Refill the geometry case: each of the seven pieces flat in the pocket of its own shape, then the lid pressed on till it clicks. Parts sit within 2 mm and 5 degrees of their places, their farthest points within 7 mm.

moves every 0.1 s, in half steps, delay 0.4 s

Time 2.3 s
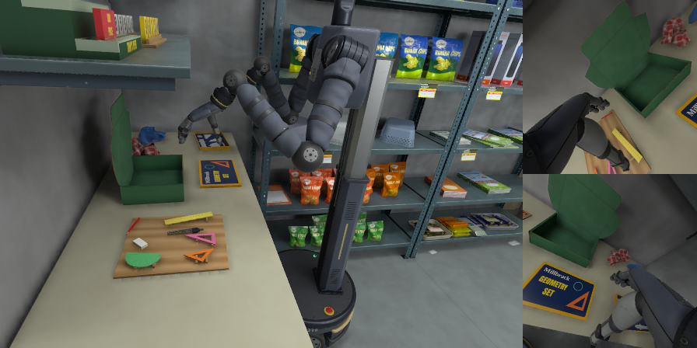C526 R475583582500600500400500498096t515488623i521606624m504606625r487607622l472604602e540594618 L455585485500600500600500502096t515512623i521394624m504394625r487393622l472396602e538582456

hold
B500500502
B501500509
B502500518
B503500528
L501500497 B504500536
B505500544
R501500497 L501500497 B505500550
B506500557
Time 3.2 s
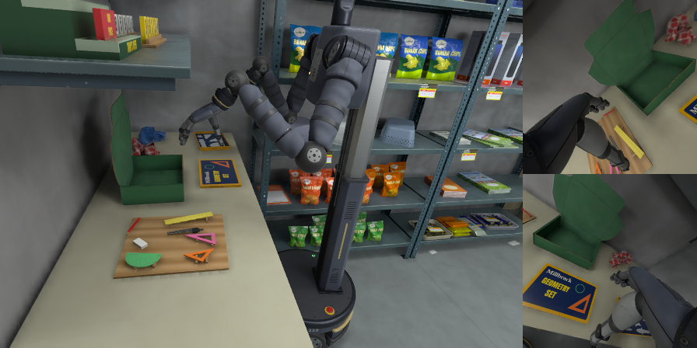C526 R473583577500600500400500493096t515488623i521606624m504606625r487607622l472604602e536594615 L458585479500600500600500507096t515512623i521394624m504394625r487393622l472396602e542582453

L502500499 B507500563
B508500568
R499500498 B508501572
L502500499 B508501576
B508501578
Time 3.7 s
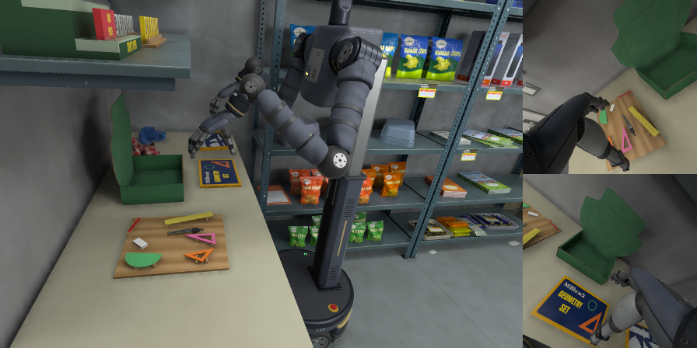C526 R467583553500600500404500473096t515488623i521606624m504606625r487607622l472604602e521594604 L472585454500600500596500527096t515512623i521394624m504394625r487393622l472396602e560582447

B509501579
B509501580
B509501580
B508501578
B508501574
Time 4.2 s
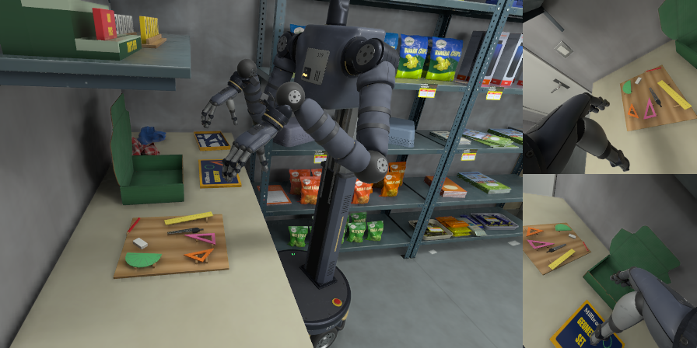C526 R467583519500600500416500446096t515488623i521606624m504606625r487607622l472604602e504594584 L501585426500600500584500554096t515512623i521394624m504394625r487393622l472396602e588582445

R503498501 B508501571
B508501567
B507501562
R498500501 B506501555
L498500501 B505500548
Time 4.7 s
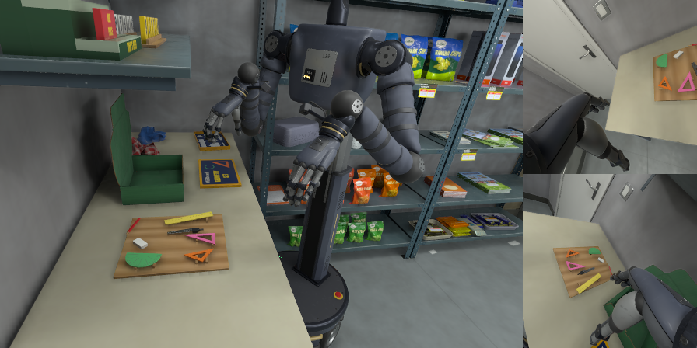C526 R477583486500600500435500424096t515488623i521606624m504606625r487607622l472604602e493594558 L537585407500600500565500576096t515512623i521394624m504394625r487393622l472396602e614582451

B504500541
R499500503 B503500534
L498498501 B503500526
R498500501 B502500517
R497500502 L496500501 B501500508
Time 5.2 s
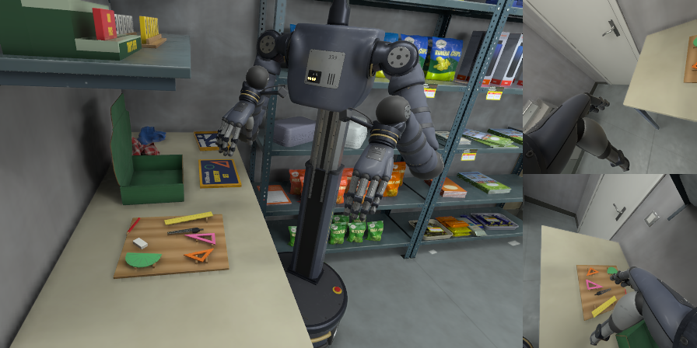C526 R490583466500600500452500412096t515488623i521606624m504606625r487607622l472604602e490594540 L565585401500600500548500588096t515512623i521394624m504394625r487393622l472396602e631582459

hold
hold
hold
hold
hold
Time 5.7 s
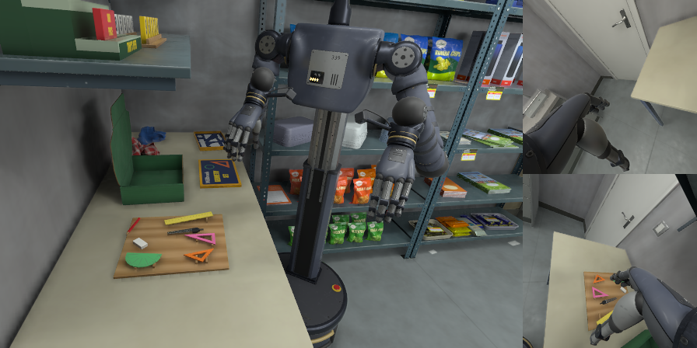C526 R494583461500600500458500409096t515488623i521606624m504606625r487607622l472604602e490594535 L572585400500600500542500591096t515512623i521394624m504394625r487393622l472396602e635582462

hold
Rr500497501
Ri501500500m501500500r500476499l501488505
Ri502500500m502500500r501442481l504457504
Ri502500500r502440455l507438480
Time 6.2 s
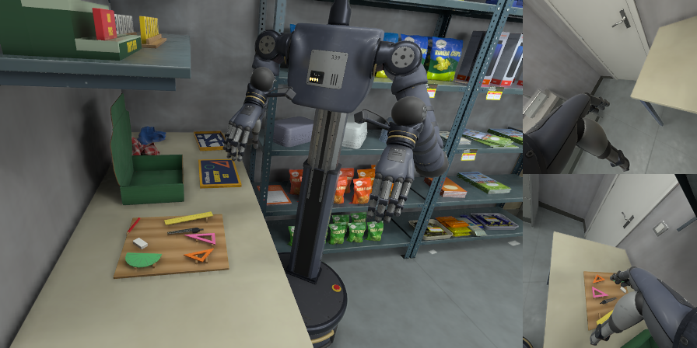C526 R494583461500600500457500410096t515488623i521606624m504606625r487607622l472604602e490594535 L572585400500600500542500591096t515512623i521394624m504394625r487393622l472396602e635582462

Rr503463450l506451456
Rr501490468l503479457
Rr501499489l500498479
Rl501500495
Rr500500498l501500498
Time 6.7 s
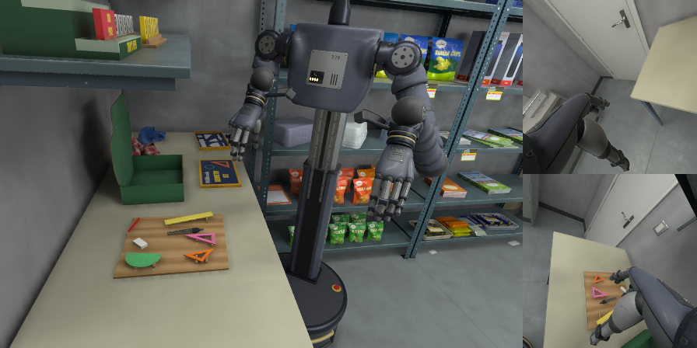C526 R494583461500600500457500410096t515488623i523605624m506606625r489540581l478541585e490594535 L572585400500600500542500591096t515512623i521394624m504394625r487393622l472396602e635582462

Rr500501496l500501496 Li499500500m500510500r500504501
Li497500500m500534493r500524499l501512505
Rr500500498 Li495500500m501555471r501558481l505543504
Rr500500499 Li495500500m502548457r502559455l507562480
Lm502526462r503537450l505549456
Ll503521458
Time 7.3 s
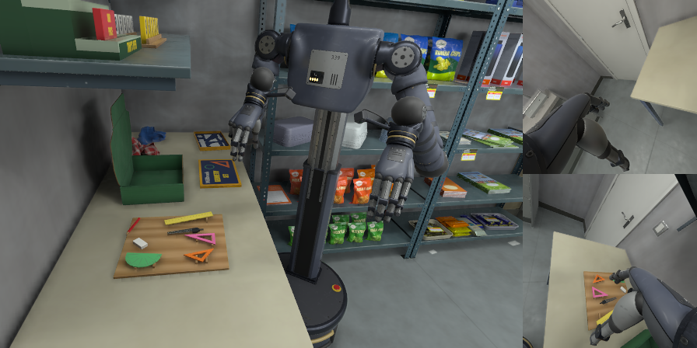C526 R494583461500600500457500410096t515488623i523606624m506606625r490540567l479539560e490594535 L572585400500600500542500591096t515512623i521394624m504400625r487396622l472396602e635582462

Lm500502493r501501489
Lm500500495l500499492
Lm500500496r500499496l500500496
R497500502t500505501i500491501m500494500 Lt500495502i500511502l500500497
R486500511500498500500t500512501i500485501m500488500e471496514 Lt500488502i500517502
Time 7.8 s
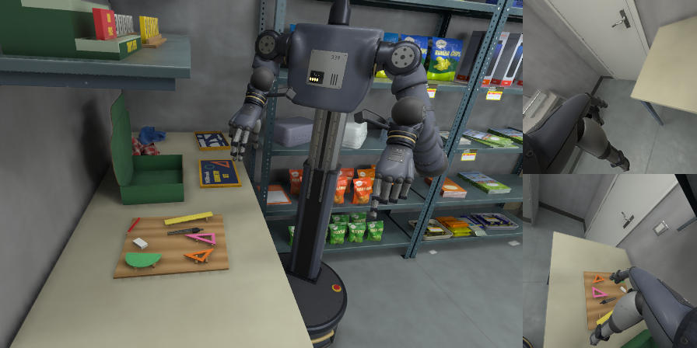C526 R494583461500600500457500410096t515488623i523606624m506606625r490540566l478539559e490594535 L572585400500600500542500591072t515512623i515395624m506456579r490460571l479462565e635582462

R469502522500494500500t500512501i501486500m500488500e449492531 Lt500489501i500516501r500500499
R447504539502492499500t500513500i501489500m500488500e450492552 Lt500488500i500511500
R429506556504490499500t500512500i500488500m500488500 Lt500490500i500504500
R414508570503490501500t500513500i500487500m500488500 Lt500499500
R405510578503492501500t500513500i500488500m500488500 Lt500490500i501512499m500500498r500500499l500500499
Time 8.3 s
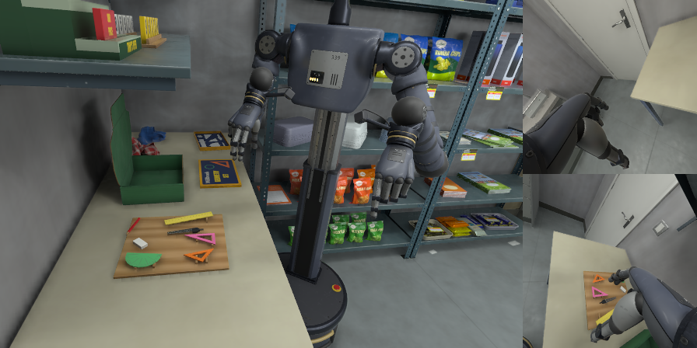C526 R492583463500600500459500409084t515496624i523593626m506598625r490540566l478539559e484593538 L572585400500600500542500591057t515504625i515408626m506456575r490459566l479461559e635582462

R404512584504492499500t500511500i500488500m501488500 Lt500497500i500501500m500500499r500501500l501500500
R407512584504494499500t500510500i500488500m501488500 Lm500500501
R408514586504496502500t500509500i500495500m500488500e503476596 Lt500500499m500500501l500500501
R409516588504498502500t500510500i500495500m500495500e515478586
R411516591506500501500t500505500i500497500m500494500e519476576 Lr500499500
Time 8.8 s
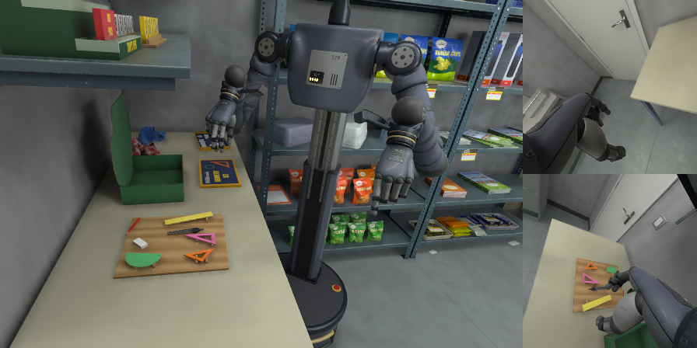C526 R469585480500600503467503406047t515515624i524575625m506579625r490540566l478539559e474589564 L572585400500600500542500591038t515492625i516421625m506456573r490460566l479461559e635582462

R412518593506502501500t500504500e519476566
R415520593506504501500t500504499i500497499m500497499e520480556
R417522597506504501500t500501500i500499500m500499500e521482546
R420522597506506501500t500504499i500498499m500497499e519484540
R424524600506508501500t501511497i499495499m499494498r500500497l500500498
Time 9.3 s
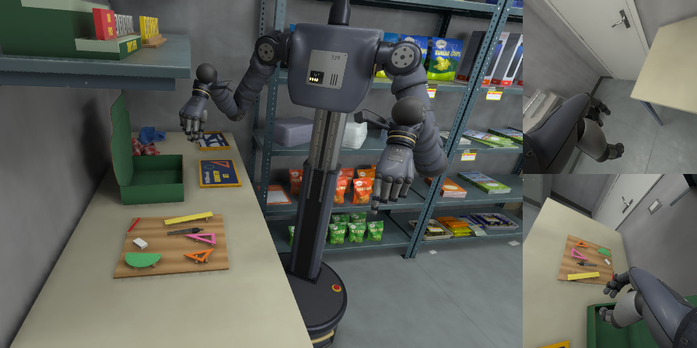C526 R444590505500600507469507405022t515528625i524564625m507566626r490540566l478539559e477582587 L572585400500600500542500591039t515490624i515416626m506456574r490460566l479461560e635582462

R428524602506510501500t500500501i500501500m500501500r499500500l501500500
R432526604506512501500t500497501m500502501r500500501
R434528605506512501500l500500501
R438530607507514500500
R442530609508516502500
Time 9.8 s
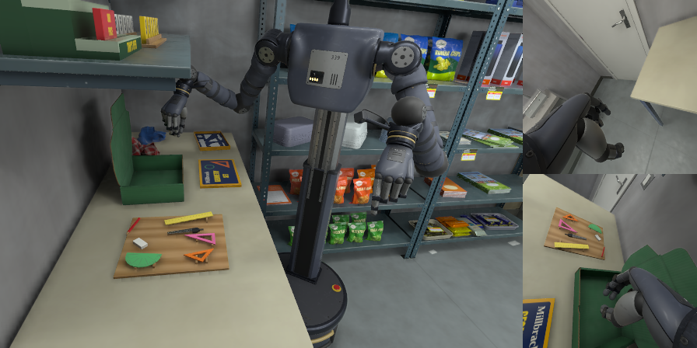C526 R421596533500599511464511407009t516536623i523560624m506560624r490540565l478539558e482577598 L572585400500600500542500591039t515490624i515416626m506456574r490460566l479461560e635582462

R448530610507518500500
R454532613507520500500
R461536616507520500500
R468536616507522500500
R475536616507524500500
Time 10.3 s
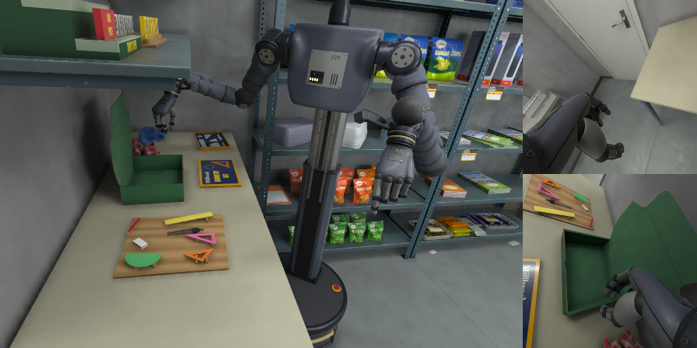C526 R404604563502599517452515414018t515531624i524563625m506563625r490540566l478539559e482573604 L572585400500600500542500591039t515490624i515416626m506456574r490460566l479461560e635582462

R484538618507526500500
R491540618506528498500
R503542618508528497500
R514542617508528497500
R526542614508530497500
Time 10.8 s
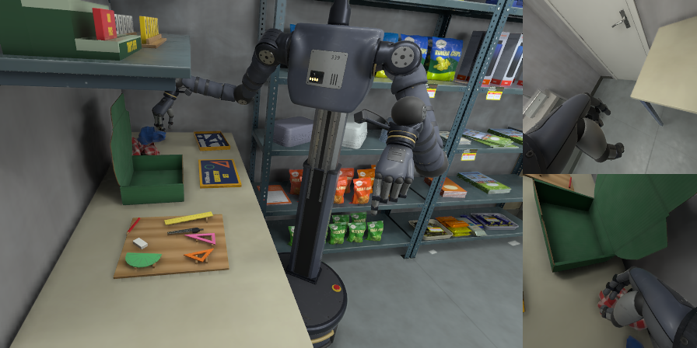C526 R395614596507598521435520427018t515531624i524563625m506563625r490540566l478539559e482569607 L572585400500600500542500591039t515490624i515416626m506456574r490460566l479461560e635582462

R537542612508530497500
R551540608506528498500e515506505
R560538597505526497500e523508502
R561534579505522497500e526504507
R556526561505516497500
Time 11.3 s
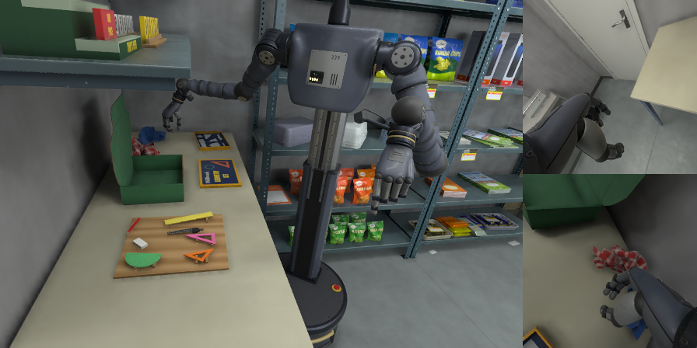C526 R398626629516596523418526449018t515531624i524563625m506563625r490540566l478539559e484567611 L572585400500600500542500591039t515490624i515416626m506456574r490460566l479461560e635582462

R542516539503510498500
R528508520502506499500
R512504507
hold
R500500500
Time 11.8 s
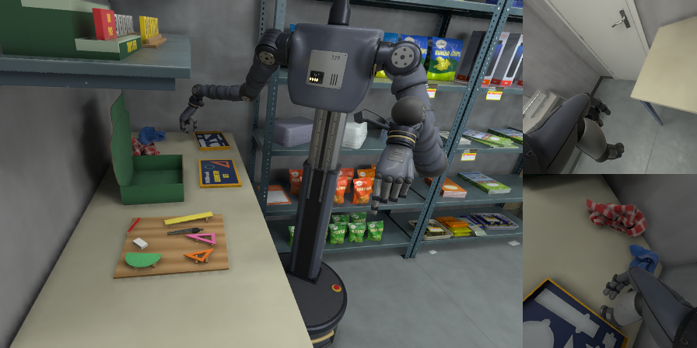C526 R414635651524594523410530468018t515531624i524563625m506563625r490540566l478539559e490568612 L572585400500600500542500591039t515490624i515416626m506456574r490460566l479461560e635582462

hold
R500504500t500501500i500501500
R503518501t500507499i499498500m500497499r500500499
R504534499t500501500i500499500m500499500r499500500
R503540501t500508498i499496499m500496499r500500499l501500499
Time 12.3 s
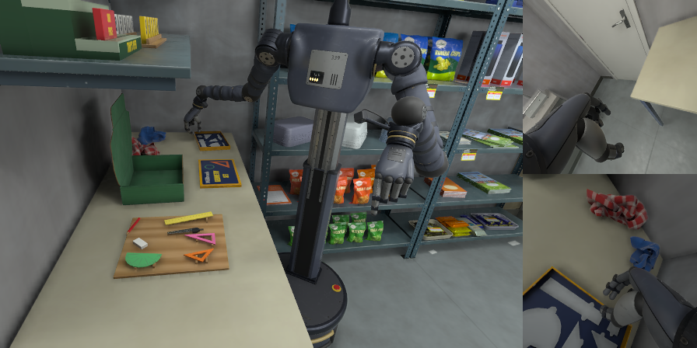C526 R417635653524594523410531470018t515531624i524563625m506563625r490540566l478539559e491568612 L572585400500600500542500591039t515490624i515416626m506456574r490460566l479461560e635582462

R501538502t500498500i500499500m500500501r500500501l501500500
R500532500t500498501
R500522500
R500512500m500501500
R500506500
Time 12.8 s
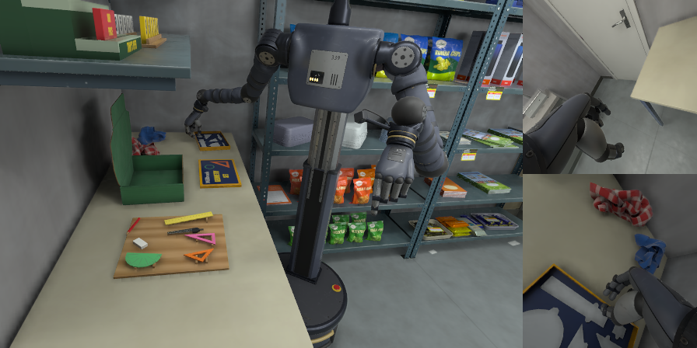C526 R417643653525594523410531469010t515536623i523561625m506560625r490540566l479539559e489569610 L572585400500600500542500591039t515490624i515416626m506456574r490460566l479461560e635582462

Rr500500499
hold
hold
hold
R502502499t500506500i500496501m500495500
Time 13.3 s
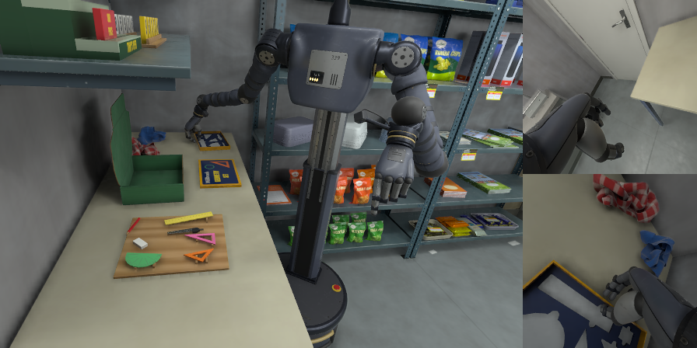C526 R417647653524594523410531469014t515533625i523562625m506562626r490540567l479539559e487569609 L572585400500600500542500591039t515490624i515416626m506456574r490460566l479461560e635582462

hold
R500502500t500506500i500495500m500494500
Rt500506500i500493500m500494500
Rt500506500i500493500m500494500
Rt500503499i500498499m500499499
Rt501514495i499495497m499495497r500500499l500500499
Rt503525489i498491495m499491494r500500497l500500497
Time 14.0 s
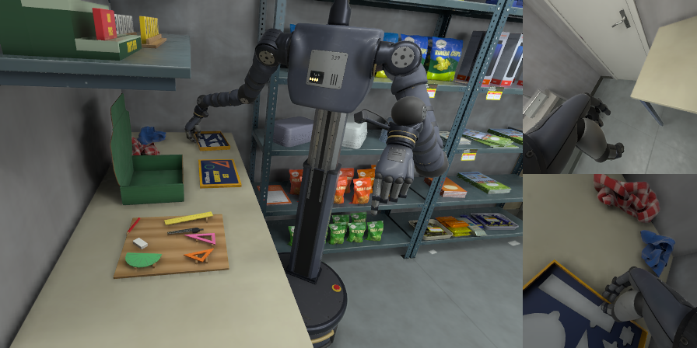C526 R418648653524594523410531469003t515538625i523557626m506556626r490540566l479539559e487570609 L572585400500600500542500591039t515490624i515416626m506456574r490460566l479461560e635582462

Rt503530485i497486493m499487492
Rt503528486m499487493r500500497l501500497
R500498500t503528486i496486494r500500497
R500492500l500500498
R500482500r500500497l500500498
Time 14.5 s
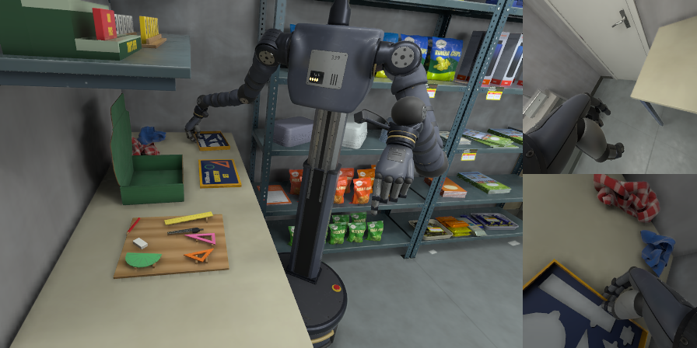C526 R417648653524594523410531469000t516541625i524555626m506554625r490540564l479540557e487570609 L572585400500600500542500591039t515490624i515416626m506456574r490460566l479461560e635582462

R502472499
R503464501i497485494r500501497l500501498
R501458502
R500458500
R502470499r500501499l500501498
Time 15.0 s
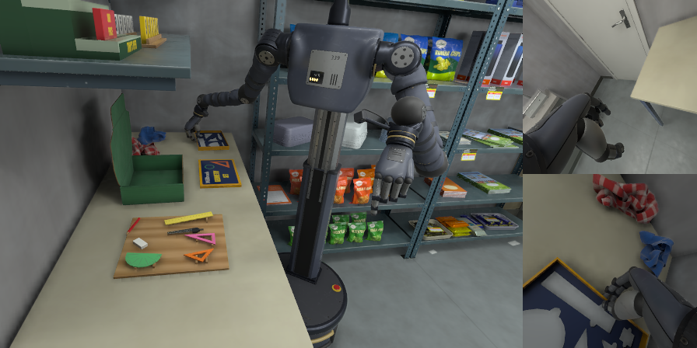C526 R417645653524594523410530469000t515541624i523555625m505554625r490540560l479540554e489569610 L572585400500600500542500591039t515490624i515416626m506456574r490460566l479461560e635582462

R500480500
hold
R500496500r499501499
hold
hold
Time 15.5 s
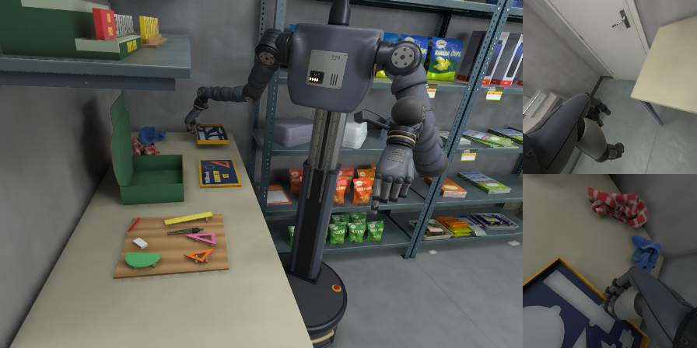C526 R418636653524594523410530469000t515541624i522555626m505553625r490541557l478541551e492568613 L572585400500600500542500591039t515490624i515416626m506456574r490460566l479461560e635582462

R490492492
R475486480501498497500t502528487r500501499
R459478462501492497500
R450470445502488499500
R443462423500486500500
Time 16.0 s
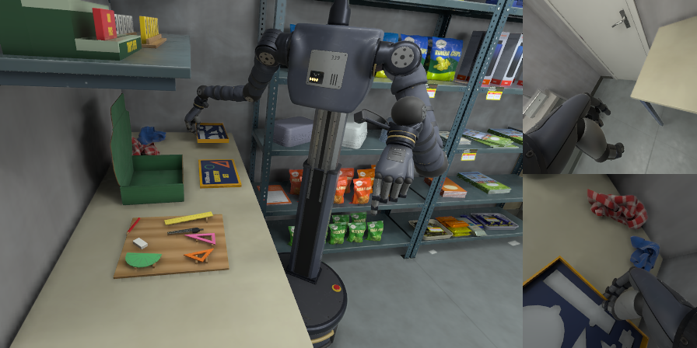C526 R417635653524594523410530469000t515541624i522555626m505553625r490542556l478541551e492568613 L572585400500600500542500591039t515490624i515416626m506456574r490460566l479461560e635582462

R447458403499484498500
R457458390500482500500e486514483
R471462383500482500500e494518480
R489468381499482498500
R501472377499484498500
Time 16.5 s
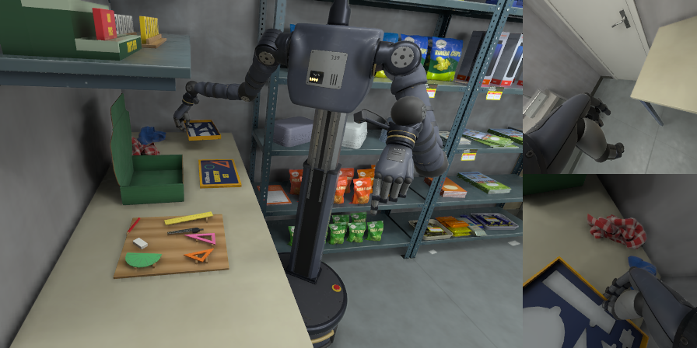C526 R403626635522594526414531459000t515541624i522555626m505553625r490543556l478541551e486567611 L572585400500600500542500591039t515490624i515416626m506456574r490460566l479461560e635582462

R514478379500486500500
R526482378500486500500
R534486380499488498500
R540490381499492498500
R547494381499494498500
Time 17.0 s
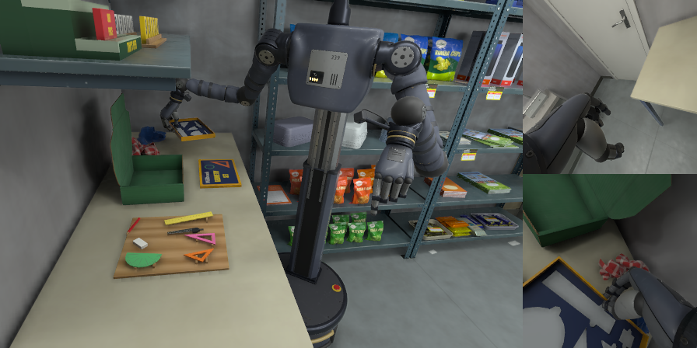C526 R400618602517594529422531446000t515541624i522555626m505553625r490543556l478541551e487573606 L572585400500600500542500591039t515490624i515416626m506456574r490460566l479461560e635582462

R552496385499494498500
R556498387e514530467
R559500390501498497500t501528487i499485493m500488494e513530461
R562502390
R563504392
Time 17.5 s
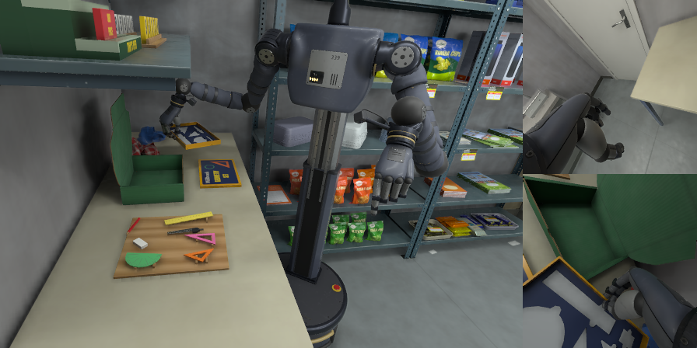C526 R412616569514594530427531439000t515541624i522555626m505553625r490543556l478541551e492579600 L572585400500600500542500591039t515490624i515416626m506456574r490460566l479461560e635582462

R564506394499502498500
R564506394499504498500t502529486i496489495
R567508394500506500500
R568510396500508500500
R570510395499510498500e503522443
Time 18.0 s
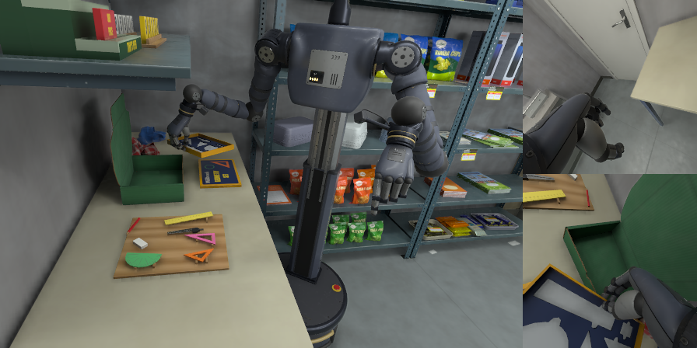C526 R429617538515594530427531439000t514540625i525553625m506554625r490543556l478541551e495587589 L572585400500600500542500591039t515490624i515416626m506456574r490460566l479461560e635582462

R571512397501510497500e492516448
R568514399501512497500e483512449
R568516399499514498500e482510443
R569518398500516500500e479510435
R569520398502518499500e478508426
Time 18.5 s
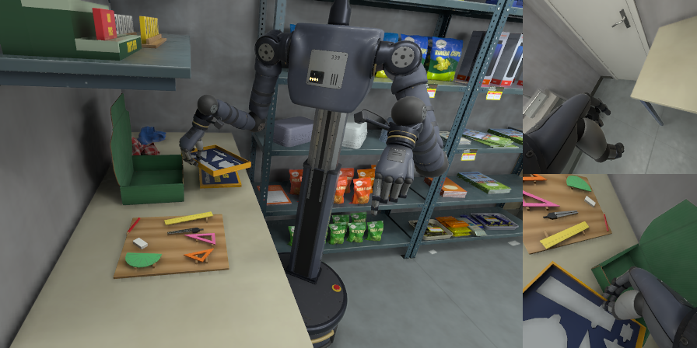C526 R449620509517594529422531445000t514541625i523554625m505554625r490543556l478541551e497594573 L572585400500600500542500591039t515490624i515416626m506456574r490460566l479461560e635582462

R568522399501520497500e481504419
R564524401499522498500e481498419
R555524412499522498500e475492425
R541526428499522498500e473488436
R526524452499516498500e477490458
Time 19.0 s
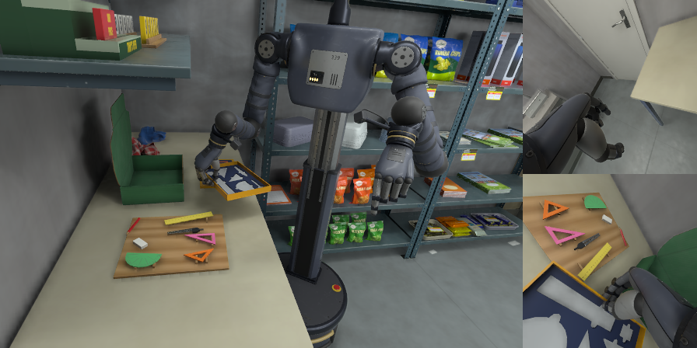C526 R468625480521594526414531459000t514541625i523553625m505554625r490543556l478541551e492596554 L572585400500600500542500591039t515490624i515416626m506456574r490460566l479461560e635582462

R512520475499508498500t503529486i497487495m500487493e481492479
R506510491499504498500e488496493
R502502499
hold
hold
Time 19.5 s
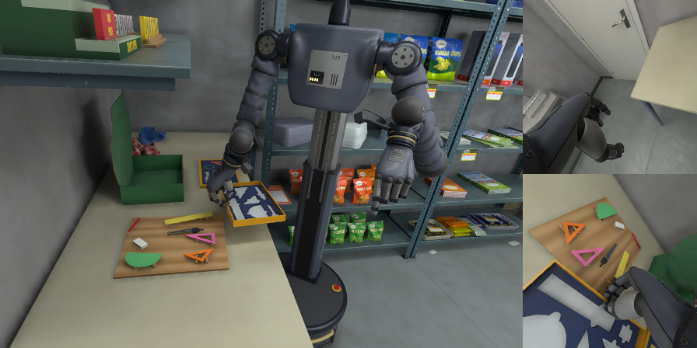C526 R479632463525594522409531473000t514541625i523554625m506554625r490543556l478541551e486593539 L572585400500600500542500591039t515490624i515416626m506456574r490460566l479461560e635582462

R495506522503504501500
R491514544507510503500
R487522561509514506500
R486528566510514508500t504529486
R488536558510512505500
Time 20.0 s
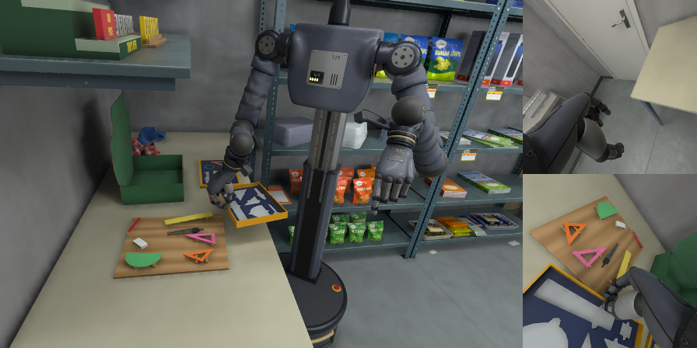C526 R479633464525594522408530475000t514541625i522553625m509554625r490543556l478541551e485593540 L572585400500600500542500591039t515490624i515416626m506456574r490460566l479461560e635582462

R491538544508510505500
R495536525i498489495m496486492
R498532511503502501500
R501524504
R501516502
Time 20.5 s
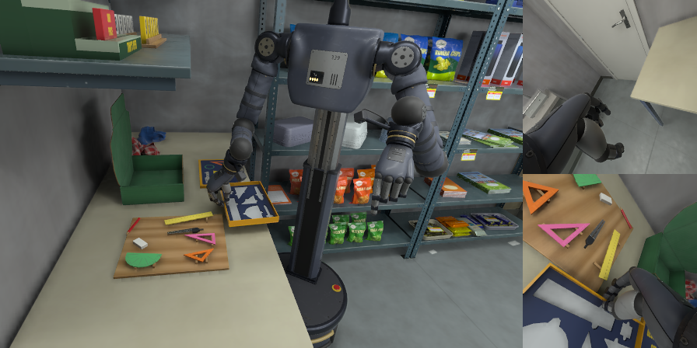C526 R475642480522594527404526489000t515541625i522553625m509554625r490543556l478541551e486594551 L572585400500600500542500591039t515490624i515416626m506456574r490460566l479461560e635582462

R500506500
hold
hold
R500502500500500500500t502516494i500494498m497492496
Rt500499500i500500501m500499500
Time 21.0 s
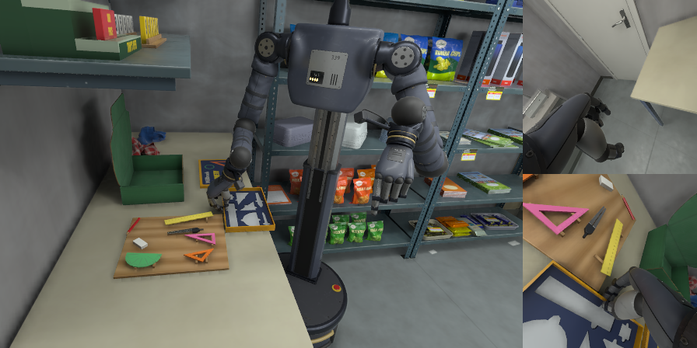C526 R475648482522594528404526490000t515540625i522553625m509553625r490543556l478541551e487595552 L572585400500600500542500591039t515490624i515416626m506456574r490460566l479461560e635582462

Rt500499500i500502500m501502500
Rt500498500i500503500m501503500
R500500500t500497500i500505500m501504500
Rt500493499i500509500m501508500r500499502l500499501
Rt501492500m499507500r500497503l501498505
Rt501495500r500498506l500499504
Ri501504500m497502500r500499504l500499503
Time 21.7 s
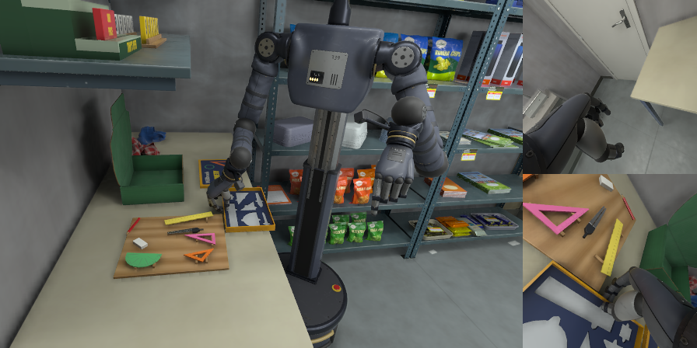C526 R475648482522594528404526490005t514537625i523556626m509557625r490543556l478541551e488595552 L572585400500600500542500591039t515490624i515416626m506456574r490460566l479461560e635582462

Rl500499505
Rr500500502
Ri501502501r500500502
R500496500r500500502
R500484500r500500502
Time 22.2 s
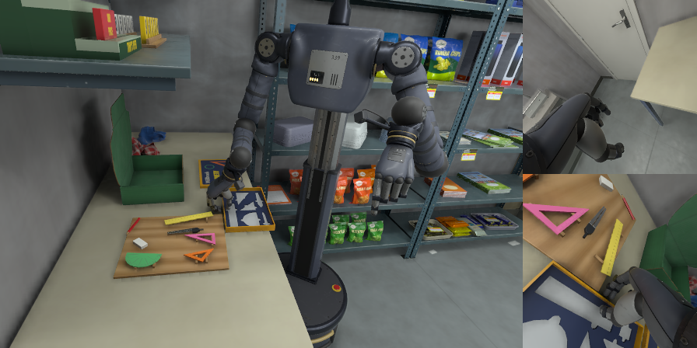C526 R475648482522594528404526490018t515530625i523563625m507564625r490540561l478539556e487595552 L572585400500600500542500591039t515490624i515416626m506456574r490460566l479461560e635582462

R500472500r500500502
R500462500i500499500r500500502e487496499
R500460500
R500464500
R500476500
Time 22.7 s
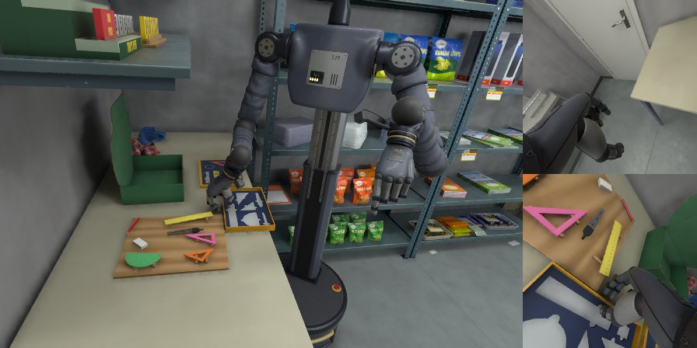C526 R475644482522594527404526490019t515530625i524565626m507564625r490540565l478539559e487595552 L572585400500600500542500591039t515490624i515416626m506456574r490460566l479461560e635582462

R500490500
R500498500
hold
hold
R497498502498498501500 L503506498500494500500t500503501i500498500
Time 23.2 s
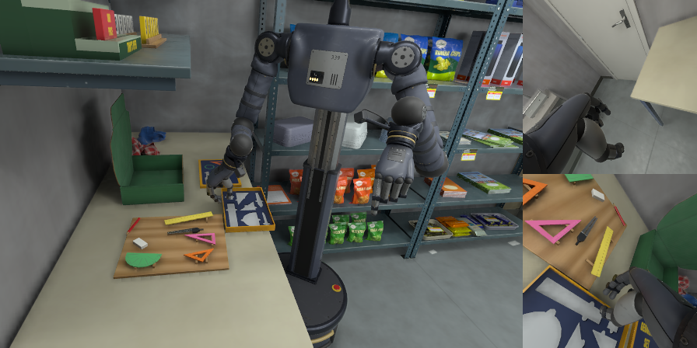C526 R475637482522594527404526490019t515530625i524564626m507564625r490540566l478539559e485594551 L572585400500600500542500591039t515490624i515416626m506456574r490460566l479461560e635582462

R494494506497498502500 L507514493500486500500
R489488509495496503500 L511526488500476500500
R484484513492494505500 L515536483500464500500
R480480518489492509500 L519546478500454500500
R478478521489492509500 L521552474500448500500
R477476520488492508500 L525554472499446498500
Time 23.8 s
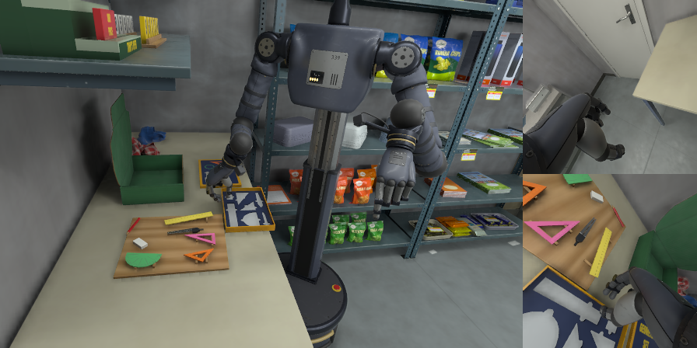C526 R473635483520595526404524487019t515530625i524564626m507564625r490540566l478539559e484594554 L573588398500600500533500595043t515493625i515414626m506456574r490460566l479461560e634583464

R479476519487490509500 L526554474499446498500
R479478519487490509500 L526556474499446498500
R479478519487492509500 L525556472500446500500
R479476519487492509500 L525554472500446500500
R480478518485492507500 L523554473499446498500
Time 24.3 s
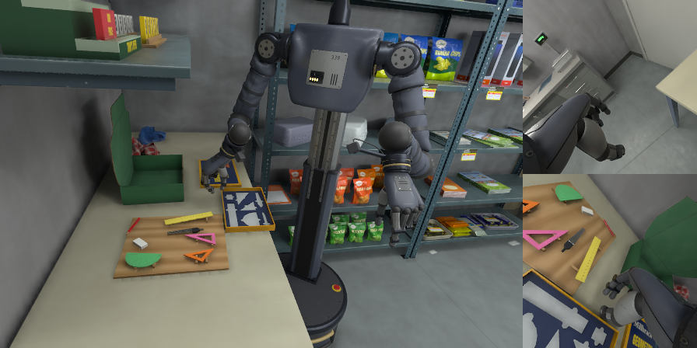C526 R467629487510598516404514477019t515530625i524564626m507564625r490540566l478539559e479591565 L580603391500600500484500599043t515493625i515414626m506456574r490460566l479461560e627588469

R482480516487494506500 L520548475499452498500
R487484513492494505500e483478533 L517538479499460498500
R491488508493496504500e485484521 L513526487497472499500
R494494506 L509518492500484500500
L504508495500492500500
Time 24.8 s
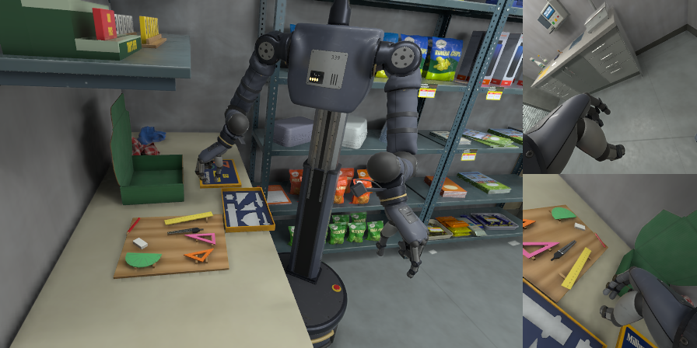C526 R461623492502600504405503469019t515530625i524564626m507564625r490540566l478539559e475585578 L586618384500600501438499579043t515493625i515414626m506456574r490460566l479461560e615590469

R500498500
hold
hold
hold
B500500502
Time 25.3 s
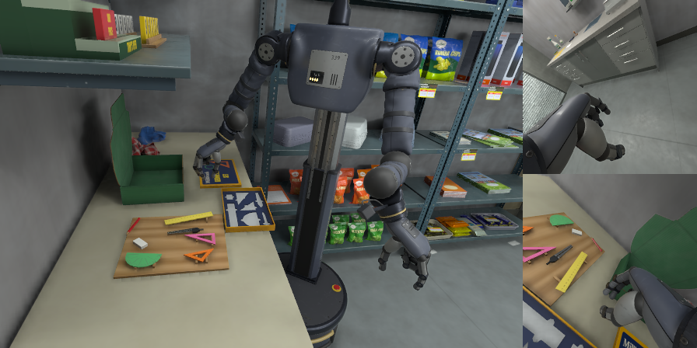C526 R459621493500600501406500467019t515530625i524564626m507564625r490540566l478539559e473583581 L588622382500600500427500568043t515493625i515414626m506456574r490460566l479461560e611589467

B500500504
B500500507
B500500510
B500500513
B500500515
B500500515
B500500516
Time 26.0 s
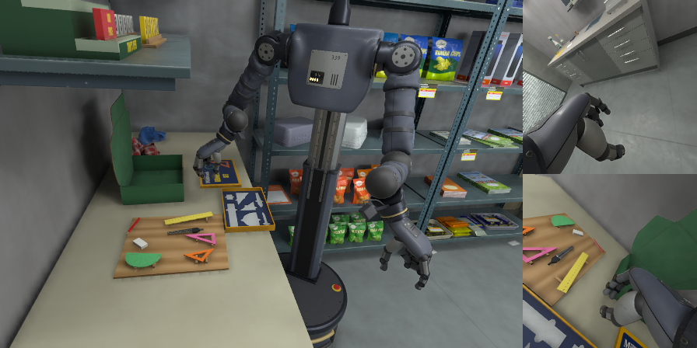C526 R460621491500600501406501466019t515530625i524564626m507564625r490540566l478539559e472583579 L590622382500600500426500567043t515493625i515414626m506456574r490460566l479461560e613589468

B500500516
B500500516
B500500515
B500500513
B500500511
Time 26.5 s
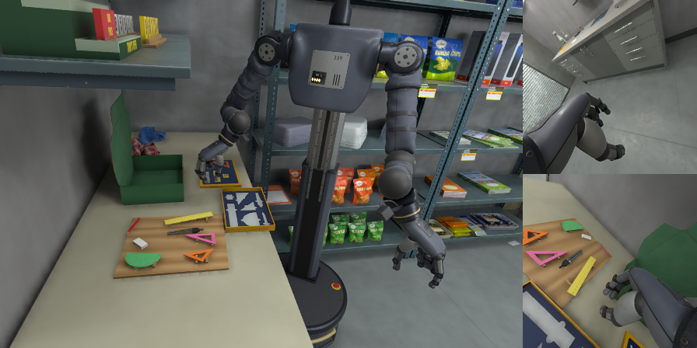C526 R463621485500600501408501460019t515530625i524564626m507564625r490540566l478539559e470583574 L600622384500600500422500563043t515493625i515414626m506456574r490460566l479461560e617589471

B500500509
B500500507
hold
hold
hold
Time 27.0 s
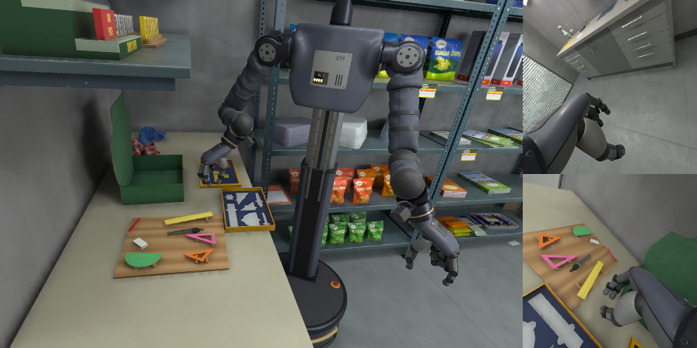C526 R466621480500600501410501456019t515530625i524564626m507564625r490540566l478539559e469583569 L608622386500600500419500559043t515493625i515414626m506456574r490460566l479461560e621589474

hold
hold
hold
hold
hold
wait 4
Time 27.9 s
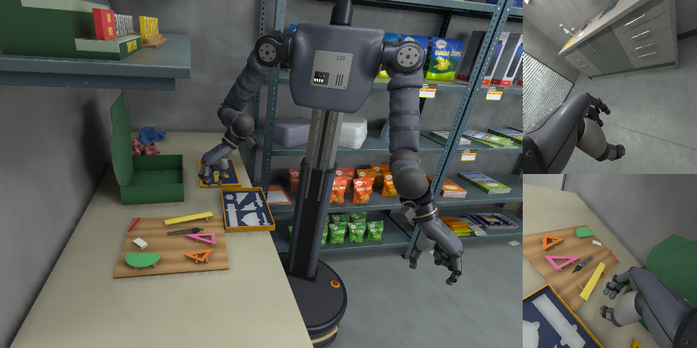C526 R467621479500600501411501455019t515530625i524564626m507564625r490540566l478539559e469583568 L609622386500600500419500558043t515493625i515414626m506456574r490460566l479461560e621589474

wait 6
Rt500499500i500501500m500499500
Rt500492501i499511502m499492494
Rt499477502i496525502m498482478
Rt500467500i494534499m499482463
Rt501468497i495529496m499489463
Rt501478496i497518496m501497476
Ri496507497m501499489
Ri497502499m501500494
Rm501501496
Rt499503501i499499501
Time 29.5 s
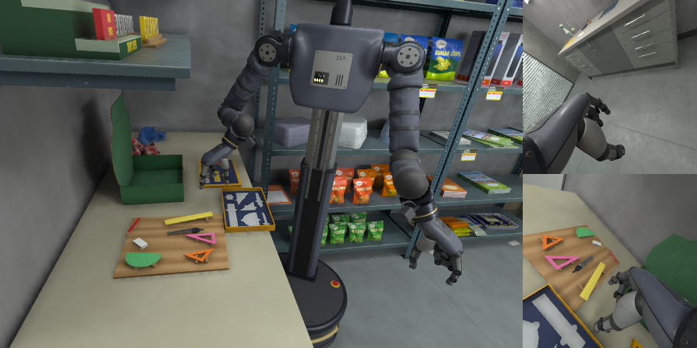C526 R467621479500600501411501455062t515495625i519601625m505543584r490540566l478539559e469583568 L609622386500600500419500558043t515493625i515414626m506456574r490460566l479461560e621589474

R497500492501496502500t500512502i500484502
R492502481504492502500i500483502
R483502463507484503500t500512500i500489500
R474504445508476505500t500510499i500497499
R463506429510468508500t499500500i500499500
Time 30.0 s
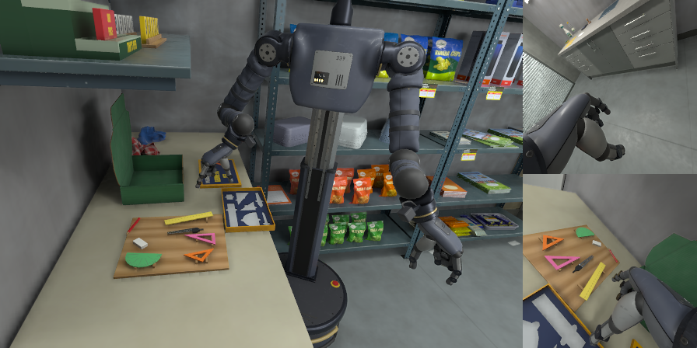C526 R467621479500600501411500455070t515489623i515605624m507544575r490540566l478539559e468583568 L609622386500600500419500558043t515493625i515414626m506456574r490460566l479461560e621589474

R454508415511460510500t500509501i500486500m500500498r500500499l501501499
R451506410511456510500t500503500i500497500m500500499r500500501l501500500
R448506410509454511500t501515499i501489499m500500498r500500499l501500499e459476434
R448508410508454512500t500499499i500506500m500500501r500500501l500500501e463474436
R448508410505454511500
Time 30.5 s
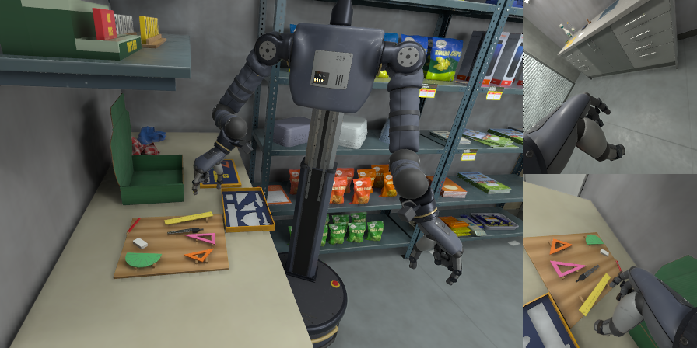C526 R460623465494599508423500436048t515503625i515588625m507544575r490540566l478539559e461582553 L609622386500600500419500558043t515493625i515414626m506456574r490460566l479461560e621589474

R448508410502454511500i499507500
R448512410502454511500
R451516410502454511500
R452518412501456509500
R457520419498460508500
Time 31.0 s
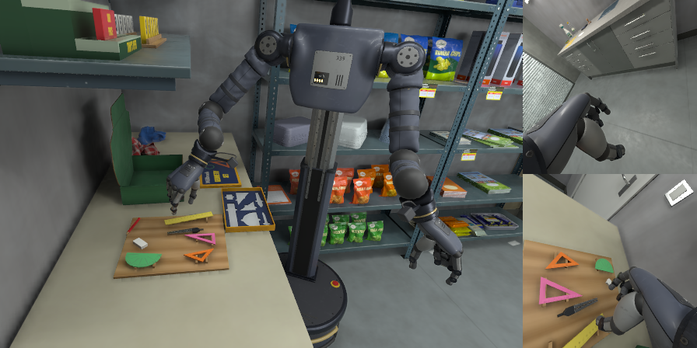C526 R445625439479597511458501409041t515509624i515586626m507544574r490540566l479539559e453575535 L609622386500600500419500558043t515493625i515414626m506456574r490460566l479461560e621589474

R464524430497466507500
R474526450499474506500
R486524471498484504500
R495518489
R499508498
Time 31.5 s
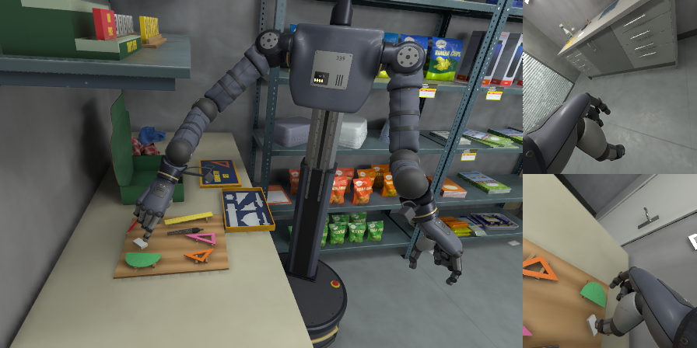C526 R431630415468595502497501400043t515507624i515586625m507544574r490540566l479539560e452569515 L609622386500600500419500558043t515493625i515414626m506456574r490460566l479461560e621589474

hold
hold
R502502499
R502518499
R500534500
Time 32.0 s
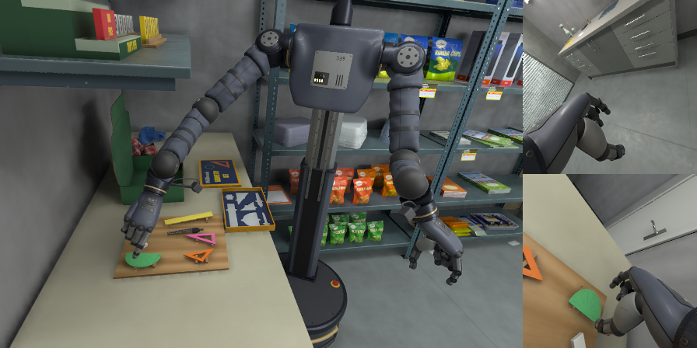C526 R428634409466594498507500400043t515507624i515587625m507544574r490540566l479539560e454568510 L609622386500600500419500558043t515493625i515414626m506456574r490460566l479461560e621589474

R501542502
R500542500
R500534500
R500524500
R501514502
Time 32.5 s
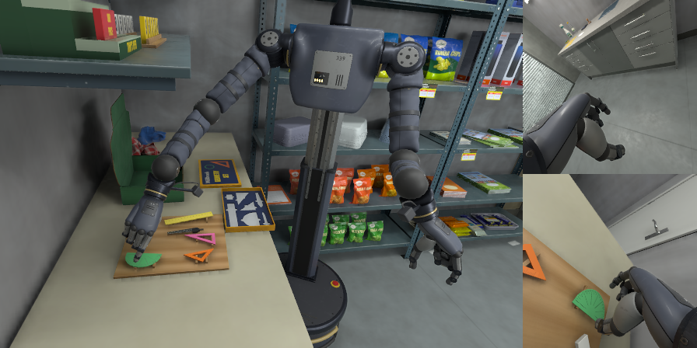C526 R428639409466594498507500400043t515507624i515587625m507544574r490540566l479539560e457569508 L609622386500600500419500558043t515493625i515414626m506456574r490460566l479461560e621589474

R501508502
hold
hold
hold
Rt500506500i500494500
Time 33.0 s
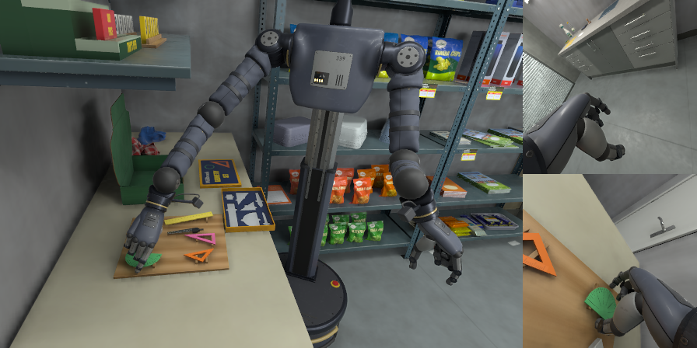C526 R428647409466594498507500400043t515507624i515587625m507544574r490540566l479539560e460570505 L609622386500600500419500558043t515493625i515414626m506456574r490460566l479461560e621589474

R500500500500498500500
Ri500494500
Rt500504500i500495500
Rt500503500i500495500
Rt500499500i500499500
Rt500503500i500496500m500500498r500500498l500500499
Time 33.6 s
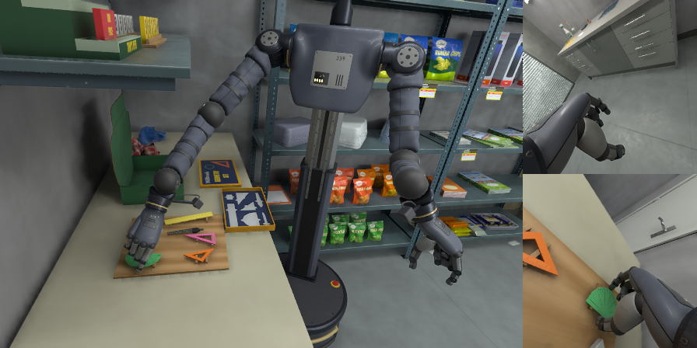C526 R429647409466594497508500400035t515512624i515581625m507544574r490540566l479539560e460570505 L609622386500600500419500558043t515493625i515414626m506456574r490460566l479461560e621589474

Rt500504500m500500497r500500497l500500497
Rt500506500m500500497
Ri501496500m500500497r500500497l501500497
Rm500500497l501501498
Ri501495500r500501498
R500498500
R498486501t500504500
R501472502500502500500
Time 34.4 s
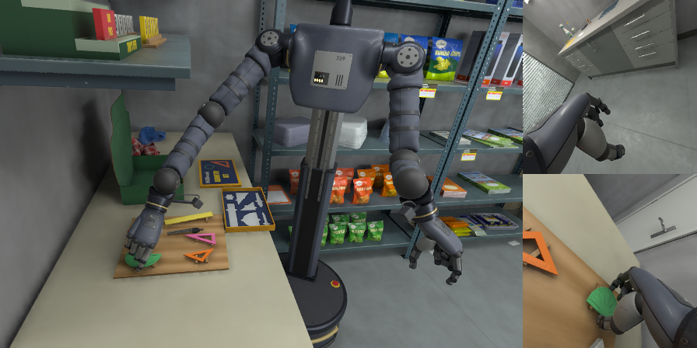C526 R429647409466594497508500400033t515514624i515579626m507544570r490540563l479539556e460570505 L609622386500600500419500558043t515493625i515414626m506456574r490460566l479461560e621589474

R513460513502510499500i500496500
R529452526501518497500i500497499
R547454543499530496500t501504499m500500501l500500501
R563466560498540494500
R571476566498546494500r500500501e514532555
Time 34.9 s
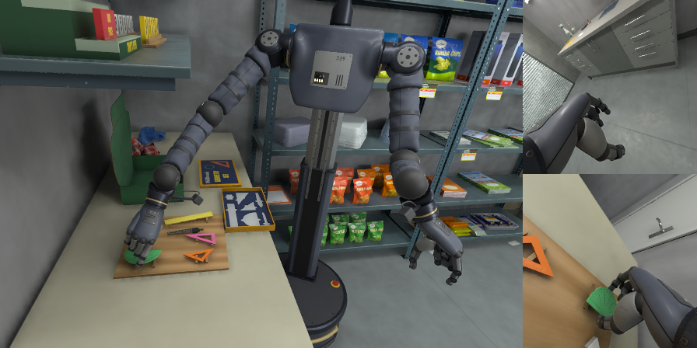C526 R430641410466594499504500400033t515513625i515578626m507544569r490541561l479540555e457570509 L609622386500600500419500558043t515493625i515414626m506456574r490460566l479461560e621589474

R572484567499546491500t500503500e522532548
R574490566499544491500
R578496569497544492500
R581498569496544491500
R582502568496544491500
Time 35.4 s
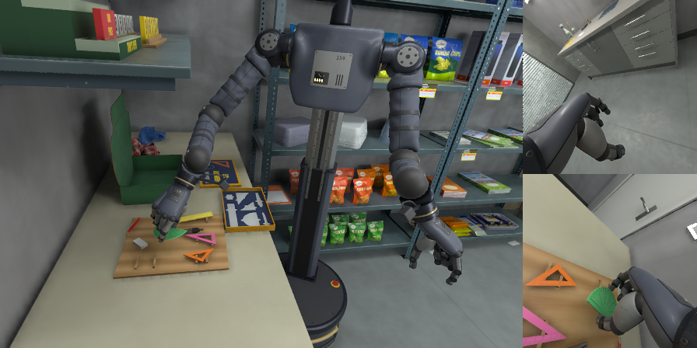C526 R446632426473596508468499405033t516513624i515579625m507544570r490541562l479540556e459578526 L609622386500600500419500558043t515493625i515414626m506456574r490460566l479461560e621589474

R584504567496542493500
R586506566496542493500e560532530
R585510564496544493500
R585514561496544493500
R585516561497544495500
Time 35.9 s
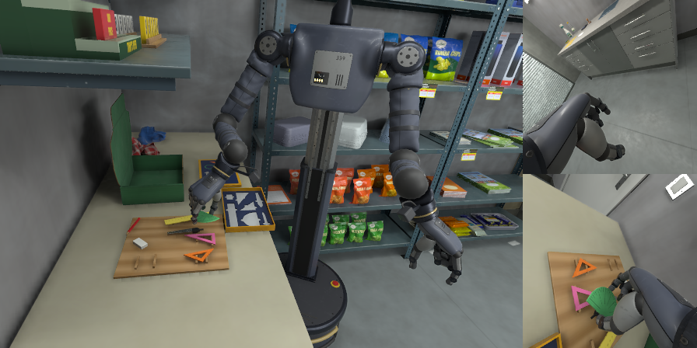C526 R468631446485598512432498427033t516513624i515579625m507544570r490541562l479540556e472589537 L609622386500600500419500558043t515493625i515414626m506456574r490460566l479461560e621589474

R581520559495542496500
R572522549496538498500
R556524538499532498500e554508510
R535524525499520498500
R519522514500510500500
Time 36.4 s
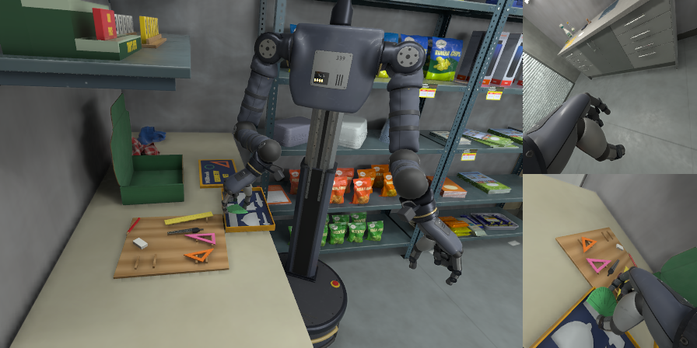C526 R491635463495599510408499461033t516513624i515579625m507544570r490541562l479540556e492596546 L609622386500600500419500558043t515493625i515414626m506456574r490460566l479461560e621589474

R509514506502504499500
R503504501502502499500
R500500500
hold
R500502500
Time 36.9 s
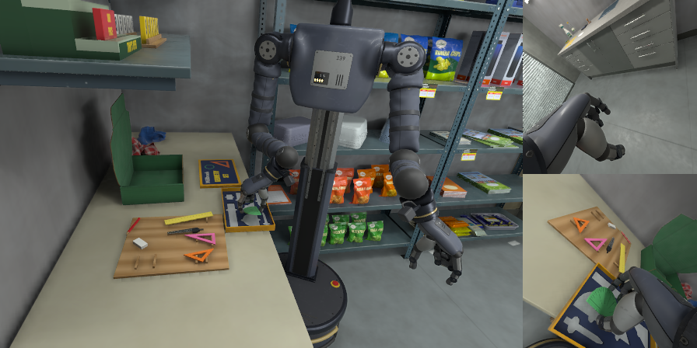C526 R500640469497600509402500478033t516513624i515579625m507544570r490541562l479540556e501597548 L609622386500600500419500558043t515493625i515414626m506456574r490460566l479461560e621589474

R498514497503498501500
R497524495506498501500
R497524495
R499522498
R502514503
R503506505
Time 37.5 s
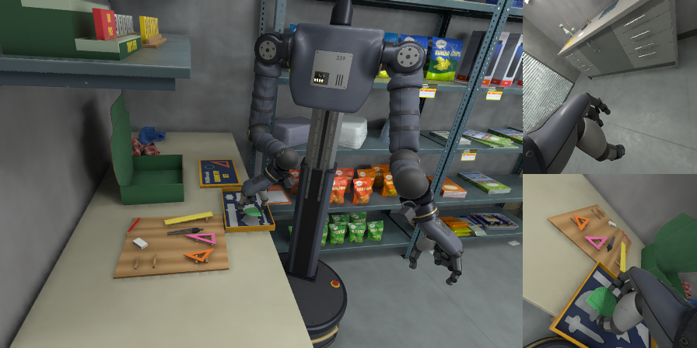C526 R500642469497599511403500478033t516513624i515579625m507544570r490541562l479540556e502597547 L609622386500600500419500558043t515493625i515414626m506456574r490460566l479461560e621589474

R502502503
hold
hold
R500500500501498502500t499502500i500498500
Rt500501500i500499500
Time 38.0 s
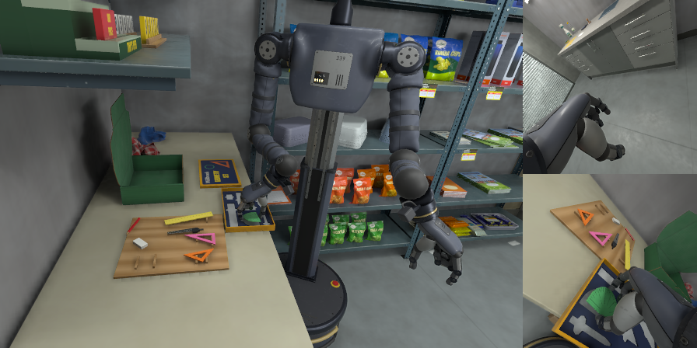C526 R500647469497599512403500478033t516513624i515579625m507544570r490541562l479540556e502597547 L609622386500600500419500558043t515493625i515414626m506456574r490460566l479461560e621589474

R498500501500500500500t500499500i500501500
Rt500498500i500502500
Rt500498500i500502500
hold
R500496500i500502500m500500502r500500502l500500501
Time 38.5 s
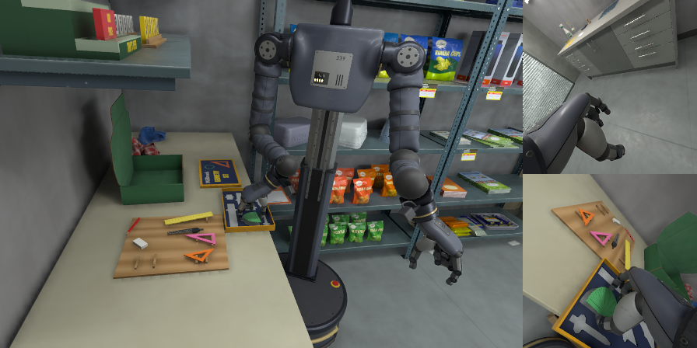C526 R500647469496599512403499477034t515512624i515579625m507544570r490541562l479540556e502597547 L609622386500600500419500558043t515493625i515414626m506456574r490460566l479461560e621589474

R500484500t500501500m500500503l500500502
R496470498m500500503r500500502
R472460487500492500500m500500502r500500502
R442456473500484500500m500500502l500499501e445494488
R412462460499476498500
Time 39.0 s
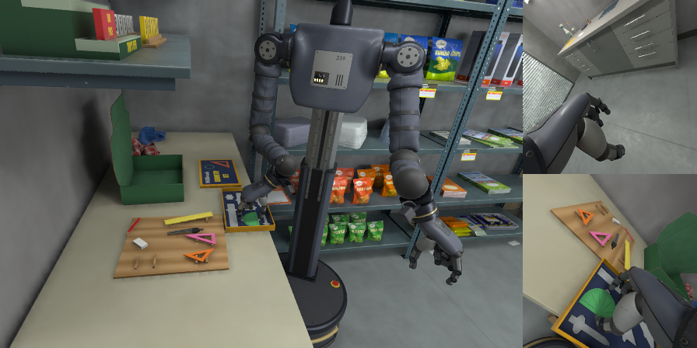C526 R500645469496599512403499477037t515511624i515582625m507544571r490541564l478540557e502597547 L609622386500600500419500558043t515493625i515414626m506456574r490460566l479461560e621589474

R392470451497472499500
R387476447497470499500l501500501
R387478444497470499500
R387480444497472499500
R386482443496472498500e424464478
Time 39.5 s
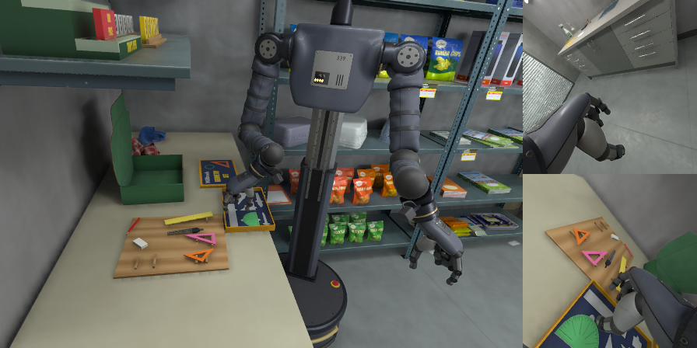C526 R482635461495599511408499461036t515512624i515582625m507544574r490541566l478539559e487595544 L609622386500600500419500558043t515493625i515414626m506456574r490460566l479461560e621589474

R387484440496472498500e427460476
R387486440495474496500
R389490439494476494500
R392492437491476494500
R404506448493476493500
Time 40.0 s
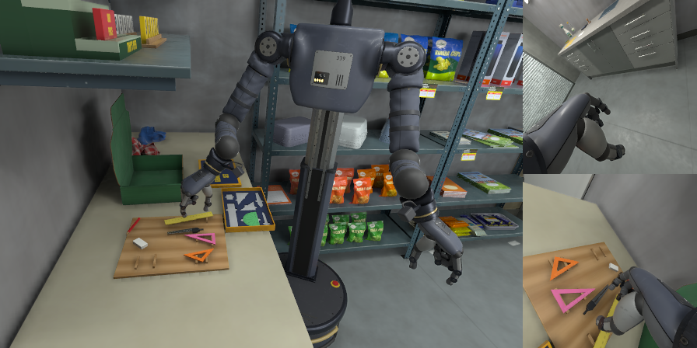C526 R450630444494600507422500437036t515512624i515582625m507544574r490541566l479539560e466586538 L609622386500600500419500558043t515493625i515414626m506456574r490460566l479461560e621589474

R420522461494478494500
R447530477495484496500
R475530490497490499500
R493520500
hold
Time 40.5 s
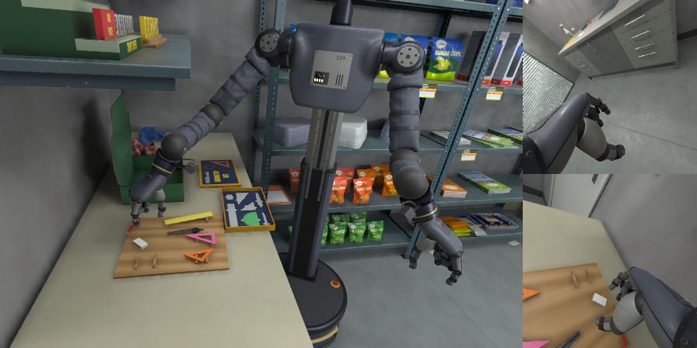C526 R423630429499600501439500421036t515512624i515582625m507544574r490541566l479539560e455576526 L609622386500600500419500558043t515493625i515414626m506456574r490460566l479461560e621589474

hold
R502500499
R502504499t500504500i500496500
R500520500t500511500i500488500
R501536502t500509500i501491500m500500499l500500499
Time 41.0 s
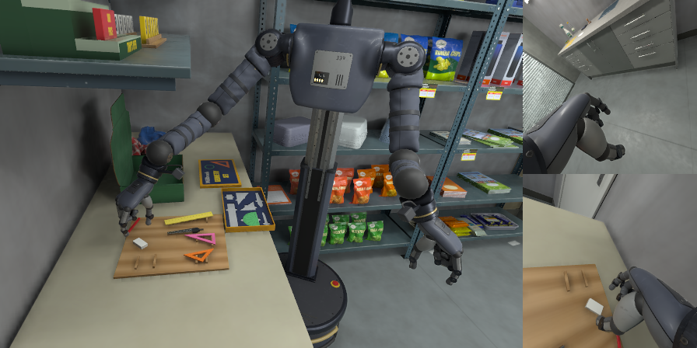C526 R419634427500600500443500418036t515512624i515582625m507544574r490541566l479539560e455575524 L609622386500600500419500558043t515493625i515414626m506456574r490460566l479461560e621589474

R503542501t500501500i500498500m499500500l500499500
R500544500t500503500i500497500
R500536500
R500526500
R500516500500500500500t500511498i501489498m500500499r500500499l500501499
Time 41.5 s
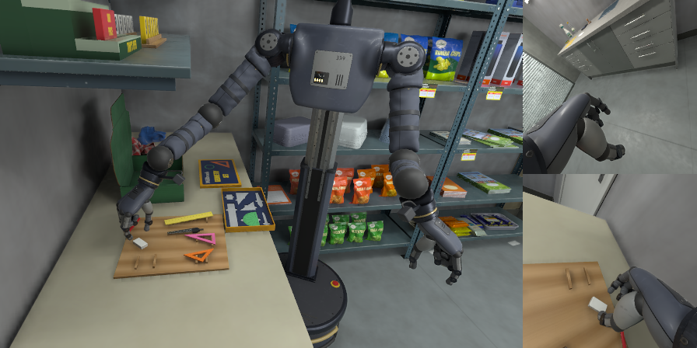C526 R420641427500600500443500418024t515520624i515573625m506544574r490541566l479539559e457576523 L609622386500600500419500558043t515493625i515414626m506456574r490460566l479461560e621589474

R500508500t500501500i500499500m501500500r500499500l500501500
R500502500t501510498i501490498m500500499r500500499l500501499
Rt500496501i499505501m500500501r500500501l500500501
Ri499504501
Rt499493501i499506501
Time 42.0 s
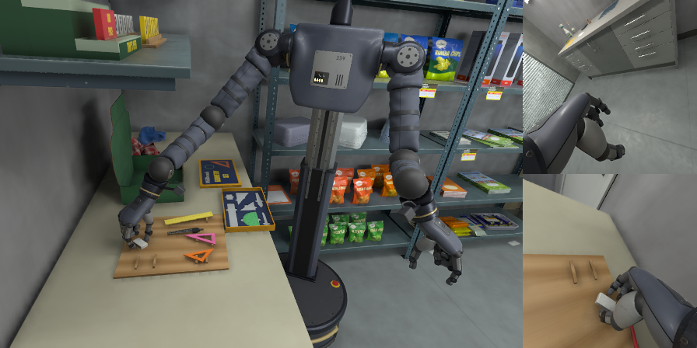C526 R420647427500600500443500418012t515527624i516566624m506544573r490540565l479539559e459577520 L609622386500600500419500558043t515493625i515414626m506456574r490460566l479461560e621589474

Rt499502500i499498500
R498500501500502500500t500505500i500496500
R497498499500504500500
Rt500505500i500495500
R499498498t500504500i500495500
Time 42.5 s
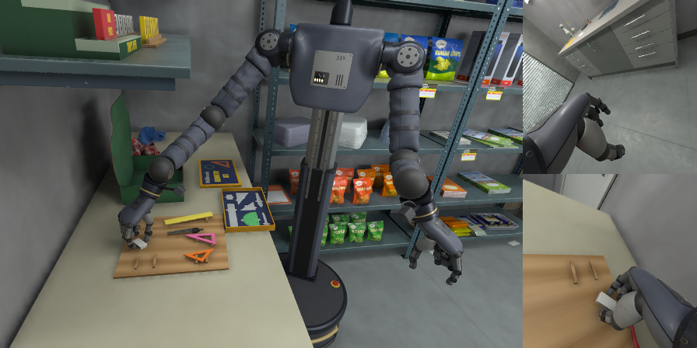C526 R420647427500600500443500418017t515524624i515569625m506544574r490540566l479539560e459577520 L609622386500600500419500558043t515493625i515414626m506456574r490460566l479461560e621589474

Rt500501500i500497500
Rt500503499i500496499m500500499r500500499l500500499
Rt500504499m500500497r500500497l500500497
Rt501506499i501495499
Rm500500497r500500497l501500497
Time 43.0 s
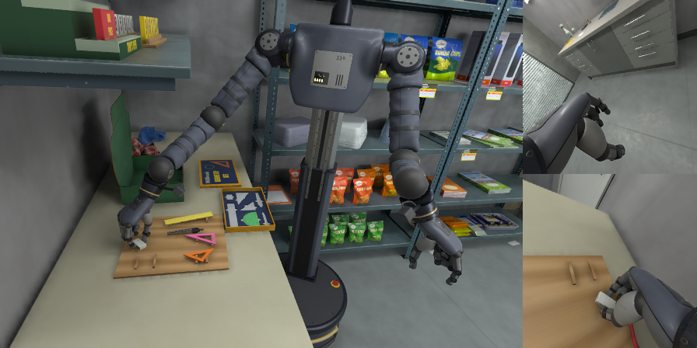C526 R419647427500600500441500419009t515530625i515564626m506544574r490540566l479539560e459577520 L609622386500600500419500558043t515493625i515414626m506456574r490460566l479461560e621589474

Ri501495499m500500497r500500497l501501498
Rt500505499m500500497
hold
R500498500
R500486500
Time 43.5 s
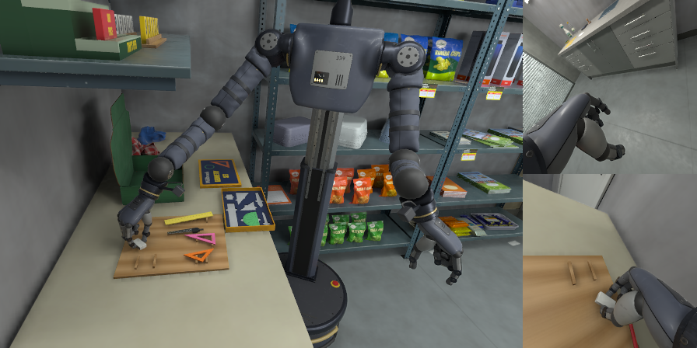C526 R419647427500600500441500419008t515530625i515564626m506544570r490540562l479540556e459577520 L609622386500600500419500558043t515493625i515414626m506456574r490460566l479461560e621589474

R502470503
R515454519500506500500
R531444540500512500500
R550452565500516500500
R566468586502522499500e504518595
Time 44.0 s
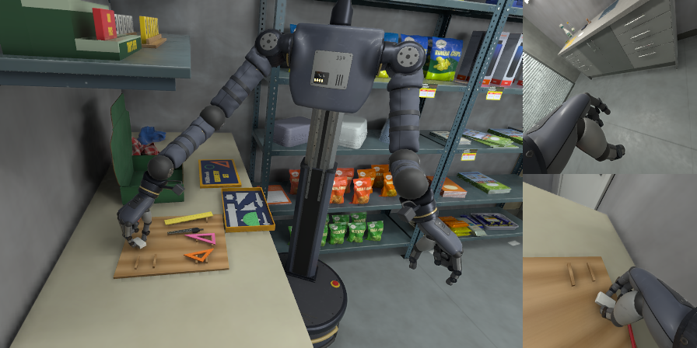C526 R419644427500600500441500419008t515530625i516564626m506544569r491540561l479540556e458577521 L609622386500600500419500558043t515493625i515414626m506456574r490460566l479461560e621589474

R572482596502526499500
R573488598500526500500
R576494598502526499500
R576498598502528499500
R576502598502528499500
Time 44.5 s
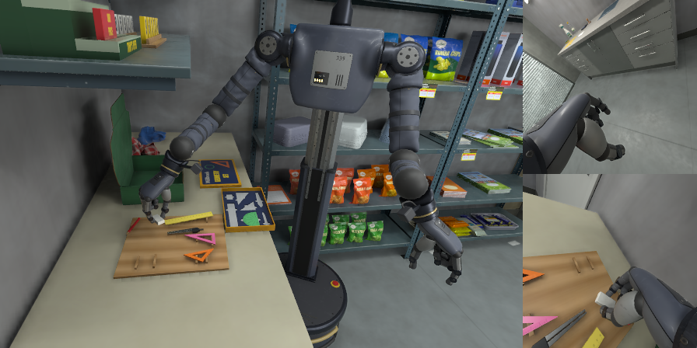C526 R433633446500600500428500431008t515530625i516564626m506544569r491540561l479540556e459581544 L609622386500600500419500558043t515493625i515414626m506456574r490460566l479461560e621589474

R577506600502528499500e553506578
R577508600500528500500
R576510598502526499500
R576514598502526499500
R572518596502526499500e569486572
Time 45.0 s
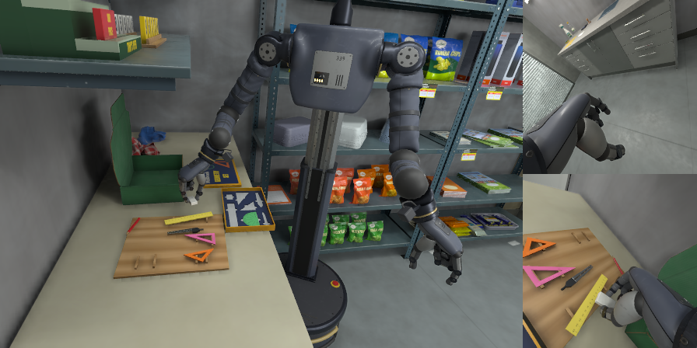C526 R454632474500600499412500452008t515530625i516564626m506544569r491540561l479540556e472585567 L609622386500600500419500558043t515493625i515414626m506456574r490460566l479461560e621589474

R563522583502522499500e558482560
R551526567500518500500e551484546
R533528543500512500500e535490528
R516526521502506499500
R507518507
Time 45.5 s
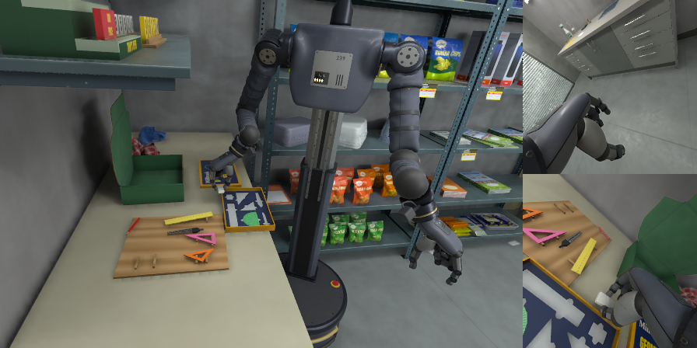C526 R473636500500600499403500475008t515530625i516564626m506544569r491540561l479540556e490582588 L609622386500600500419500558043t515493625i515414626m506456574r490460566l479461560e621589474

hold
hold
hold
R498512501
R497524502500502500500
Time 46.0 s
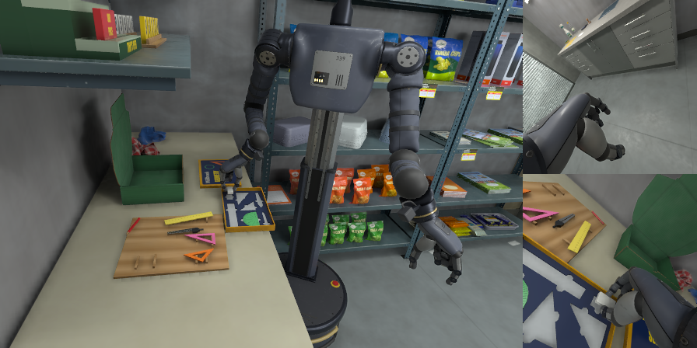C526 R478641506500600500402500481008t515530625i516564626m506544569r491540561l479540556e495581592 L609622386500600500419500558043t515493625i515414626m506456574r490460566l479461560e621589474

R497526502
R498522501
R500514500
R502506499
hold
hold
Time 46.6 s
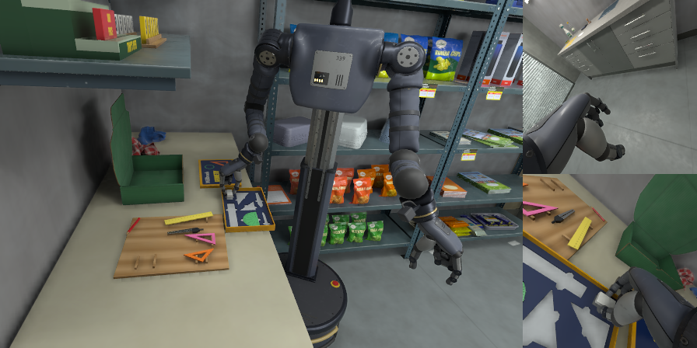C526 R478646507500600500402500482008t515530625i516564626m506544569r491540561l479540556e496581591 L609622386500600500419500558043t515493625i515414626m506456574r490460566l479461560e621589474

R498496501
R498492504t501505499r499501499l500500499
R501496504500502500500
R501504502
R500506500
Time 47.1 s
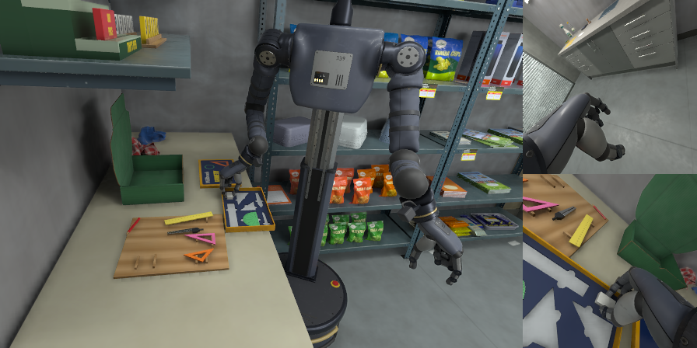C526 R478647507500600500402500482008t515530625i516563626m506544569r491540561l479540556e496582591 L609622386500600500419500558043t515493625i515414626m506456574r490460566l479461560e621589474

hold
R500502500
hold
hold
Rt501504499i500496499
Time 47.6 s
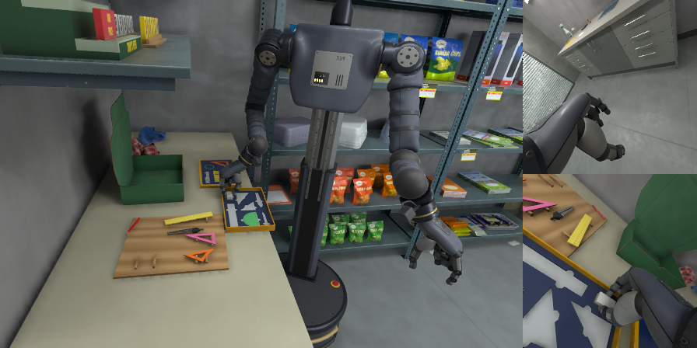C526 R478647507500600500402500482009t515530625i516563626m506544569r490541560l479540555e496582591 L609622386500600500419500558043t515493625i515414626m506456574r490460566l479461560e621589474

Rt500501500i500499500
Rt500499500i500501500
Rt500498500i500502500
Rt500498500
hold
R500496500i500501500
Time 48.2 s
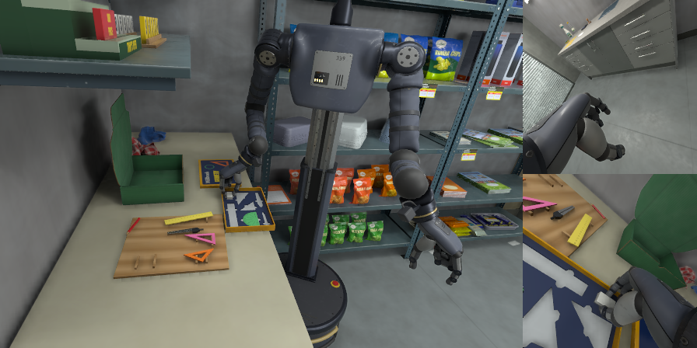C526 R478647507500600500402500482009t515530625i515564626m506544569r490541560l479540555e496582591 L609622386500600500419500558043t515493625i515414626m506456574r490460566l479461560e621589474

R500484500i500501500
R499468498501498502500e489494502
R495452482501488502500m500500502r500500502l500500502e473496496
R492440458500478500500t500501500i500499500m500499503r500499503e461502485
R487446432500464500500m500499503r500498503e445510467
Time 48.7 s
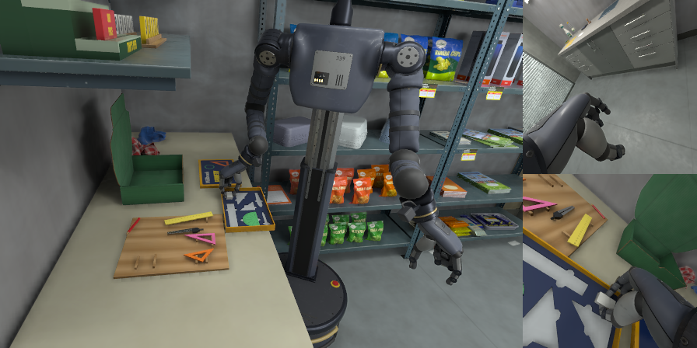C526 R478646507500600500402500482012t515528625i516566626m506544569r490541560l479540555e496581591 L609622386500600500419500558043t515493625i515414626m506456574r490460566l479461560e621589474

R484460413500452500500m500500502r500499503l500500502e430512450
R480472403500448500500m500500502e423508440
R480480403500446500500m500500502e423500436
R480486403499446498500m500501502r500501501e424494435
R480490403499448498500l501499501e426490431
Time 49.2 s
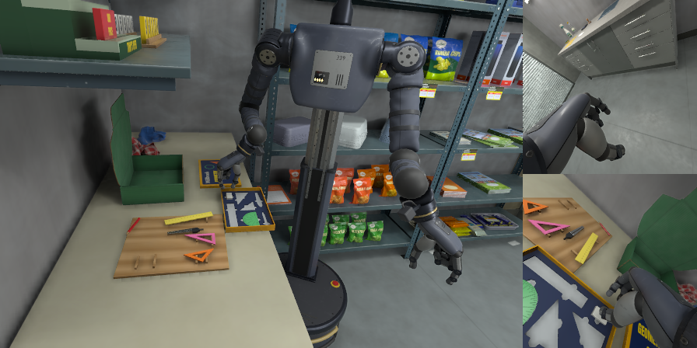C526 R476633496499600500408499461011t515528625i516565626m506543571r490540563l478540557e484583584 L609622386500600500419500558043t515493625i515414626m506456574r490460566l479461560e621589474

R482494402500448500500r500500501
R482498402500446500500
R482500402499446498500
R481504405499448498500l500500501
R482514417499452498500
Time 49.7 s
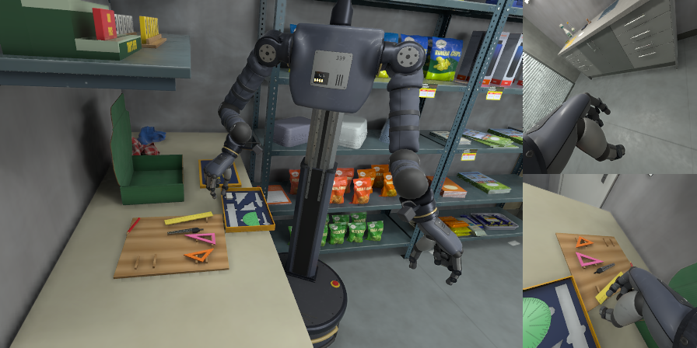C526 R470628468499600500439500421011t515529625i516565626m506544574r490540565l479540559e464581564 L609622386500600500419500558043t515493625i515414626m506456574r490460566l479461560e621589474

R486520430499460498500
R491524453497476499500
R496526476497488499500
R500518493
hold
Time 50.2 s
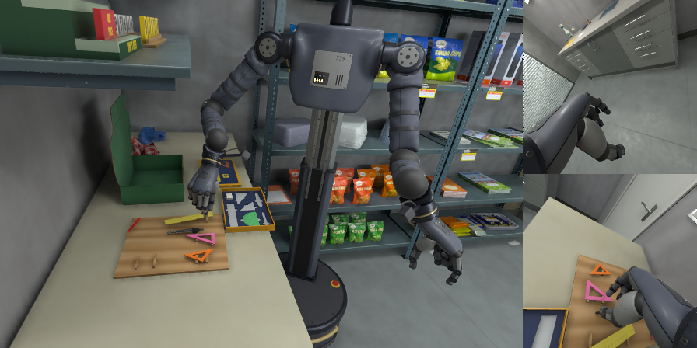C526 R465630443500600501483501401011t515529625i516565626m506544574r490540566l479539560e453576544 L609622386500600500419500558043t515493625i515414626m506456574r490460566l479461560e621589474

R500500500500500500500
R500500500
R500502500t499497500i499503500
R501510502t499489500i499511500
R503520501t500489500
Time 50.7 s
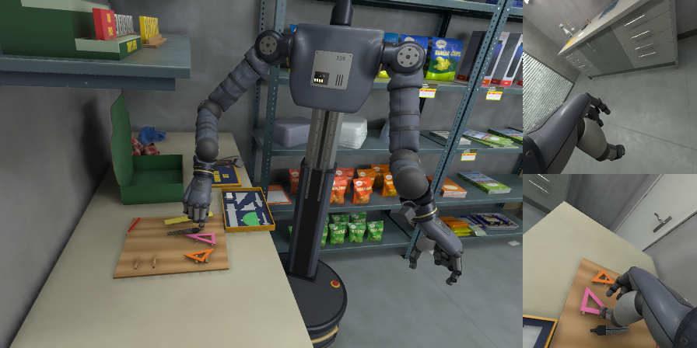C526 R464634438500600500492500400011t515529625i516565626m506544574r490540566l479539560e453576541 L609622386500600500419500558043t515493625i515414626m506456574r490460566l479461560e621589474

R502524499
R500526500
R500526500
R501526502
R501526502
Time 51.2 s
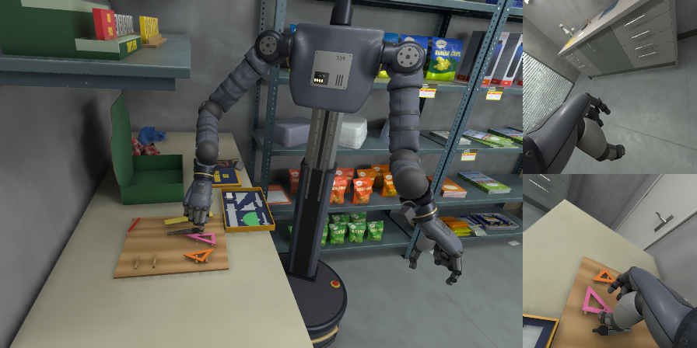C526 R465638438500600500492500400027t515518625i515575626m506544574r490540566l479539560e454577541 L609622386500600500419500558043t515493625i515414626m506456574r490460566l479461560e621589474

R500524500
R500518500
R500514500
hold
hold
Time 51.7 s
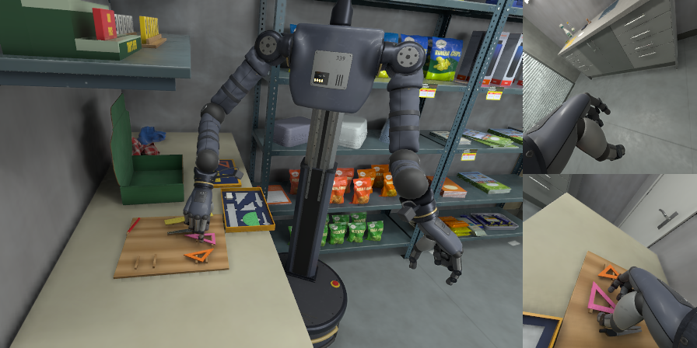C526 R465645438500600500492500400028t515517625i515576626m506544574r490540566l479539560e456579540 L609622386500600500419500558043t515493625i515414626m506456574r490460566l479461560e621589474

Ri500501500
hold
Rt500506499i500494499
hold
Ri500494500
Rt500503500i500496500
Rt500503500i500496500
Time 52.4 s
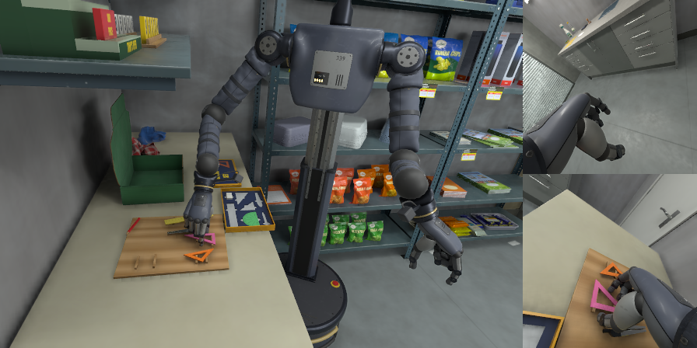C526 R465647438500600500492500400028t515517625i515576626m506544574r490540566l479539560e457580540 L609622386500600500419500558043t515493625i515414626m506456574r490460566l479461560e621589474

Rt500499500i500498499
Rt500502499i501495499m500500498r500501498l500500498
Rt500503499i501496499m500500497r500500497
Rt500505500m500500497r500500497l501500497
Rm500500497r500500497
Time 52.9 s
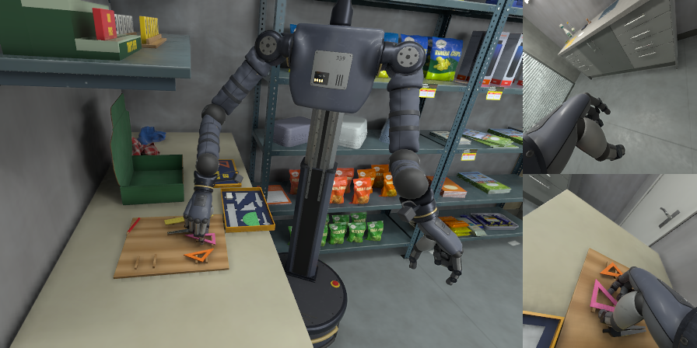C526 R465647438500600500492500400019t515522624i515570625m506544574r490540566l479539560e457580540 L609622386500600500419500558043t515493625i515414626m506456574r490460566l479461560e621589474

Rm500500497l500501498
Rr500501498l500501498
hold
hold
Re518512502
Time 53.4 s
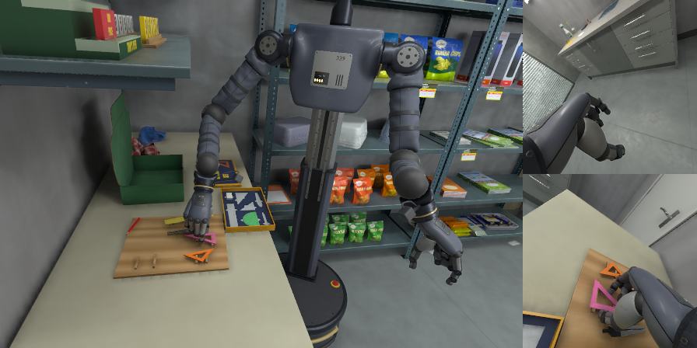C526 R465647438500600500492500400019t515523625i515569625m507544570r490540562l479540556e457580540 L609622386500600500419500558043t515493625i515414626m506456574r490460566l479461560e621589474

Re540528507
R502500499e552536507
Re557538503
R500500500e562534500
Re564532496
Re564528492
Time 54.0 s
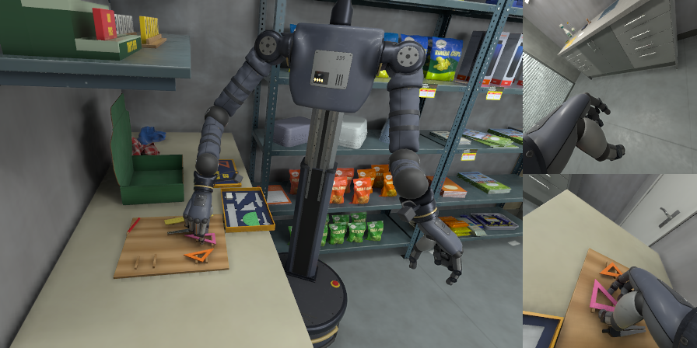C526 R465647438500600500492500400018t515523625i515569625m507544568r490541561l479540555e464585541 L609622386500600500419500558043t515493625i515414626m506456574r490460566l479461560e621589474

Re566526488
Rt501504499e550516489
R500500500
hold
hold
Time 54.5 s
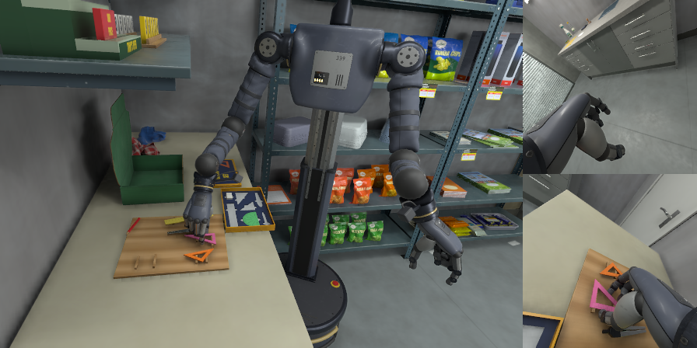C526 R465647438500600500492500400018t515523625i515569625m507544568r490541561l479540555e482593540 L609622386500600500419500558043t515493625i515414626m506456574r490460566l479461560e621589474

hold
R500484500
R502468503500496500500
R505456518500486500500t501502500i500497500
R511450538499472503500
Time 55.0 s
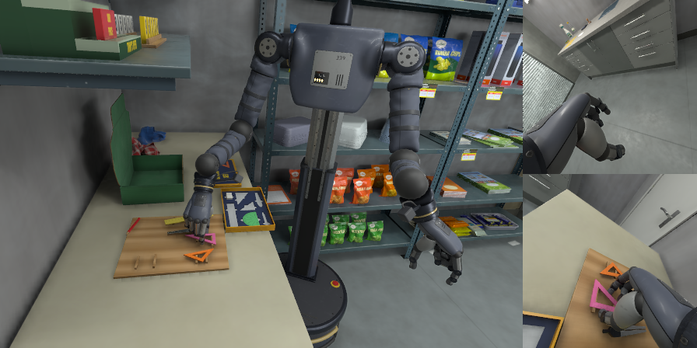C526 R465647438500600500492500400018t516523624i515569625m507544568r490541561l479540555e484594539 L609622386500600500419500558043t515493625i515414626m506456574r490460566l479461560e621589474

R516456561499458506500t500502500m500500501l500499501e458484561
R519468576500450507500r500500501
R520480585500446507500
R520488590497444507500
R521492594495444508500
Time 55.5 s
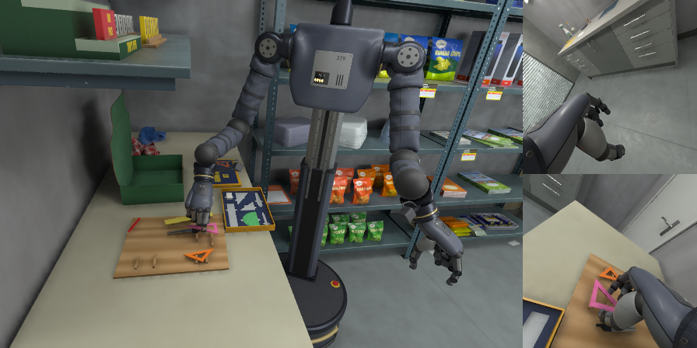C526 R466637444498600499507500400019t516523624i515569625m507544568r490541561l479540555e477591548 L609622386500600500419500558043t515493625i515414626m506456574r490460566l479461560e621589474

R522494596495446508500e464448581
R522498596494446509500e472446578
R524502596491446508500e473440575
R529504596490448507500e476438570
R532508594490448507500e483440561
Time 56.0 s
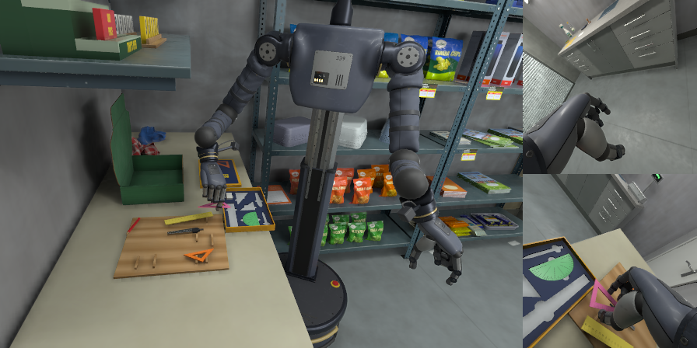C526 R471632468491599494556500417019t516523625i515569625m507544569r490541562l478539556e464579570 L609622386500600500419500558043t515493625i515414626m506456574r490460566l479461560e621589474

R537512590490446507500e488444551
R540516584491448504500e490452540
R539522570492454503500e495468525
R536526555494460502500
R525528534496472501500
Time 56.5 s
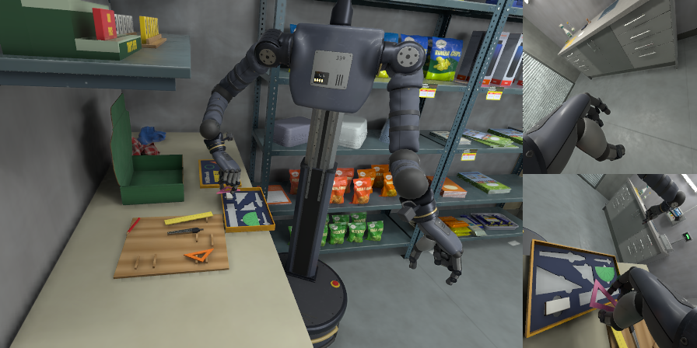C526 R479633494490597479590500455019t516523625i515569625m507544569r490541562l478539556e459563589 L609622386500600500419500558043t515493625i515414626m506456574r490460566l479461560e621589474

R514526517498486501500
R504516507500494500500
hold
hold
R498514497
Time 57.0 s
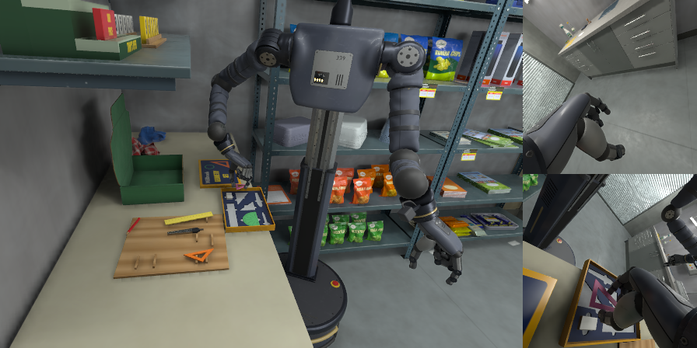C526 R488639509497595470599500490019t516523625i515569625m507544569r490541562l478539556e459559593 L609622386500600500419500558043t515493625i515414626m506456574r490460566l479461560e621589474

R496526493
R497526495
R499522498
R503514501
R505506504
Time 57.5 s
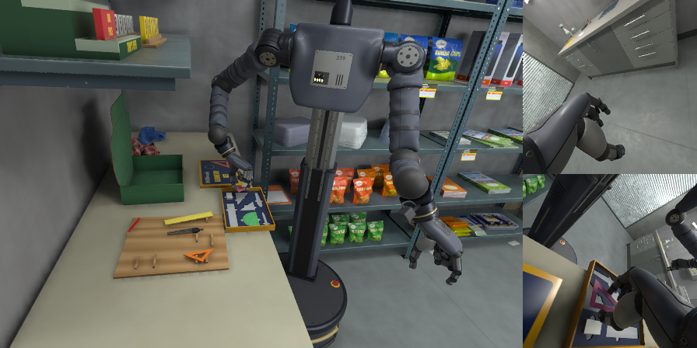C526 R488643509498595470600499491019t516523625i515569625m507544569r490541562l478539556e459561591 L609622386500600500419500558043t515493625i515414626m506456574r490460566l479461560e621589474

hold
hold
R501500502
hold
R500500500t500502500i500498500
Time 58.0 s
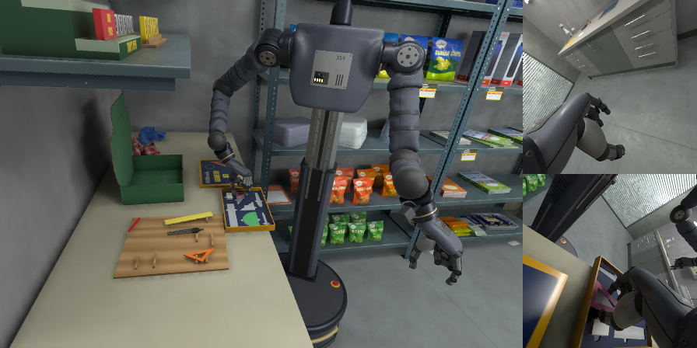C526 R489647509498595470600499491019t516523625i515569625m507544569r490541562l478539556e460563591 L609622386500600500419500558043t515493625i515414626m506456574r490460566l479461560e621589474

Rt500501500i500499500
Rt500499500i500501500
Rt500498500i500502500
Rt500496500i500503500
Ri500503500
hold
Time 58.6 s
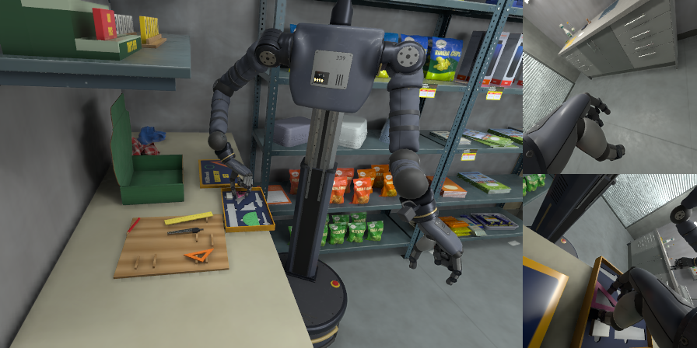C526 R489647509498595470600499491020t515522625i515570626m507544569r490541562l478539556e460563591 L609622386500600500419500558043t515493625i515414626m506456574r490460566l479461560e621589474

hold
R500498500
R500486500
R501470497501500502500t500501500m500500502r500500502l500500501
R495454482503508501500m500500503l500500502
R488444460503518501500m500500504r500500502
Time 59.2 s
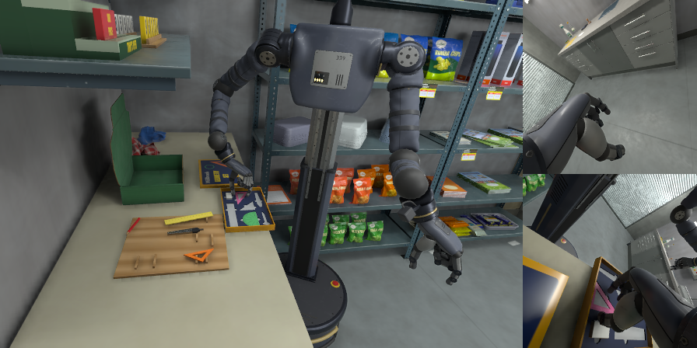C526 R489647509498595470600499491025t515519625i515573626m507544569r490541562l478539556e460563591 L609622386500600500419500558043t515493625i515414626m506456574r490460566l479461560e621589474

R478450433504530499500r500500502l501500502
R471462411508540497500r500500502e503542460
R468474399509544496500
R468480396509546496500l500500501
R467484398507548496500
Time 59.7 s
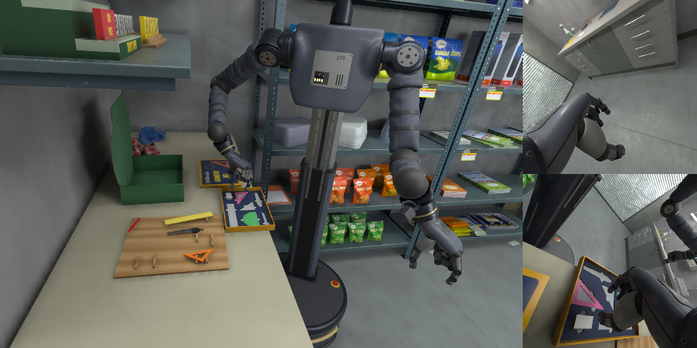C526 R486635501494596473598500478024t515520625i515574626m507544573r490541564l478539558e457561589 L609622386500600500419500558043t515493625i515414626m506456574r490460566l479461560e621589474

R468488399507548496500
R468490399507546493500e521552419
R467492398507546493500e525548414
R465494399506548494500e524538413
R465496399505548492500e525530410
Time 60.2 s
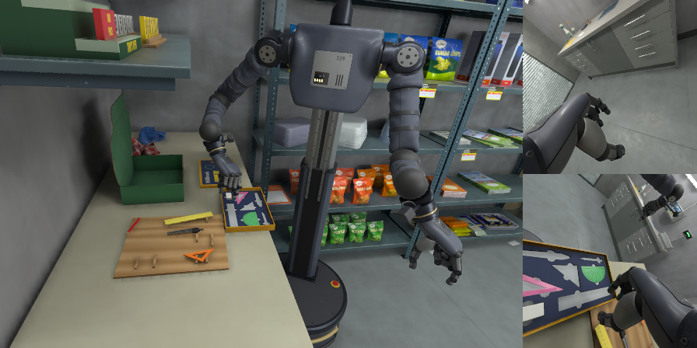C526 R477630473488598486579500438024t515520625i515574626m507544574r490541566l478539560e459576570 L609622386500600500419500558043t515493625i515414626m506456574r490460566l479461560e621589474

R465498399503546493500e527526409
R466500400503546493500e527518406
R464502401502546492500e529510405
R466508403502546492500
R469516415500540493500
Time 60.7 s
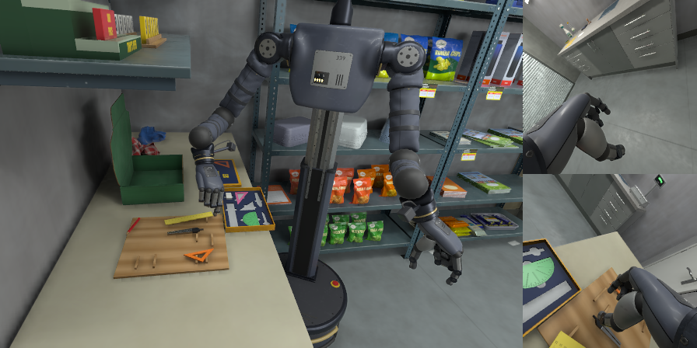C526 R467628444492600496544500410024t515520625i515574626m507544574r490541566l478539560e466586545 L609622386500600500419500558043t515493625i515414626m506456574r490460566l479461560e621589474

R475520433499532496500
R483524456499522498500
R491524479498512501500
R495516496498504501500
hold
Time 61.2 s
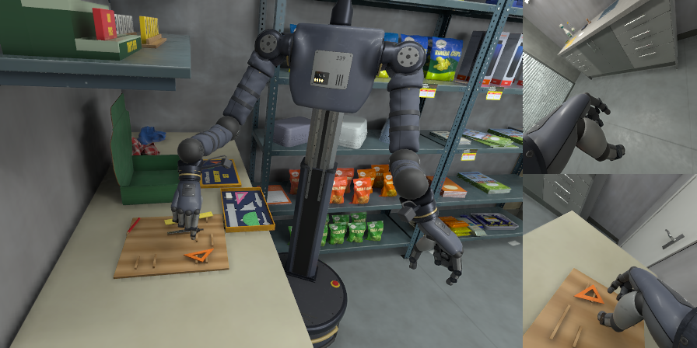C526 R459631420500600501506501400024t515520625i515574626m507544574r490541566l478539560e474586521 L609622386500600500419500558043t515493625i515414626m506456574r490460566l479461560e621589474

R498500501
hold
R500504500t500505500i500495500
R500518500t500506500i500494500
R501532502
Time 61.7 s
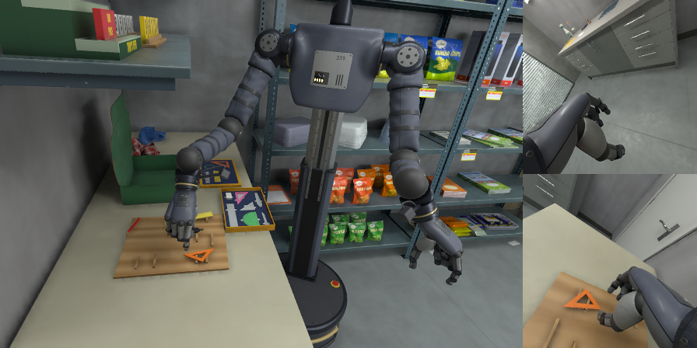C526 R458634417500600500501500400024t515520625i515574626m507544574r490541566l478539560e475586518 L609622386500600500419500558043t515493625i515414626m506456574r490460566l479461560e621589474

R501540502t500508498i501491498l500500499
R500542500t500501500i500499500l501500500
R502536499
R502526499
R500514500
R500506500
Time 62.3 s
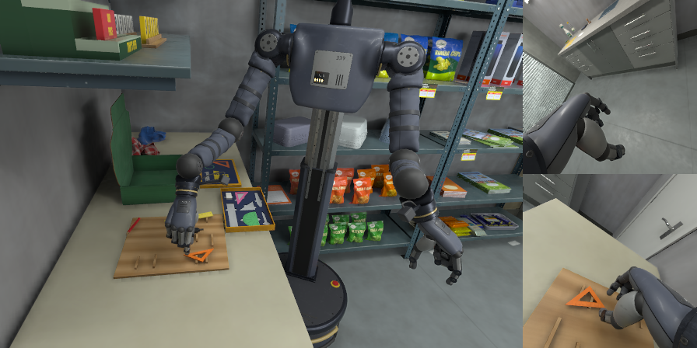C526 R458642417500600500501500400011t515528624i516565625m507544574r490541566l478539559e476586517 L609622386500600500419500558043t515493625i515414626m506456574r490460566l479461560e621589474

hold
hold
Rt500505500i500495500
Ri500494500
Rt500506500i500493500
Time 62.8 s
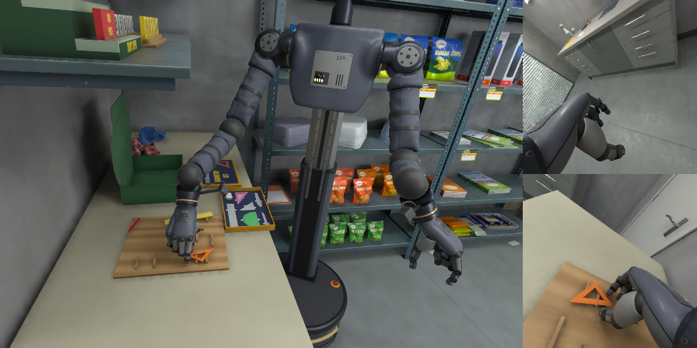C526 R458647417500600500501500400015t515526625i515567626m507544574r490541566l479539559e477586516 L609622386500600500419500558043t515493625i515414626m506456574r490460566l479461560e621589474

Rt500505500i501493500
Rt500505500i501493500
Rt500503500
Rt500504498i501494497l500500499
Rt500505498i501494497m500500497r500500498l500500498
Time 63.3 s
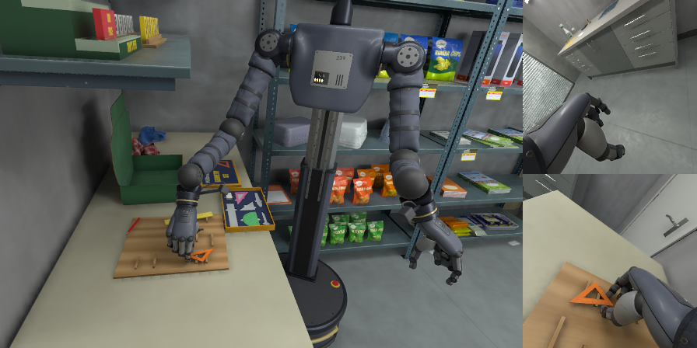C526 R458647417500600500501500400005t515532625i515561626m507544574r490541566l479539559e477586516 L609622386500600500419500558043t515493625i515414626m506456574r490460566l479461560e621589474

Rt500507498i501493498r500500497l500500497
Rm500500497
Rm500500497r500500497l500500498
Rl500501498
Rr500501498
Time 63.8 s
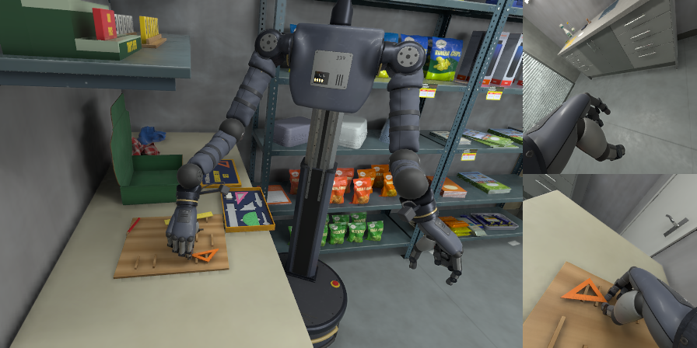C526 R458647417500600500501500400000t515537623i517553624m507544572r490541564l479539558e477586516 L609622386500600500419500558043t515493625i515414626m506456574r490460566l479461560e621589474

Rt500500501i500500501m500500505r500500505l500499504
hold
Rt500501501
Rt500503501
Rt500503500
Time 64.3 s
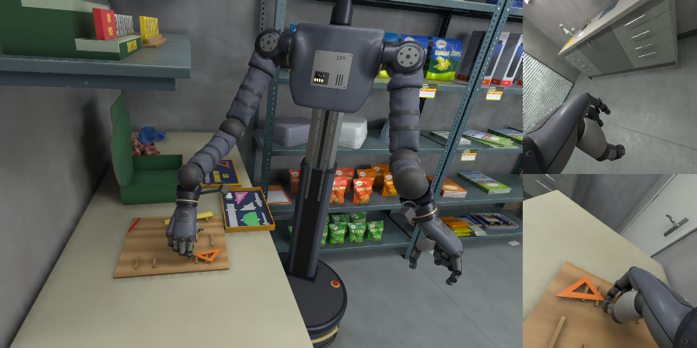C526 R458647417500600500501500400000t515540623i517551625m507544570r490541562l479540556e477586516 L609622386500600500419500558043t515493625i515414626m506456574r490460566l479461560e621589474

Rt500505498i500495498m500500499r500500499l500501499
Ri501494498m500500497r500500498l501500498
R498498501t500500499i500499500m500499498l501500498
R496496501t500487501i499514502m500499500l501500500
R496490501t500476501i498525501m500500502r500500501l500500501
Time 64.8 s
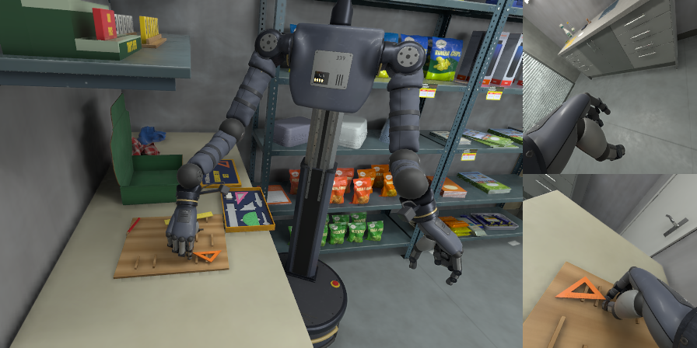C526 R458647417500600500501500400000t515540625i517552626m507544574r490541566l478539559e477586516 L609622386500600500419500558043t515493625i515414626m506456574r490460566l479461560e621589474

R496480501t501475500i499527499m500500502l500500502
R504476499500496500500t500483499i499519497
R516478499500492500500
R530482502500486500500
R542488502500480500500t500499500i500501500
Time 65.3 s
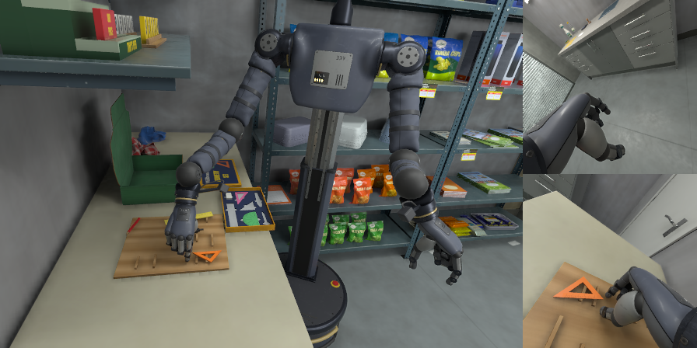C526 R457645417500600500501500400023t515520625i515572627m507544573r490540565l479539559e476586517 L609622386500600500419500558043t515493625i515414626m506456574r490460566l479461560e621589474

R548496500500476500500
R548502500500474500500
R540506500502478499500
R529508500502486499500
R514506500499492498500
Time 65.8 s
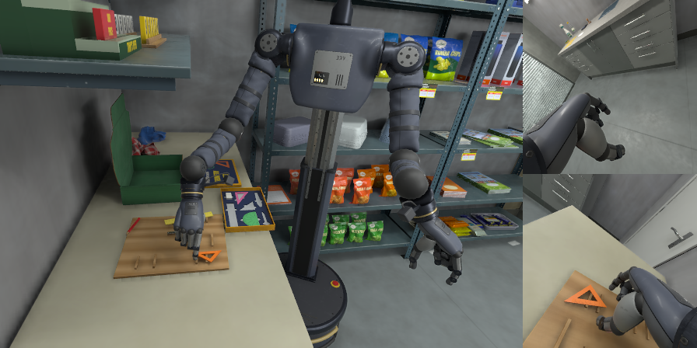C526 R466641417499600500516500401036t515512624i515582625m507543574r490541566l479539560e476586518 L609622386500600500419500558043t515493625i515414626m506456574r490460566l479461560e621589474

R506504501
R501500502500500500500
R500500500
hold
R502508499
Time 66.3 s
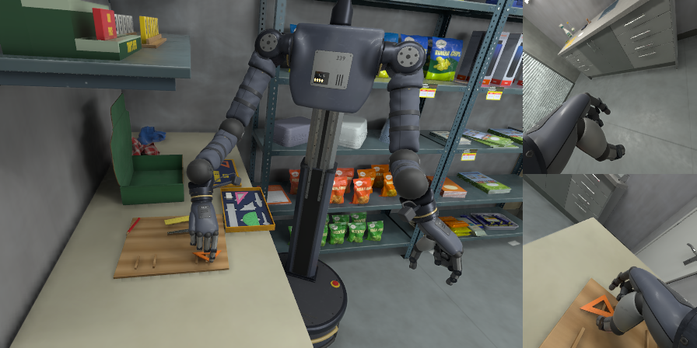C526 R473642417500600500529500404036t515512624i515582625m507543574r490541566l479539560e477587517 L609622386500600500419500558043t515493625i515414626m506456574r490460566l479461560e621589474

R502520499
R500524500
R500518500
R500510500
hold
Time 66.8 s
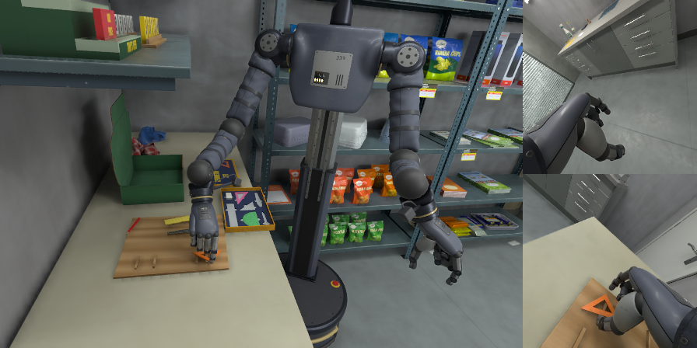C526 R473644417500600500528500404036t515512624i515582625m507543574r490541566l479539560e477587517 L609622386500600500419500558043t515493625i515414626m506456574r490460566l479461560e621589474

hold
Rt500502500i500498500
Rt500505500i500495500
Rt500505500i500495500
Rt500504500i500495500
Rt500504500i500495500
Rt500499500i500495500
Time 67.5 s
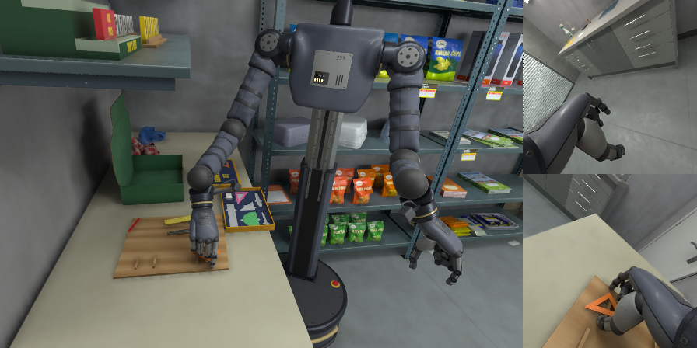C526 R473647417500600500528500404034t515513624i515581625m507543574r490541566l479539560e478587516 L609622386500600500419500558043t515493625i515414626m506456574r490460566l479461560e621589474

Ri500495500
Rt500503500i500498500
Rt501507499i501498499m500500498r500500498l500500498
Rt501508499i501498499m500500497r500500497
Rt500506499i500496499m500500497l500500497
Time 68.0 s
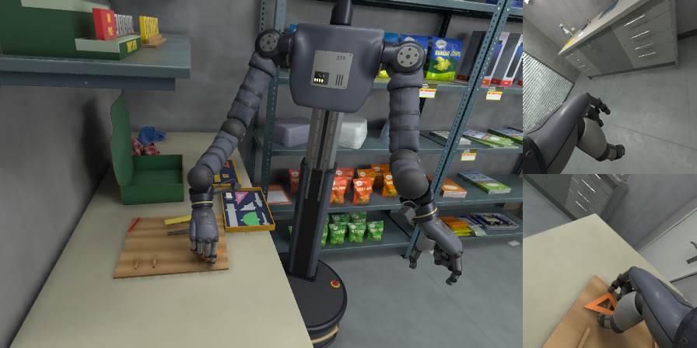C526 R473647417500600500528500404028t515516624i515573625m507543574r490541566l479539560e478587516 L609622386500600500419500558043t515493625i515414626m506456574r490460566l479461560e621589474

Rm500500497r500500497
Rt499503500i500497500r500500499
Rt499499500i500502500m500500501l500500501
Rt499496500i500505500r500500502
Rt499495500i500506500
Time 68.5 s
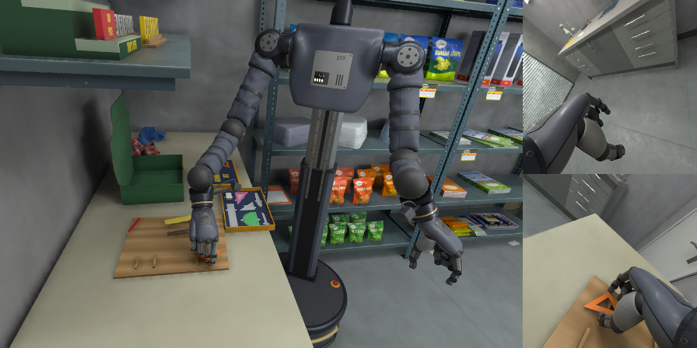C526 R473647417500600500528500404023t516520624i515571625m507543571r490540563l479539557e478587516 L609622386500600500419500558043t515493625i515414626m506456574r490460566l479461560e621589474

Rt499494500i500505500r500500501
Rt500496500
hold
Ri500502501m500500502r500500501l500500501
Rr500500502
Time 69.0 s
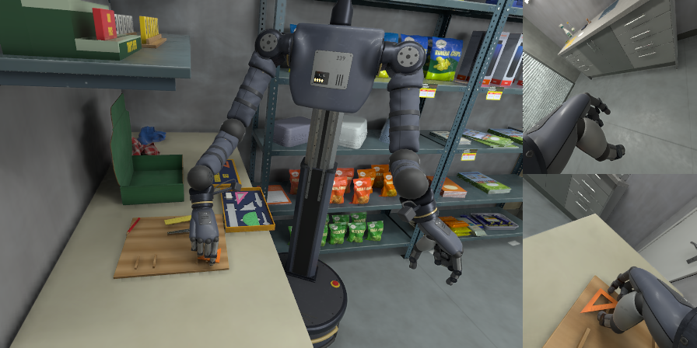C526 R473647417500600500528500404027t516517624i515575625m507543571r491540564l478539558e478587516 L609622386500600500419500558043t515493625i515414626m506456574r490460566l479461560e621589474

R503500501500498500500t499500501m500500502l500500501
R504500502500496500500l501500501
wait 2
Rm500500501
hold
R502498499
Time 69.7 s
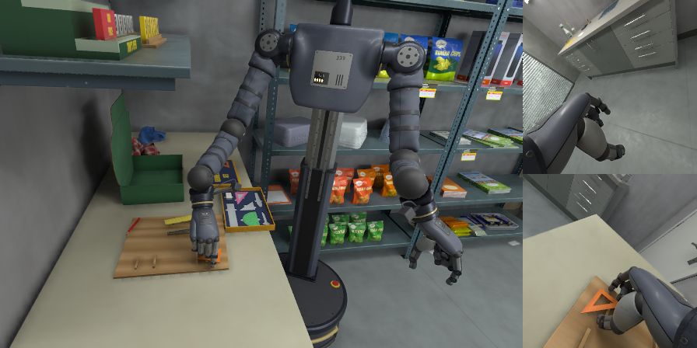C526 R474647417500600500530500405032t515514625i515579626m507543573r491540565l479539559e478587516 L609622386500600500419500558043t515493625i515414626m506456574r490460566l479461560e621589474

R502488499
R501480502
R499486503
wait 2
R500490500500498500500t500504500i500496500
R501482502500494500500t500512500i500488500
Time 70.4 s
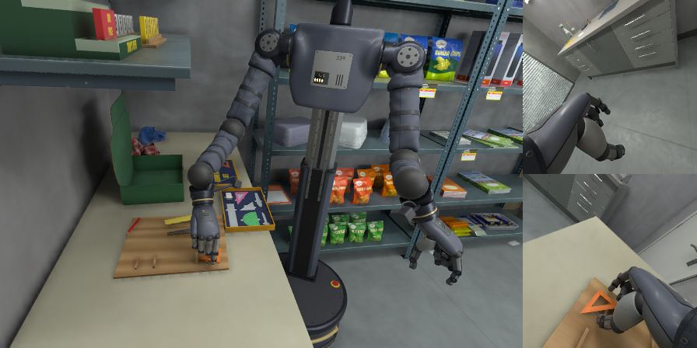C526 R474644417500600500530500405032t515514625i515579626m507543574r491540565l479539559e477587517 L609622386500600500419500558043t515493625i515414626m506456574r490460566l479461560e621589474

R500484507500484500500t500512500i500488500
R500492514500474500500t500512500i500488500
R498500516500470500500t501505499i501494499
R499508513500472500500t501516495i502484495m500500497r499500498l500500498
R499512510502480499500t500503499i500496499m499500500r499500500l500500501
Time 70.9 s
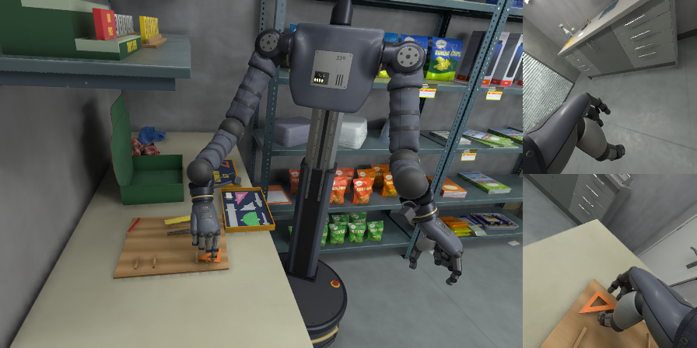C526 R474641418500600500536500407018t515523625i515569626m507543574r491540565l479539559e476586517 L609622386500600500419500558043t515493625i515414626m506456574r490460566l479461560e621589474

R500510507502488499500t501511497i502489497m500500498r500500499l500500499
R499504503t502517493i503484493m500500497r500500497l500500498
Rt500499501i500502501m500500501r500500501l500500501
Rt499491503i498511504
Rm500500502r500500502l500500502
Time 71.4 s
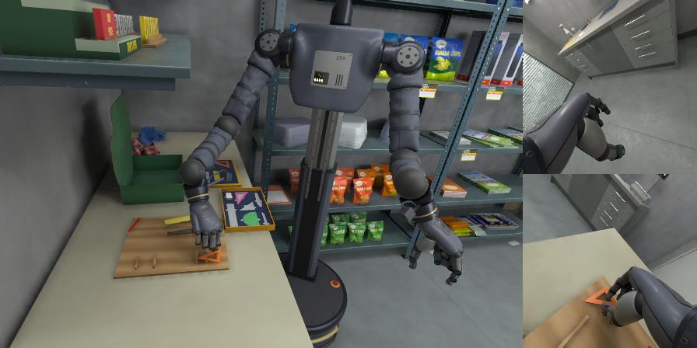C526 R474643421500600500555500417000t515536623i516556623m506543573r490540565l479539559e472584516 L609622386500600500419500558043t515493625i515414626m506456574r490460566l479461560e621589474

Rt500493502i499507502m500500501r500500501
R502502499t500497501i499503500
R502504499
hold
hold
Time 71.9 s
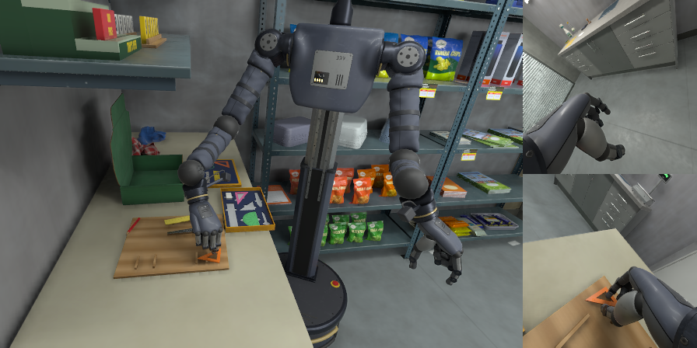C526 R473643421500600500555500417006t515532624i516562626m506543574r490540566l478539560e472584516 L609622386500600500419500558043t515493625i515414626m506456574r490460566l479461560e621589474

hold
R499508503498500501500
R499514503
R498516501
R499512498
R500506500
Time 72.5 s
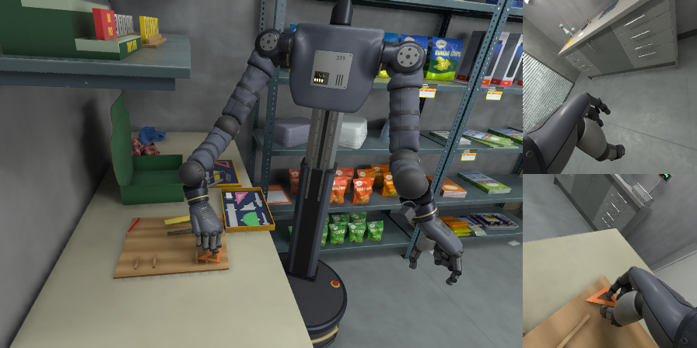C526 R474644421500600500555500417008t515530625i515563625m506543574r490540566l478539560e472584516 L609622386500600500419500558043t515493625i515414626m506456574r490460566l479461560e621589474

hold
hold
hold
Rt500506499i501496500
Rt500507500
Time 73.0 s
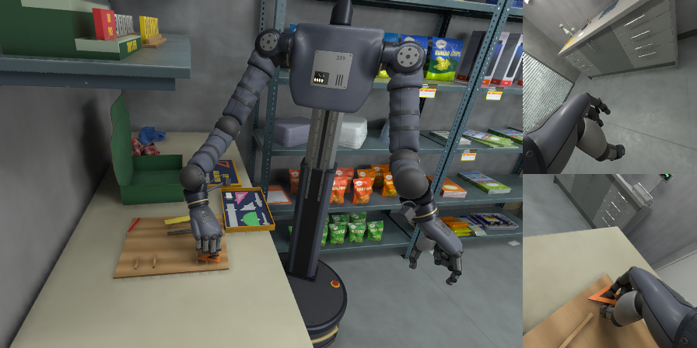C526 R473647421500600500555500417008t515530625i515563625m506543574r490540566l478539560e473584516 L609622386500600500419500558043t515493625i515414626m506456574r490460566l479461560e621589474

Ri501495500
Rt500504500i500495500
Rt500505500i500495500
Rt500504499i500498499
Rt501505498i501496498m500500498r500500498l501501498
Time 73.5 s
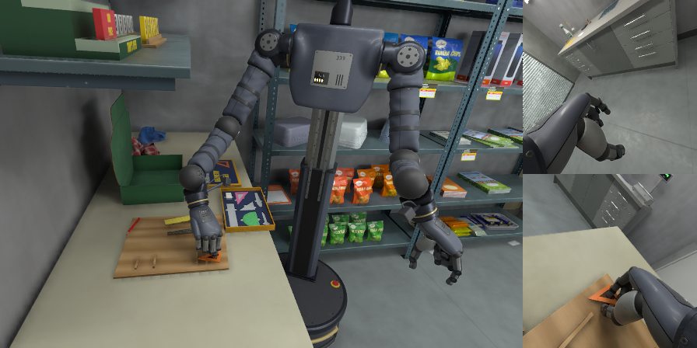C526 R473647421500600500555500417001t515535625i516560626m506543574r490540566l478539560e473584516 L609622386500600500419500558043t515493625i515414626m506456574r490460566l479461560e621589474

Rm500500497r500500497
Rt501507498i501493499m500500497l501500497
Rm500500497r500500497l500500498
hold
Rt500507498m500500498r500501498l500501498
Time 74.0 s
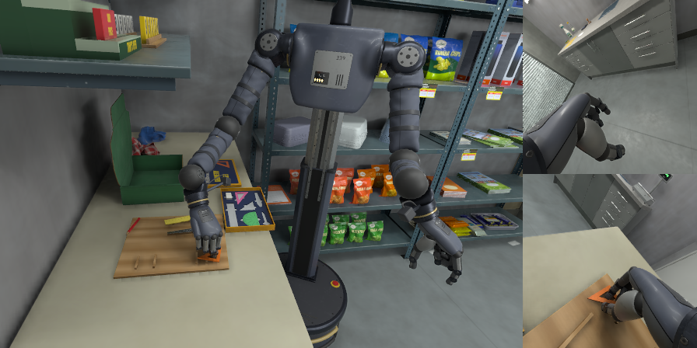C526 R473647421500600500555500417000t515537625i516558625m506543573r490540565l479539559e473584516 L609622386500600500419500558043t515493625i515414626m506456574r490460566l479461560e621589474

hold
hold
R500486500
R502468503i500496498
R508450523498496501500t500506499l500500501
R516440550496494501500
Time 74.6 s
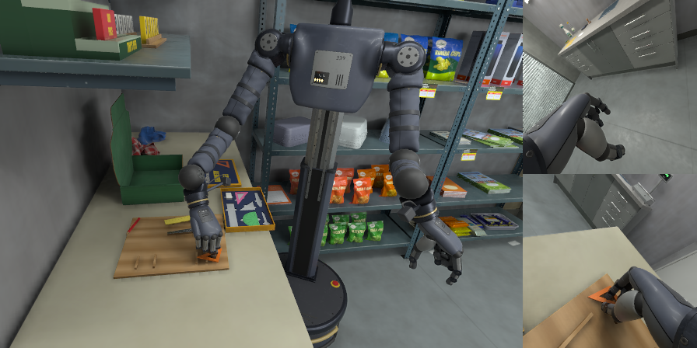C526 R473647421500600500555500417000t515537625i516557626m506543569r490541561l479540555e473584516 L609622386500600500419500558043t515493625i515414626m506456574r490460566l479461560e621589474

R527450585496492501500r500500501l500499501
R529472589496492501500t500502501i500498501m500500505r500499505l501499504
R517490548
Ri500496500
Rt501505498i501495498m500501500r500501500
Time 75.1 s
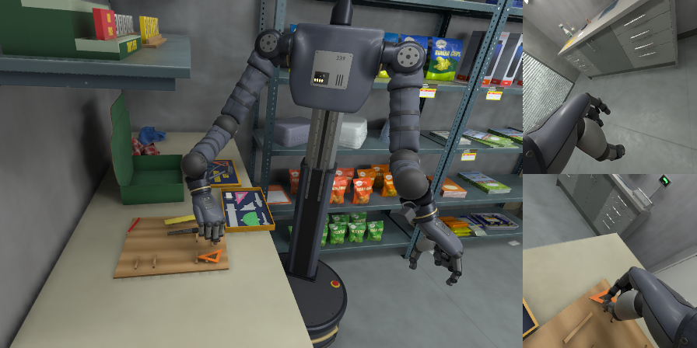C526 R476635429499600497558498418000t515542624i516554625m506543569r490541561l478540556e469586530 L609622386500600500419500558043t515493625i515414626m506456574r490460566l479461560e621589474

Rt501504498m500500498r500501499l500500499
Ri501496499r500500498
Rt500504499l500500498
R499500498m500500499
R497504488500502500500t500499499i500500499m500500501l501500500
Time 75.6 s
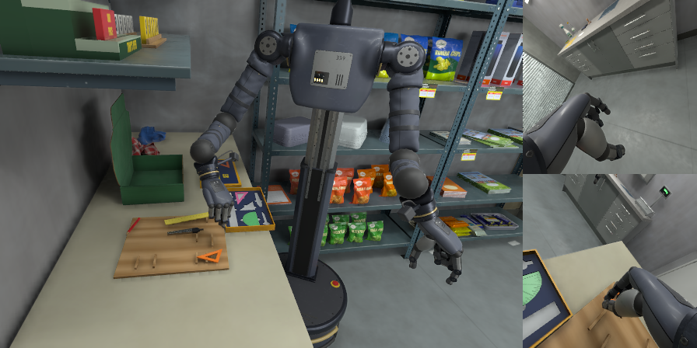C526 R479633438499600496560497420000t515542625i516553626m506544573r490540565l479539559e468587536 L609622386500600500419500558043t515493625i515414626m506456574r490460566l479461560e621589474

R493512474502506499500t500493500i498507500m500500502r500500502l500500502
R485520459504510499500t500489500i498510500m500500503
R481526448504514499500i499509500
R480528444502514499500
R483528452502512499500
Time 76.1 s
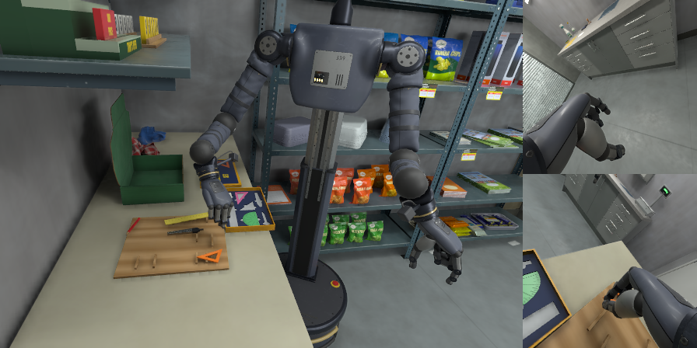C526 R478634436499600496559497419000t515541625i517554626m506543572r490540564l479539558e469587533 L609622386500600500419500558043t515493625i515414626m506456574r490460566l479461560e621589474

R488526467503508501500
R494520483500504500500
hold
R500500500
hold
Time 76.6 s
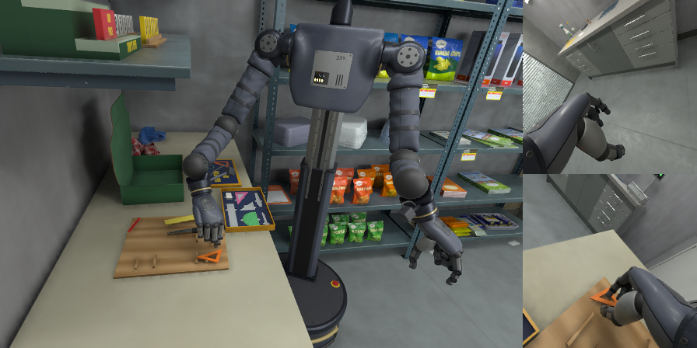C526 R474642423500600500550500413008t515531625i515563626m506543575r490540566l479539559e472585519 L609622386500600500419500558043t515493625i515414626m506456574r490460566l479461560e621589474

hold
R500510500
R502520499
R502518499
R500512500
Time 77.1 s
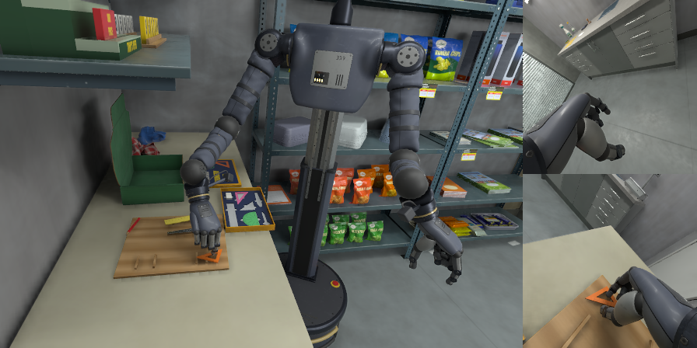C526 R473643421500600499549499413008t515531625i515563626m506543575r490540566l479539559e473585518 L609622386500600500419500558043t515493625i515414626m506456574r490460566l479461560e621589474

R498506501
hold
hold
R493502504t500507500i500494500
R491502508
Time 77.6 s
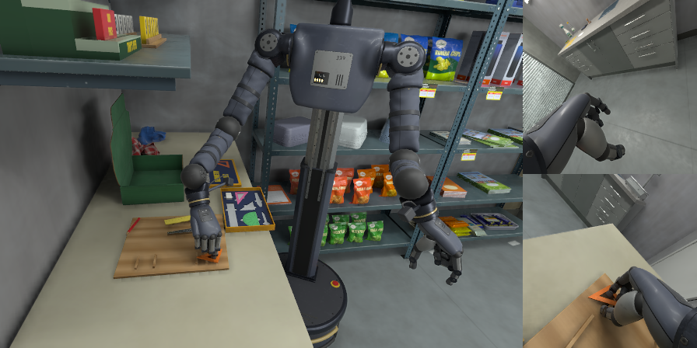C526 R473647421500600499549499413008t515530625i515563626m506543575r490540566l479539559e474585517 L609622386500600500419500558043t515493625i515414626m506456574r490460566l479461560e621589474

R493502507t500506500i501493500
Rt500506499i501492499
Ri501491499
Rt500503499i501494498
Rt500505498i501492497m500500497r500500498l500500498
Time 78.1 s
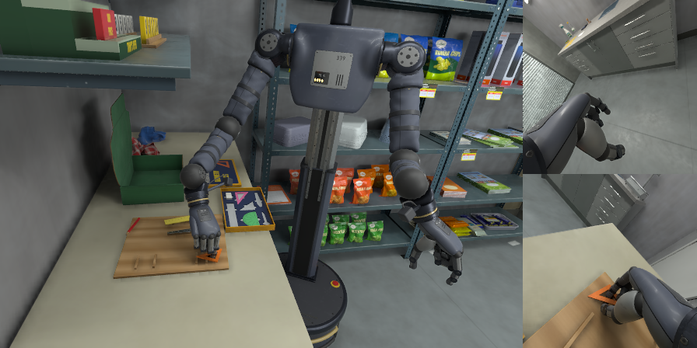C526 R472647422500600499549499413001t515536625i515560626m506543575r490540566l479539559e473585518 L609622386500600500419500558043t515493625i515414626m506456574r490460566l479461560e621589474

Rr500500497
Ri501493498m500500497l500500497
Rm500500497r500501498
hold
Rm500500497r500501498l501501499
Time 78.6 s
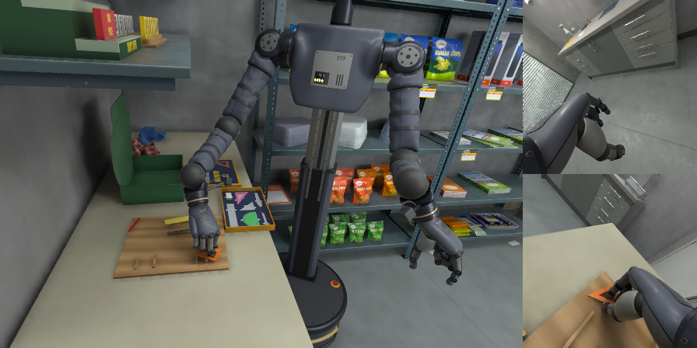C526 R472647422500600499549499413000t515537625i516558626m506544573r490540565l478539558e473585518 L609622386500600500419500558043t515493625i515414626m506456574r490460566l479461560e621589474

hold
R498498501
R498492501
R500484500
R503480501
R503478501
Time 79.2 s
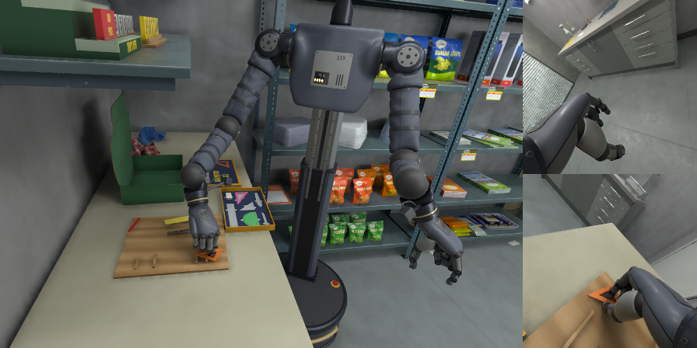C526 R472647422500600499549499413000t515537624i516557626m507544568r490541561l479540555e473585518 L609622386500600500419500558043t515493625i515414626m506456574r490460566l479461560e621589474

R500478500
hold
hold
R500500500
hold
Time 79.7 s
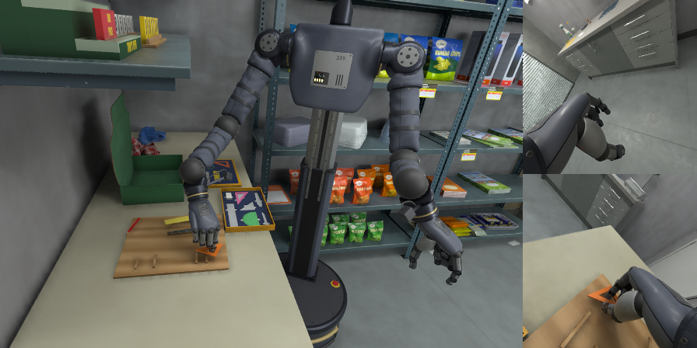C526 R472642422500600499549499413000t515537624i516557626m507544568r490541561l479540555e471585519 L609622386500600500419500558043t515493625i515414626m506456574r490460566l479461560e621589474

R500496500
R500484500
R502468503
R508452523500496500500
R518444550498492501500
R530458586495488503500
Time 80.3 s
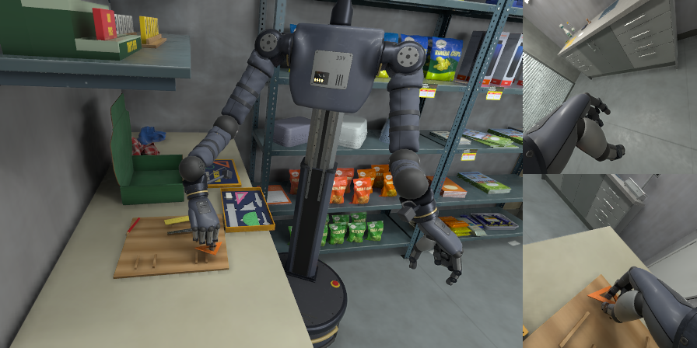C526 R472641422500600500549499413000t515537624i516557626m507544568r490541561l479540555e471585520 L609622386500600500419500558043t515493625i515414626m506456574r490460566l479461560e621589474

R540476613495484503500e492510613
R542492623494480502500e496504622
R543502625494480502500e497494624
R545510624494480502500
R544514622494480502500
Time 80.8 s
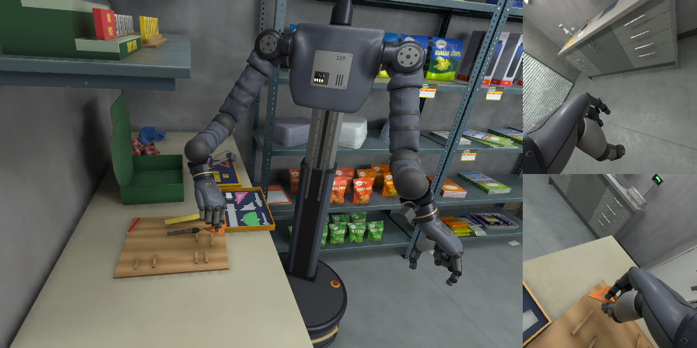C526 R477629436498600497555498416000t515537624i516557626m507544568r490541561l479540555e467586539 L609622386500600500419500558043t515493625i515414626m506456574r490460566l479461560e621589474

R544520622494482502500t502505499i501494498l500500499
R541524619494482502500e510456611
R536530603494484502500e514458591
R527536582496486501500e512462566
R517536551
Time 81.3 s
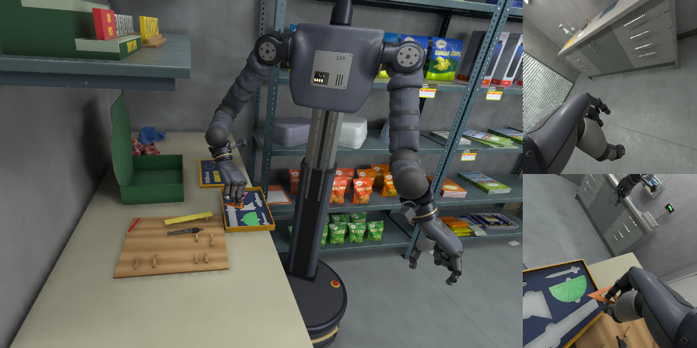C526 R488630470497599489569494428000t515537624i516557626m507544568r490541561l479540555e467580573 L609622386500600500419500558043t515493625i515414626m506456574r490460566l479461560e621589474

R509530525500496500500
R504518509
hold
Rt500506498
R500500500
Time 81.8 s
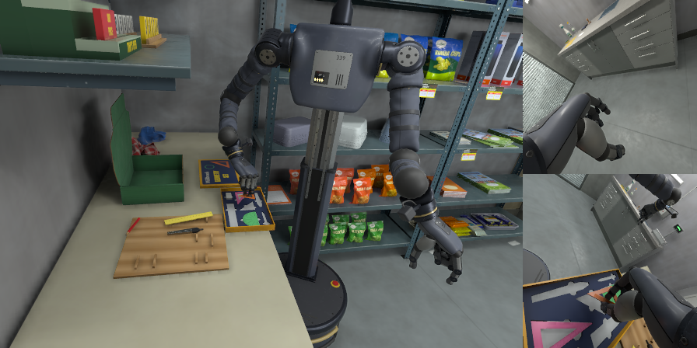C526 R496639493497599484577492437000t516537625i516557626m507544568r490541561l479540555e470572589 L609622386500600500419500558043t515493625i515414626m506456574r490460566l479461560e621589474

R499502498
R498514494504494502500
R499524491508486505500
R500526493505488504500
R501522497502494503500
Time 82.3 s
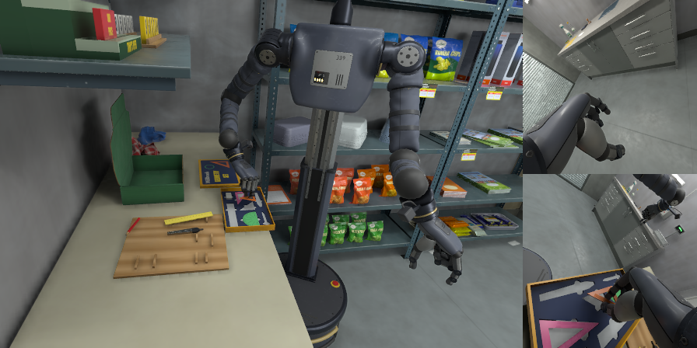C526 R496640493498599484578492437000t516537625i516557626m507544568r490541561l479540555e470572589 L609622386500600500419500558043t515493625i515414626m506456574r490460566l479461560e621589474

R501514502
R501506504
hold
hold
Rt499506498
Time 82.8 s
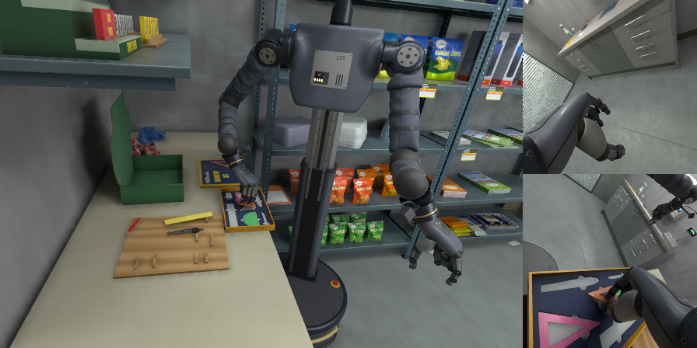C526 R496646492495599488582497444000t516537625i516557626m507544568r490541561l479540555e468575584 L609622386500600500419500558043t515493625i515414626m506456574r490460566l479461560e621589474

hold
Rt499504499i500496499
Rt500501500i500499500
Rt501499500i500501500
Rt501498500i500502500
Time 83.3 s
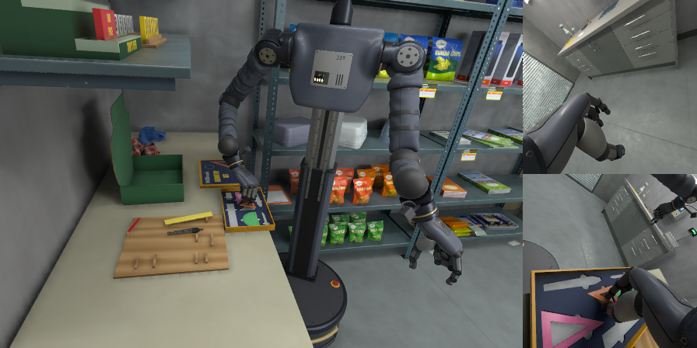C526 R496647492495599488582497443000t516537624i516557626m507544568r490541561l479540555e468575584 L609622386500600500419500558043t515493625i515414626m506456574r490460566l479461560e621589474

Rt501497500i500503500
Rt500496500i499504500
Rt500497500m500500502r500500501l500500501
Rt499499500i500501499m500499503r500500502l500499502
Rm500499503l500499504
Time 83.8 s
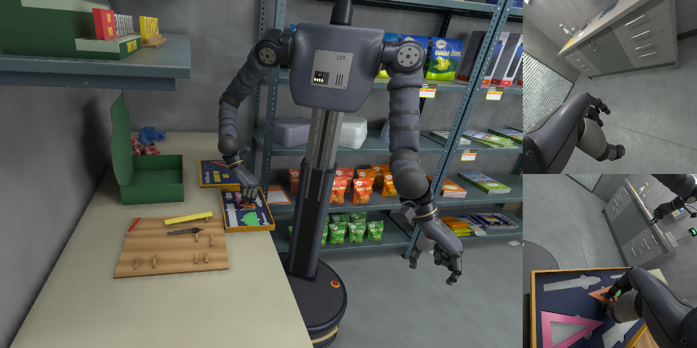C526 R496647493495599488582497443001t516535625i516559626m507544568r490541561l479540555e468575584 L609622386500600500419500558043t515493625i515414626m506456574r490460566l479461560e621589474

Rm500500502r499500502l500499503
Rm500500502r499500502
Rm500500502r500500502l500500501
R500496500m500500502r500500502
R500484500
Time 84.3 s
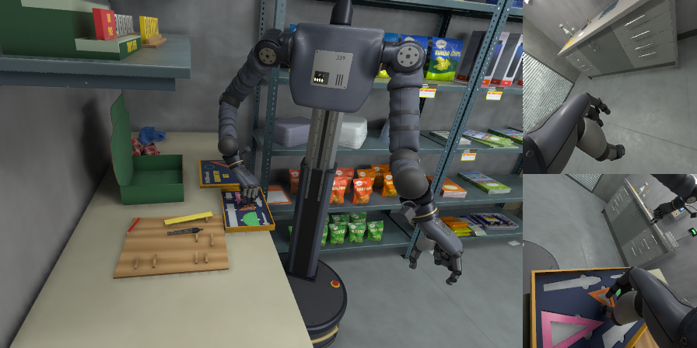C526 R496647493495599488582497443005t516532625i516561625m507543571r491541563l479539558e468575584 L609622386500600500419500558043t515493625i515414626m506456574r490460566l479461560e621589474

R499470498502502499500r500499501l501500501
R485450491502506499500r500499501
R465436480502510499500e479488497
R436442460505518497500e475496480
R411456444507528496500
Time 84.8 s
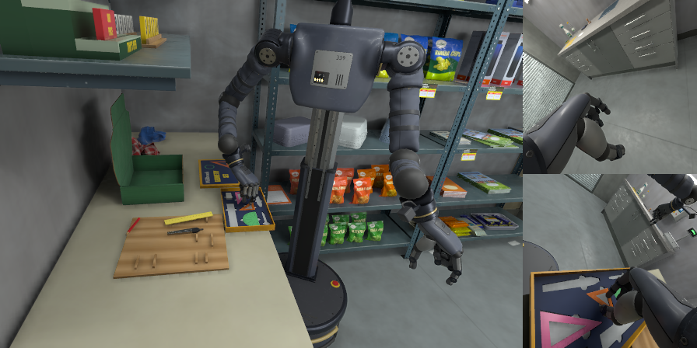C526 R496643492496599488582497443005t515532625i516561625m507543574r490541565l478539559e467574584 L609622386500600500419500558043t515493625i515414626m506456574r490460566l479461560e621589474

R398470435507532496500
R394482433508532497500
R395492434507532496500
R396500436504532495500
R409510445505528497500
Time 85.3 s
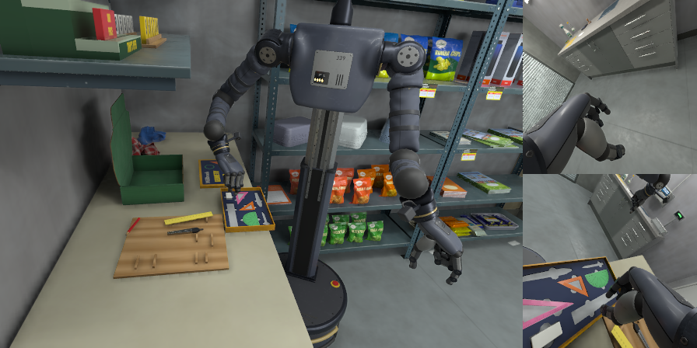C526 R477630481497600494569498427005t515532625i516561625m507543574r490540566l479539560e460573577 L609622386500600500419500558043t515493625i515414626m506456574r490460566l479461560e621589474

R427520454503522498500
R454526473502514499500
R480526487500506500500
R493516497
hold
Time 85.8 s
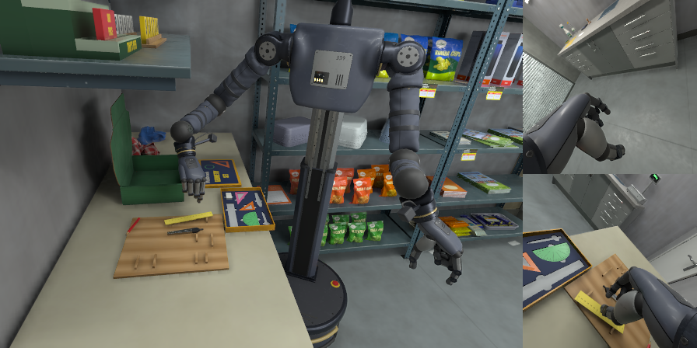C526 R451631464500600500546500411005t515532625i516561625m507543574r490540566l479539560e455575561 L609622386500600500419500558043t515493625i515414626m506456574r490460566l479461560e621589474

R500500500
hold
R500504500500502500500t499496500i499504500
R502516499t499489500i499511500
R502532499t500490500
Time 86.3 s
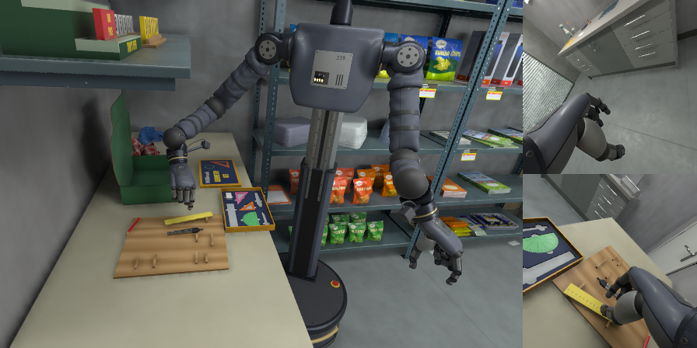C526 R448635463500600500544500410005t515532625i516561625m507543574r490540566l479539560e456577558 L609622386500600500419500558043t515493625i515414626m506456574r490460566l479461560e621589474

R502540499501500502500
R500542500i500502500
R500534500
R500524500
R501514502
R501508502
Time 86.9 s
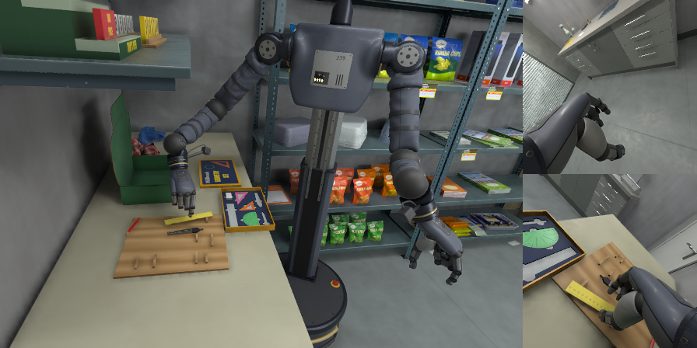C526 R448642462500600500543500410020t515522625i515572625m507543574r490540566l479539560e458579556 L609622386500600500419500558043t515493625i515414626m506456574r490460566l479461560e621589474

hold
hold
hold
Rt500507500i500495500
hold
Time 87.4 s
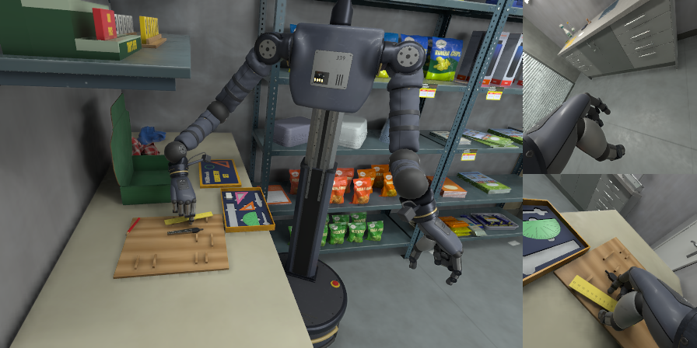C526 R448647463500600500543500410021t515522625i515572625m507543574r490540566l479539560e459580555 L609622386500600500419500558043t515493625i515414626m506456574r490460566l479461560e621589474

Rt500506500i500495500
Rt500506500i500495500
Ri500495500
Rt500503499i500496499l500500499
Rt500504498i501495498m500500498r500500497l500500498
Rm500500497l500500497
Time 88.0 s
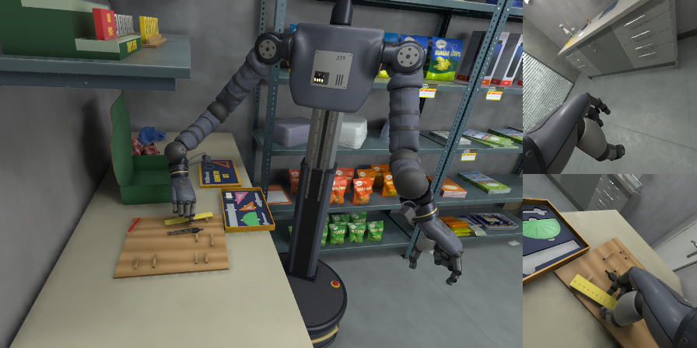C526 R448647462500600500543500410012t515528625i515567626m507543574r490540566l479539560e459580555 L609622386500600500419500558043t515493625i515414626m506456574r490460566l479461560e621589474

Ri501497499m500500497r500500497
Rm500500497r500501498l500501498
hold
hold
Rm500501499r500501498l500500499
hold
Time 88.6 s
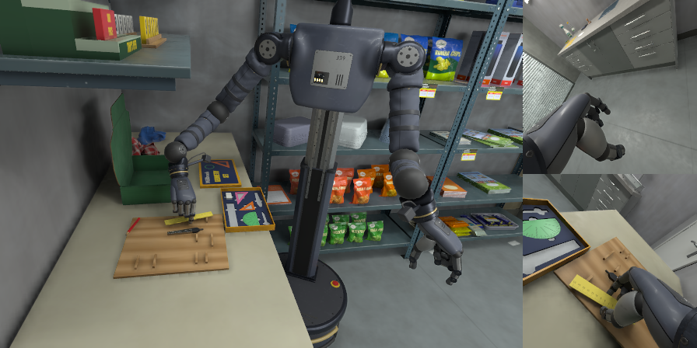C526 R448647463500600500543500410011t515529624i515566625m507543571r490540563l479539557e459580555 L609622386500600500419500558043t515493625i515414626m506456574r490460566l479461560e621589474

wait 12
Rt501504499
hold
hold
R500488500e502502503
R503472501500498500500t501503500r500500501l501500500
R509456503500490500500
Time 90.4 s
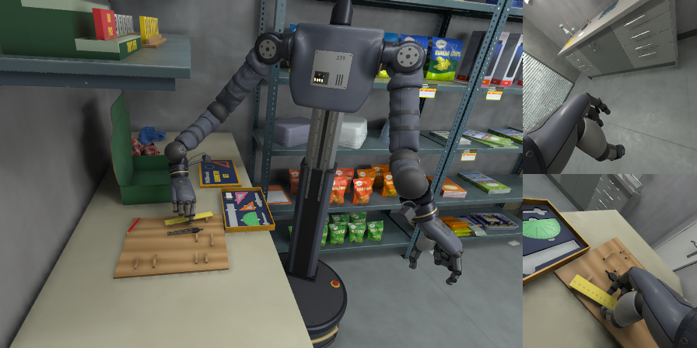C526 R448647462500600500543500410011t515529624i515567625m507544569r490542560l478540555e459580555 L609622386500600500419500558043t515493625i515414626m506456574r490460566l479461560e621589474

R519446507498480501500i500497500
R535456513498466504500t500503499
R545472518498454504500m499500501r500499501l500500501
R550484518498448504500
R550492518495446503500
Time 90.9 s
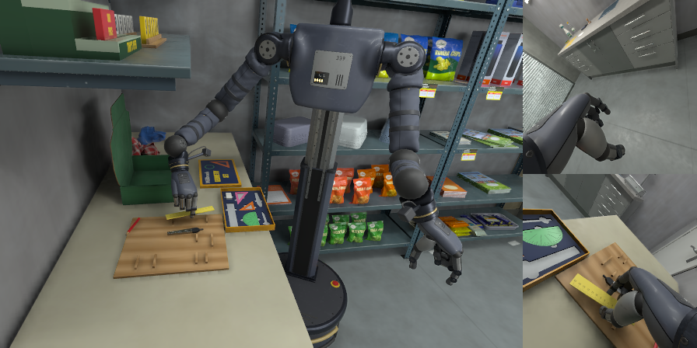C526 R450638463499600500550500414012t516529625i515567625m507544569r490542561l479540555e457578557 L609622386500600500419500558043t515493625i515414626m506456574r490460566l479461560e621589474

R551498519495446503500t500502500
R549502521495446503500
R551504519494446502500
R551506519496448501500
R548510519496448501500
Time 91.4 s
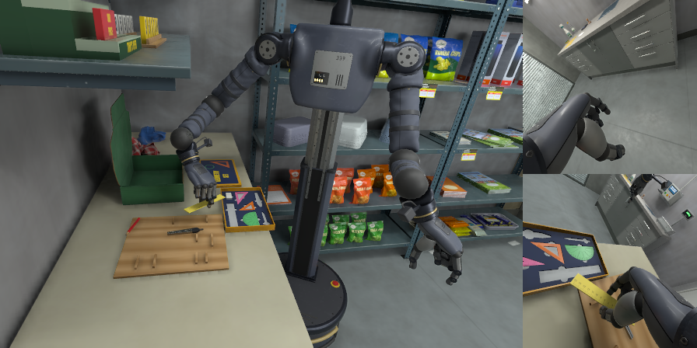C526 R464634468496600494585500447012t516529624i515567626m506544569r490541562l479540556e453575558 L609622386500600500419500558043t515493625i515414626m506456574r490460566l479461560e621589474

R547512517494448499500
R541514516494456499500
R533518514496464501500
R523520509497476499500
R513518506499486498500
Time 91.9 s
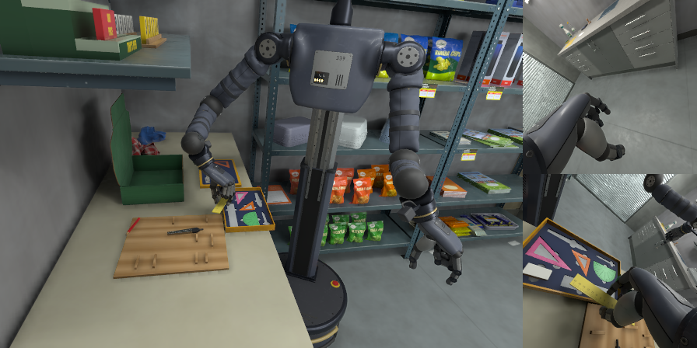C526 R477636473500599487600500496012t516528625i515567626m506544569r490541562l479540556e453575554 L609622386500600500419500558043t515493625i515414626m506456574r490460566l479461560e621589474

R506512501
hold
R500500500
hold
R500502500
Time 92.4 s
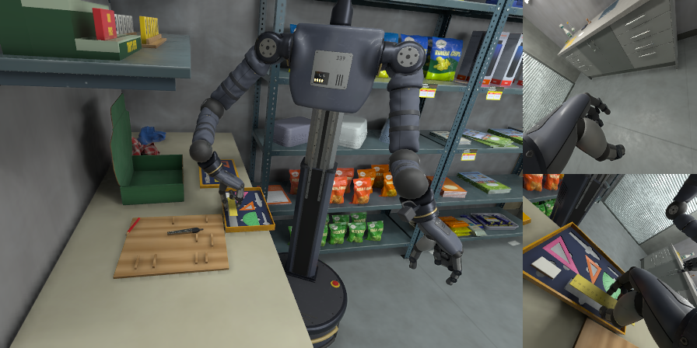C526 R483641475503599485599500517012t516528625i515567626m506544569r490541562l479540556e454577551 L609622386500600500419500558043t515493625i515414626m506456574r490460566l479461560e621589474

R502512499501496502500
R502524496499494503500
R501526497498494501500
R502520499
R501512502
R499506506
hold
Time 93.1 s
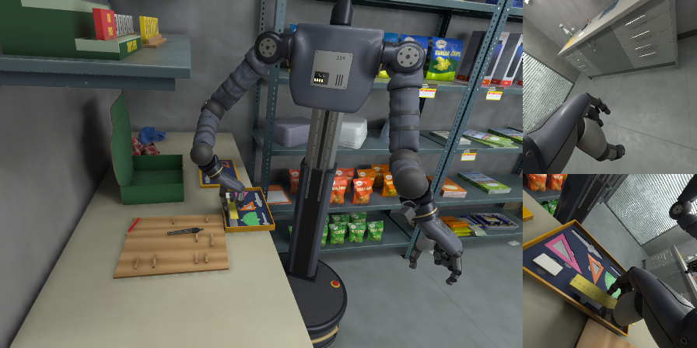C526 R483644475502599485598501520012t516528625i515567626m506544569r490541562l479540556e455578549 L609622386500600500419500558043t515493625i515414626m506456574r490460566l479461560e621589474

hold
R500500500
hold
Rt499502499i500498499
Rt500501500i500499500
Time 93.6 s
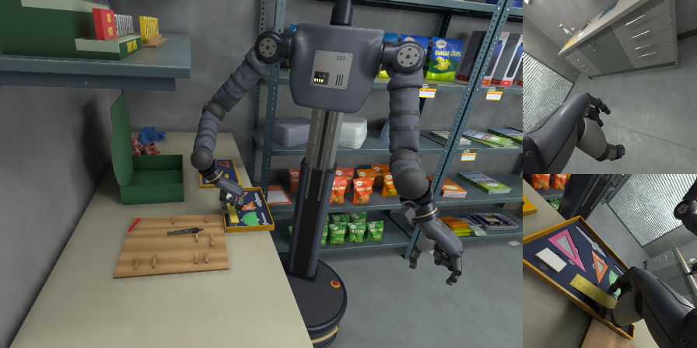C526 R483647475503599484598501520012t516529625i515567626m506544569r490541562l479540556e456579549 L609622386500600500419500558043t515493625i515414626m506456574r490460566l479461560e621589474

Rt500499500i500501500
Rt500498500i500502500
Rt500497500i500503500
Ri500502500
R500498500i500501500
R500490500i500499500
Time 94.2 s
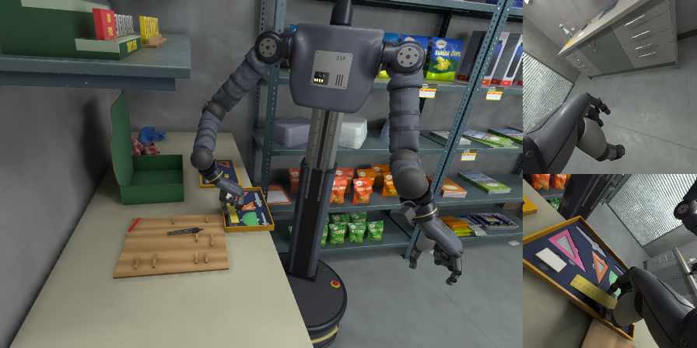C526 R483647475503599484598501520013t515528625i515568626m506544569r490541562l479540556e456579549 L609622386500600500419500558043t515493625i515414626m506456574r490460566l479461560e621589474

R500478500
R500466500t500499500m500500502r500500502l500500501
R500458500l500500502
R500462500m500500502r500500502
R500470500m500500502r500500502
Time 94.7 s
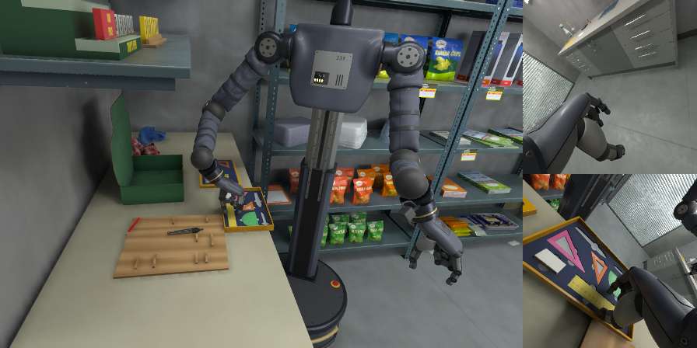C526 R483645475503599484598501520016t515526625i515570626m506544570r490541562l479540556e455578550 L609622386500600500419500558043t515493625i515414626m506456574r490460566l479461560e621589474

R500482500m500500502l500499501
Rm500500502
Rm500500502r500500501
Rl501500501
hold
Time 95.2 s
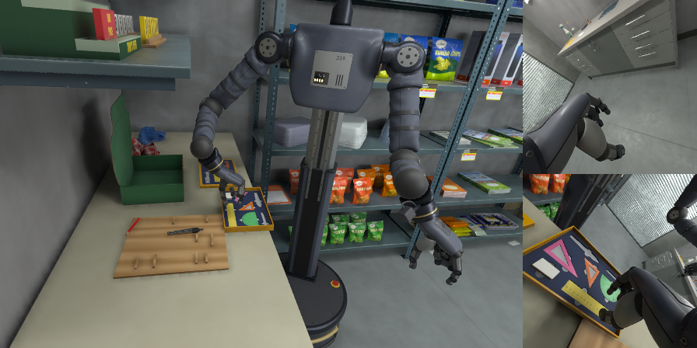C526 R483636475502599484598501520017t515525625i516569626m506544572r490540565l478540558e452575551 L609622386500600500419500558043t515493625i515414626m506456574r490460566l479461560e621589474

Rt500496501i499505501
Rt500485502i499517502
Rt499473501i499528500
Rt500470498i500529497
Rt500478496i501519496
hold
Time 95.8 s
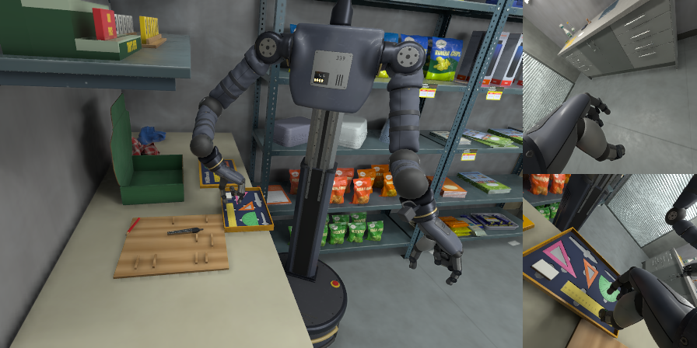C526 R483636475503599484598501520025t515520626i515576627m506544574r490540566l479539560e452575551 L609622386500600500419500558043t515493625i515414626m506456574r490460566l479461560e621589474

hold
hold
Rt500499500
R500500500500502500500t500511502i499495502
R494500499500508500500t501516501i500489502
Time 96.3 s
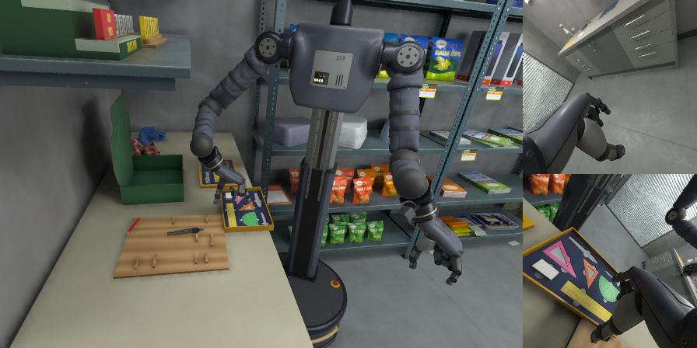C526 R483636475503599484598501520071t515489623i515605624m506544574r490540566l479539560e452575551 L609622386500600500419500558043t515493625i515414626m506456574r490460566l479461560e621589474

R488498496500516500500t501515499i500489501
R478498493501526502500t500510494i500488496e505502516
R472498490503538501500t500510487i500490491
R466498489502548499500t501510485i501487483
R459498488502552499500t501509488i501489486
R457496485502554499500t501512494i501490492
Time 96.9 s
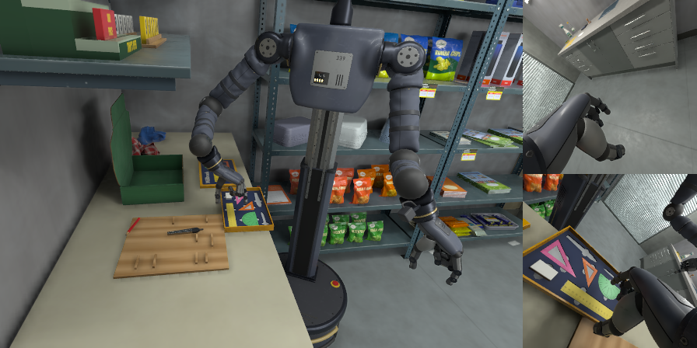C526 R481635475501599485599501511049t516504624i515594626m506544574r490540566l479539560e453575553 L609622386500600500419500558043t515493625i515414626m506456574r490460566l479461560e621589474

R457496485503556501500t501511498i501490498
R457496485503558501500t501512499i501488500
R457496485500556500500t500500499i501498499m500500499r500500499
R459496484500556500500t499494500i500501500m500499500r499500500
R459498484502556499500t500498500i501497500m500500501e521514515
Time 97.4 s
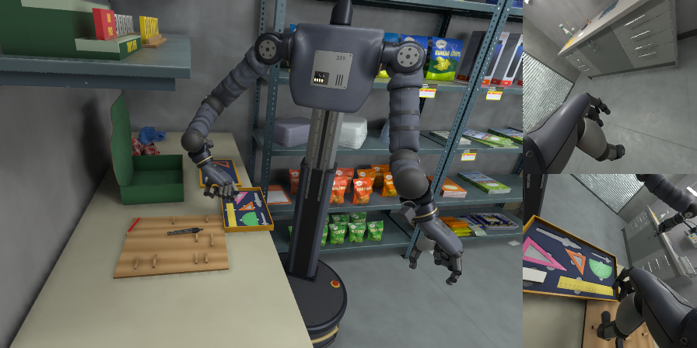C526 R470635471495599488593500464023t517521607i516574608m506544574r490540566l479539560e454575560 L609622386500600500419500558043t515493625i515414626m506456574r490460566l479461560e621589474

R457498485501556497500t500502500i500495500m500500501
R457496485501556497500
R457496485502556499500t501505500i500498500
R457498485500556500500r501500500
R457498485499556498500t500503500
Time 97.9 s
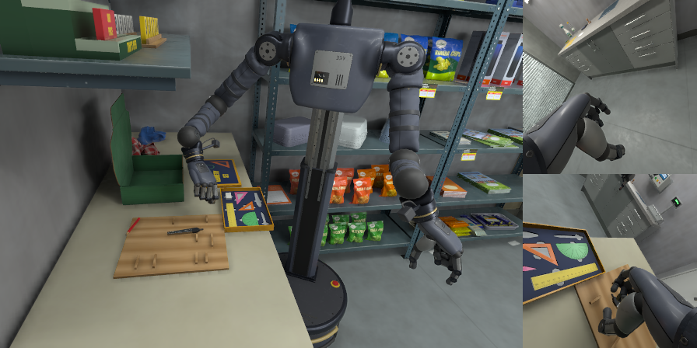C526 R458634467491599494561500420016t517524607i518567608m506543575r490540566l479539560e458577564 L609622386500600500419500558043t515493625i515414626m506456574r490460566l479461560e621589474

R457496485501556497500t500505497i501492497m500500498r500500498l500500498e540532481
R457496485501556497500t500500499i500499500m500500499r499500500l500499500
R457498485500556500500t500499500i500501500
R456498483500556500500m500500501r500500501l500500501
R457498485499556498500t500500501
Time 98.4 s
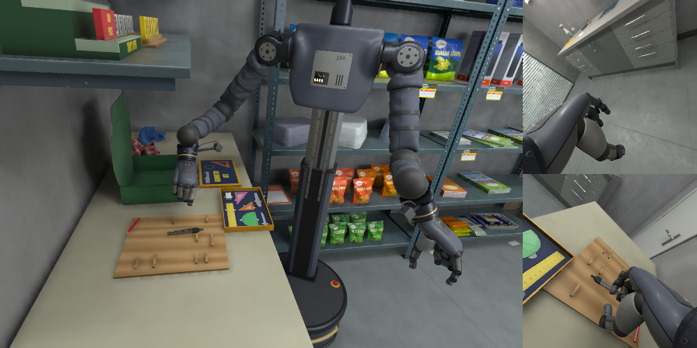C526 R446633463492600499511500401009t518530607i518564608m506543575r490540566l479539560e466584563 L609622386500600500419500558043t515493625i515414626m506456574r490460566l479461560e621589474

R455500486499558498500
R455500486499558498500
R457500485499556498500
R457500485499556498500
R457500485498556501500
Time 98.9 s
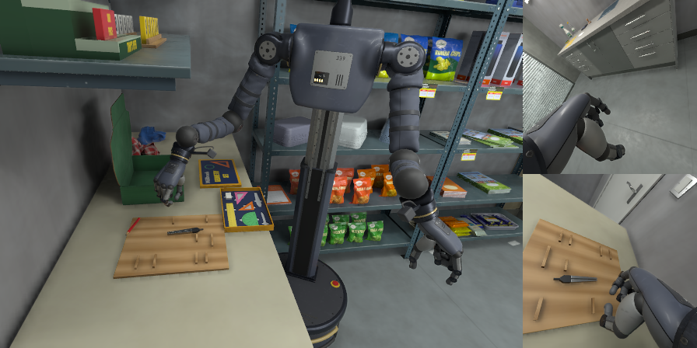C526 R434633459495600502457500410008t518530606i518563607m506543574r490540566l478539560e477591552 L609622386500600500419500558043t515493625i515414626m506456574r490460566l479461560e621589474

R454502485498556501500
R457504485499556498500e497490437
R457504485499556498500e485484443
R455506486498556501500e487482437
R458510487498554501500e479478442
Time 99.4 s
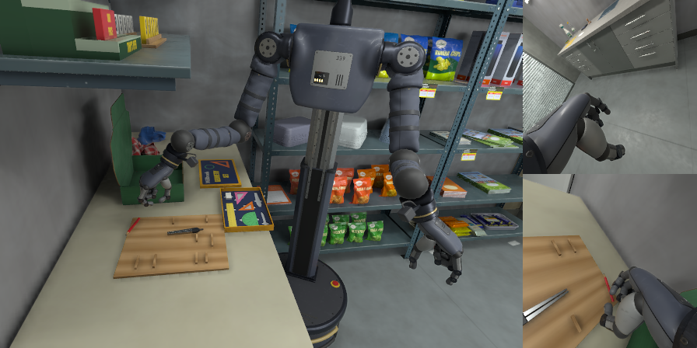C526 R421633455498600502416500445008t518531606i518563607m506543574r490540566l478539560e485594534 L609622386500600500419500558043t515493625i515414626m506456574r490460566l479461560e621589474

R464512488498546501500e473476451
R470514491498538501500e480478458
R482518495498526501500e489484469
R489516498498512501500e495490482
R497510499500504500500
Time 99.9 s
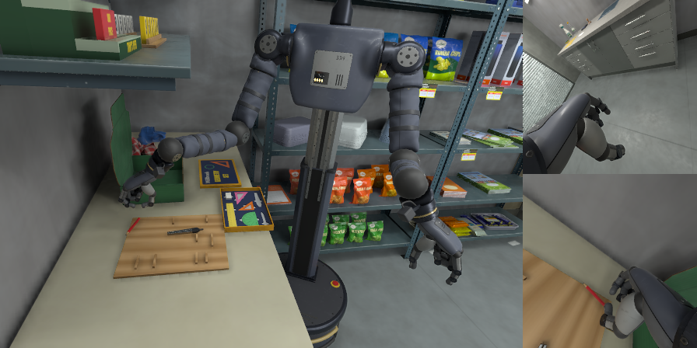C526 R409635451500600501400500495008t518531606i518563607m506543574r490540566l478539560e479588518 L609622386500600500419500558043t515493625i515414626m506456574r490460566l479461560e621589474

R500502500
hold
hold
R500518500
R500536500
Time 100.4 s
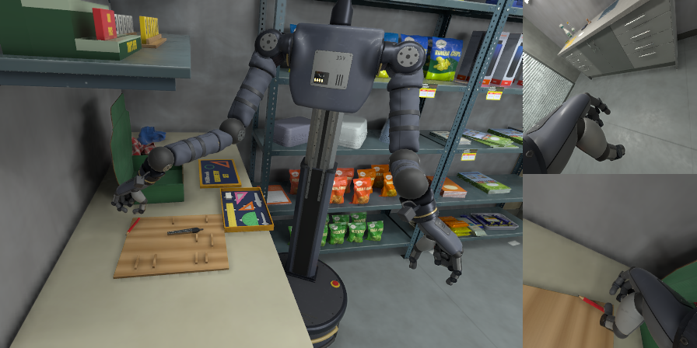C526 R406639450500600500401500511008t518531606i518563607m506543574r490540566l478539560e478585513 L609622386500600500419500558043t515493625i515414626m506456574r490460566l479461560e621589474

R500542500
R500542500497498499500
R500534500
R500524500500500500500
R500514500
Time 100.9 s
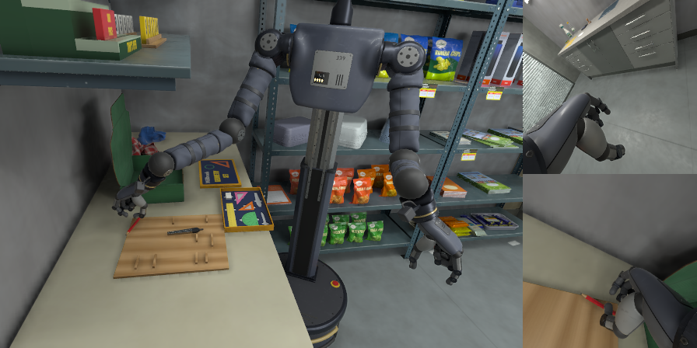C526 R406645450500600501401500511008t518531606i518563607m506543574r490540566l478539560e478585512 L609622386500600500419500558043t515493625i515414626m506456574r490460566l479461560e621589474

R500508500
hold
hold
hold
R500500500500502500500t500505500i500495500
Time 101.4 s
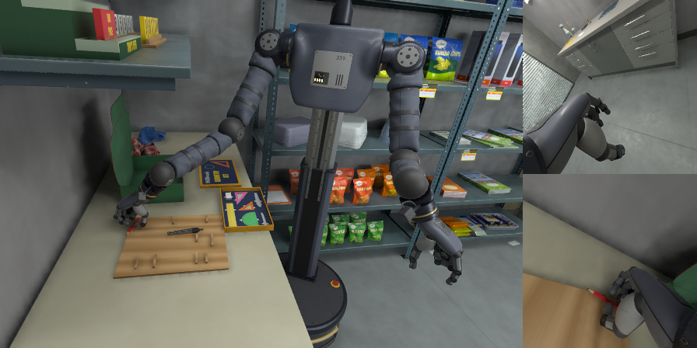C526 R406652450500600500401500510008t518531606i518563607m506543574r490540566l478539560e477584511 L609622386500600500419500558043t515493625i515414626m506456574r490460566l479461560e621589474

R500500500500504500500
hold
Ri501495500
R501500502t500501500
Rt500501500i501495500
Rt500502500i500495500
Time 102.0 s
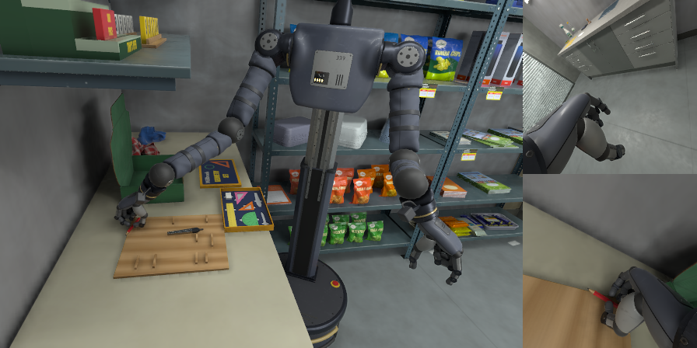C526 R406652450500600500401500512001t518535606i518559608m506543574r490540566l478539560e477584511 L609622386500600500419500558043t515493625i515414626m506456574r490460566l479461560e621589474

Rt500503500
Rt500501499i500499499m500500499r500500499l501500499
Rt500501498i500499498m500500497r500500497l501500498
Rl501500497
Rt500503499i500497499m500500497r500500497
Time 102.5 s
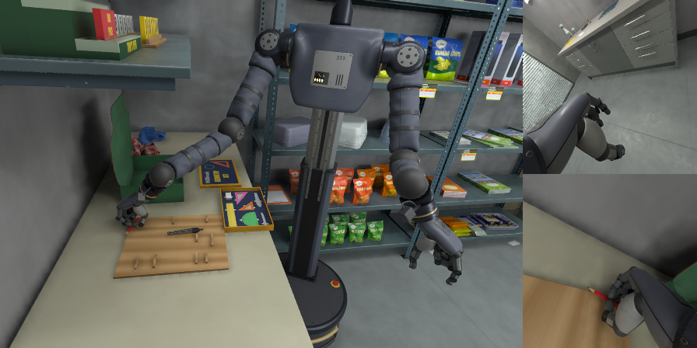C526 R406652450500600500401500512000t517536607i519554609m506543574r490540566l478539560e477584511 L609622386500600500419500558043t515493625i515414626m506456574r490460566l479461560e621589474

R500498500m500500497l500501498
R500486500
R503472501500498500500i501497498r500501498l500501499
R514462503500486500500
R529460505503470501500
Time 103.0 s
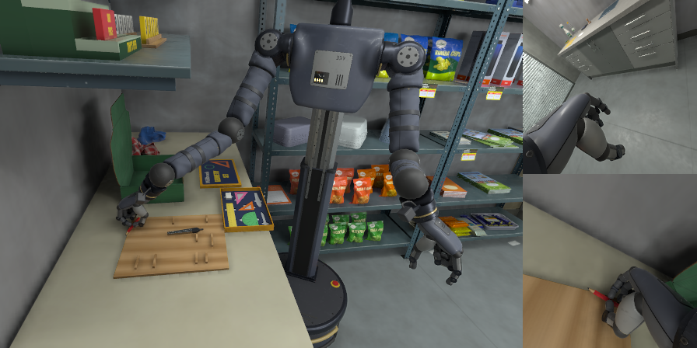C526 R406652450500600500401500512000t517536606i519554608m506543570r490540562l479539556e477584511 L609622386500600500419500558043t515493625i515414626m506456574r490460566l479461560e621589474

R546466508503456501500
R554474510503446501500
R556482509503444501500
R558486508504444499500
R560488508506442501500e490506573
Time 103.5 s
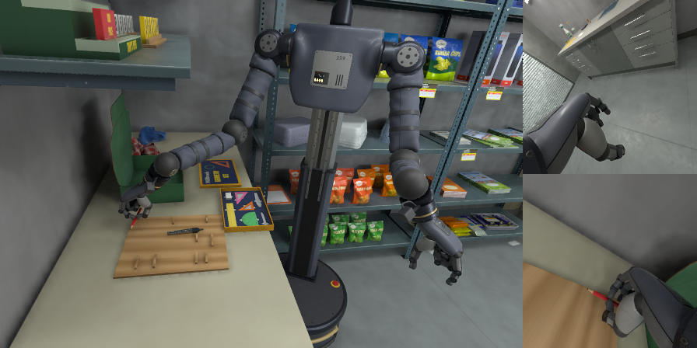C526 R412642451500600501400500491000t517537606i519554608m506543569r490541561l479540555e481589521 L609622386500600500419500558043t515493625i515414626m506456574r490460566l479461560e621589474

R562490507504442502500
R562492507504444502500
R563492509504444502500
R565494508502442503500
R565494508502442503500
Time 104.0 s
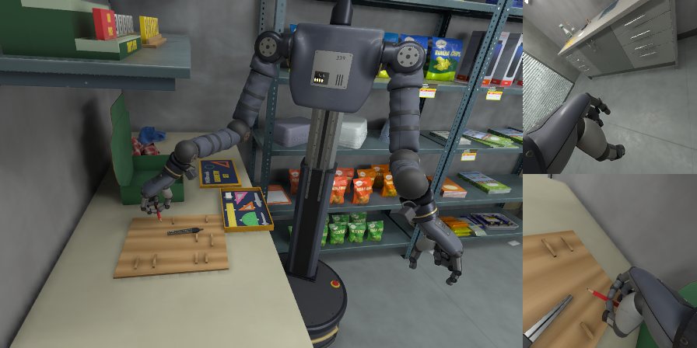C526 R428638454496600504420500440000t517537606i519554608m506543569r490541561l479540555e481593541 L609622386500600500419500558043t515493625i515414626m506456574r490460566l479461560e621589474

R565494508502444503500
R566496507502444503500
R568496509502444506500
R568496509502444506500
R568498509501444504500
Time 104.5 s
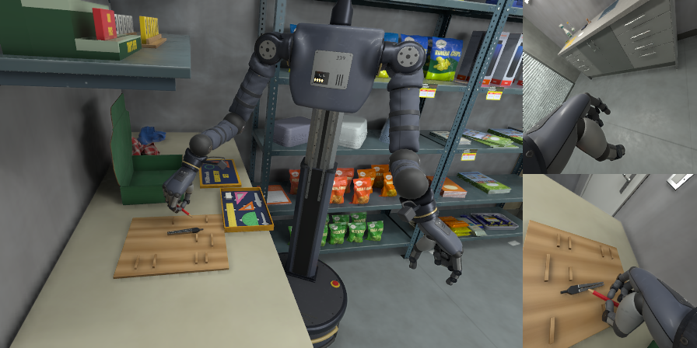C526 R446636456490599503463499407000t517537607i519554608m506543569r490541561l479540555e474589556 L609622386500600500419500558043t515493625i515414626m506456574r490460566l479461560e621589474

R568498509499444506500
R568498509497444507500
R568498509497444507500
R568498509497444507500
R569498510496444505500
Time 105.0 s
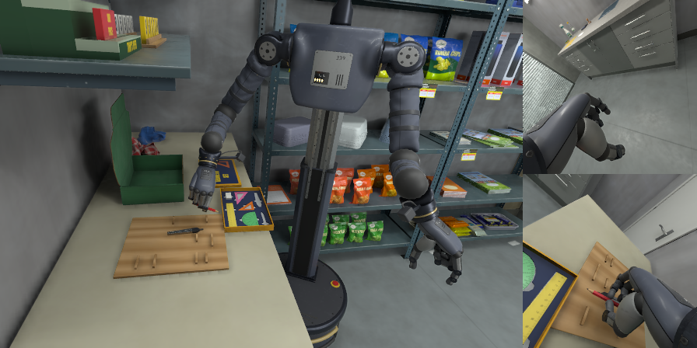C526 R465635458483598496517499402000t517537607i519554608m506543569r490541561l479540555e464582562 L609622386500600500419500558043t515493625i515414626m506456574r490460566l479461560e621589474

R569498510496444505500
R567500511494444506500
R565500512493444504500
R563502516493444504500
R560504518491444504500
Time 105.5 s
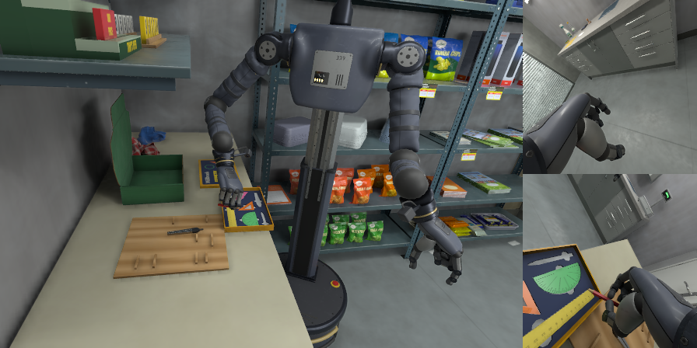C526 R485635461482597483566499425000t517537607i519554608m506543569r490541561l479540555e454575560 L609622386500600500419500558043t515493625i515414626m506456574r490460566l479461560e621589474

R555506519491444504500
R550508522491444501500e494498476
R545512525491444501500
R537516524493450500500
R525520520494458499500
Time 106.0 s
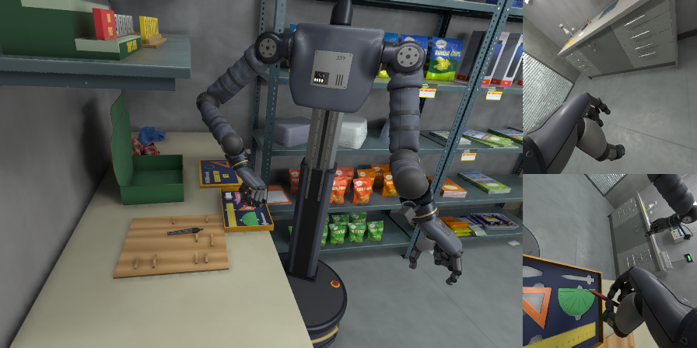C526 R503635465490594468595499470000t517537607i519554608m506543569r490541561l479540555e449571553 L609622386500600500419500558043t515493625i515414626m506456574r490460566l479461560e621589474

R514522515494472499500
R507522510497484499500
R503514505
hold
hold
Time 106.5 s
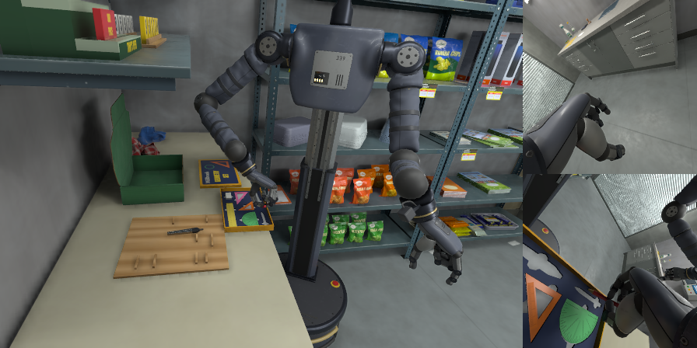C526 R512640470506592460599499512000t517537607i519554608m506543569r490541561l479540555e448572549 L609622386500600500419500558043t515493625i515414626m506456574r490460566l479461560e621589474

R501512497507498503500
R502524496512498504500
R502526496510500501500
R502520499506500501500
R501512502
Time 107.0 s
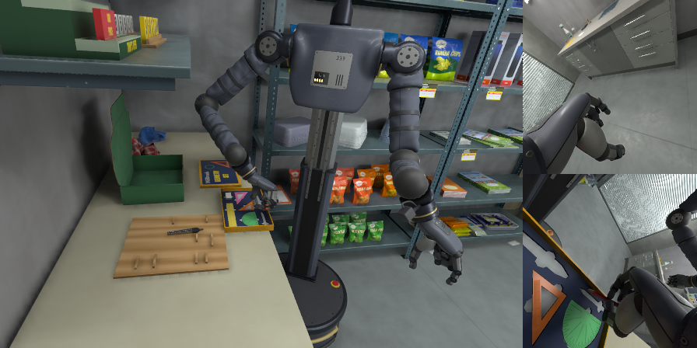C526 R512643471507592462599499516000t517537607i519554608m506543569r490541561l479540555e449573547 L609622386500600500419500558043t515493625i515414626m506456574r490460566l479461560e621589474

R498506504
R498502504
Rt501502499i500497498l500500499
R500500500
hold
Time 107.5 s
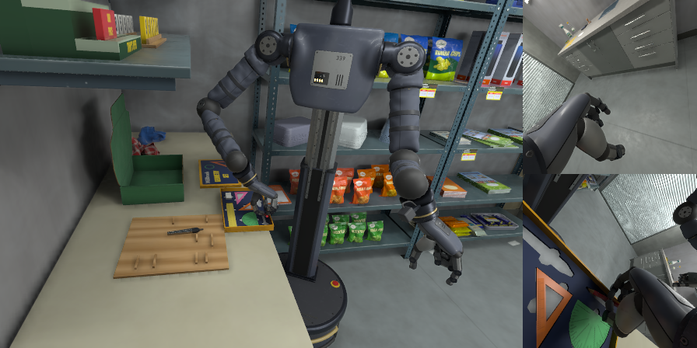C526 R513648471506594467599500516000t517537606i519554608m506543569r490541561l479540555e451575545 L609622386500600500419500558043t515493625i515414626m506456574r490460566l479461560e621589474

Rt501502499
Rt500501500i500499500
Rt500499500i500501500
Rt500498500i500502500
Rt500496501i500504500
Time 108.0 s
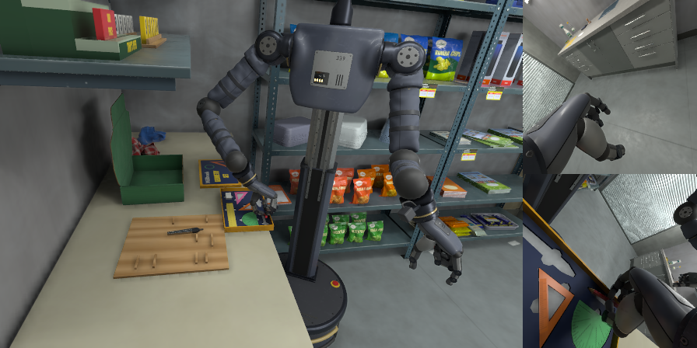C526 R513648471506594467599500516000t518536607i519554608m506543569r490541560l478540555e451575545 L609622386500600500419500558043t515493625i515414626m506456574r490460566l479461560e621589474

Rt500494500i499508500m500500501r500500501l500500501
Rt500497500m500500502r500500502l500500502
Rm500499503
R500498500m500500502r500500502l500500502
R500486500i500502500m500500502r500500502
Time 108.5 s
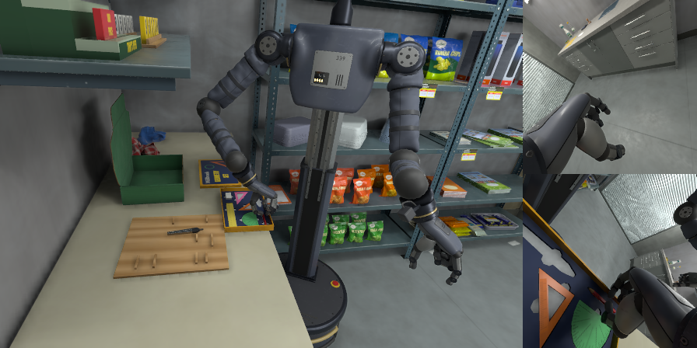C526 R513648471506594467599500516004t518532607i519558608m506543569r490541561l478540555e451575545 L609622386500600500419500558043t515493625i515414626m506456574r490460566l479461560e621589474

R499470498i500501500m500500502r500500502l500500502
R487454494502508499500m500500502r500500502
R472444490504520499500m500501502
R451452479507534500500r500499501l501499501
R433464470510544501500r500499501
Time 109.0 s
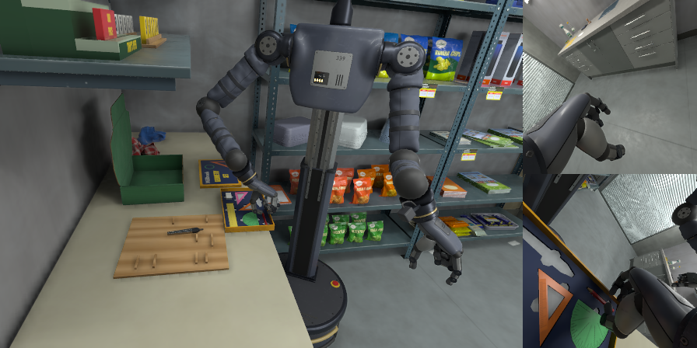C526 R512644471506594467599500516007t518531607i518563608m506543573r490541564l478540558e450574545 L609622386500600500419500558043t515493625i515414626m506456574r490460566l479461560e621589474

R424476468512550500500
R423484466512552497500
R423490466512552497500
R421492466511552495500
R421496466510552493500
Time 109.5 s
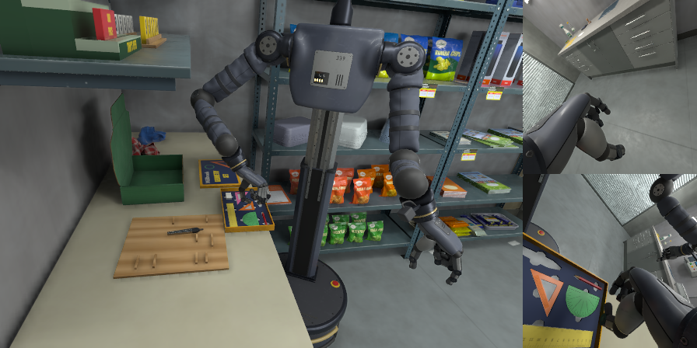C526 R497633465496597474598499482007t518531607i518563608m506544574r490540566l479539559e444567548 L609622386500600500419500558043t515493625i515414626m506456574r490460566l479461560e621589474

R421500466510552493500
R421500466510552493500
R421502466507550493500
R422508467506550491500
R423512469506550491500
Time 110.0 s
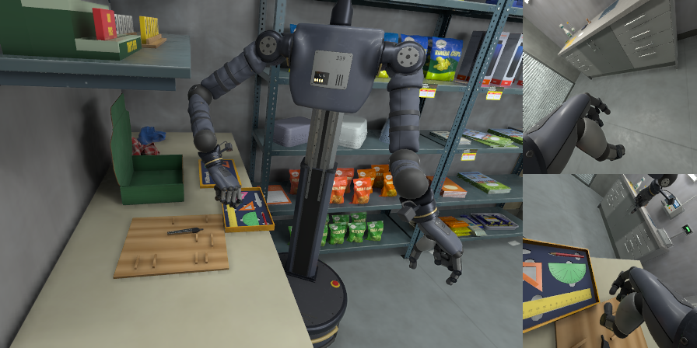C526 R475632456492599489577499436007t518531607i518563608m506544574r490540566l479539559e442564549 L609622386500600500419500558043t515493625i515414626m506456574r490460566l479461560e621589474

R430518474505544492500
R445522478503536493500
R465526487502522496500
R483524492500510500500
R493514497501504502500
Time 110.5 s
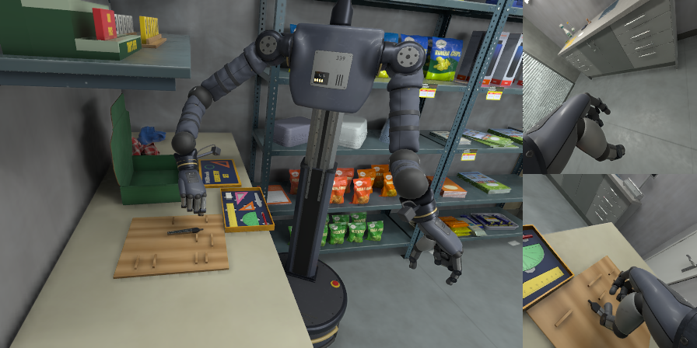C526 R454634447498600499539499408007t518531607i518563608m506544574r490540566l479539559e443566546 L609622386500600500419500558043t515493625i515414626m506456574r490460566l479461560e621589474

hold
hold
hold
R501516502t499495500i499504500
R503534501497500499500
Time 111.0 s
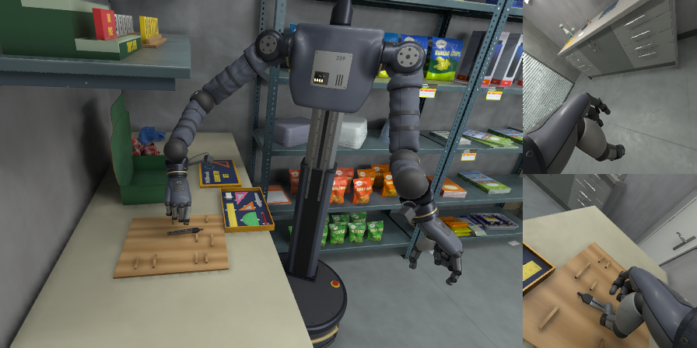C526 R449639445500600500529500404007t518531607i518563608m506544574r490540566l479539559e445568543 L609622386500600500419500558043t515493625i515414626m506456574r490460566l479461560e621589474

R502544499
R500542500
R500534500
R500526500
R500516500
R500506500
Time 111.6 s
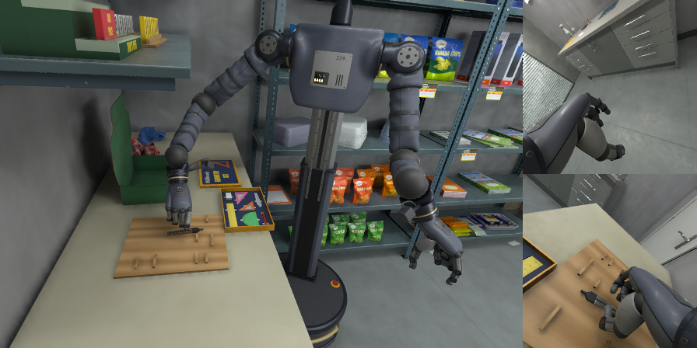C526 R449647445500600499529499404014t517526607i517567608m506544575r490540566l479539559e448572542 L609622386500600500419500558043t515493625i515414626m506456574r490460566l479461560e621589474

R500502500
hold
hold
Rt501505500i501495500
hold
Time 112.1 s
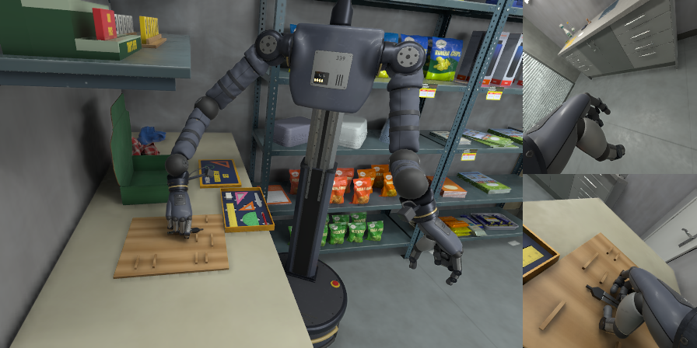C526 R449652445500600499529499404014t517526607i517567608m506544575r490540566l479539559e450573540 L609622386500600500419500558043t515493625i515414626m506456574r490460566l479461560e621589474

Ri501494500
Ri501494500
Rt499502500i500494500
Rt500500499i500499499
Rt500500498i500498498m500500498r500500499l500500499
Rm500500497r500500497l500500498
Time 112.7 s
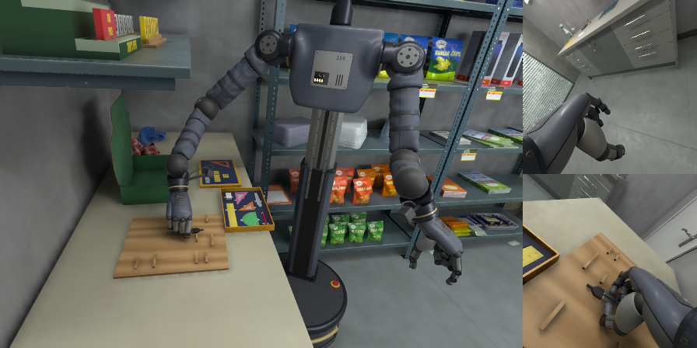C526 R449652445500600499529499404006t518531607i518561608m506544574r490540566l479539559e450573540 L609622386500600500419500558043t515493625i515414626m506456574r490460566l479461560e621589474

Rt500502499i500497499m500500497l500500497
Rm500500497r500500497
Rm500500497r500501498l500501498
hold
R500496500r500501499
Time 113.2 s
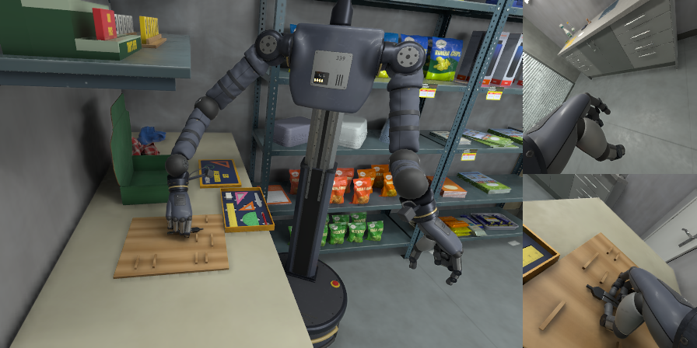C526 R449652445500600499529499404006t518531606i518559608m506544572r490540563l478539557e450573540 L609622386500600500419500558043t515493625i515414626m506456574r490460566l479461560e621589474

R500484500
R501470502
R505452504501512497500
R510440508501526494500
R516446525502540489500
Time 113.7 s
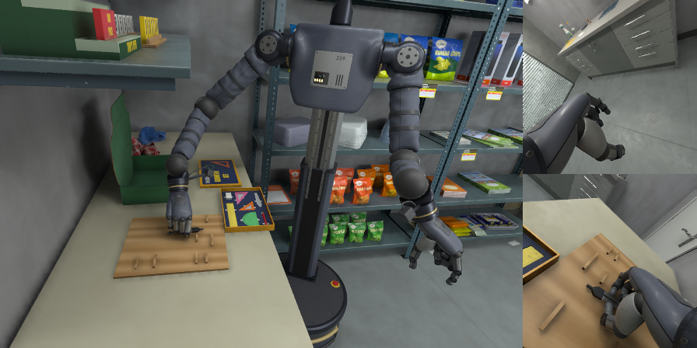C526 R449650445500600499529499404005t518531606i518559608m507544569r490541561l478540556e449573541 L609622386500600500419500558043t515493625i515414626m506456574r490460566l479461560e621589474

R526458543502550484500
R538474561500552481500e523510583
R547486577498552482500
R559494583496552483500
R565496582497550485500
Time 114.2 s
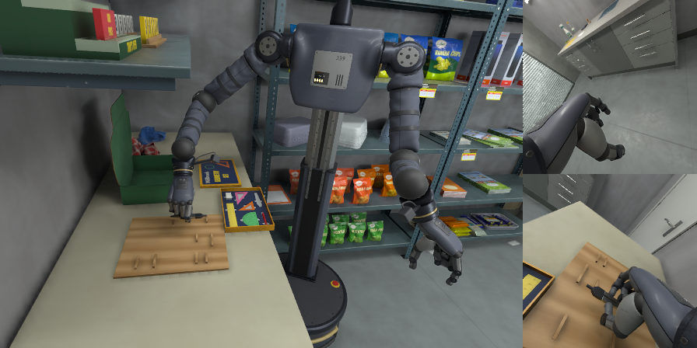C526 R453637451507600499500499400005t518531606i518559608m507544569r490541561l478540556e447569552 L609622386500600500419500558043t515493625i515414626m506456574r490460566l479461560e621589474

R567500581497550488500
R570504578496550491500
R573506576495550492500
R574508574496550493500
R575510571497552495500e682494553
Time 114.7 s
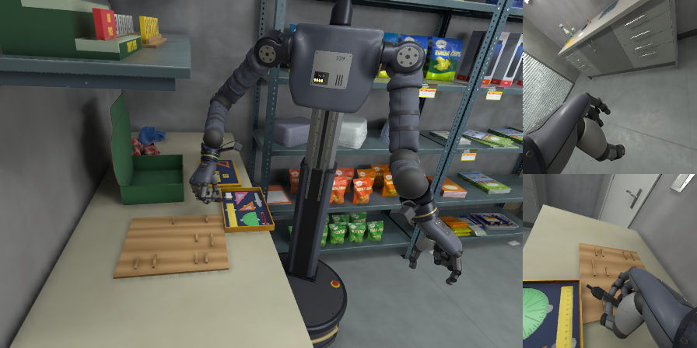C526 R469634472519597489453499412005t518531606i518559608m507544569r490541561l478540556e467577579 L609622386500600500419500558043t515493625i515414626m506456574r490460566l479461560e621589474

R577512567497552495500e659474542
R578512561496552498500e635460531
R575514556496550498500e617456522
R565516548496544498500e594460513
R554518539497538499500e565470505
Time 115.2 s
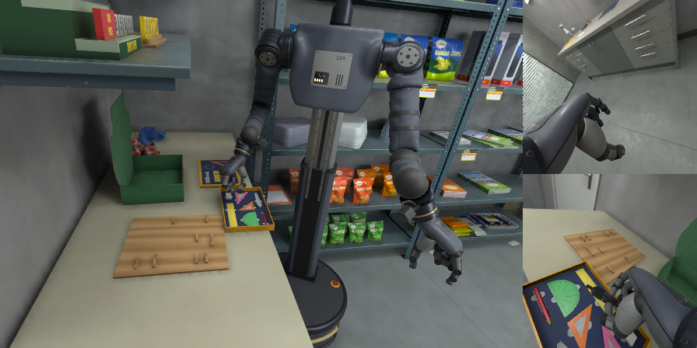C526 R489636493517596475417500445005t518531606i518559608m507544569r490541561l478540556e512577598 L609622386500600500419500558043t515493625i515414626m506456574r490460566l479461560e621589474

R536520526497528499500e537484498
R519520514499516498500e517496496
R508512505e505500497
hold
hold
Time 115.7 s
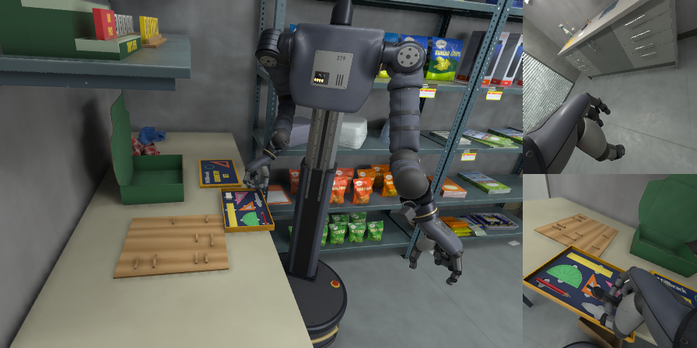C526 R505640505506594467402500481005t518531606i518559608m507544569r490541561l478540556e535568601 L610622386500600500419500558043t515493625i515414626m506456574r490460566l479461560e621589474

hold
R500512500501500502500e480512499
R499524498502498503500e463522498
R496526498e463520498
R497522499e472514497
R499514503e476508499
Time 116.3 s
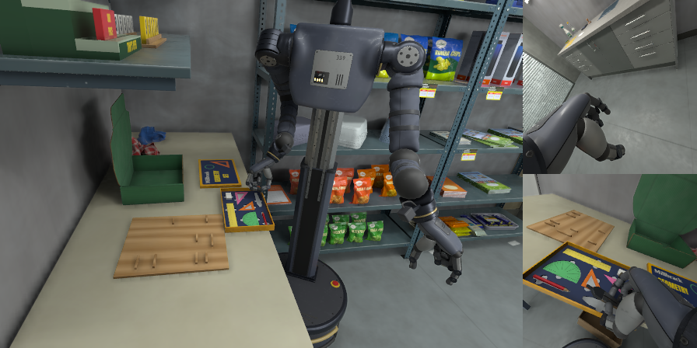C526 R506642505506594467401500483005t518531606i518559608m507544569r490541561l478540556e534569600 L609622386500600500419500558043t515493625i515414626m506456574r490460566l479461560e621589474

R501506504e479504504
Re488502503
hold
hold
R500500500 Lt500498500i500502500
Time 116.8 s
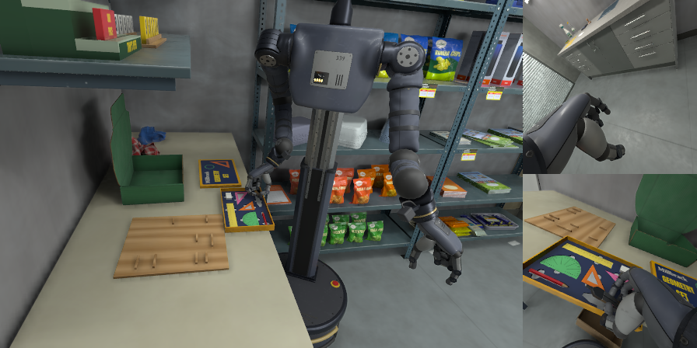C526 R505648505505595468402499482005t518531606i518559608m507544569r490541561l478540556e526572600 L609622386500600500419500558043t515493625i515414626m506456574r490460566l479461560e621589474

Rt500501500i500499500 Lt500493500i500507500m500500499r500500499l500500499
Rt500499500i500501500 Lt500499500i500502500m500501500r499500500l501500500
Rt500497501i500502500 Lt500491499i500509499m500500499r500500499l500500499
Ri500502499 Lt500502500i500497500m500500501r500500501l501500500
Rt500498500
Rt500501499i500503500m500500502r500500502l500500501 Ll500500501
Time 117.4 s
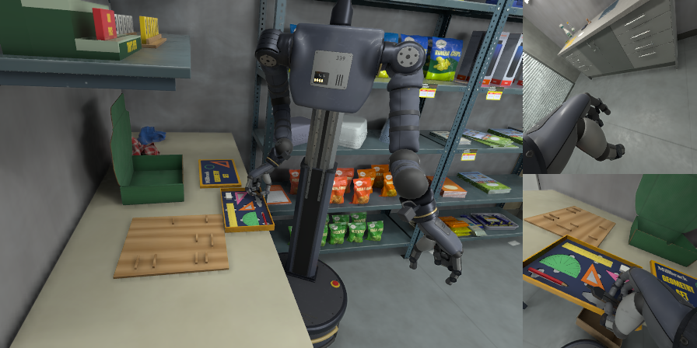C526 R506648505505595468402499482005t518532606i518560609m507544569r490541561l478540556e526572600 L609622386500600500419500558037t515489625i515418626m506456574r490460566l478461559e621589474

Rm500500504l501499503
R500498500m500500504
R500486500m500500503r500500502l500499503e482500505 Lr500500499
R502472496500498500500r500500502e462502508
R513462480500490500500l500500501e447512499 L500498500500502500500
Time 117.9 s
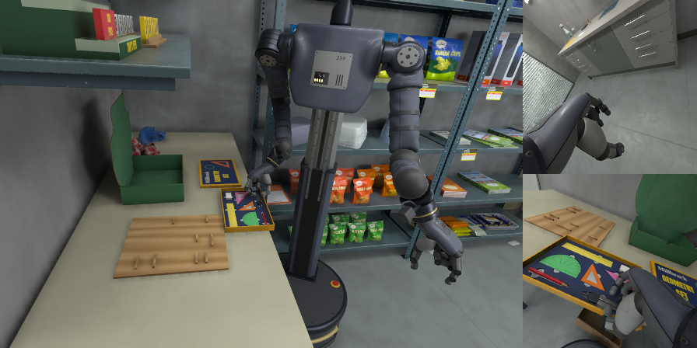C526 R506648505505595468402499482009t518529606i518563608m506544570r490541562l478540556e526572600 L609622386500600500419500558039t515491625i515416626m506457575r490460567l479461560e621589474

R526456459503480501500r500499501e436528482 L499498498500506500500
R542460437503470501500r500499501e424546456 L499498498500508500500
R556468421506460501500e434556435 L499498498500510500500
R560474413506456501500e465554425 L499498496500512500500
R564478411504456502500e485550419 L499496496500512500500
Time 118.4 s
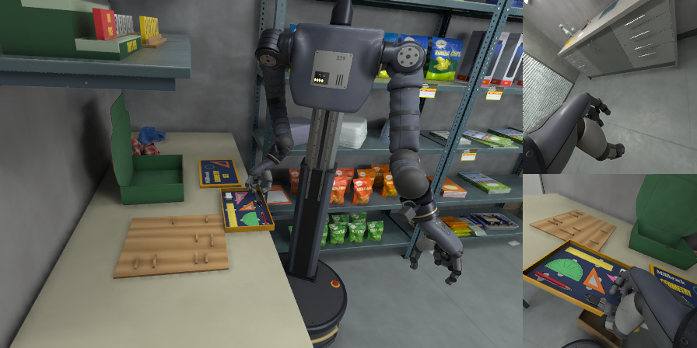C526 R508641502506595469403499477009t518530606i518564608m506544574r490541565l478539560e515575599 L609622386500600500419500559040t515491625i515416626m506457575r490460566l478461560e621589474

R566480411504456502500e473548403 L501496497500514500500
R566480414504456502500e469544394 L499496498500516500500
R564482415505456504500e467538383 L499496498500516500500
R566484414505456504500e480530382 L498496497500516500500
R569484415506456506500e500518390 L498494497500520500500
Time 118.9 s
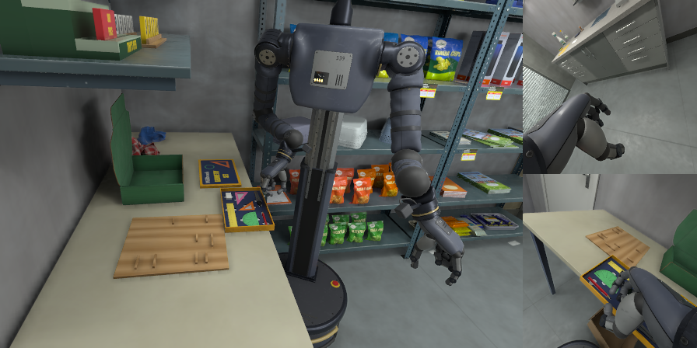C526 R524633480515596477419499442009t518530606i518564608m506544574r490540566l479539559e504590577 L609621385500600500426500567040t515491625i515416626m506457575r490460566l478461560e624589475

R571484418506456506500e514510393 L499494496500522500500
R574482419504456507500e518504395 L501494494500524500500
R575482420504456509500e521498393 L498492494501528502500
R575482425503456512500 L496490493501536502500
R573482433503458515500e519478394 L497490492500542500500
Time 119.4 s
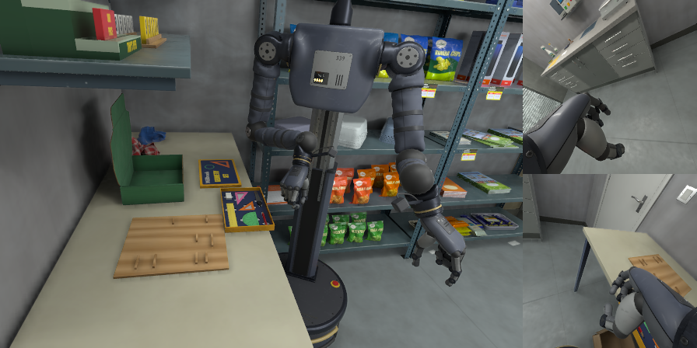C526 R543629457517598490450499413009t518530606i518564608m506544574r490540566l479539559e502597546 L609620384501600500439501579040t515491625i515416626m506457575r490460566l478461560e629589476

R554486455503470515500e505474409 L497488492500542500500
R534494478502484513500e496478436 L498488494498538501500
R514500496501494509500e492486462 L498490497498528501500
R502500503501498504500e492494481 L496494498500518500500
R498500504499500503500e495498492 L497496499
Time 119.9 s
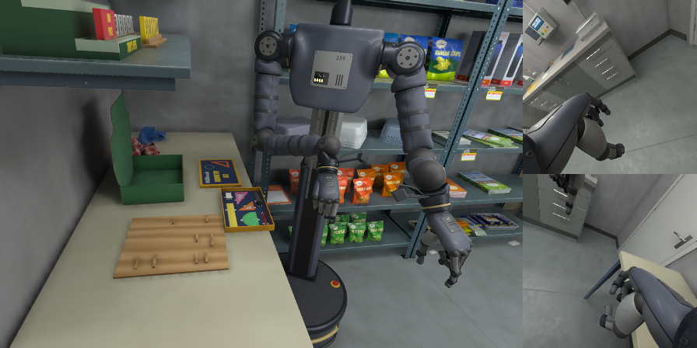C526 R563624437507600499489499401009t518530606i518564608m506544574r490540566l479539559e507593517 L608617382501600500468500595040t515491625i515416626m506457575r490460566l478461560e638587475

L500498500500502500500
hold
hold
hold
B500500498
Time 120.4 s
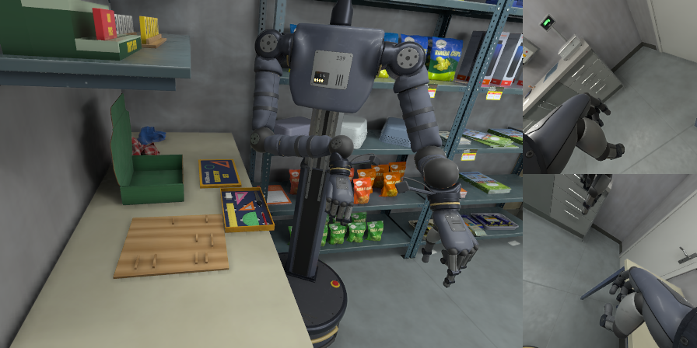C526 R566624436499600500494500400009t518530606i518564608m506544574r490540566l479539559e506591511 L608616381500600500487500599040t515491625i515416626m506457575r490460566l478461560e642585475

B500500493
B499500487
B499500482
B499500477
R498500501 L497500499 B498500472
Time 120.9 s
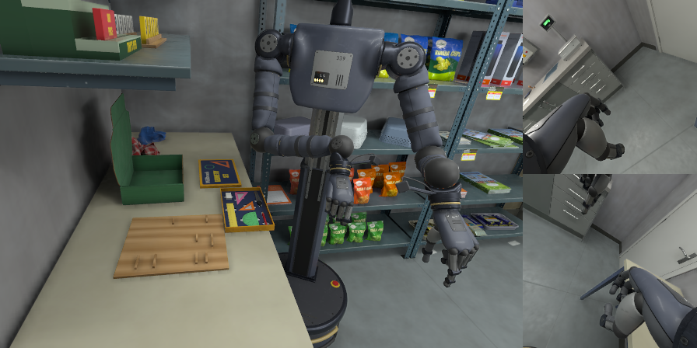C526 R566624436500600500493500400009t518530606i518564608m506544574r490540566l479539559e505591512 L607616381500600500487500599040t515491625i515416626m506457575r490460566l478461560e642585474

L497500499 B498500467
B498500463
B498500459
B497500454
L498500501 B497500450
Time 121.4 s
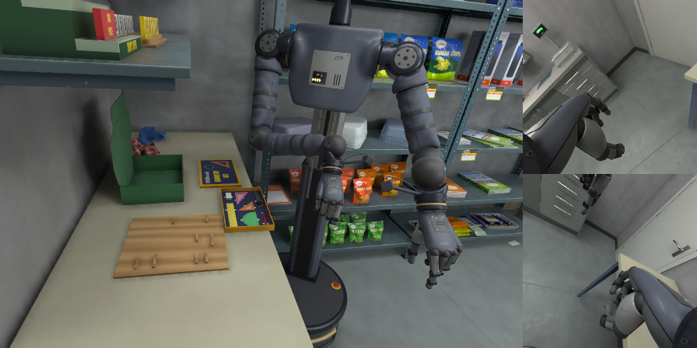C526 R557624437500600500485500401009t518530606i518564608m506544574r490540566l479539559e503591519 L593616379500600500496500600040t515491625i515416626m506457575r490460566l478461560e635585468

R498500501 B497500446
L498498501 B497500442
B496500438
B496500435
B496500432
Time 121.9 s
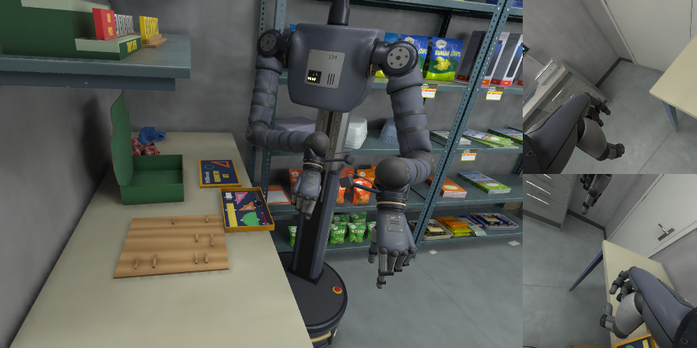C526 R539624442500600500468500405009t518530606i518564608m506544574r490540566l479539559e500591532 L564616378500600500514500599040t515491625i515416626m506457575r490460566l478461560e621585459

B496500429
L498500501 B496500427
B496500424
B495500422
B495500420
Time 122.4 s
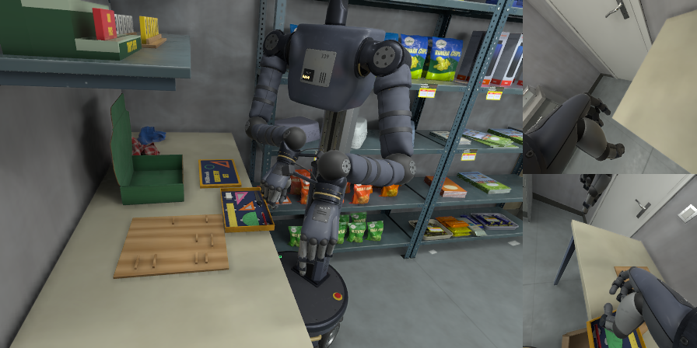C526 R515624454500600500445500416009t518530606i518564608m506544574r490540566l479539559e500591552 L524616386500600500538500593040t515491625i515416626m506457575r490460566l478461560e598585450

B495500418
B495500417
B495500416
B495500415
B495500414
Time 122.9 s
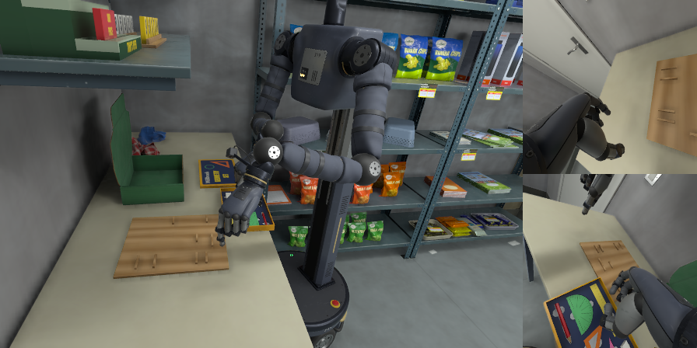C526 R492624476500600500423500436009t518530606i518564608m506544574r490540566l479539559e507591574 L480616408500600500564500577040t515491625i515416626m506457575r490460566l478461560e569585447

B495500415
R501498502 B495500415
B495500416
B495500417
R500500500 B495500418
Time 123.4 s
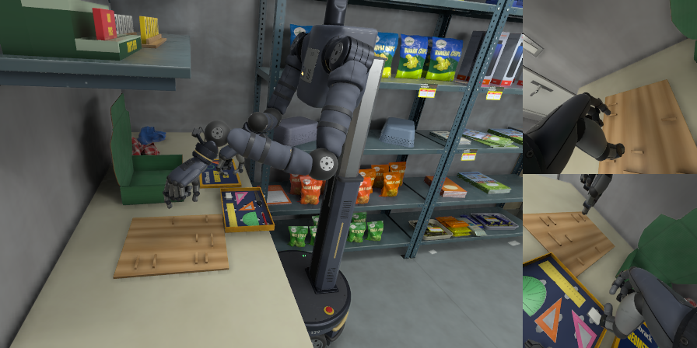C526 R476624506500600500406500465009t518530606i518564608m506544574r490540566l479539559e522591594 L443616446500600500585500553040t515491625i515416626m506457575r490460566l478461560e540585454

B495500419
B495500421
B496500424
B496500426
B496500429
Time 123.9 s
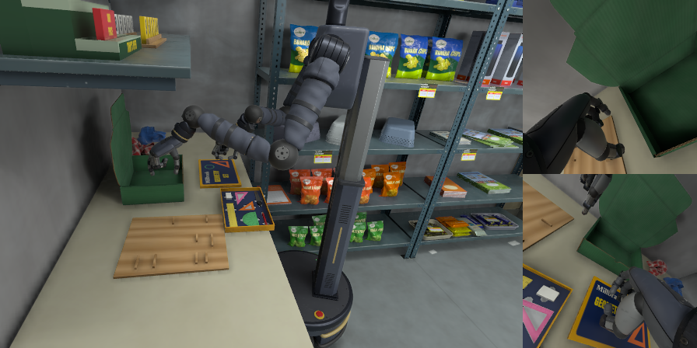C526 R470624539500600500400500496009t518530606i518564608m506544574r490540566l479539559e541591608 L420616492500600500597500523040t515491625i515416626m506457575r490460566l478461560e514585469

B495500432
B496500435
B496500438
B496500443
L499500498 B497500447
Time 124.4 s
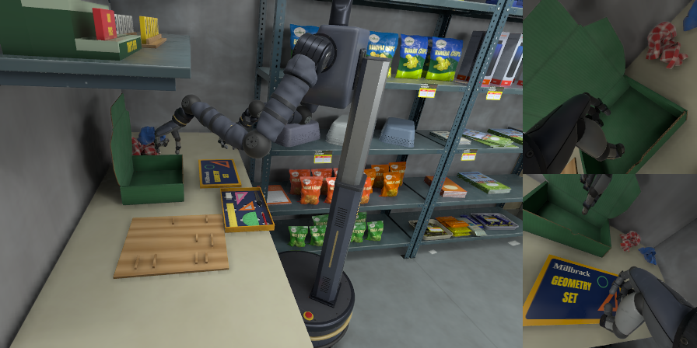C526 R474624569500600500403500524009t518530606i518564608m506544574r490540566l479539559e561591615 L412616539500600500600500495040t515491625i515416626m506457575r490460566l478461560e497585489

B497500451
R499500498 B497500455
B497500459
B498500464
B498500469
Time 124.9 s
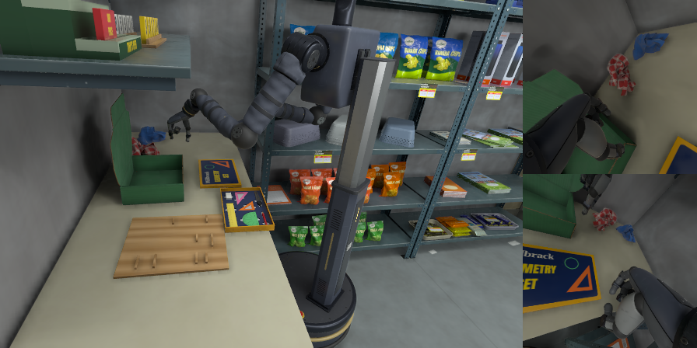C526 R483624591500600500411500546009t518530606i518564608m506544574r490540566l479539559e578591616 L416616575500600500596500472040t515491625i515416626m506457575r490460566l478461560e487585507

L499500498 B498500474
B499500478
B499500483
R499500498 L501500497 B499500489
B499500494
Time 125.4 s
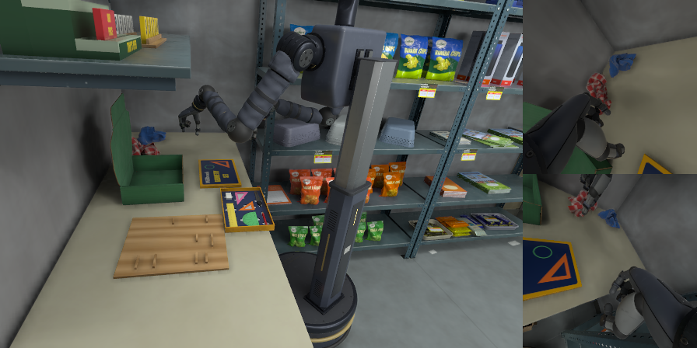C526 R491624604500600500418500558009t518530606i518564608m506544574r490540566l479539559e588591615 L422616597500600500591500459040t515491625i515416626m506457575r490460566l478461560e484585519

hold
B494500500
B487500501
B479500500
B472500499
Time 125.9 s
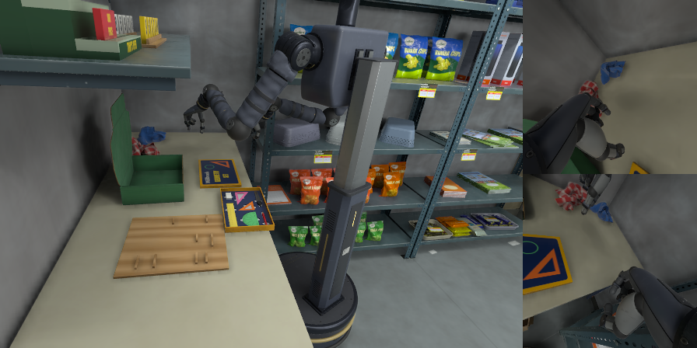C526 R494624607500600500421500562009t518530606i518564608m506544574r490540566l479539559e590591614 L425616604500600500589500454040t515491625i515416626m506457575r490460566l478461560e483585523

B464500498
B458500497
L502498499 B452500497
B447500498
B442500499
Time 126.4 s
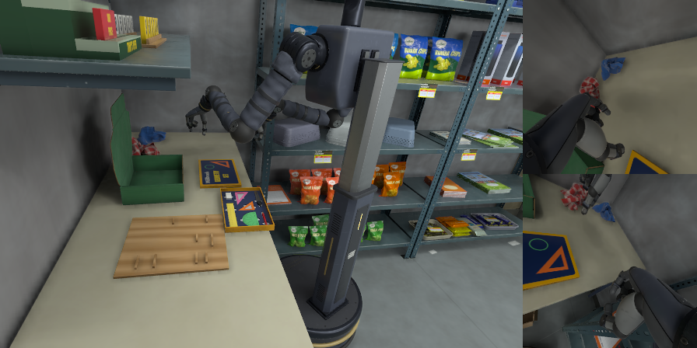C526 R500624599500600500421500561009t518530606i518564608m506544574r490540566l479539559e598591604 L431616595500600500589500455040t515491625i515416626m506457575r490460566l478461560e491585512

B438500499
B435500499
B433500500
B432500500
B431500500
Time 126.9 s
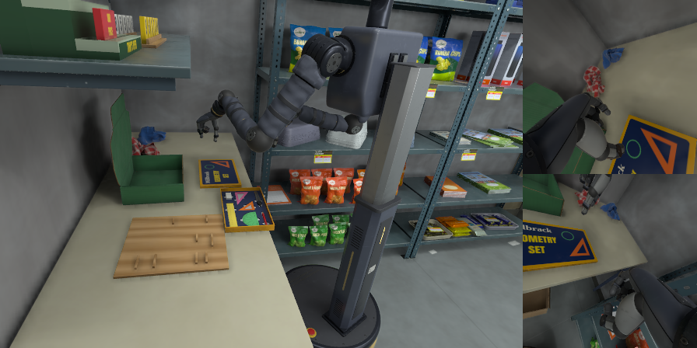C526 R518624576500600500421500562009t518530606i518564608m506544574r490540566l479539559e617591580 L450616573500600500589500454040t515491625i515416626m506457575r490460566l478461560e510585488

B431500500
B432500500
B433500499
B436500499
B440500500
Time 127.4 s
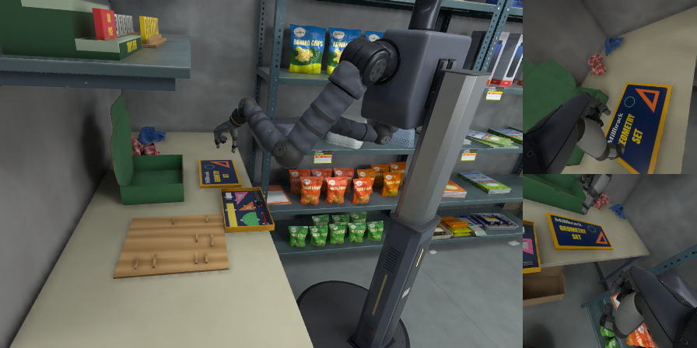C526 R542624546500600500421500562009t518530606i518564608m506544574r490540566l479539559e641591550 L473616543500600500589500454040t515491625i515416626m506457575r490460566l478461560e533585458

B445500500
B450500500
B455500499
B461500500
B468500500
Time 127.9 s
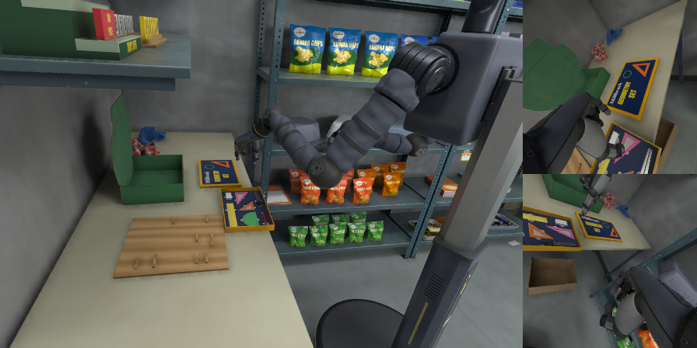C526 R564623518500600501422499562009t518530606i518564608m506544574r490540566l479539559e662591522 L495615515500600500589500454040t515491625i515416626m506457575r490460566l478461560e554585431

B475500500
B483500500
B490500500
B498500502
B508500510
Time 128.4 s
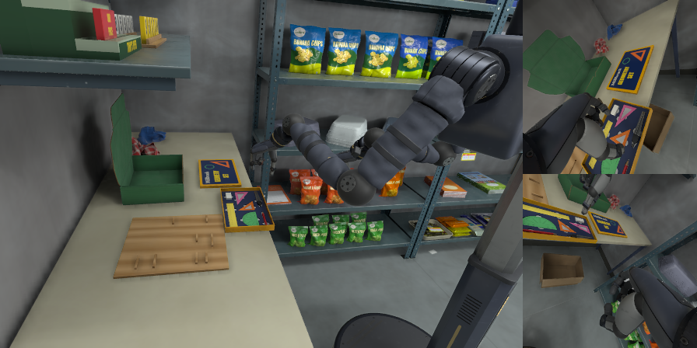C526 R578623500500600501422499562009t518530606i518564608m506544574r490540566l479539559e675591506 L509615497500600500589500454040t515491625i515416626m506457575r490460566l478461560e567585415

B519501523
B529501536
R494504502 L494504502 B538502545
L493504500 B546503554
B553504562
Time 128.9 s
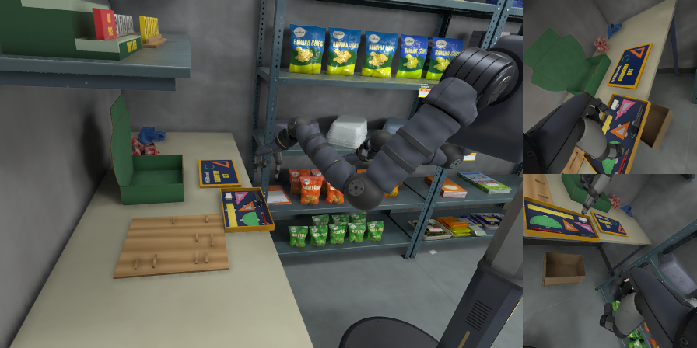C526 R578623498499600501421499561009t518530606i518564608m506544574r490540566l479539559e672591508 L509615494499600500589501455040t515491625i515416626m506457575r490460566l478461560e567585413

R497500499 B559504566
L499502498 B563504570
B565505573
B566505575
R499500496 B564505572
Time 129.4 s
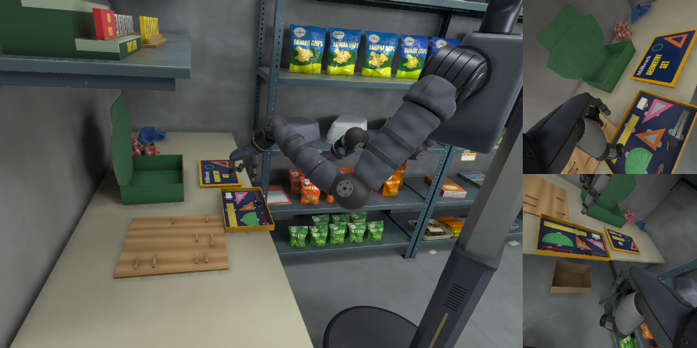C526 R550624497500600500410499543009t518530606i518564608m506544574r490540566l479539559e638591526 L483615478500600500597500475040t515491625i515416626m506457575r490460566l478461560e556585411

B561504568
B557504563
B551503557
R503498501 B543503548
L503498501 B534502538
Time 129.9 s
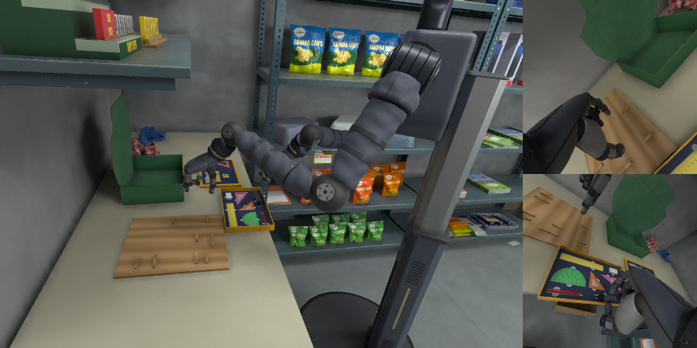C526 R511624486500600500401500516009t518530606i518564608m506544574r490540566l479539559e588591539 L453616450500600500600500503040t515491625i515416626m506457575r490460566l478461560e541585405

B524502526
R506498501 B514501515
L505494504
hold
R504498502
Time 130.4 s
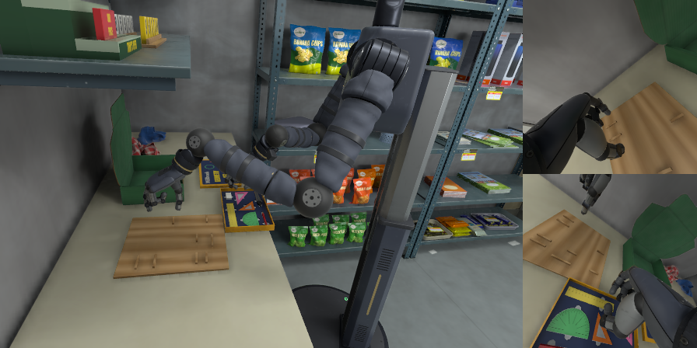C526 R487624472500600500400500497009t518530606i518564608m506544574r490540566l479539559e556591540 L437616426500600500597500522040t515491625i515416626m506457575r490460566l478461560e534585400

hold
hold
hold
hold
hold
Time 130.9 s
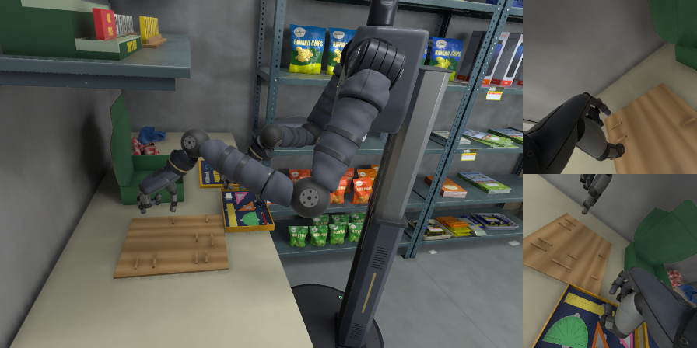C526 R486624472499600500400499496009t518530606i518564608m506544574r490540566l479539559e554591540 L436615425500600500597500524040t515491625i515416626m506457575r490460566l478461560e533585400

B500500500
Rt500499502i499502503
Rt500491511i497512512
Rt501476518i497528517
Rt500465515i498535511
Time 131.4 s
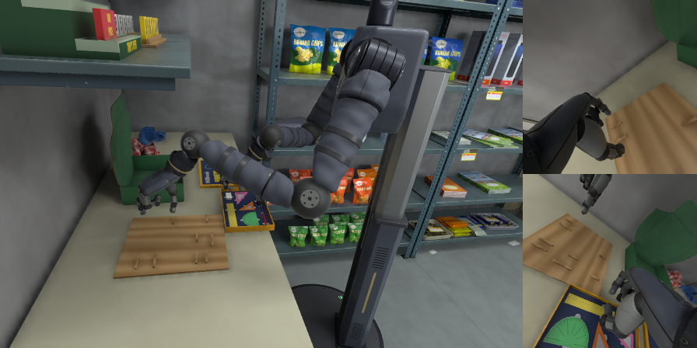C526 R486624472500600500400500495009t518530606i518564608m506544574r490540566l479539559e554591540 L436616424500600500597500524040t515491625i515416626m506457575r490460566l478461560e533585400

Rt498470506i500524503
Rt497482499i501513498
Rt498492498
hold
hold
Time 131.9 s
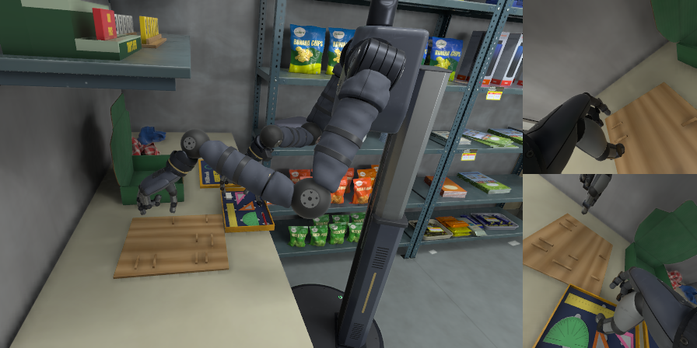C526 R486624471500600500400500495055t518500625i514598625m506544574r490540566l479539559e554591540 L436616424500600500597500524040t515491625i515416626m506457575r490460566l478461560e533585400

R500500514500502500500t500507501i500493501 L504502514500504500500
R499502534t500511501i500483501 L511504531500510500500
R494502561500506500500t500514501i500484501 L517506556500516500500
R492504586500508500500t500512500i500488500 L523510576500522500500
R490506606500510500500t499508500i499498500 L529512596500528500500
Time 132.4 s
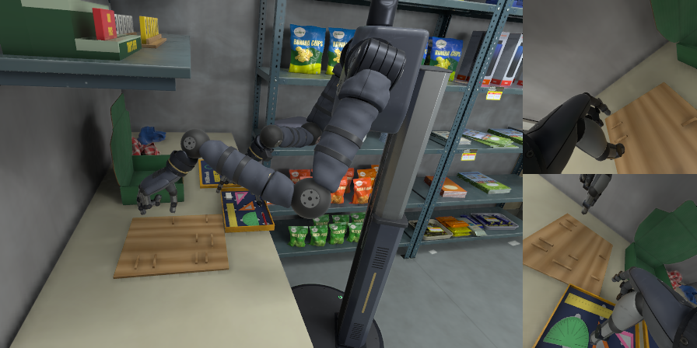C526 R486624472500600500400500495071t516488623i515605624m506544574r490540566l479539559e554591541 L436616424500600500597500524040t515491625i515416626m506457575r490460566l478461560e533585401

R490506621500514500500t499509500i500488500r500500499l500500499e525494582 L533512610500530500500
R489506626500516500500t500504500i500498500r499500500l501500500e524490585 L535514613500530500500
R487506627500516500500t501510500i501489500m500500499r500500499l500500499e527486578 L533514610500530500500
R486506626500516500500t500499500i500504500m500500501r500500501l500500501e530484571 L530514609500528500500
R486506626500518500500t500498500e529480567 L528514608500528500500
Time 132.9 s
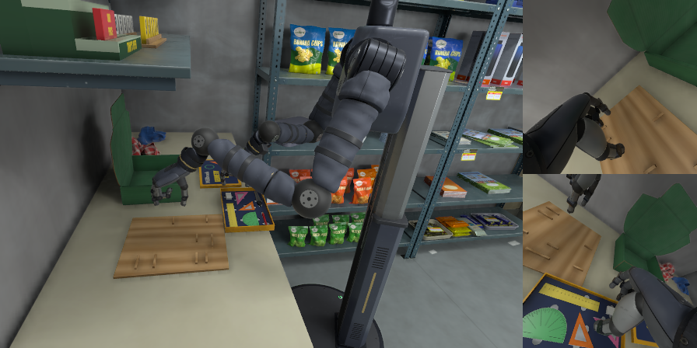C526 R483625494500600500400500503044t515506624i515587625m506544574r490540566l479539559e560591558 L442618444500600500600500503040t515491625i515416626m506457575r490460566l478461560e535588407

R486508626500520500500e527478564 L525516608502526499500
R486508626500518500500 L521518606502524499500
R486510626500518500500 L517520603500522500500e466490532
R486510626500520500500 L513522601500520500500e448478519
R485512624502522499500 L507526595502520499500e459480536
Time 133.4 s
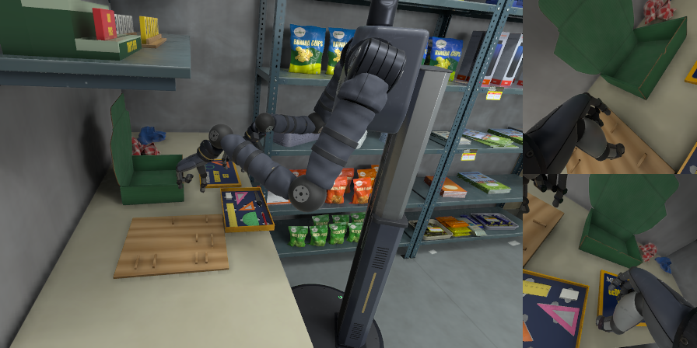C526 R480627529499600500402499519039t515510625i515583625m506544574r490540566l479539560e567586578 L450622475500600499597500476040t515491625i515416626m506457575r490460566l478461560e533590419

R487514623503522501500 L502528594502518499500e473486558
R488516625501522502500 L495532594501516502500
R489520622500520500500 L488534589501514502500
R489524607500518500500 L483534576501512502500
R489526586500516500500 L482532560500510500500e474472555
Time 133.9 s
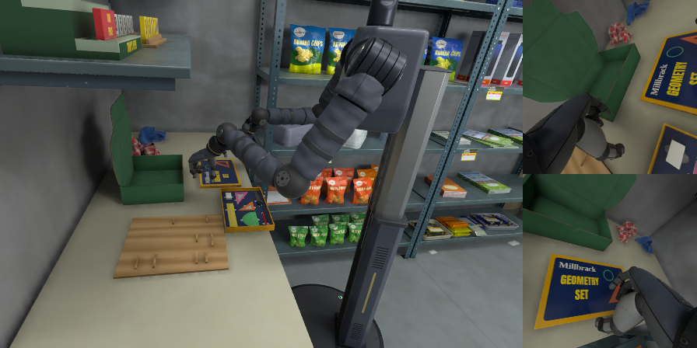C526 R475630564500600500407500538040t515509625i515584625m506544575r490540566l479539560e573580591 L454629504501600499590499456040t515491625i515416626m506457575r490460566l478461560e523586431

R493526555501510502500 L485522536e475476531
R497522528 L488512515e483484514
R501514509502502499500 L495504503503500501500
hold
L502500499
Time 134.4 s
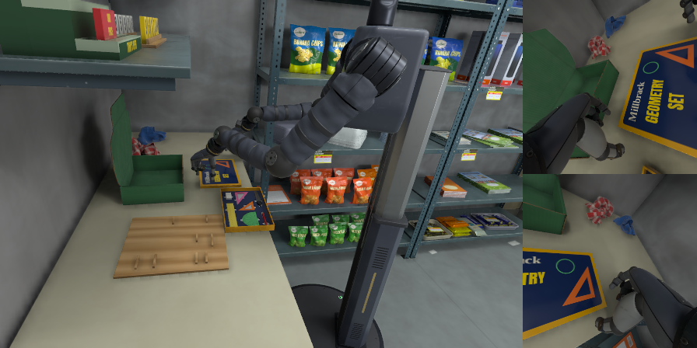C526 R472636593500600499415500553040t515509625i515584625m506544575r490540566l479539560e573577594 L450638525500600499584499446040t515491625i515416626m506457575r490460566l478461560e516580447

hold
R500502500 L500504500
R499516498 L499516498e493494500
R498530497 L497530499e487488502
R498536497 L497536499e486488504
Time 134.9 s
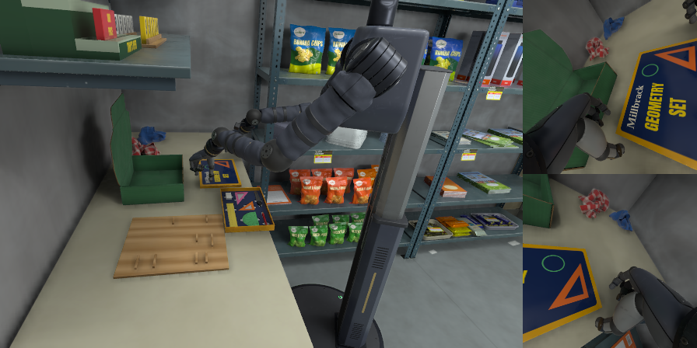C526 R472639596500600500416500554040t515509625i515584625m506544575r490540566l479539560e572577594 L449639526500600500584500446040t515491625i515416626m506457575r490460566l478461560e515579447

R496534498 L500534500e487490506
R498526497 L502526503e491492508
R497518492 L503516505e494492509
R497510492 L504508507e495494508
R495502492 L505504508e495494508
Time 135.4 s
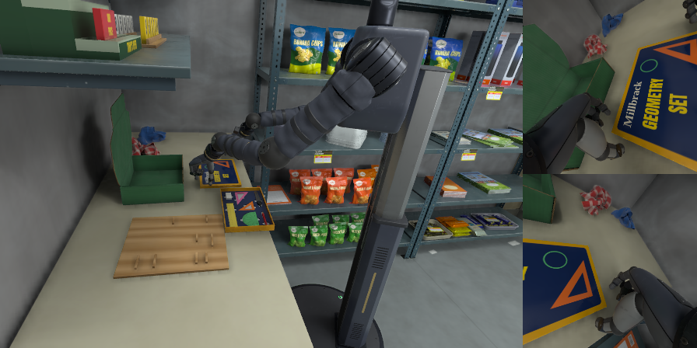C526 R472645595500600500416500554040t515509625i515584625m506544575r490540566l479539560e571579591 L449646526500600500584500446040t515491625i515416626m506457575r490460566l478461560e513577448

R493502490 L507502510e494494506
R495500489 L507500510i500501500e494494506
R496500491 L504500509t501492499i501509499m500500498r500500499l500500498e495494508
R496500491 L504500509t501484498i501517498m500500497r500500497l501500497e495494508
L504500507t502480498i502519498m500500497
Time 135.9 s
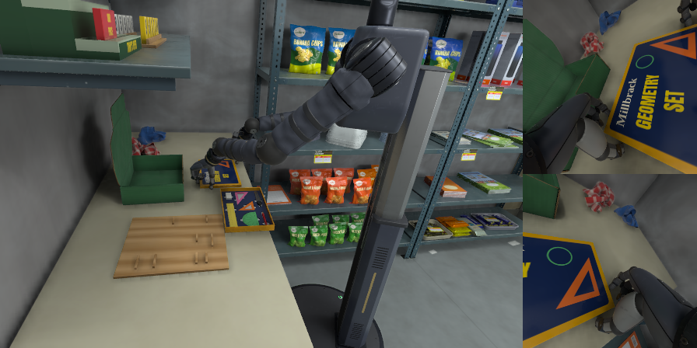C526 R470649593500600500416500554040t515509625i515584625m506544575r490540566l479539560e569580589 L450649528500600500584500446040t515491625i515416626m506457575r490460566l478461560e511575450

L503500505t503487499i502511499m500500497r500500497l501499497
Rt501504500i502494501m500500499l500500499 Li501508500m500500497r500500497
Rt501509499i502488500m500500497r500501498l500500498 Lt505493500i501504500m500500497l501500498
R498500494498498501500t502515499i503482500r500500497l501500497 Lt504496500i500501500m500500497r500500497l500500498
R497500492t503518498i503479498m500500497r500500497 Lt504497500i501500500m500500497r500499498l500499498
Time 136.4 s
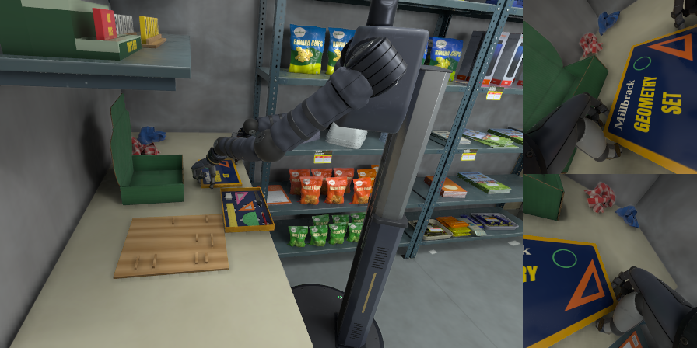C526 R470649592500600501416500554042t514509624i514588625m506544575r490540566l479539560e568580588 L450649529500600500584500446033t512488624i515422625m506456572r490460563l479461557e510574451

R495496492t503513499i502483499m500500497r500500497l501501497 L502498506t504497500i500499500m500500499r499499499l500499500
R495484489t505507500i502489500m500500497r500500497 L502486506t504497500m500500501r499499501e490492495
R497470485t505503500i501493500m500500497r500500497l500500498 L504468502t504497500i500499500m500500503r500500503l500501502e480488480
R506456470t506501500i501495500m500500497r500500497l500500498 L511452483m500500503l500501502e479494449
R518446443498500501500t505500500i501496500m500500497r500501498 L520444458502502499500t505497500m500500503r500500503l500501502e485504422
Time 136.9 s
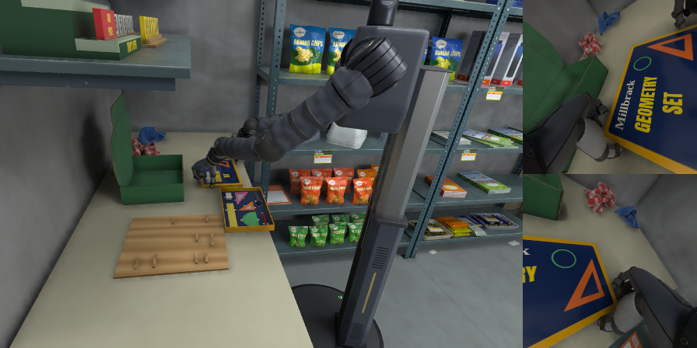C526 R470649592500600501416500554035t512514624i514584625m506544571r490540563l479539557e568580588 L450649529499600500584500446036t512490624i515421625m506456567r490459559l479460554e510574451

R531452408t505500500i501498500m500500499l500501499 L529450424r500500502l500500502
R538464382500502500500t504500500i501498500m500500501r499501501l500500501e518522476 L539462398502502499500i501500500m500500502
R543474372t504499500i501498500m500500503r499500502l500500502e515528464 L542472385502502499500t505497501r500500501e521510372
R543478372500502500500m500500503r500500503l500499503e513530454 L539476384502504499500l501500501
R546482372498502501500i501497500m500500503e510532446 L542480385m500500501
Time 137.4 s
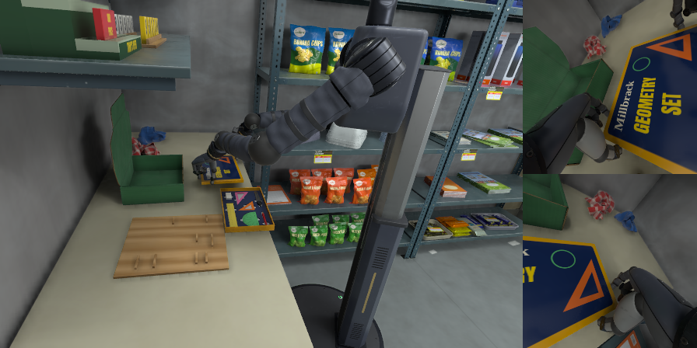C526 R472639584500600500416499554038t512512624i514585625m507544566r491541559l479540554e573581589 L452639522499600499584500445038t510491624i514419625m506456571r490459563l478461557e506574433

R548488376497502499500r500500502e510532441 L546484387499502498500
R555498379499502498500t502503501i502493501e512532437 L550496389499502498500r500500501
R555508383500502500500t502506500i502490500m500500498r500500499l501501499e516528437 L551508395502502499500
R549520396498502501500t502508500i502488500m500500497r500500497l501501498e516524440 L547518407502502499500
R539528413t502512499i502485499m500500497 L536524424
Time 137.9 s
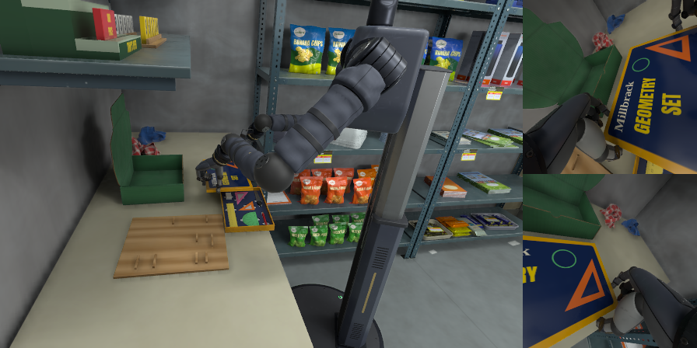C526 R485633551499600501417499556041t514510624i514588625m506544570r490541562l478540556e576589576 L464633490499600500583500444040t511492624i515419625m506457573r490459564l479461558e514572398

R524530441m500500497r500500497l500500498 L523526451500502500500
R511524466t503508500i502490500m500500497r500501497l500500498 L512524478
R504514483t504504500i502493500m500500497 L506514494
R502504492t504502500i501495500m500501498l500501498
Rt504500500i501496500m500500501r500501500l500501500
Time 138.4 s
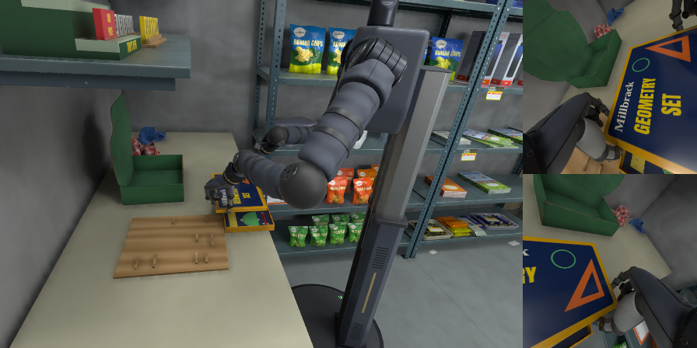C526 R497637525499600501419499558037t513512624i514585625m507544567r490541560l479540555e581595562 L475637464500600500582500442040t510493624i515419625m506457573r490459565l479461558e526566378

Ri501497500m500500503r500500502l500500501
R503500493499500498500t503500500i501498500m500499504r500500503l501499503 L503498505502500499500
R512502490498502497500t502500500m500500504r500499503l501499503 L508498502499502496500
R522502486496504493500m500500503r500499503l500499503 L517500496497504492500
R523504480497502492500t502500501i501497501m500500503r500499503l500499502 L521504491497502492500
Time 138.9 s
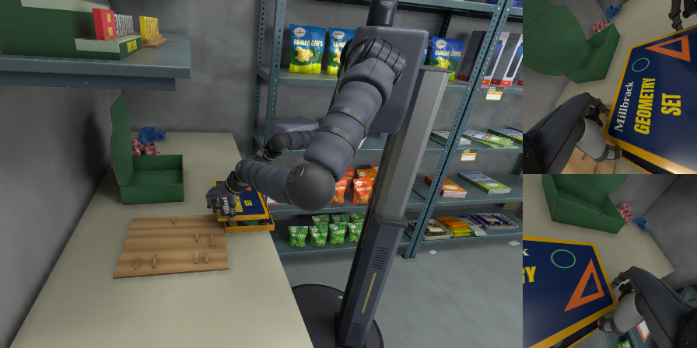C526 R498640523499600500419499558039t514511624i514586625m507544565r490542558l478541553e581595561 L476640461500600499581500442040t510493624i515418625m506457573r490459565l479461558e527566377

R519506478497500492500i501496501 L518506488498500494500
R512508485t502503500i501492500 L512508492499500496500
R506510491t503509500i502486500m500500499r500501499l500501499 L506508498
R504508495t503520497i503477498m500500497r500501498l500501498 L505506504
R505506497t503527496i503472497r500500497l501501498 L506504506
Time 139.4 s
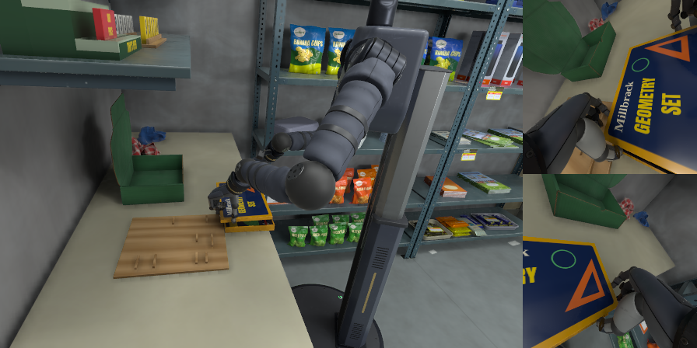C526 R503641520504600499420504560041t514510624i514588625m506544571r490540563l479539557e583596558 L480641459505600498580495440040t511493624i515418625m506457573r490459565l479461558e527564376

R508502497t503518498i503480498m500500497r499500497l501501498 L509500506
R510500493t504508499i502487498m500500497l500501498 L513498508t507493500i500503500
R507498488t505501500i502493499m500500497r500501497l500500498 L512498507t510488500i501506500m500500498r500500498l500500499
R505498485t505498501i502495500m500500497l500500498 L508496502t510487500i501507500m500500497r500500497l500500497
R504500483t505497500i502497500m500501498r500501498 L507498500t510489500i501506500m500500497
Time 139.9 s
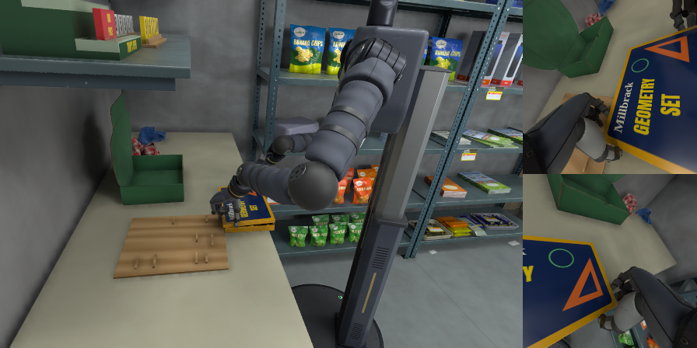C526 R505643519506600499420506560025t512521623i513578625m507544568r490541561l479540555e584596558 L481643458506600497580493440042t509494624i514418625m506457573r490459565l479461558e528564375

R504500483t505496500i502498500m500501500r500501500 L507500500503500501500t508491500i500504500m500500497r500500497
R505504485499498506500t503497500i501498500m500500502r500500501l500500501 L508502502503500505500t507492500i500503500l500499499
R506506487501498509500t501497500i502497500m500499504r500499503l501499502 L507502503504500507500t506493500i501502500m500500499r500500499
R505508490503498508500m500499504r500499503l501499503 L506504506504500507500t506494501m500500501r500500501l500500501
R505508492502498506500i503496500m500500504r500499503l501499503 L506506506504500507500i501501500m500500502
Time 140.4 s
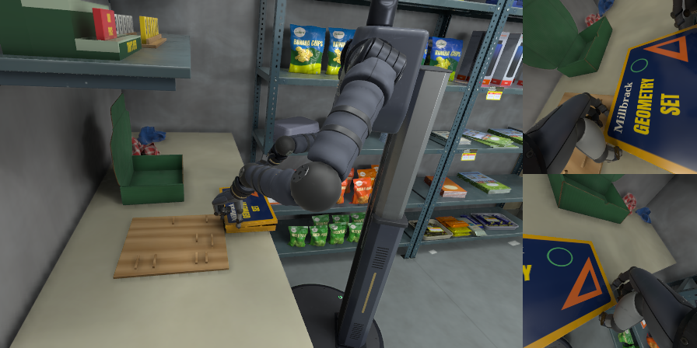C526 R506643518506600499420505560030t514518624i513582625m507544564r490542557l478541552e585596557 L483644457506600497580493440040t510493624i514419625m506456570r490459562l479461556e529564374

R503506493m500500503r500500503l500500503 Lt505495501m500500502r500500502l500501502
Rl500500502 Lm500500502r500500502
Rt500499501i502495501m500500502r500500502l500500502 Lm500500502
Lt506492500i501503500m500500501
R499500496e495498508 L501496504t505494500
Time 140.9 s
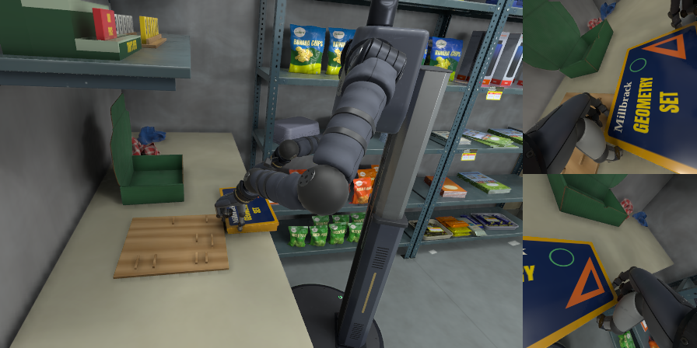C526 R507645517500600501420499560036t516514624i513586625m507544570r490541561l479540556e587596557 L484645456501600499580499440041t511493624i514418625m506456570r490459562l478460556e532565373

R504500502t500498500i502496501m500500501r500499501 L496498498t501498500i500501500m500500499
R508500509t500496499i502499500m500500502r500499502l500499501 L490498492t500501500i500499500
R511498514t499494500i501501500l500500501 L488496489t500503500i500498500
R510492515i501502500l500500501 L490492485
R505484508t500497500i500502500 L496484491t501500500i500495500m500500502r500500501l500500501
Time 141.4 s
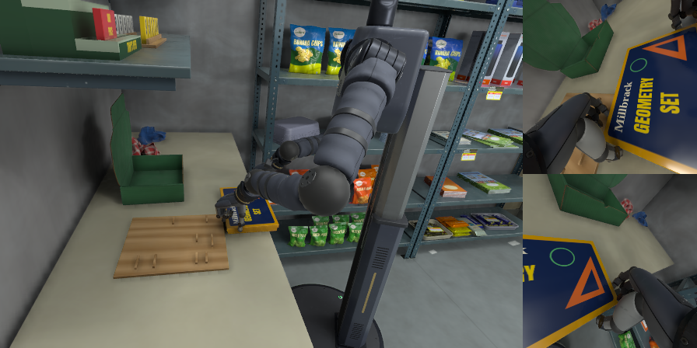C526 R507645517500600501420499560037t515513625i513586625m506544572r490541564l479540558e587596558 L484645456500600500580500440041t511493624i514418625m506456572r490459563l478461557e532565373

R499480498 L501478502500498500500t502498500r500500502l500500502
R485482484500496500500 L514482515500496500500t503498500m500500503
R470488472500492500500 L528490525498492501500i501499500l501500501
R464492466500492500500 L534494530500490500500
R467496467500492500500 L531494530500492500500t501500500
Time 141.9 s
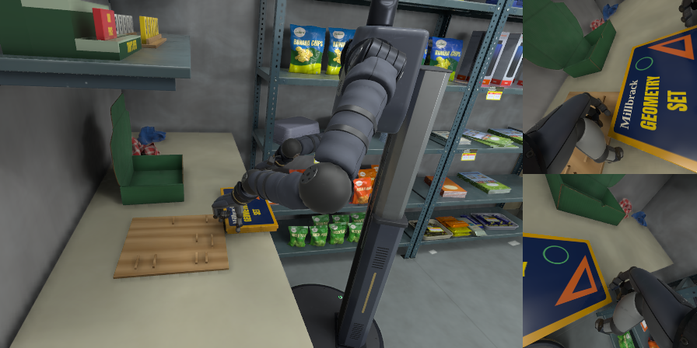C526 R509643520500600500420500560043t515507625i515587626m506544574r490540566l478539559e589595561 L482643454500600500580500440044t511495624i514415625m506457572r490459564l478461558e532562371

R480504480 L518504517
R494512494 L506514506500498500500
R500514500 L501514502
R501512502 L501510502
L500506500
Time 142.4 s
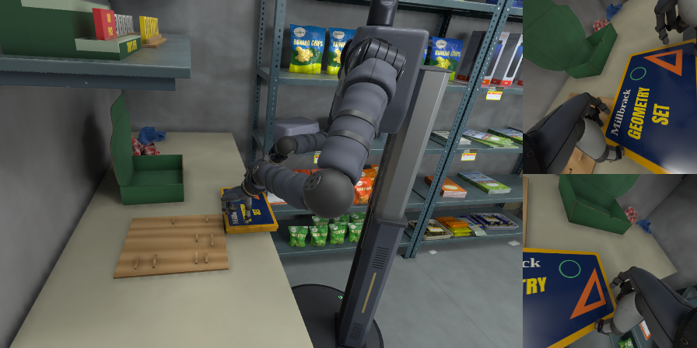C526 R502641512500600500416500554044t515507624i515587626m506544574r490540566l478539559e581596555 L489640460500600500584500445044t514494624i515413625m506457574r490459565l479461559e535568374

R501506502
hold
Rt500501500
Lt501499500
R501510502 L499508498i500501500
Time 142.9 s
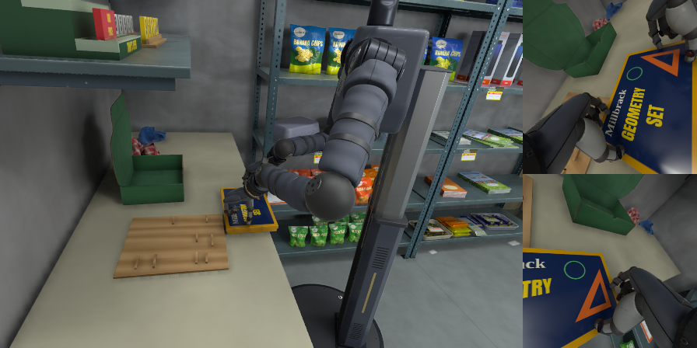C526 R501643512499600500416500554044t515506624i515587625m506544574r490540566l478539559e581596555 L490643461500600500584500446044t514494624i515413625m506457574r490459565l479461559e536569375

R501514502 L499512498
R501518502 L502516499t501499501
R501520502i501499500e497500507 L501518497
R501522502 L501520497i500500501
R501524502 L501524497
R501526502 Lt502498500
R501528502t501502501 L501526494t502499500i501501500
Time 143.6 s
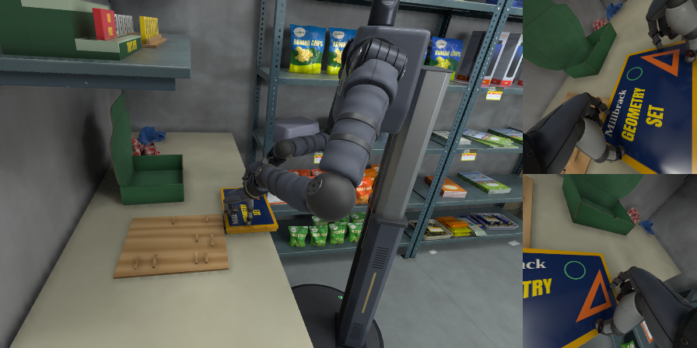C526 R501643512499600499416499554044t514506624i514587625m506544574r490540566l478539559e581596555 L489643461500600500584500446044t514494624i515413625m506457574r490459565l479461559e536569375

Lt502493500i502507500m500500499r500500499
Rt502502501 Lt502486500i502514499m500500497r500500497l500500497
Ri502499501 Lt502484500i502515499
R503528501 Lt501488500i501511500m500500497r500500497l501500497
R503526501t502498501i502504501 L501524494t502489500i501507500m500500497
R503512501t502488500i503514500 L501510494t502495501i501501501m500500499l501500500
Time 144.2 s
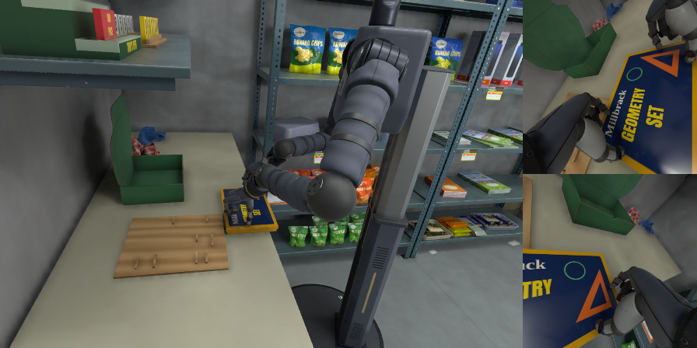C526 R501643512499600499416500554044t514506624i514587625m506544574r490540566l478539559e580596555 L489643461499600501584501446044t514495624i514415625m506457574r490459565l479461559e536569375

R499490503t502486499i503516499 L498490494t502504501i501492501m500500503r500500502l500500502e495488492
R492454513t501486499i503517498 L492456491t501513500i500486500m500500505r500501503e486472483
R484420527t499496500i499504499 L484422487t500514499i500486499e481456474
R477418546t499501500i498498500 L479418478i500492499r499500502l500500502
R469428558i498495501 L471428474
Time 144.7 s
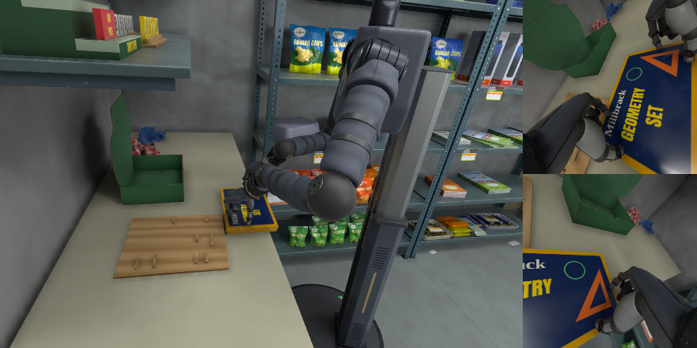C526 R502643512500600500416500554053t516500625i516594626m506544574r490540566l478539559e581597555 L490643461500600500584500446039t515491625i515416626m506457570r491459562l479461556e535569374

R472450549 L473448477t500501500r500500501
R479472533 L480468484r500500501l500500501
R488488515 L490486492
hold
R502500499
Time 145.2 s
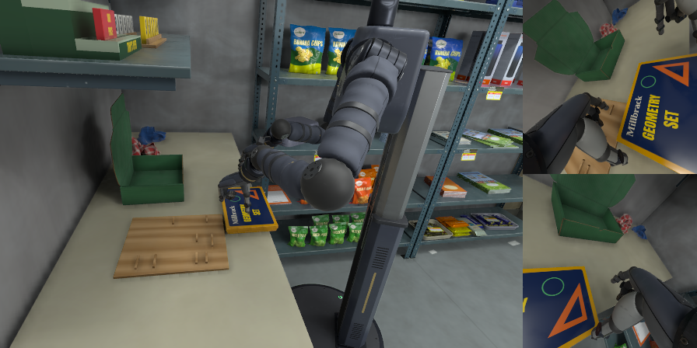C526 R495624522499600500416499554062t515494624i516600625m506544574r490540566l478539559e575594562 L484624455500600500584500446062t515505624i515401625m506456574r490460565l479461559e531557367

hold
hold
hold
R500502500 L500502500
L500502500
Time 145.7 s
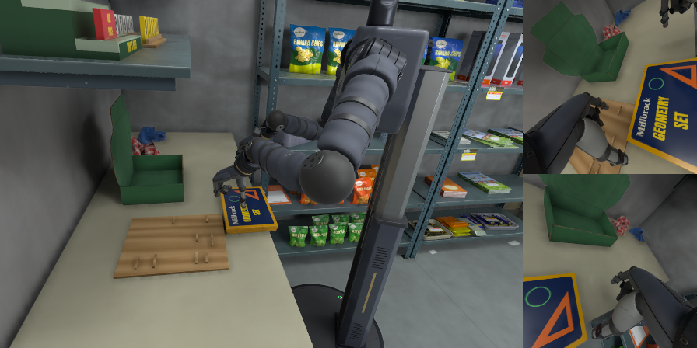C526 R493621525500600500416500554062t515494624i516599625m506544574r490540566l479539559e574594563 L482621454500600500584500446062t515506624i515401625m506456574r490460566l479461560e531555367

hold
hold
hold
hold
hold
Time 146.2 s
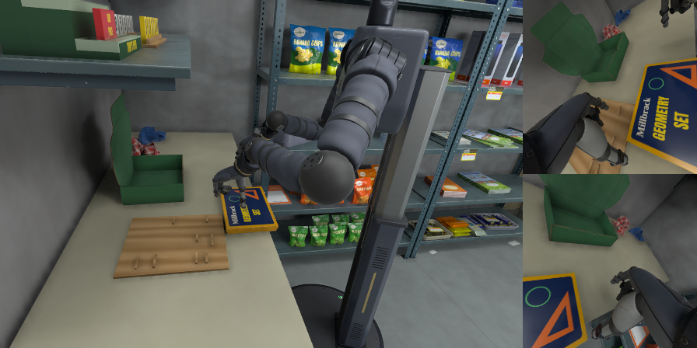C526 R493621525500600500416500554062t515494624i516599625m506544574r490540566l479539559e575594563 L482621454500600500584500446062t515506624i515401625m506456574r490460566l479461560e531555367

hold
hold
hold
hold
hold
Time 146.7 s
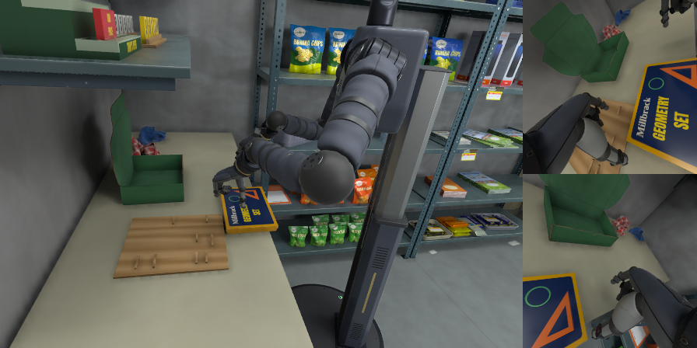C526 R493622525500600500416500554062t515494624i516599625m506544574r490540566l479539559e575594563 L482621454500600500584500446062t515506624i515401625m506456574r490460566l479461560e531555367

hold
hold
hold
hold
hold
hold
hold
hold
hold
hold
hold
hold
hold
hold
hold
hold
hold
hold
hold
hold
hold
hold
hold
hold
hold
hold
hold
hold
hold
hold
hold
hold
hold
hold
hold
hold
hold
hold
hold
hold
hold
L500500500
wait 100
done
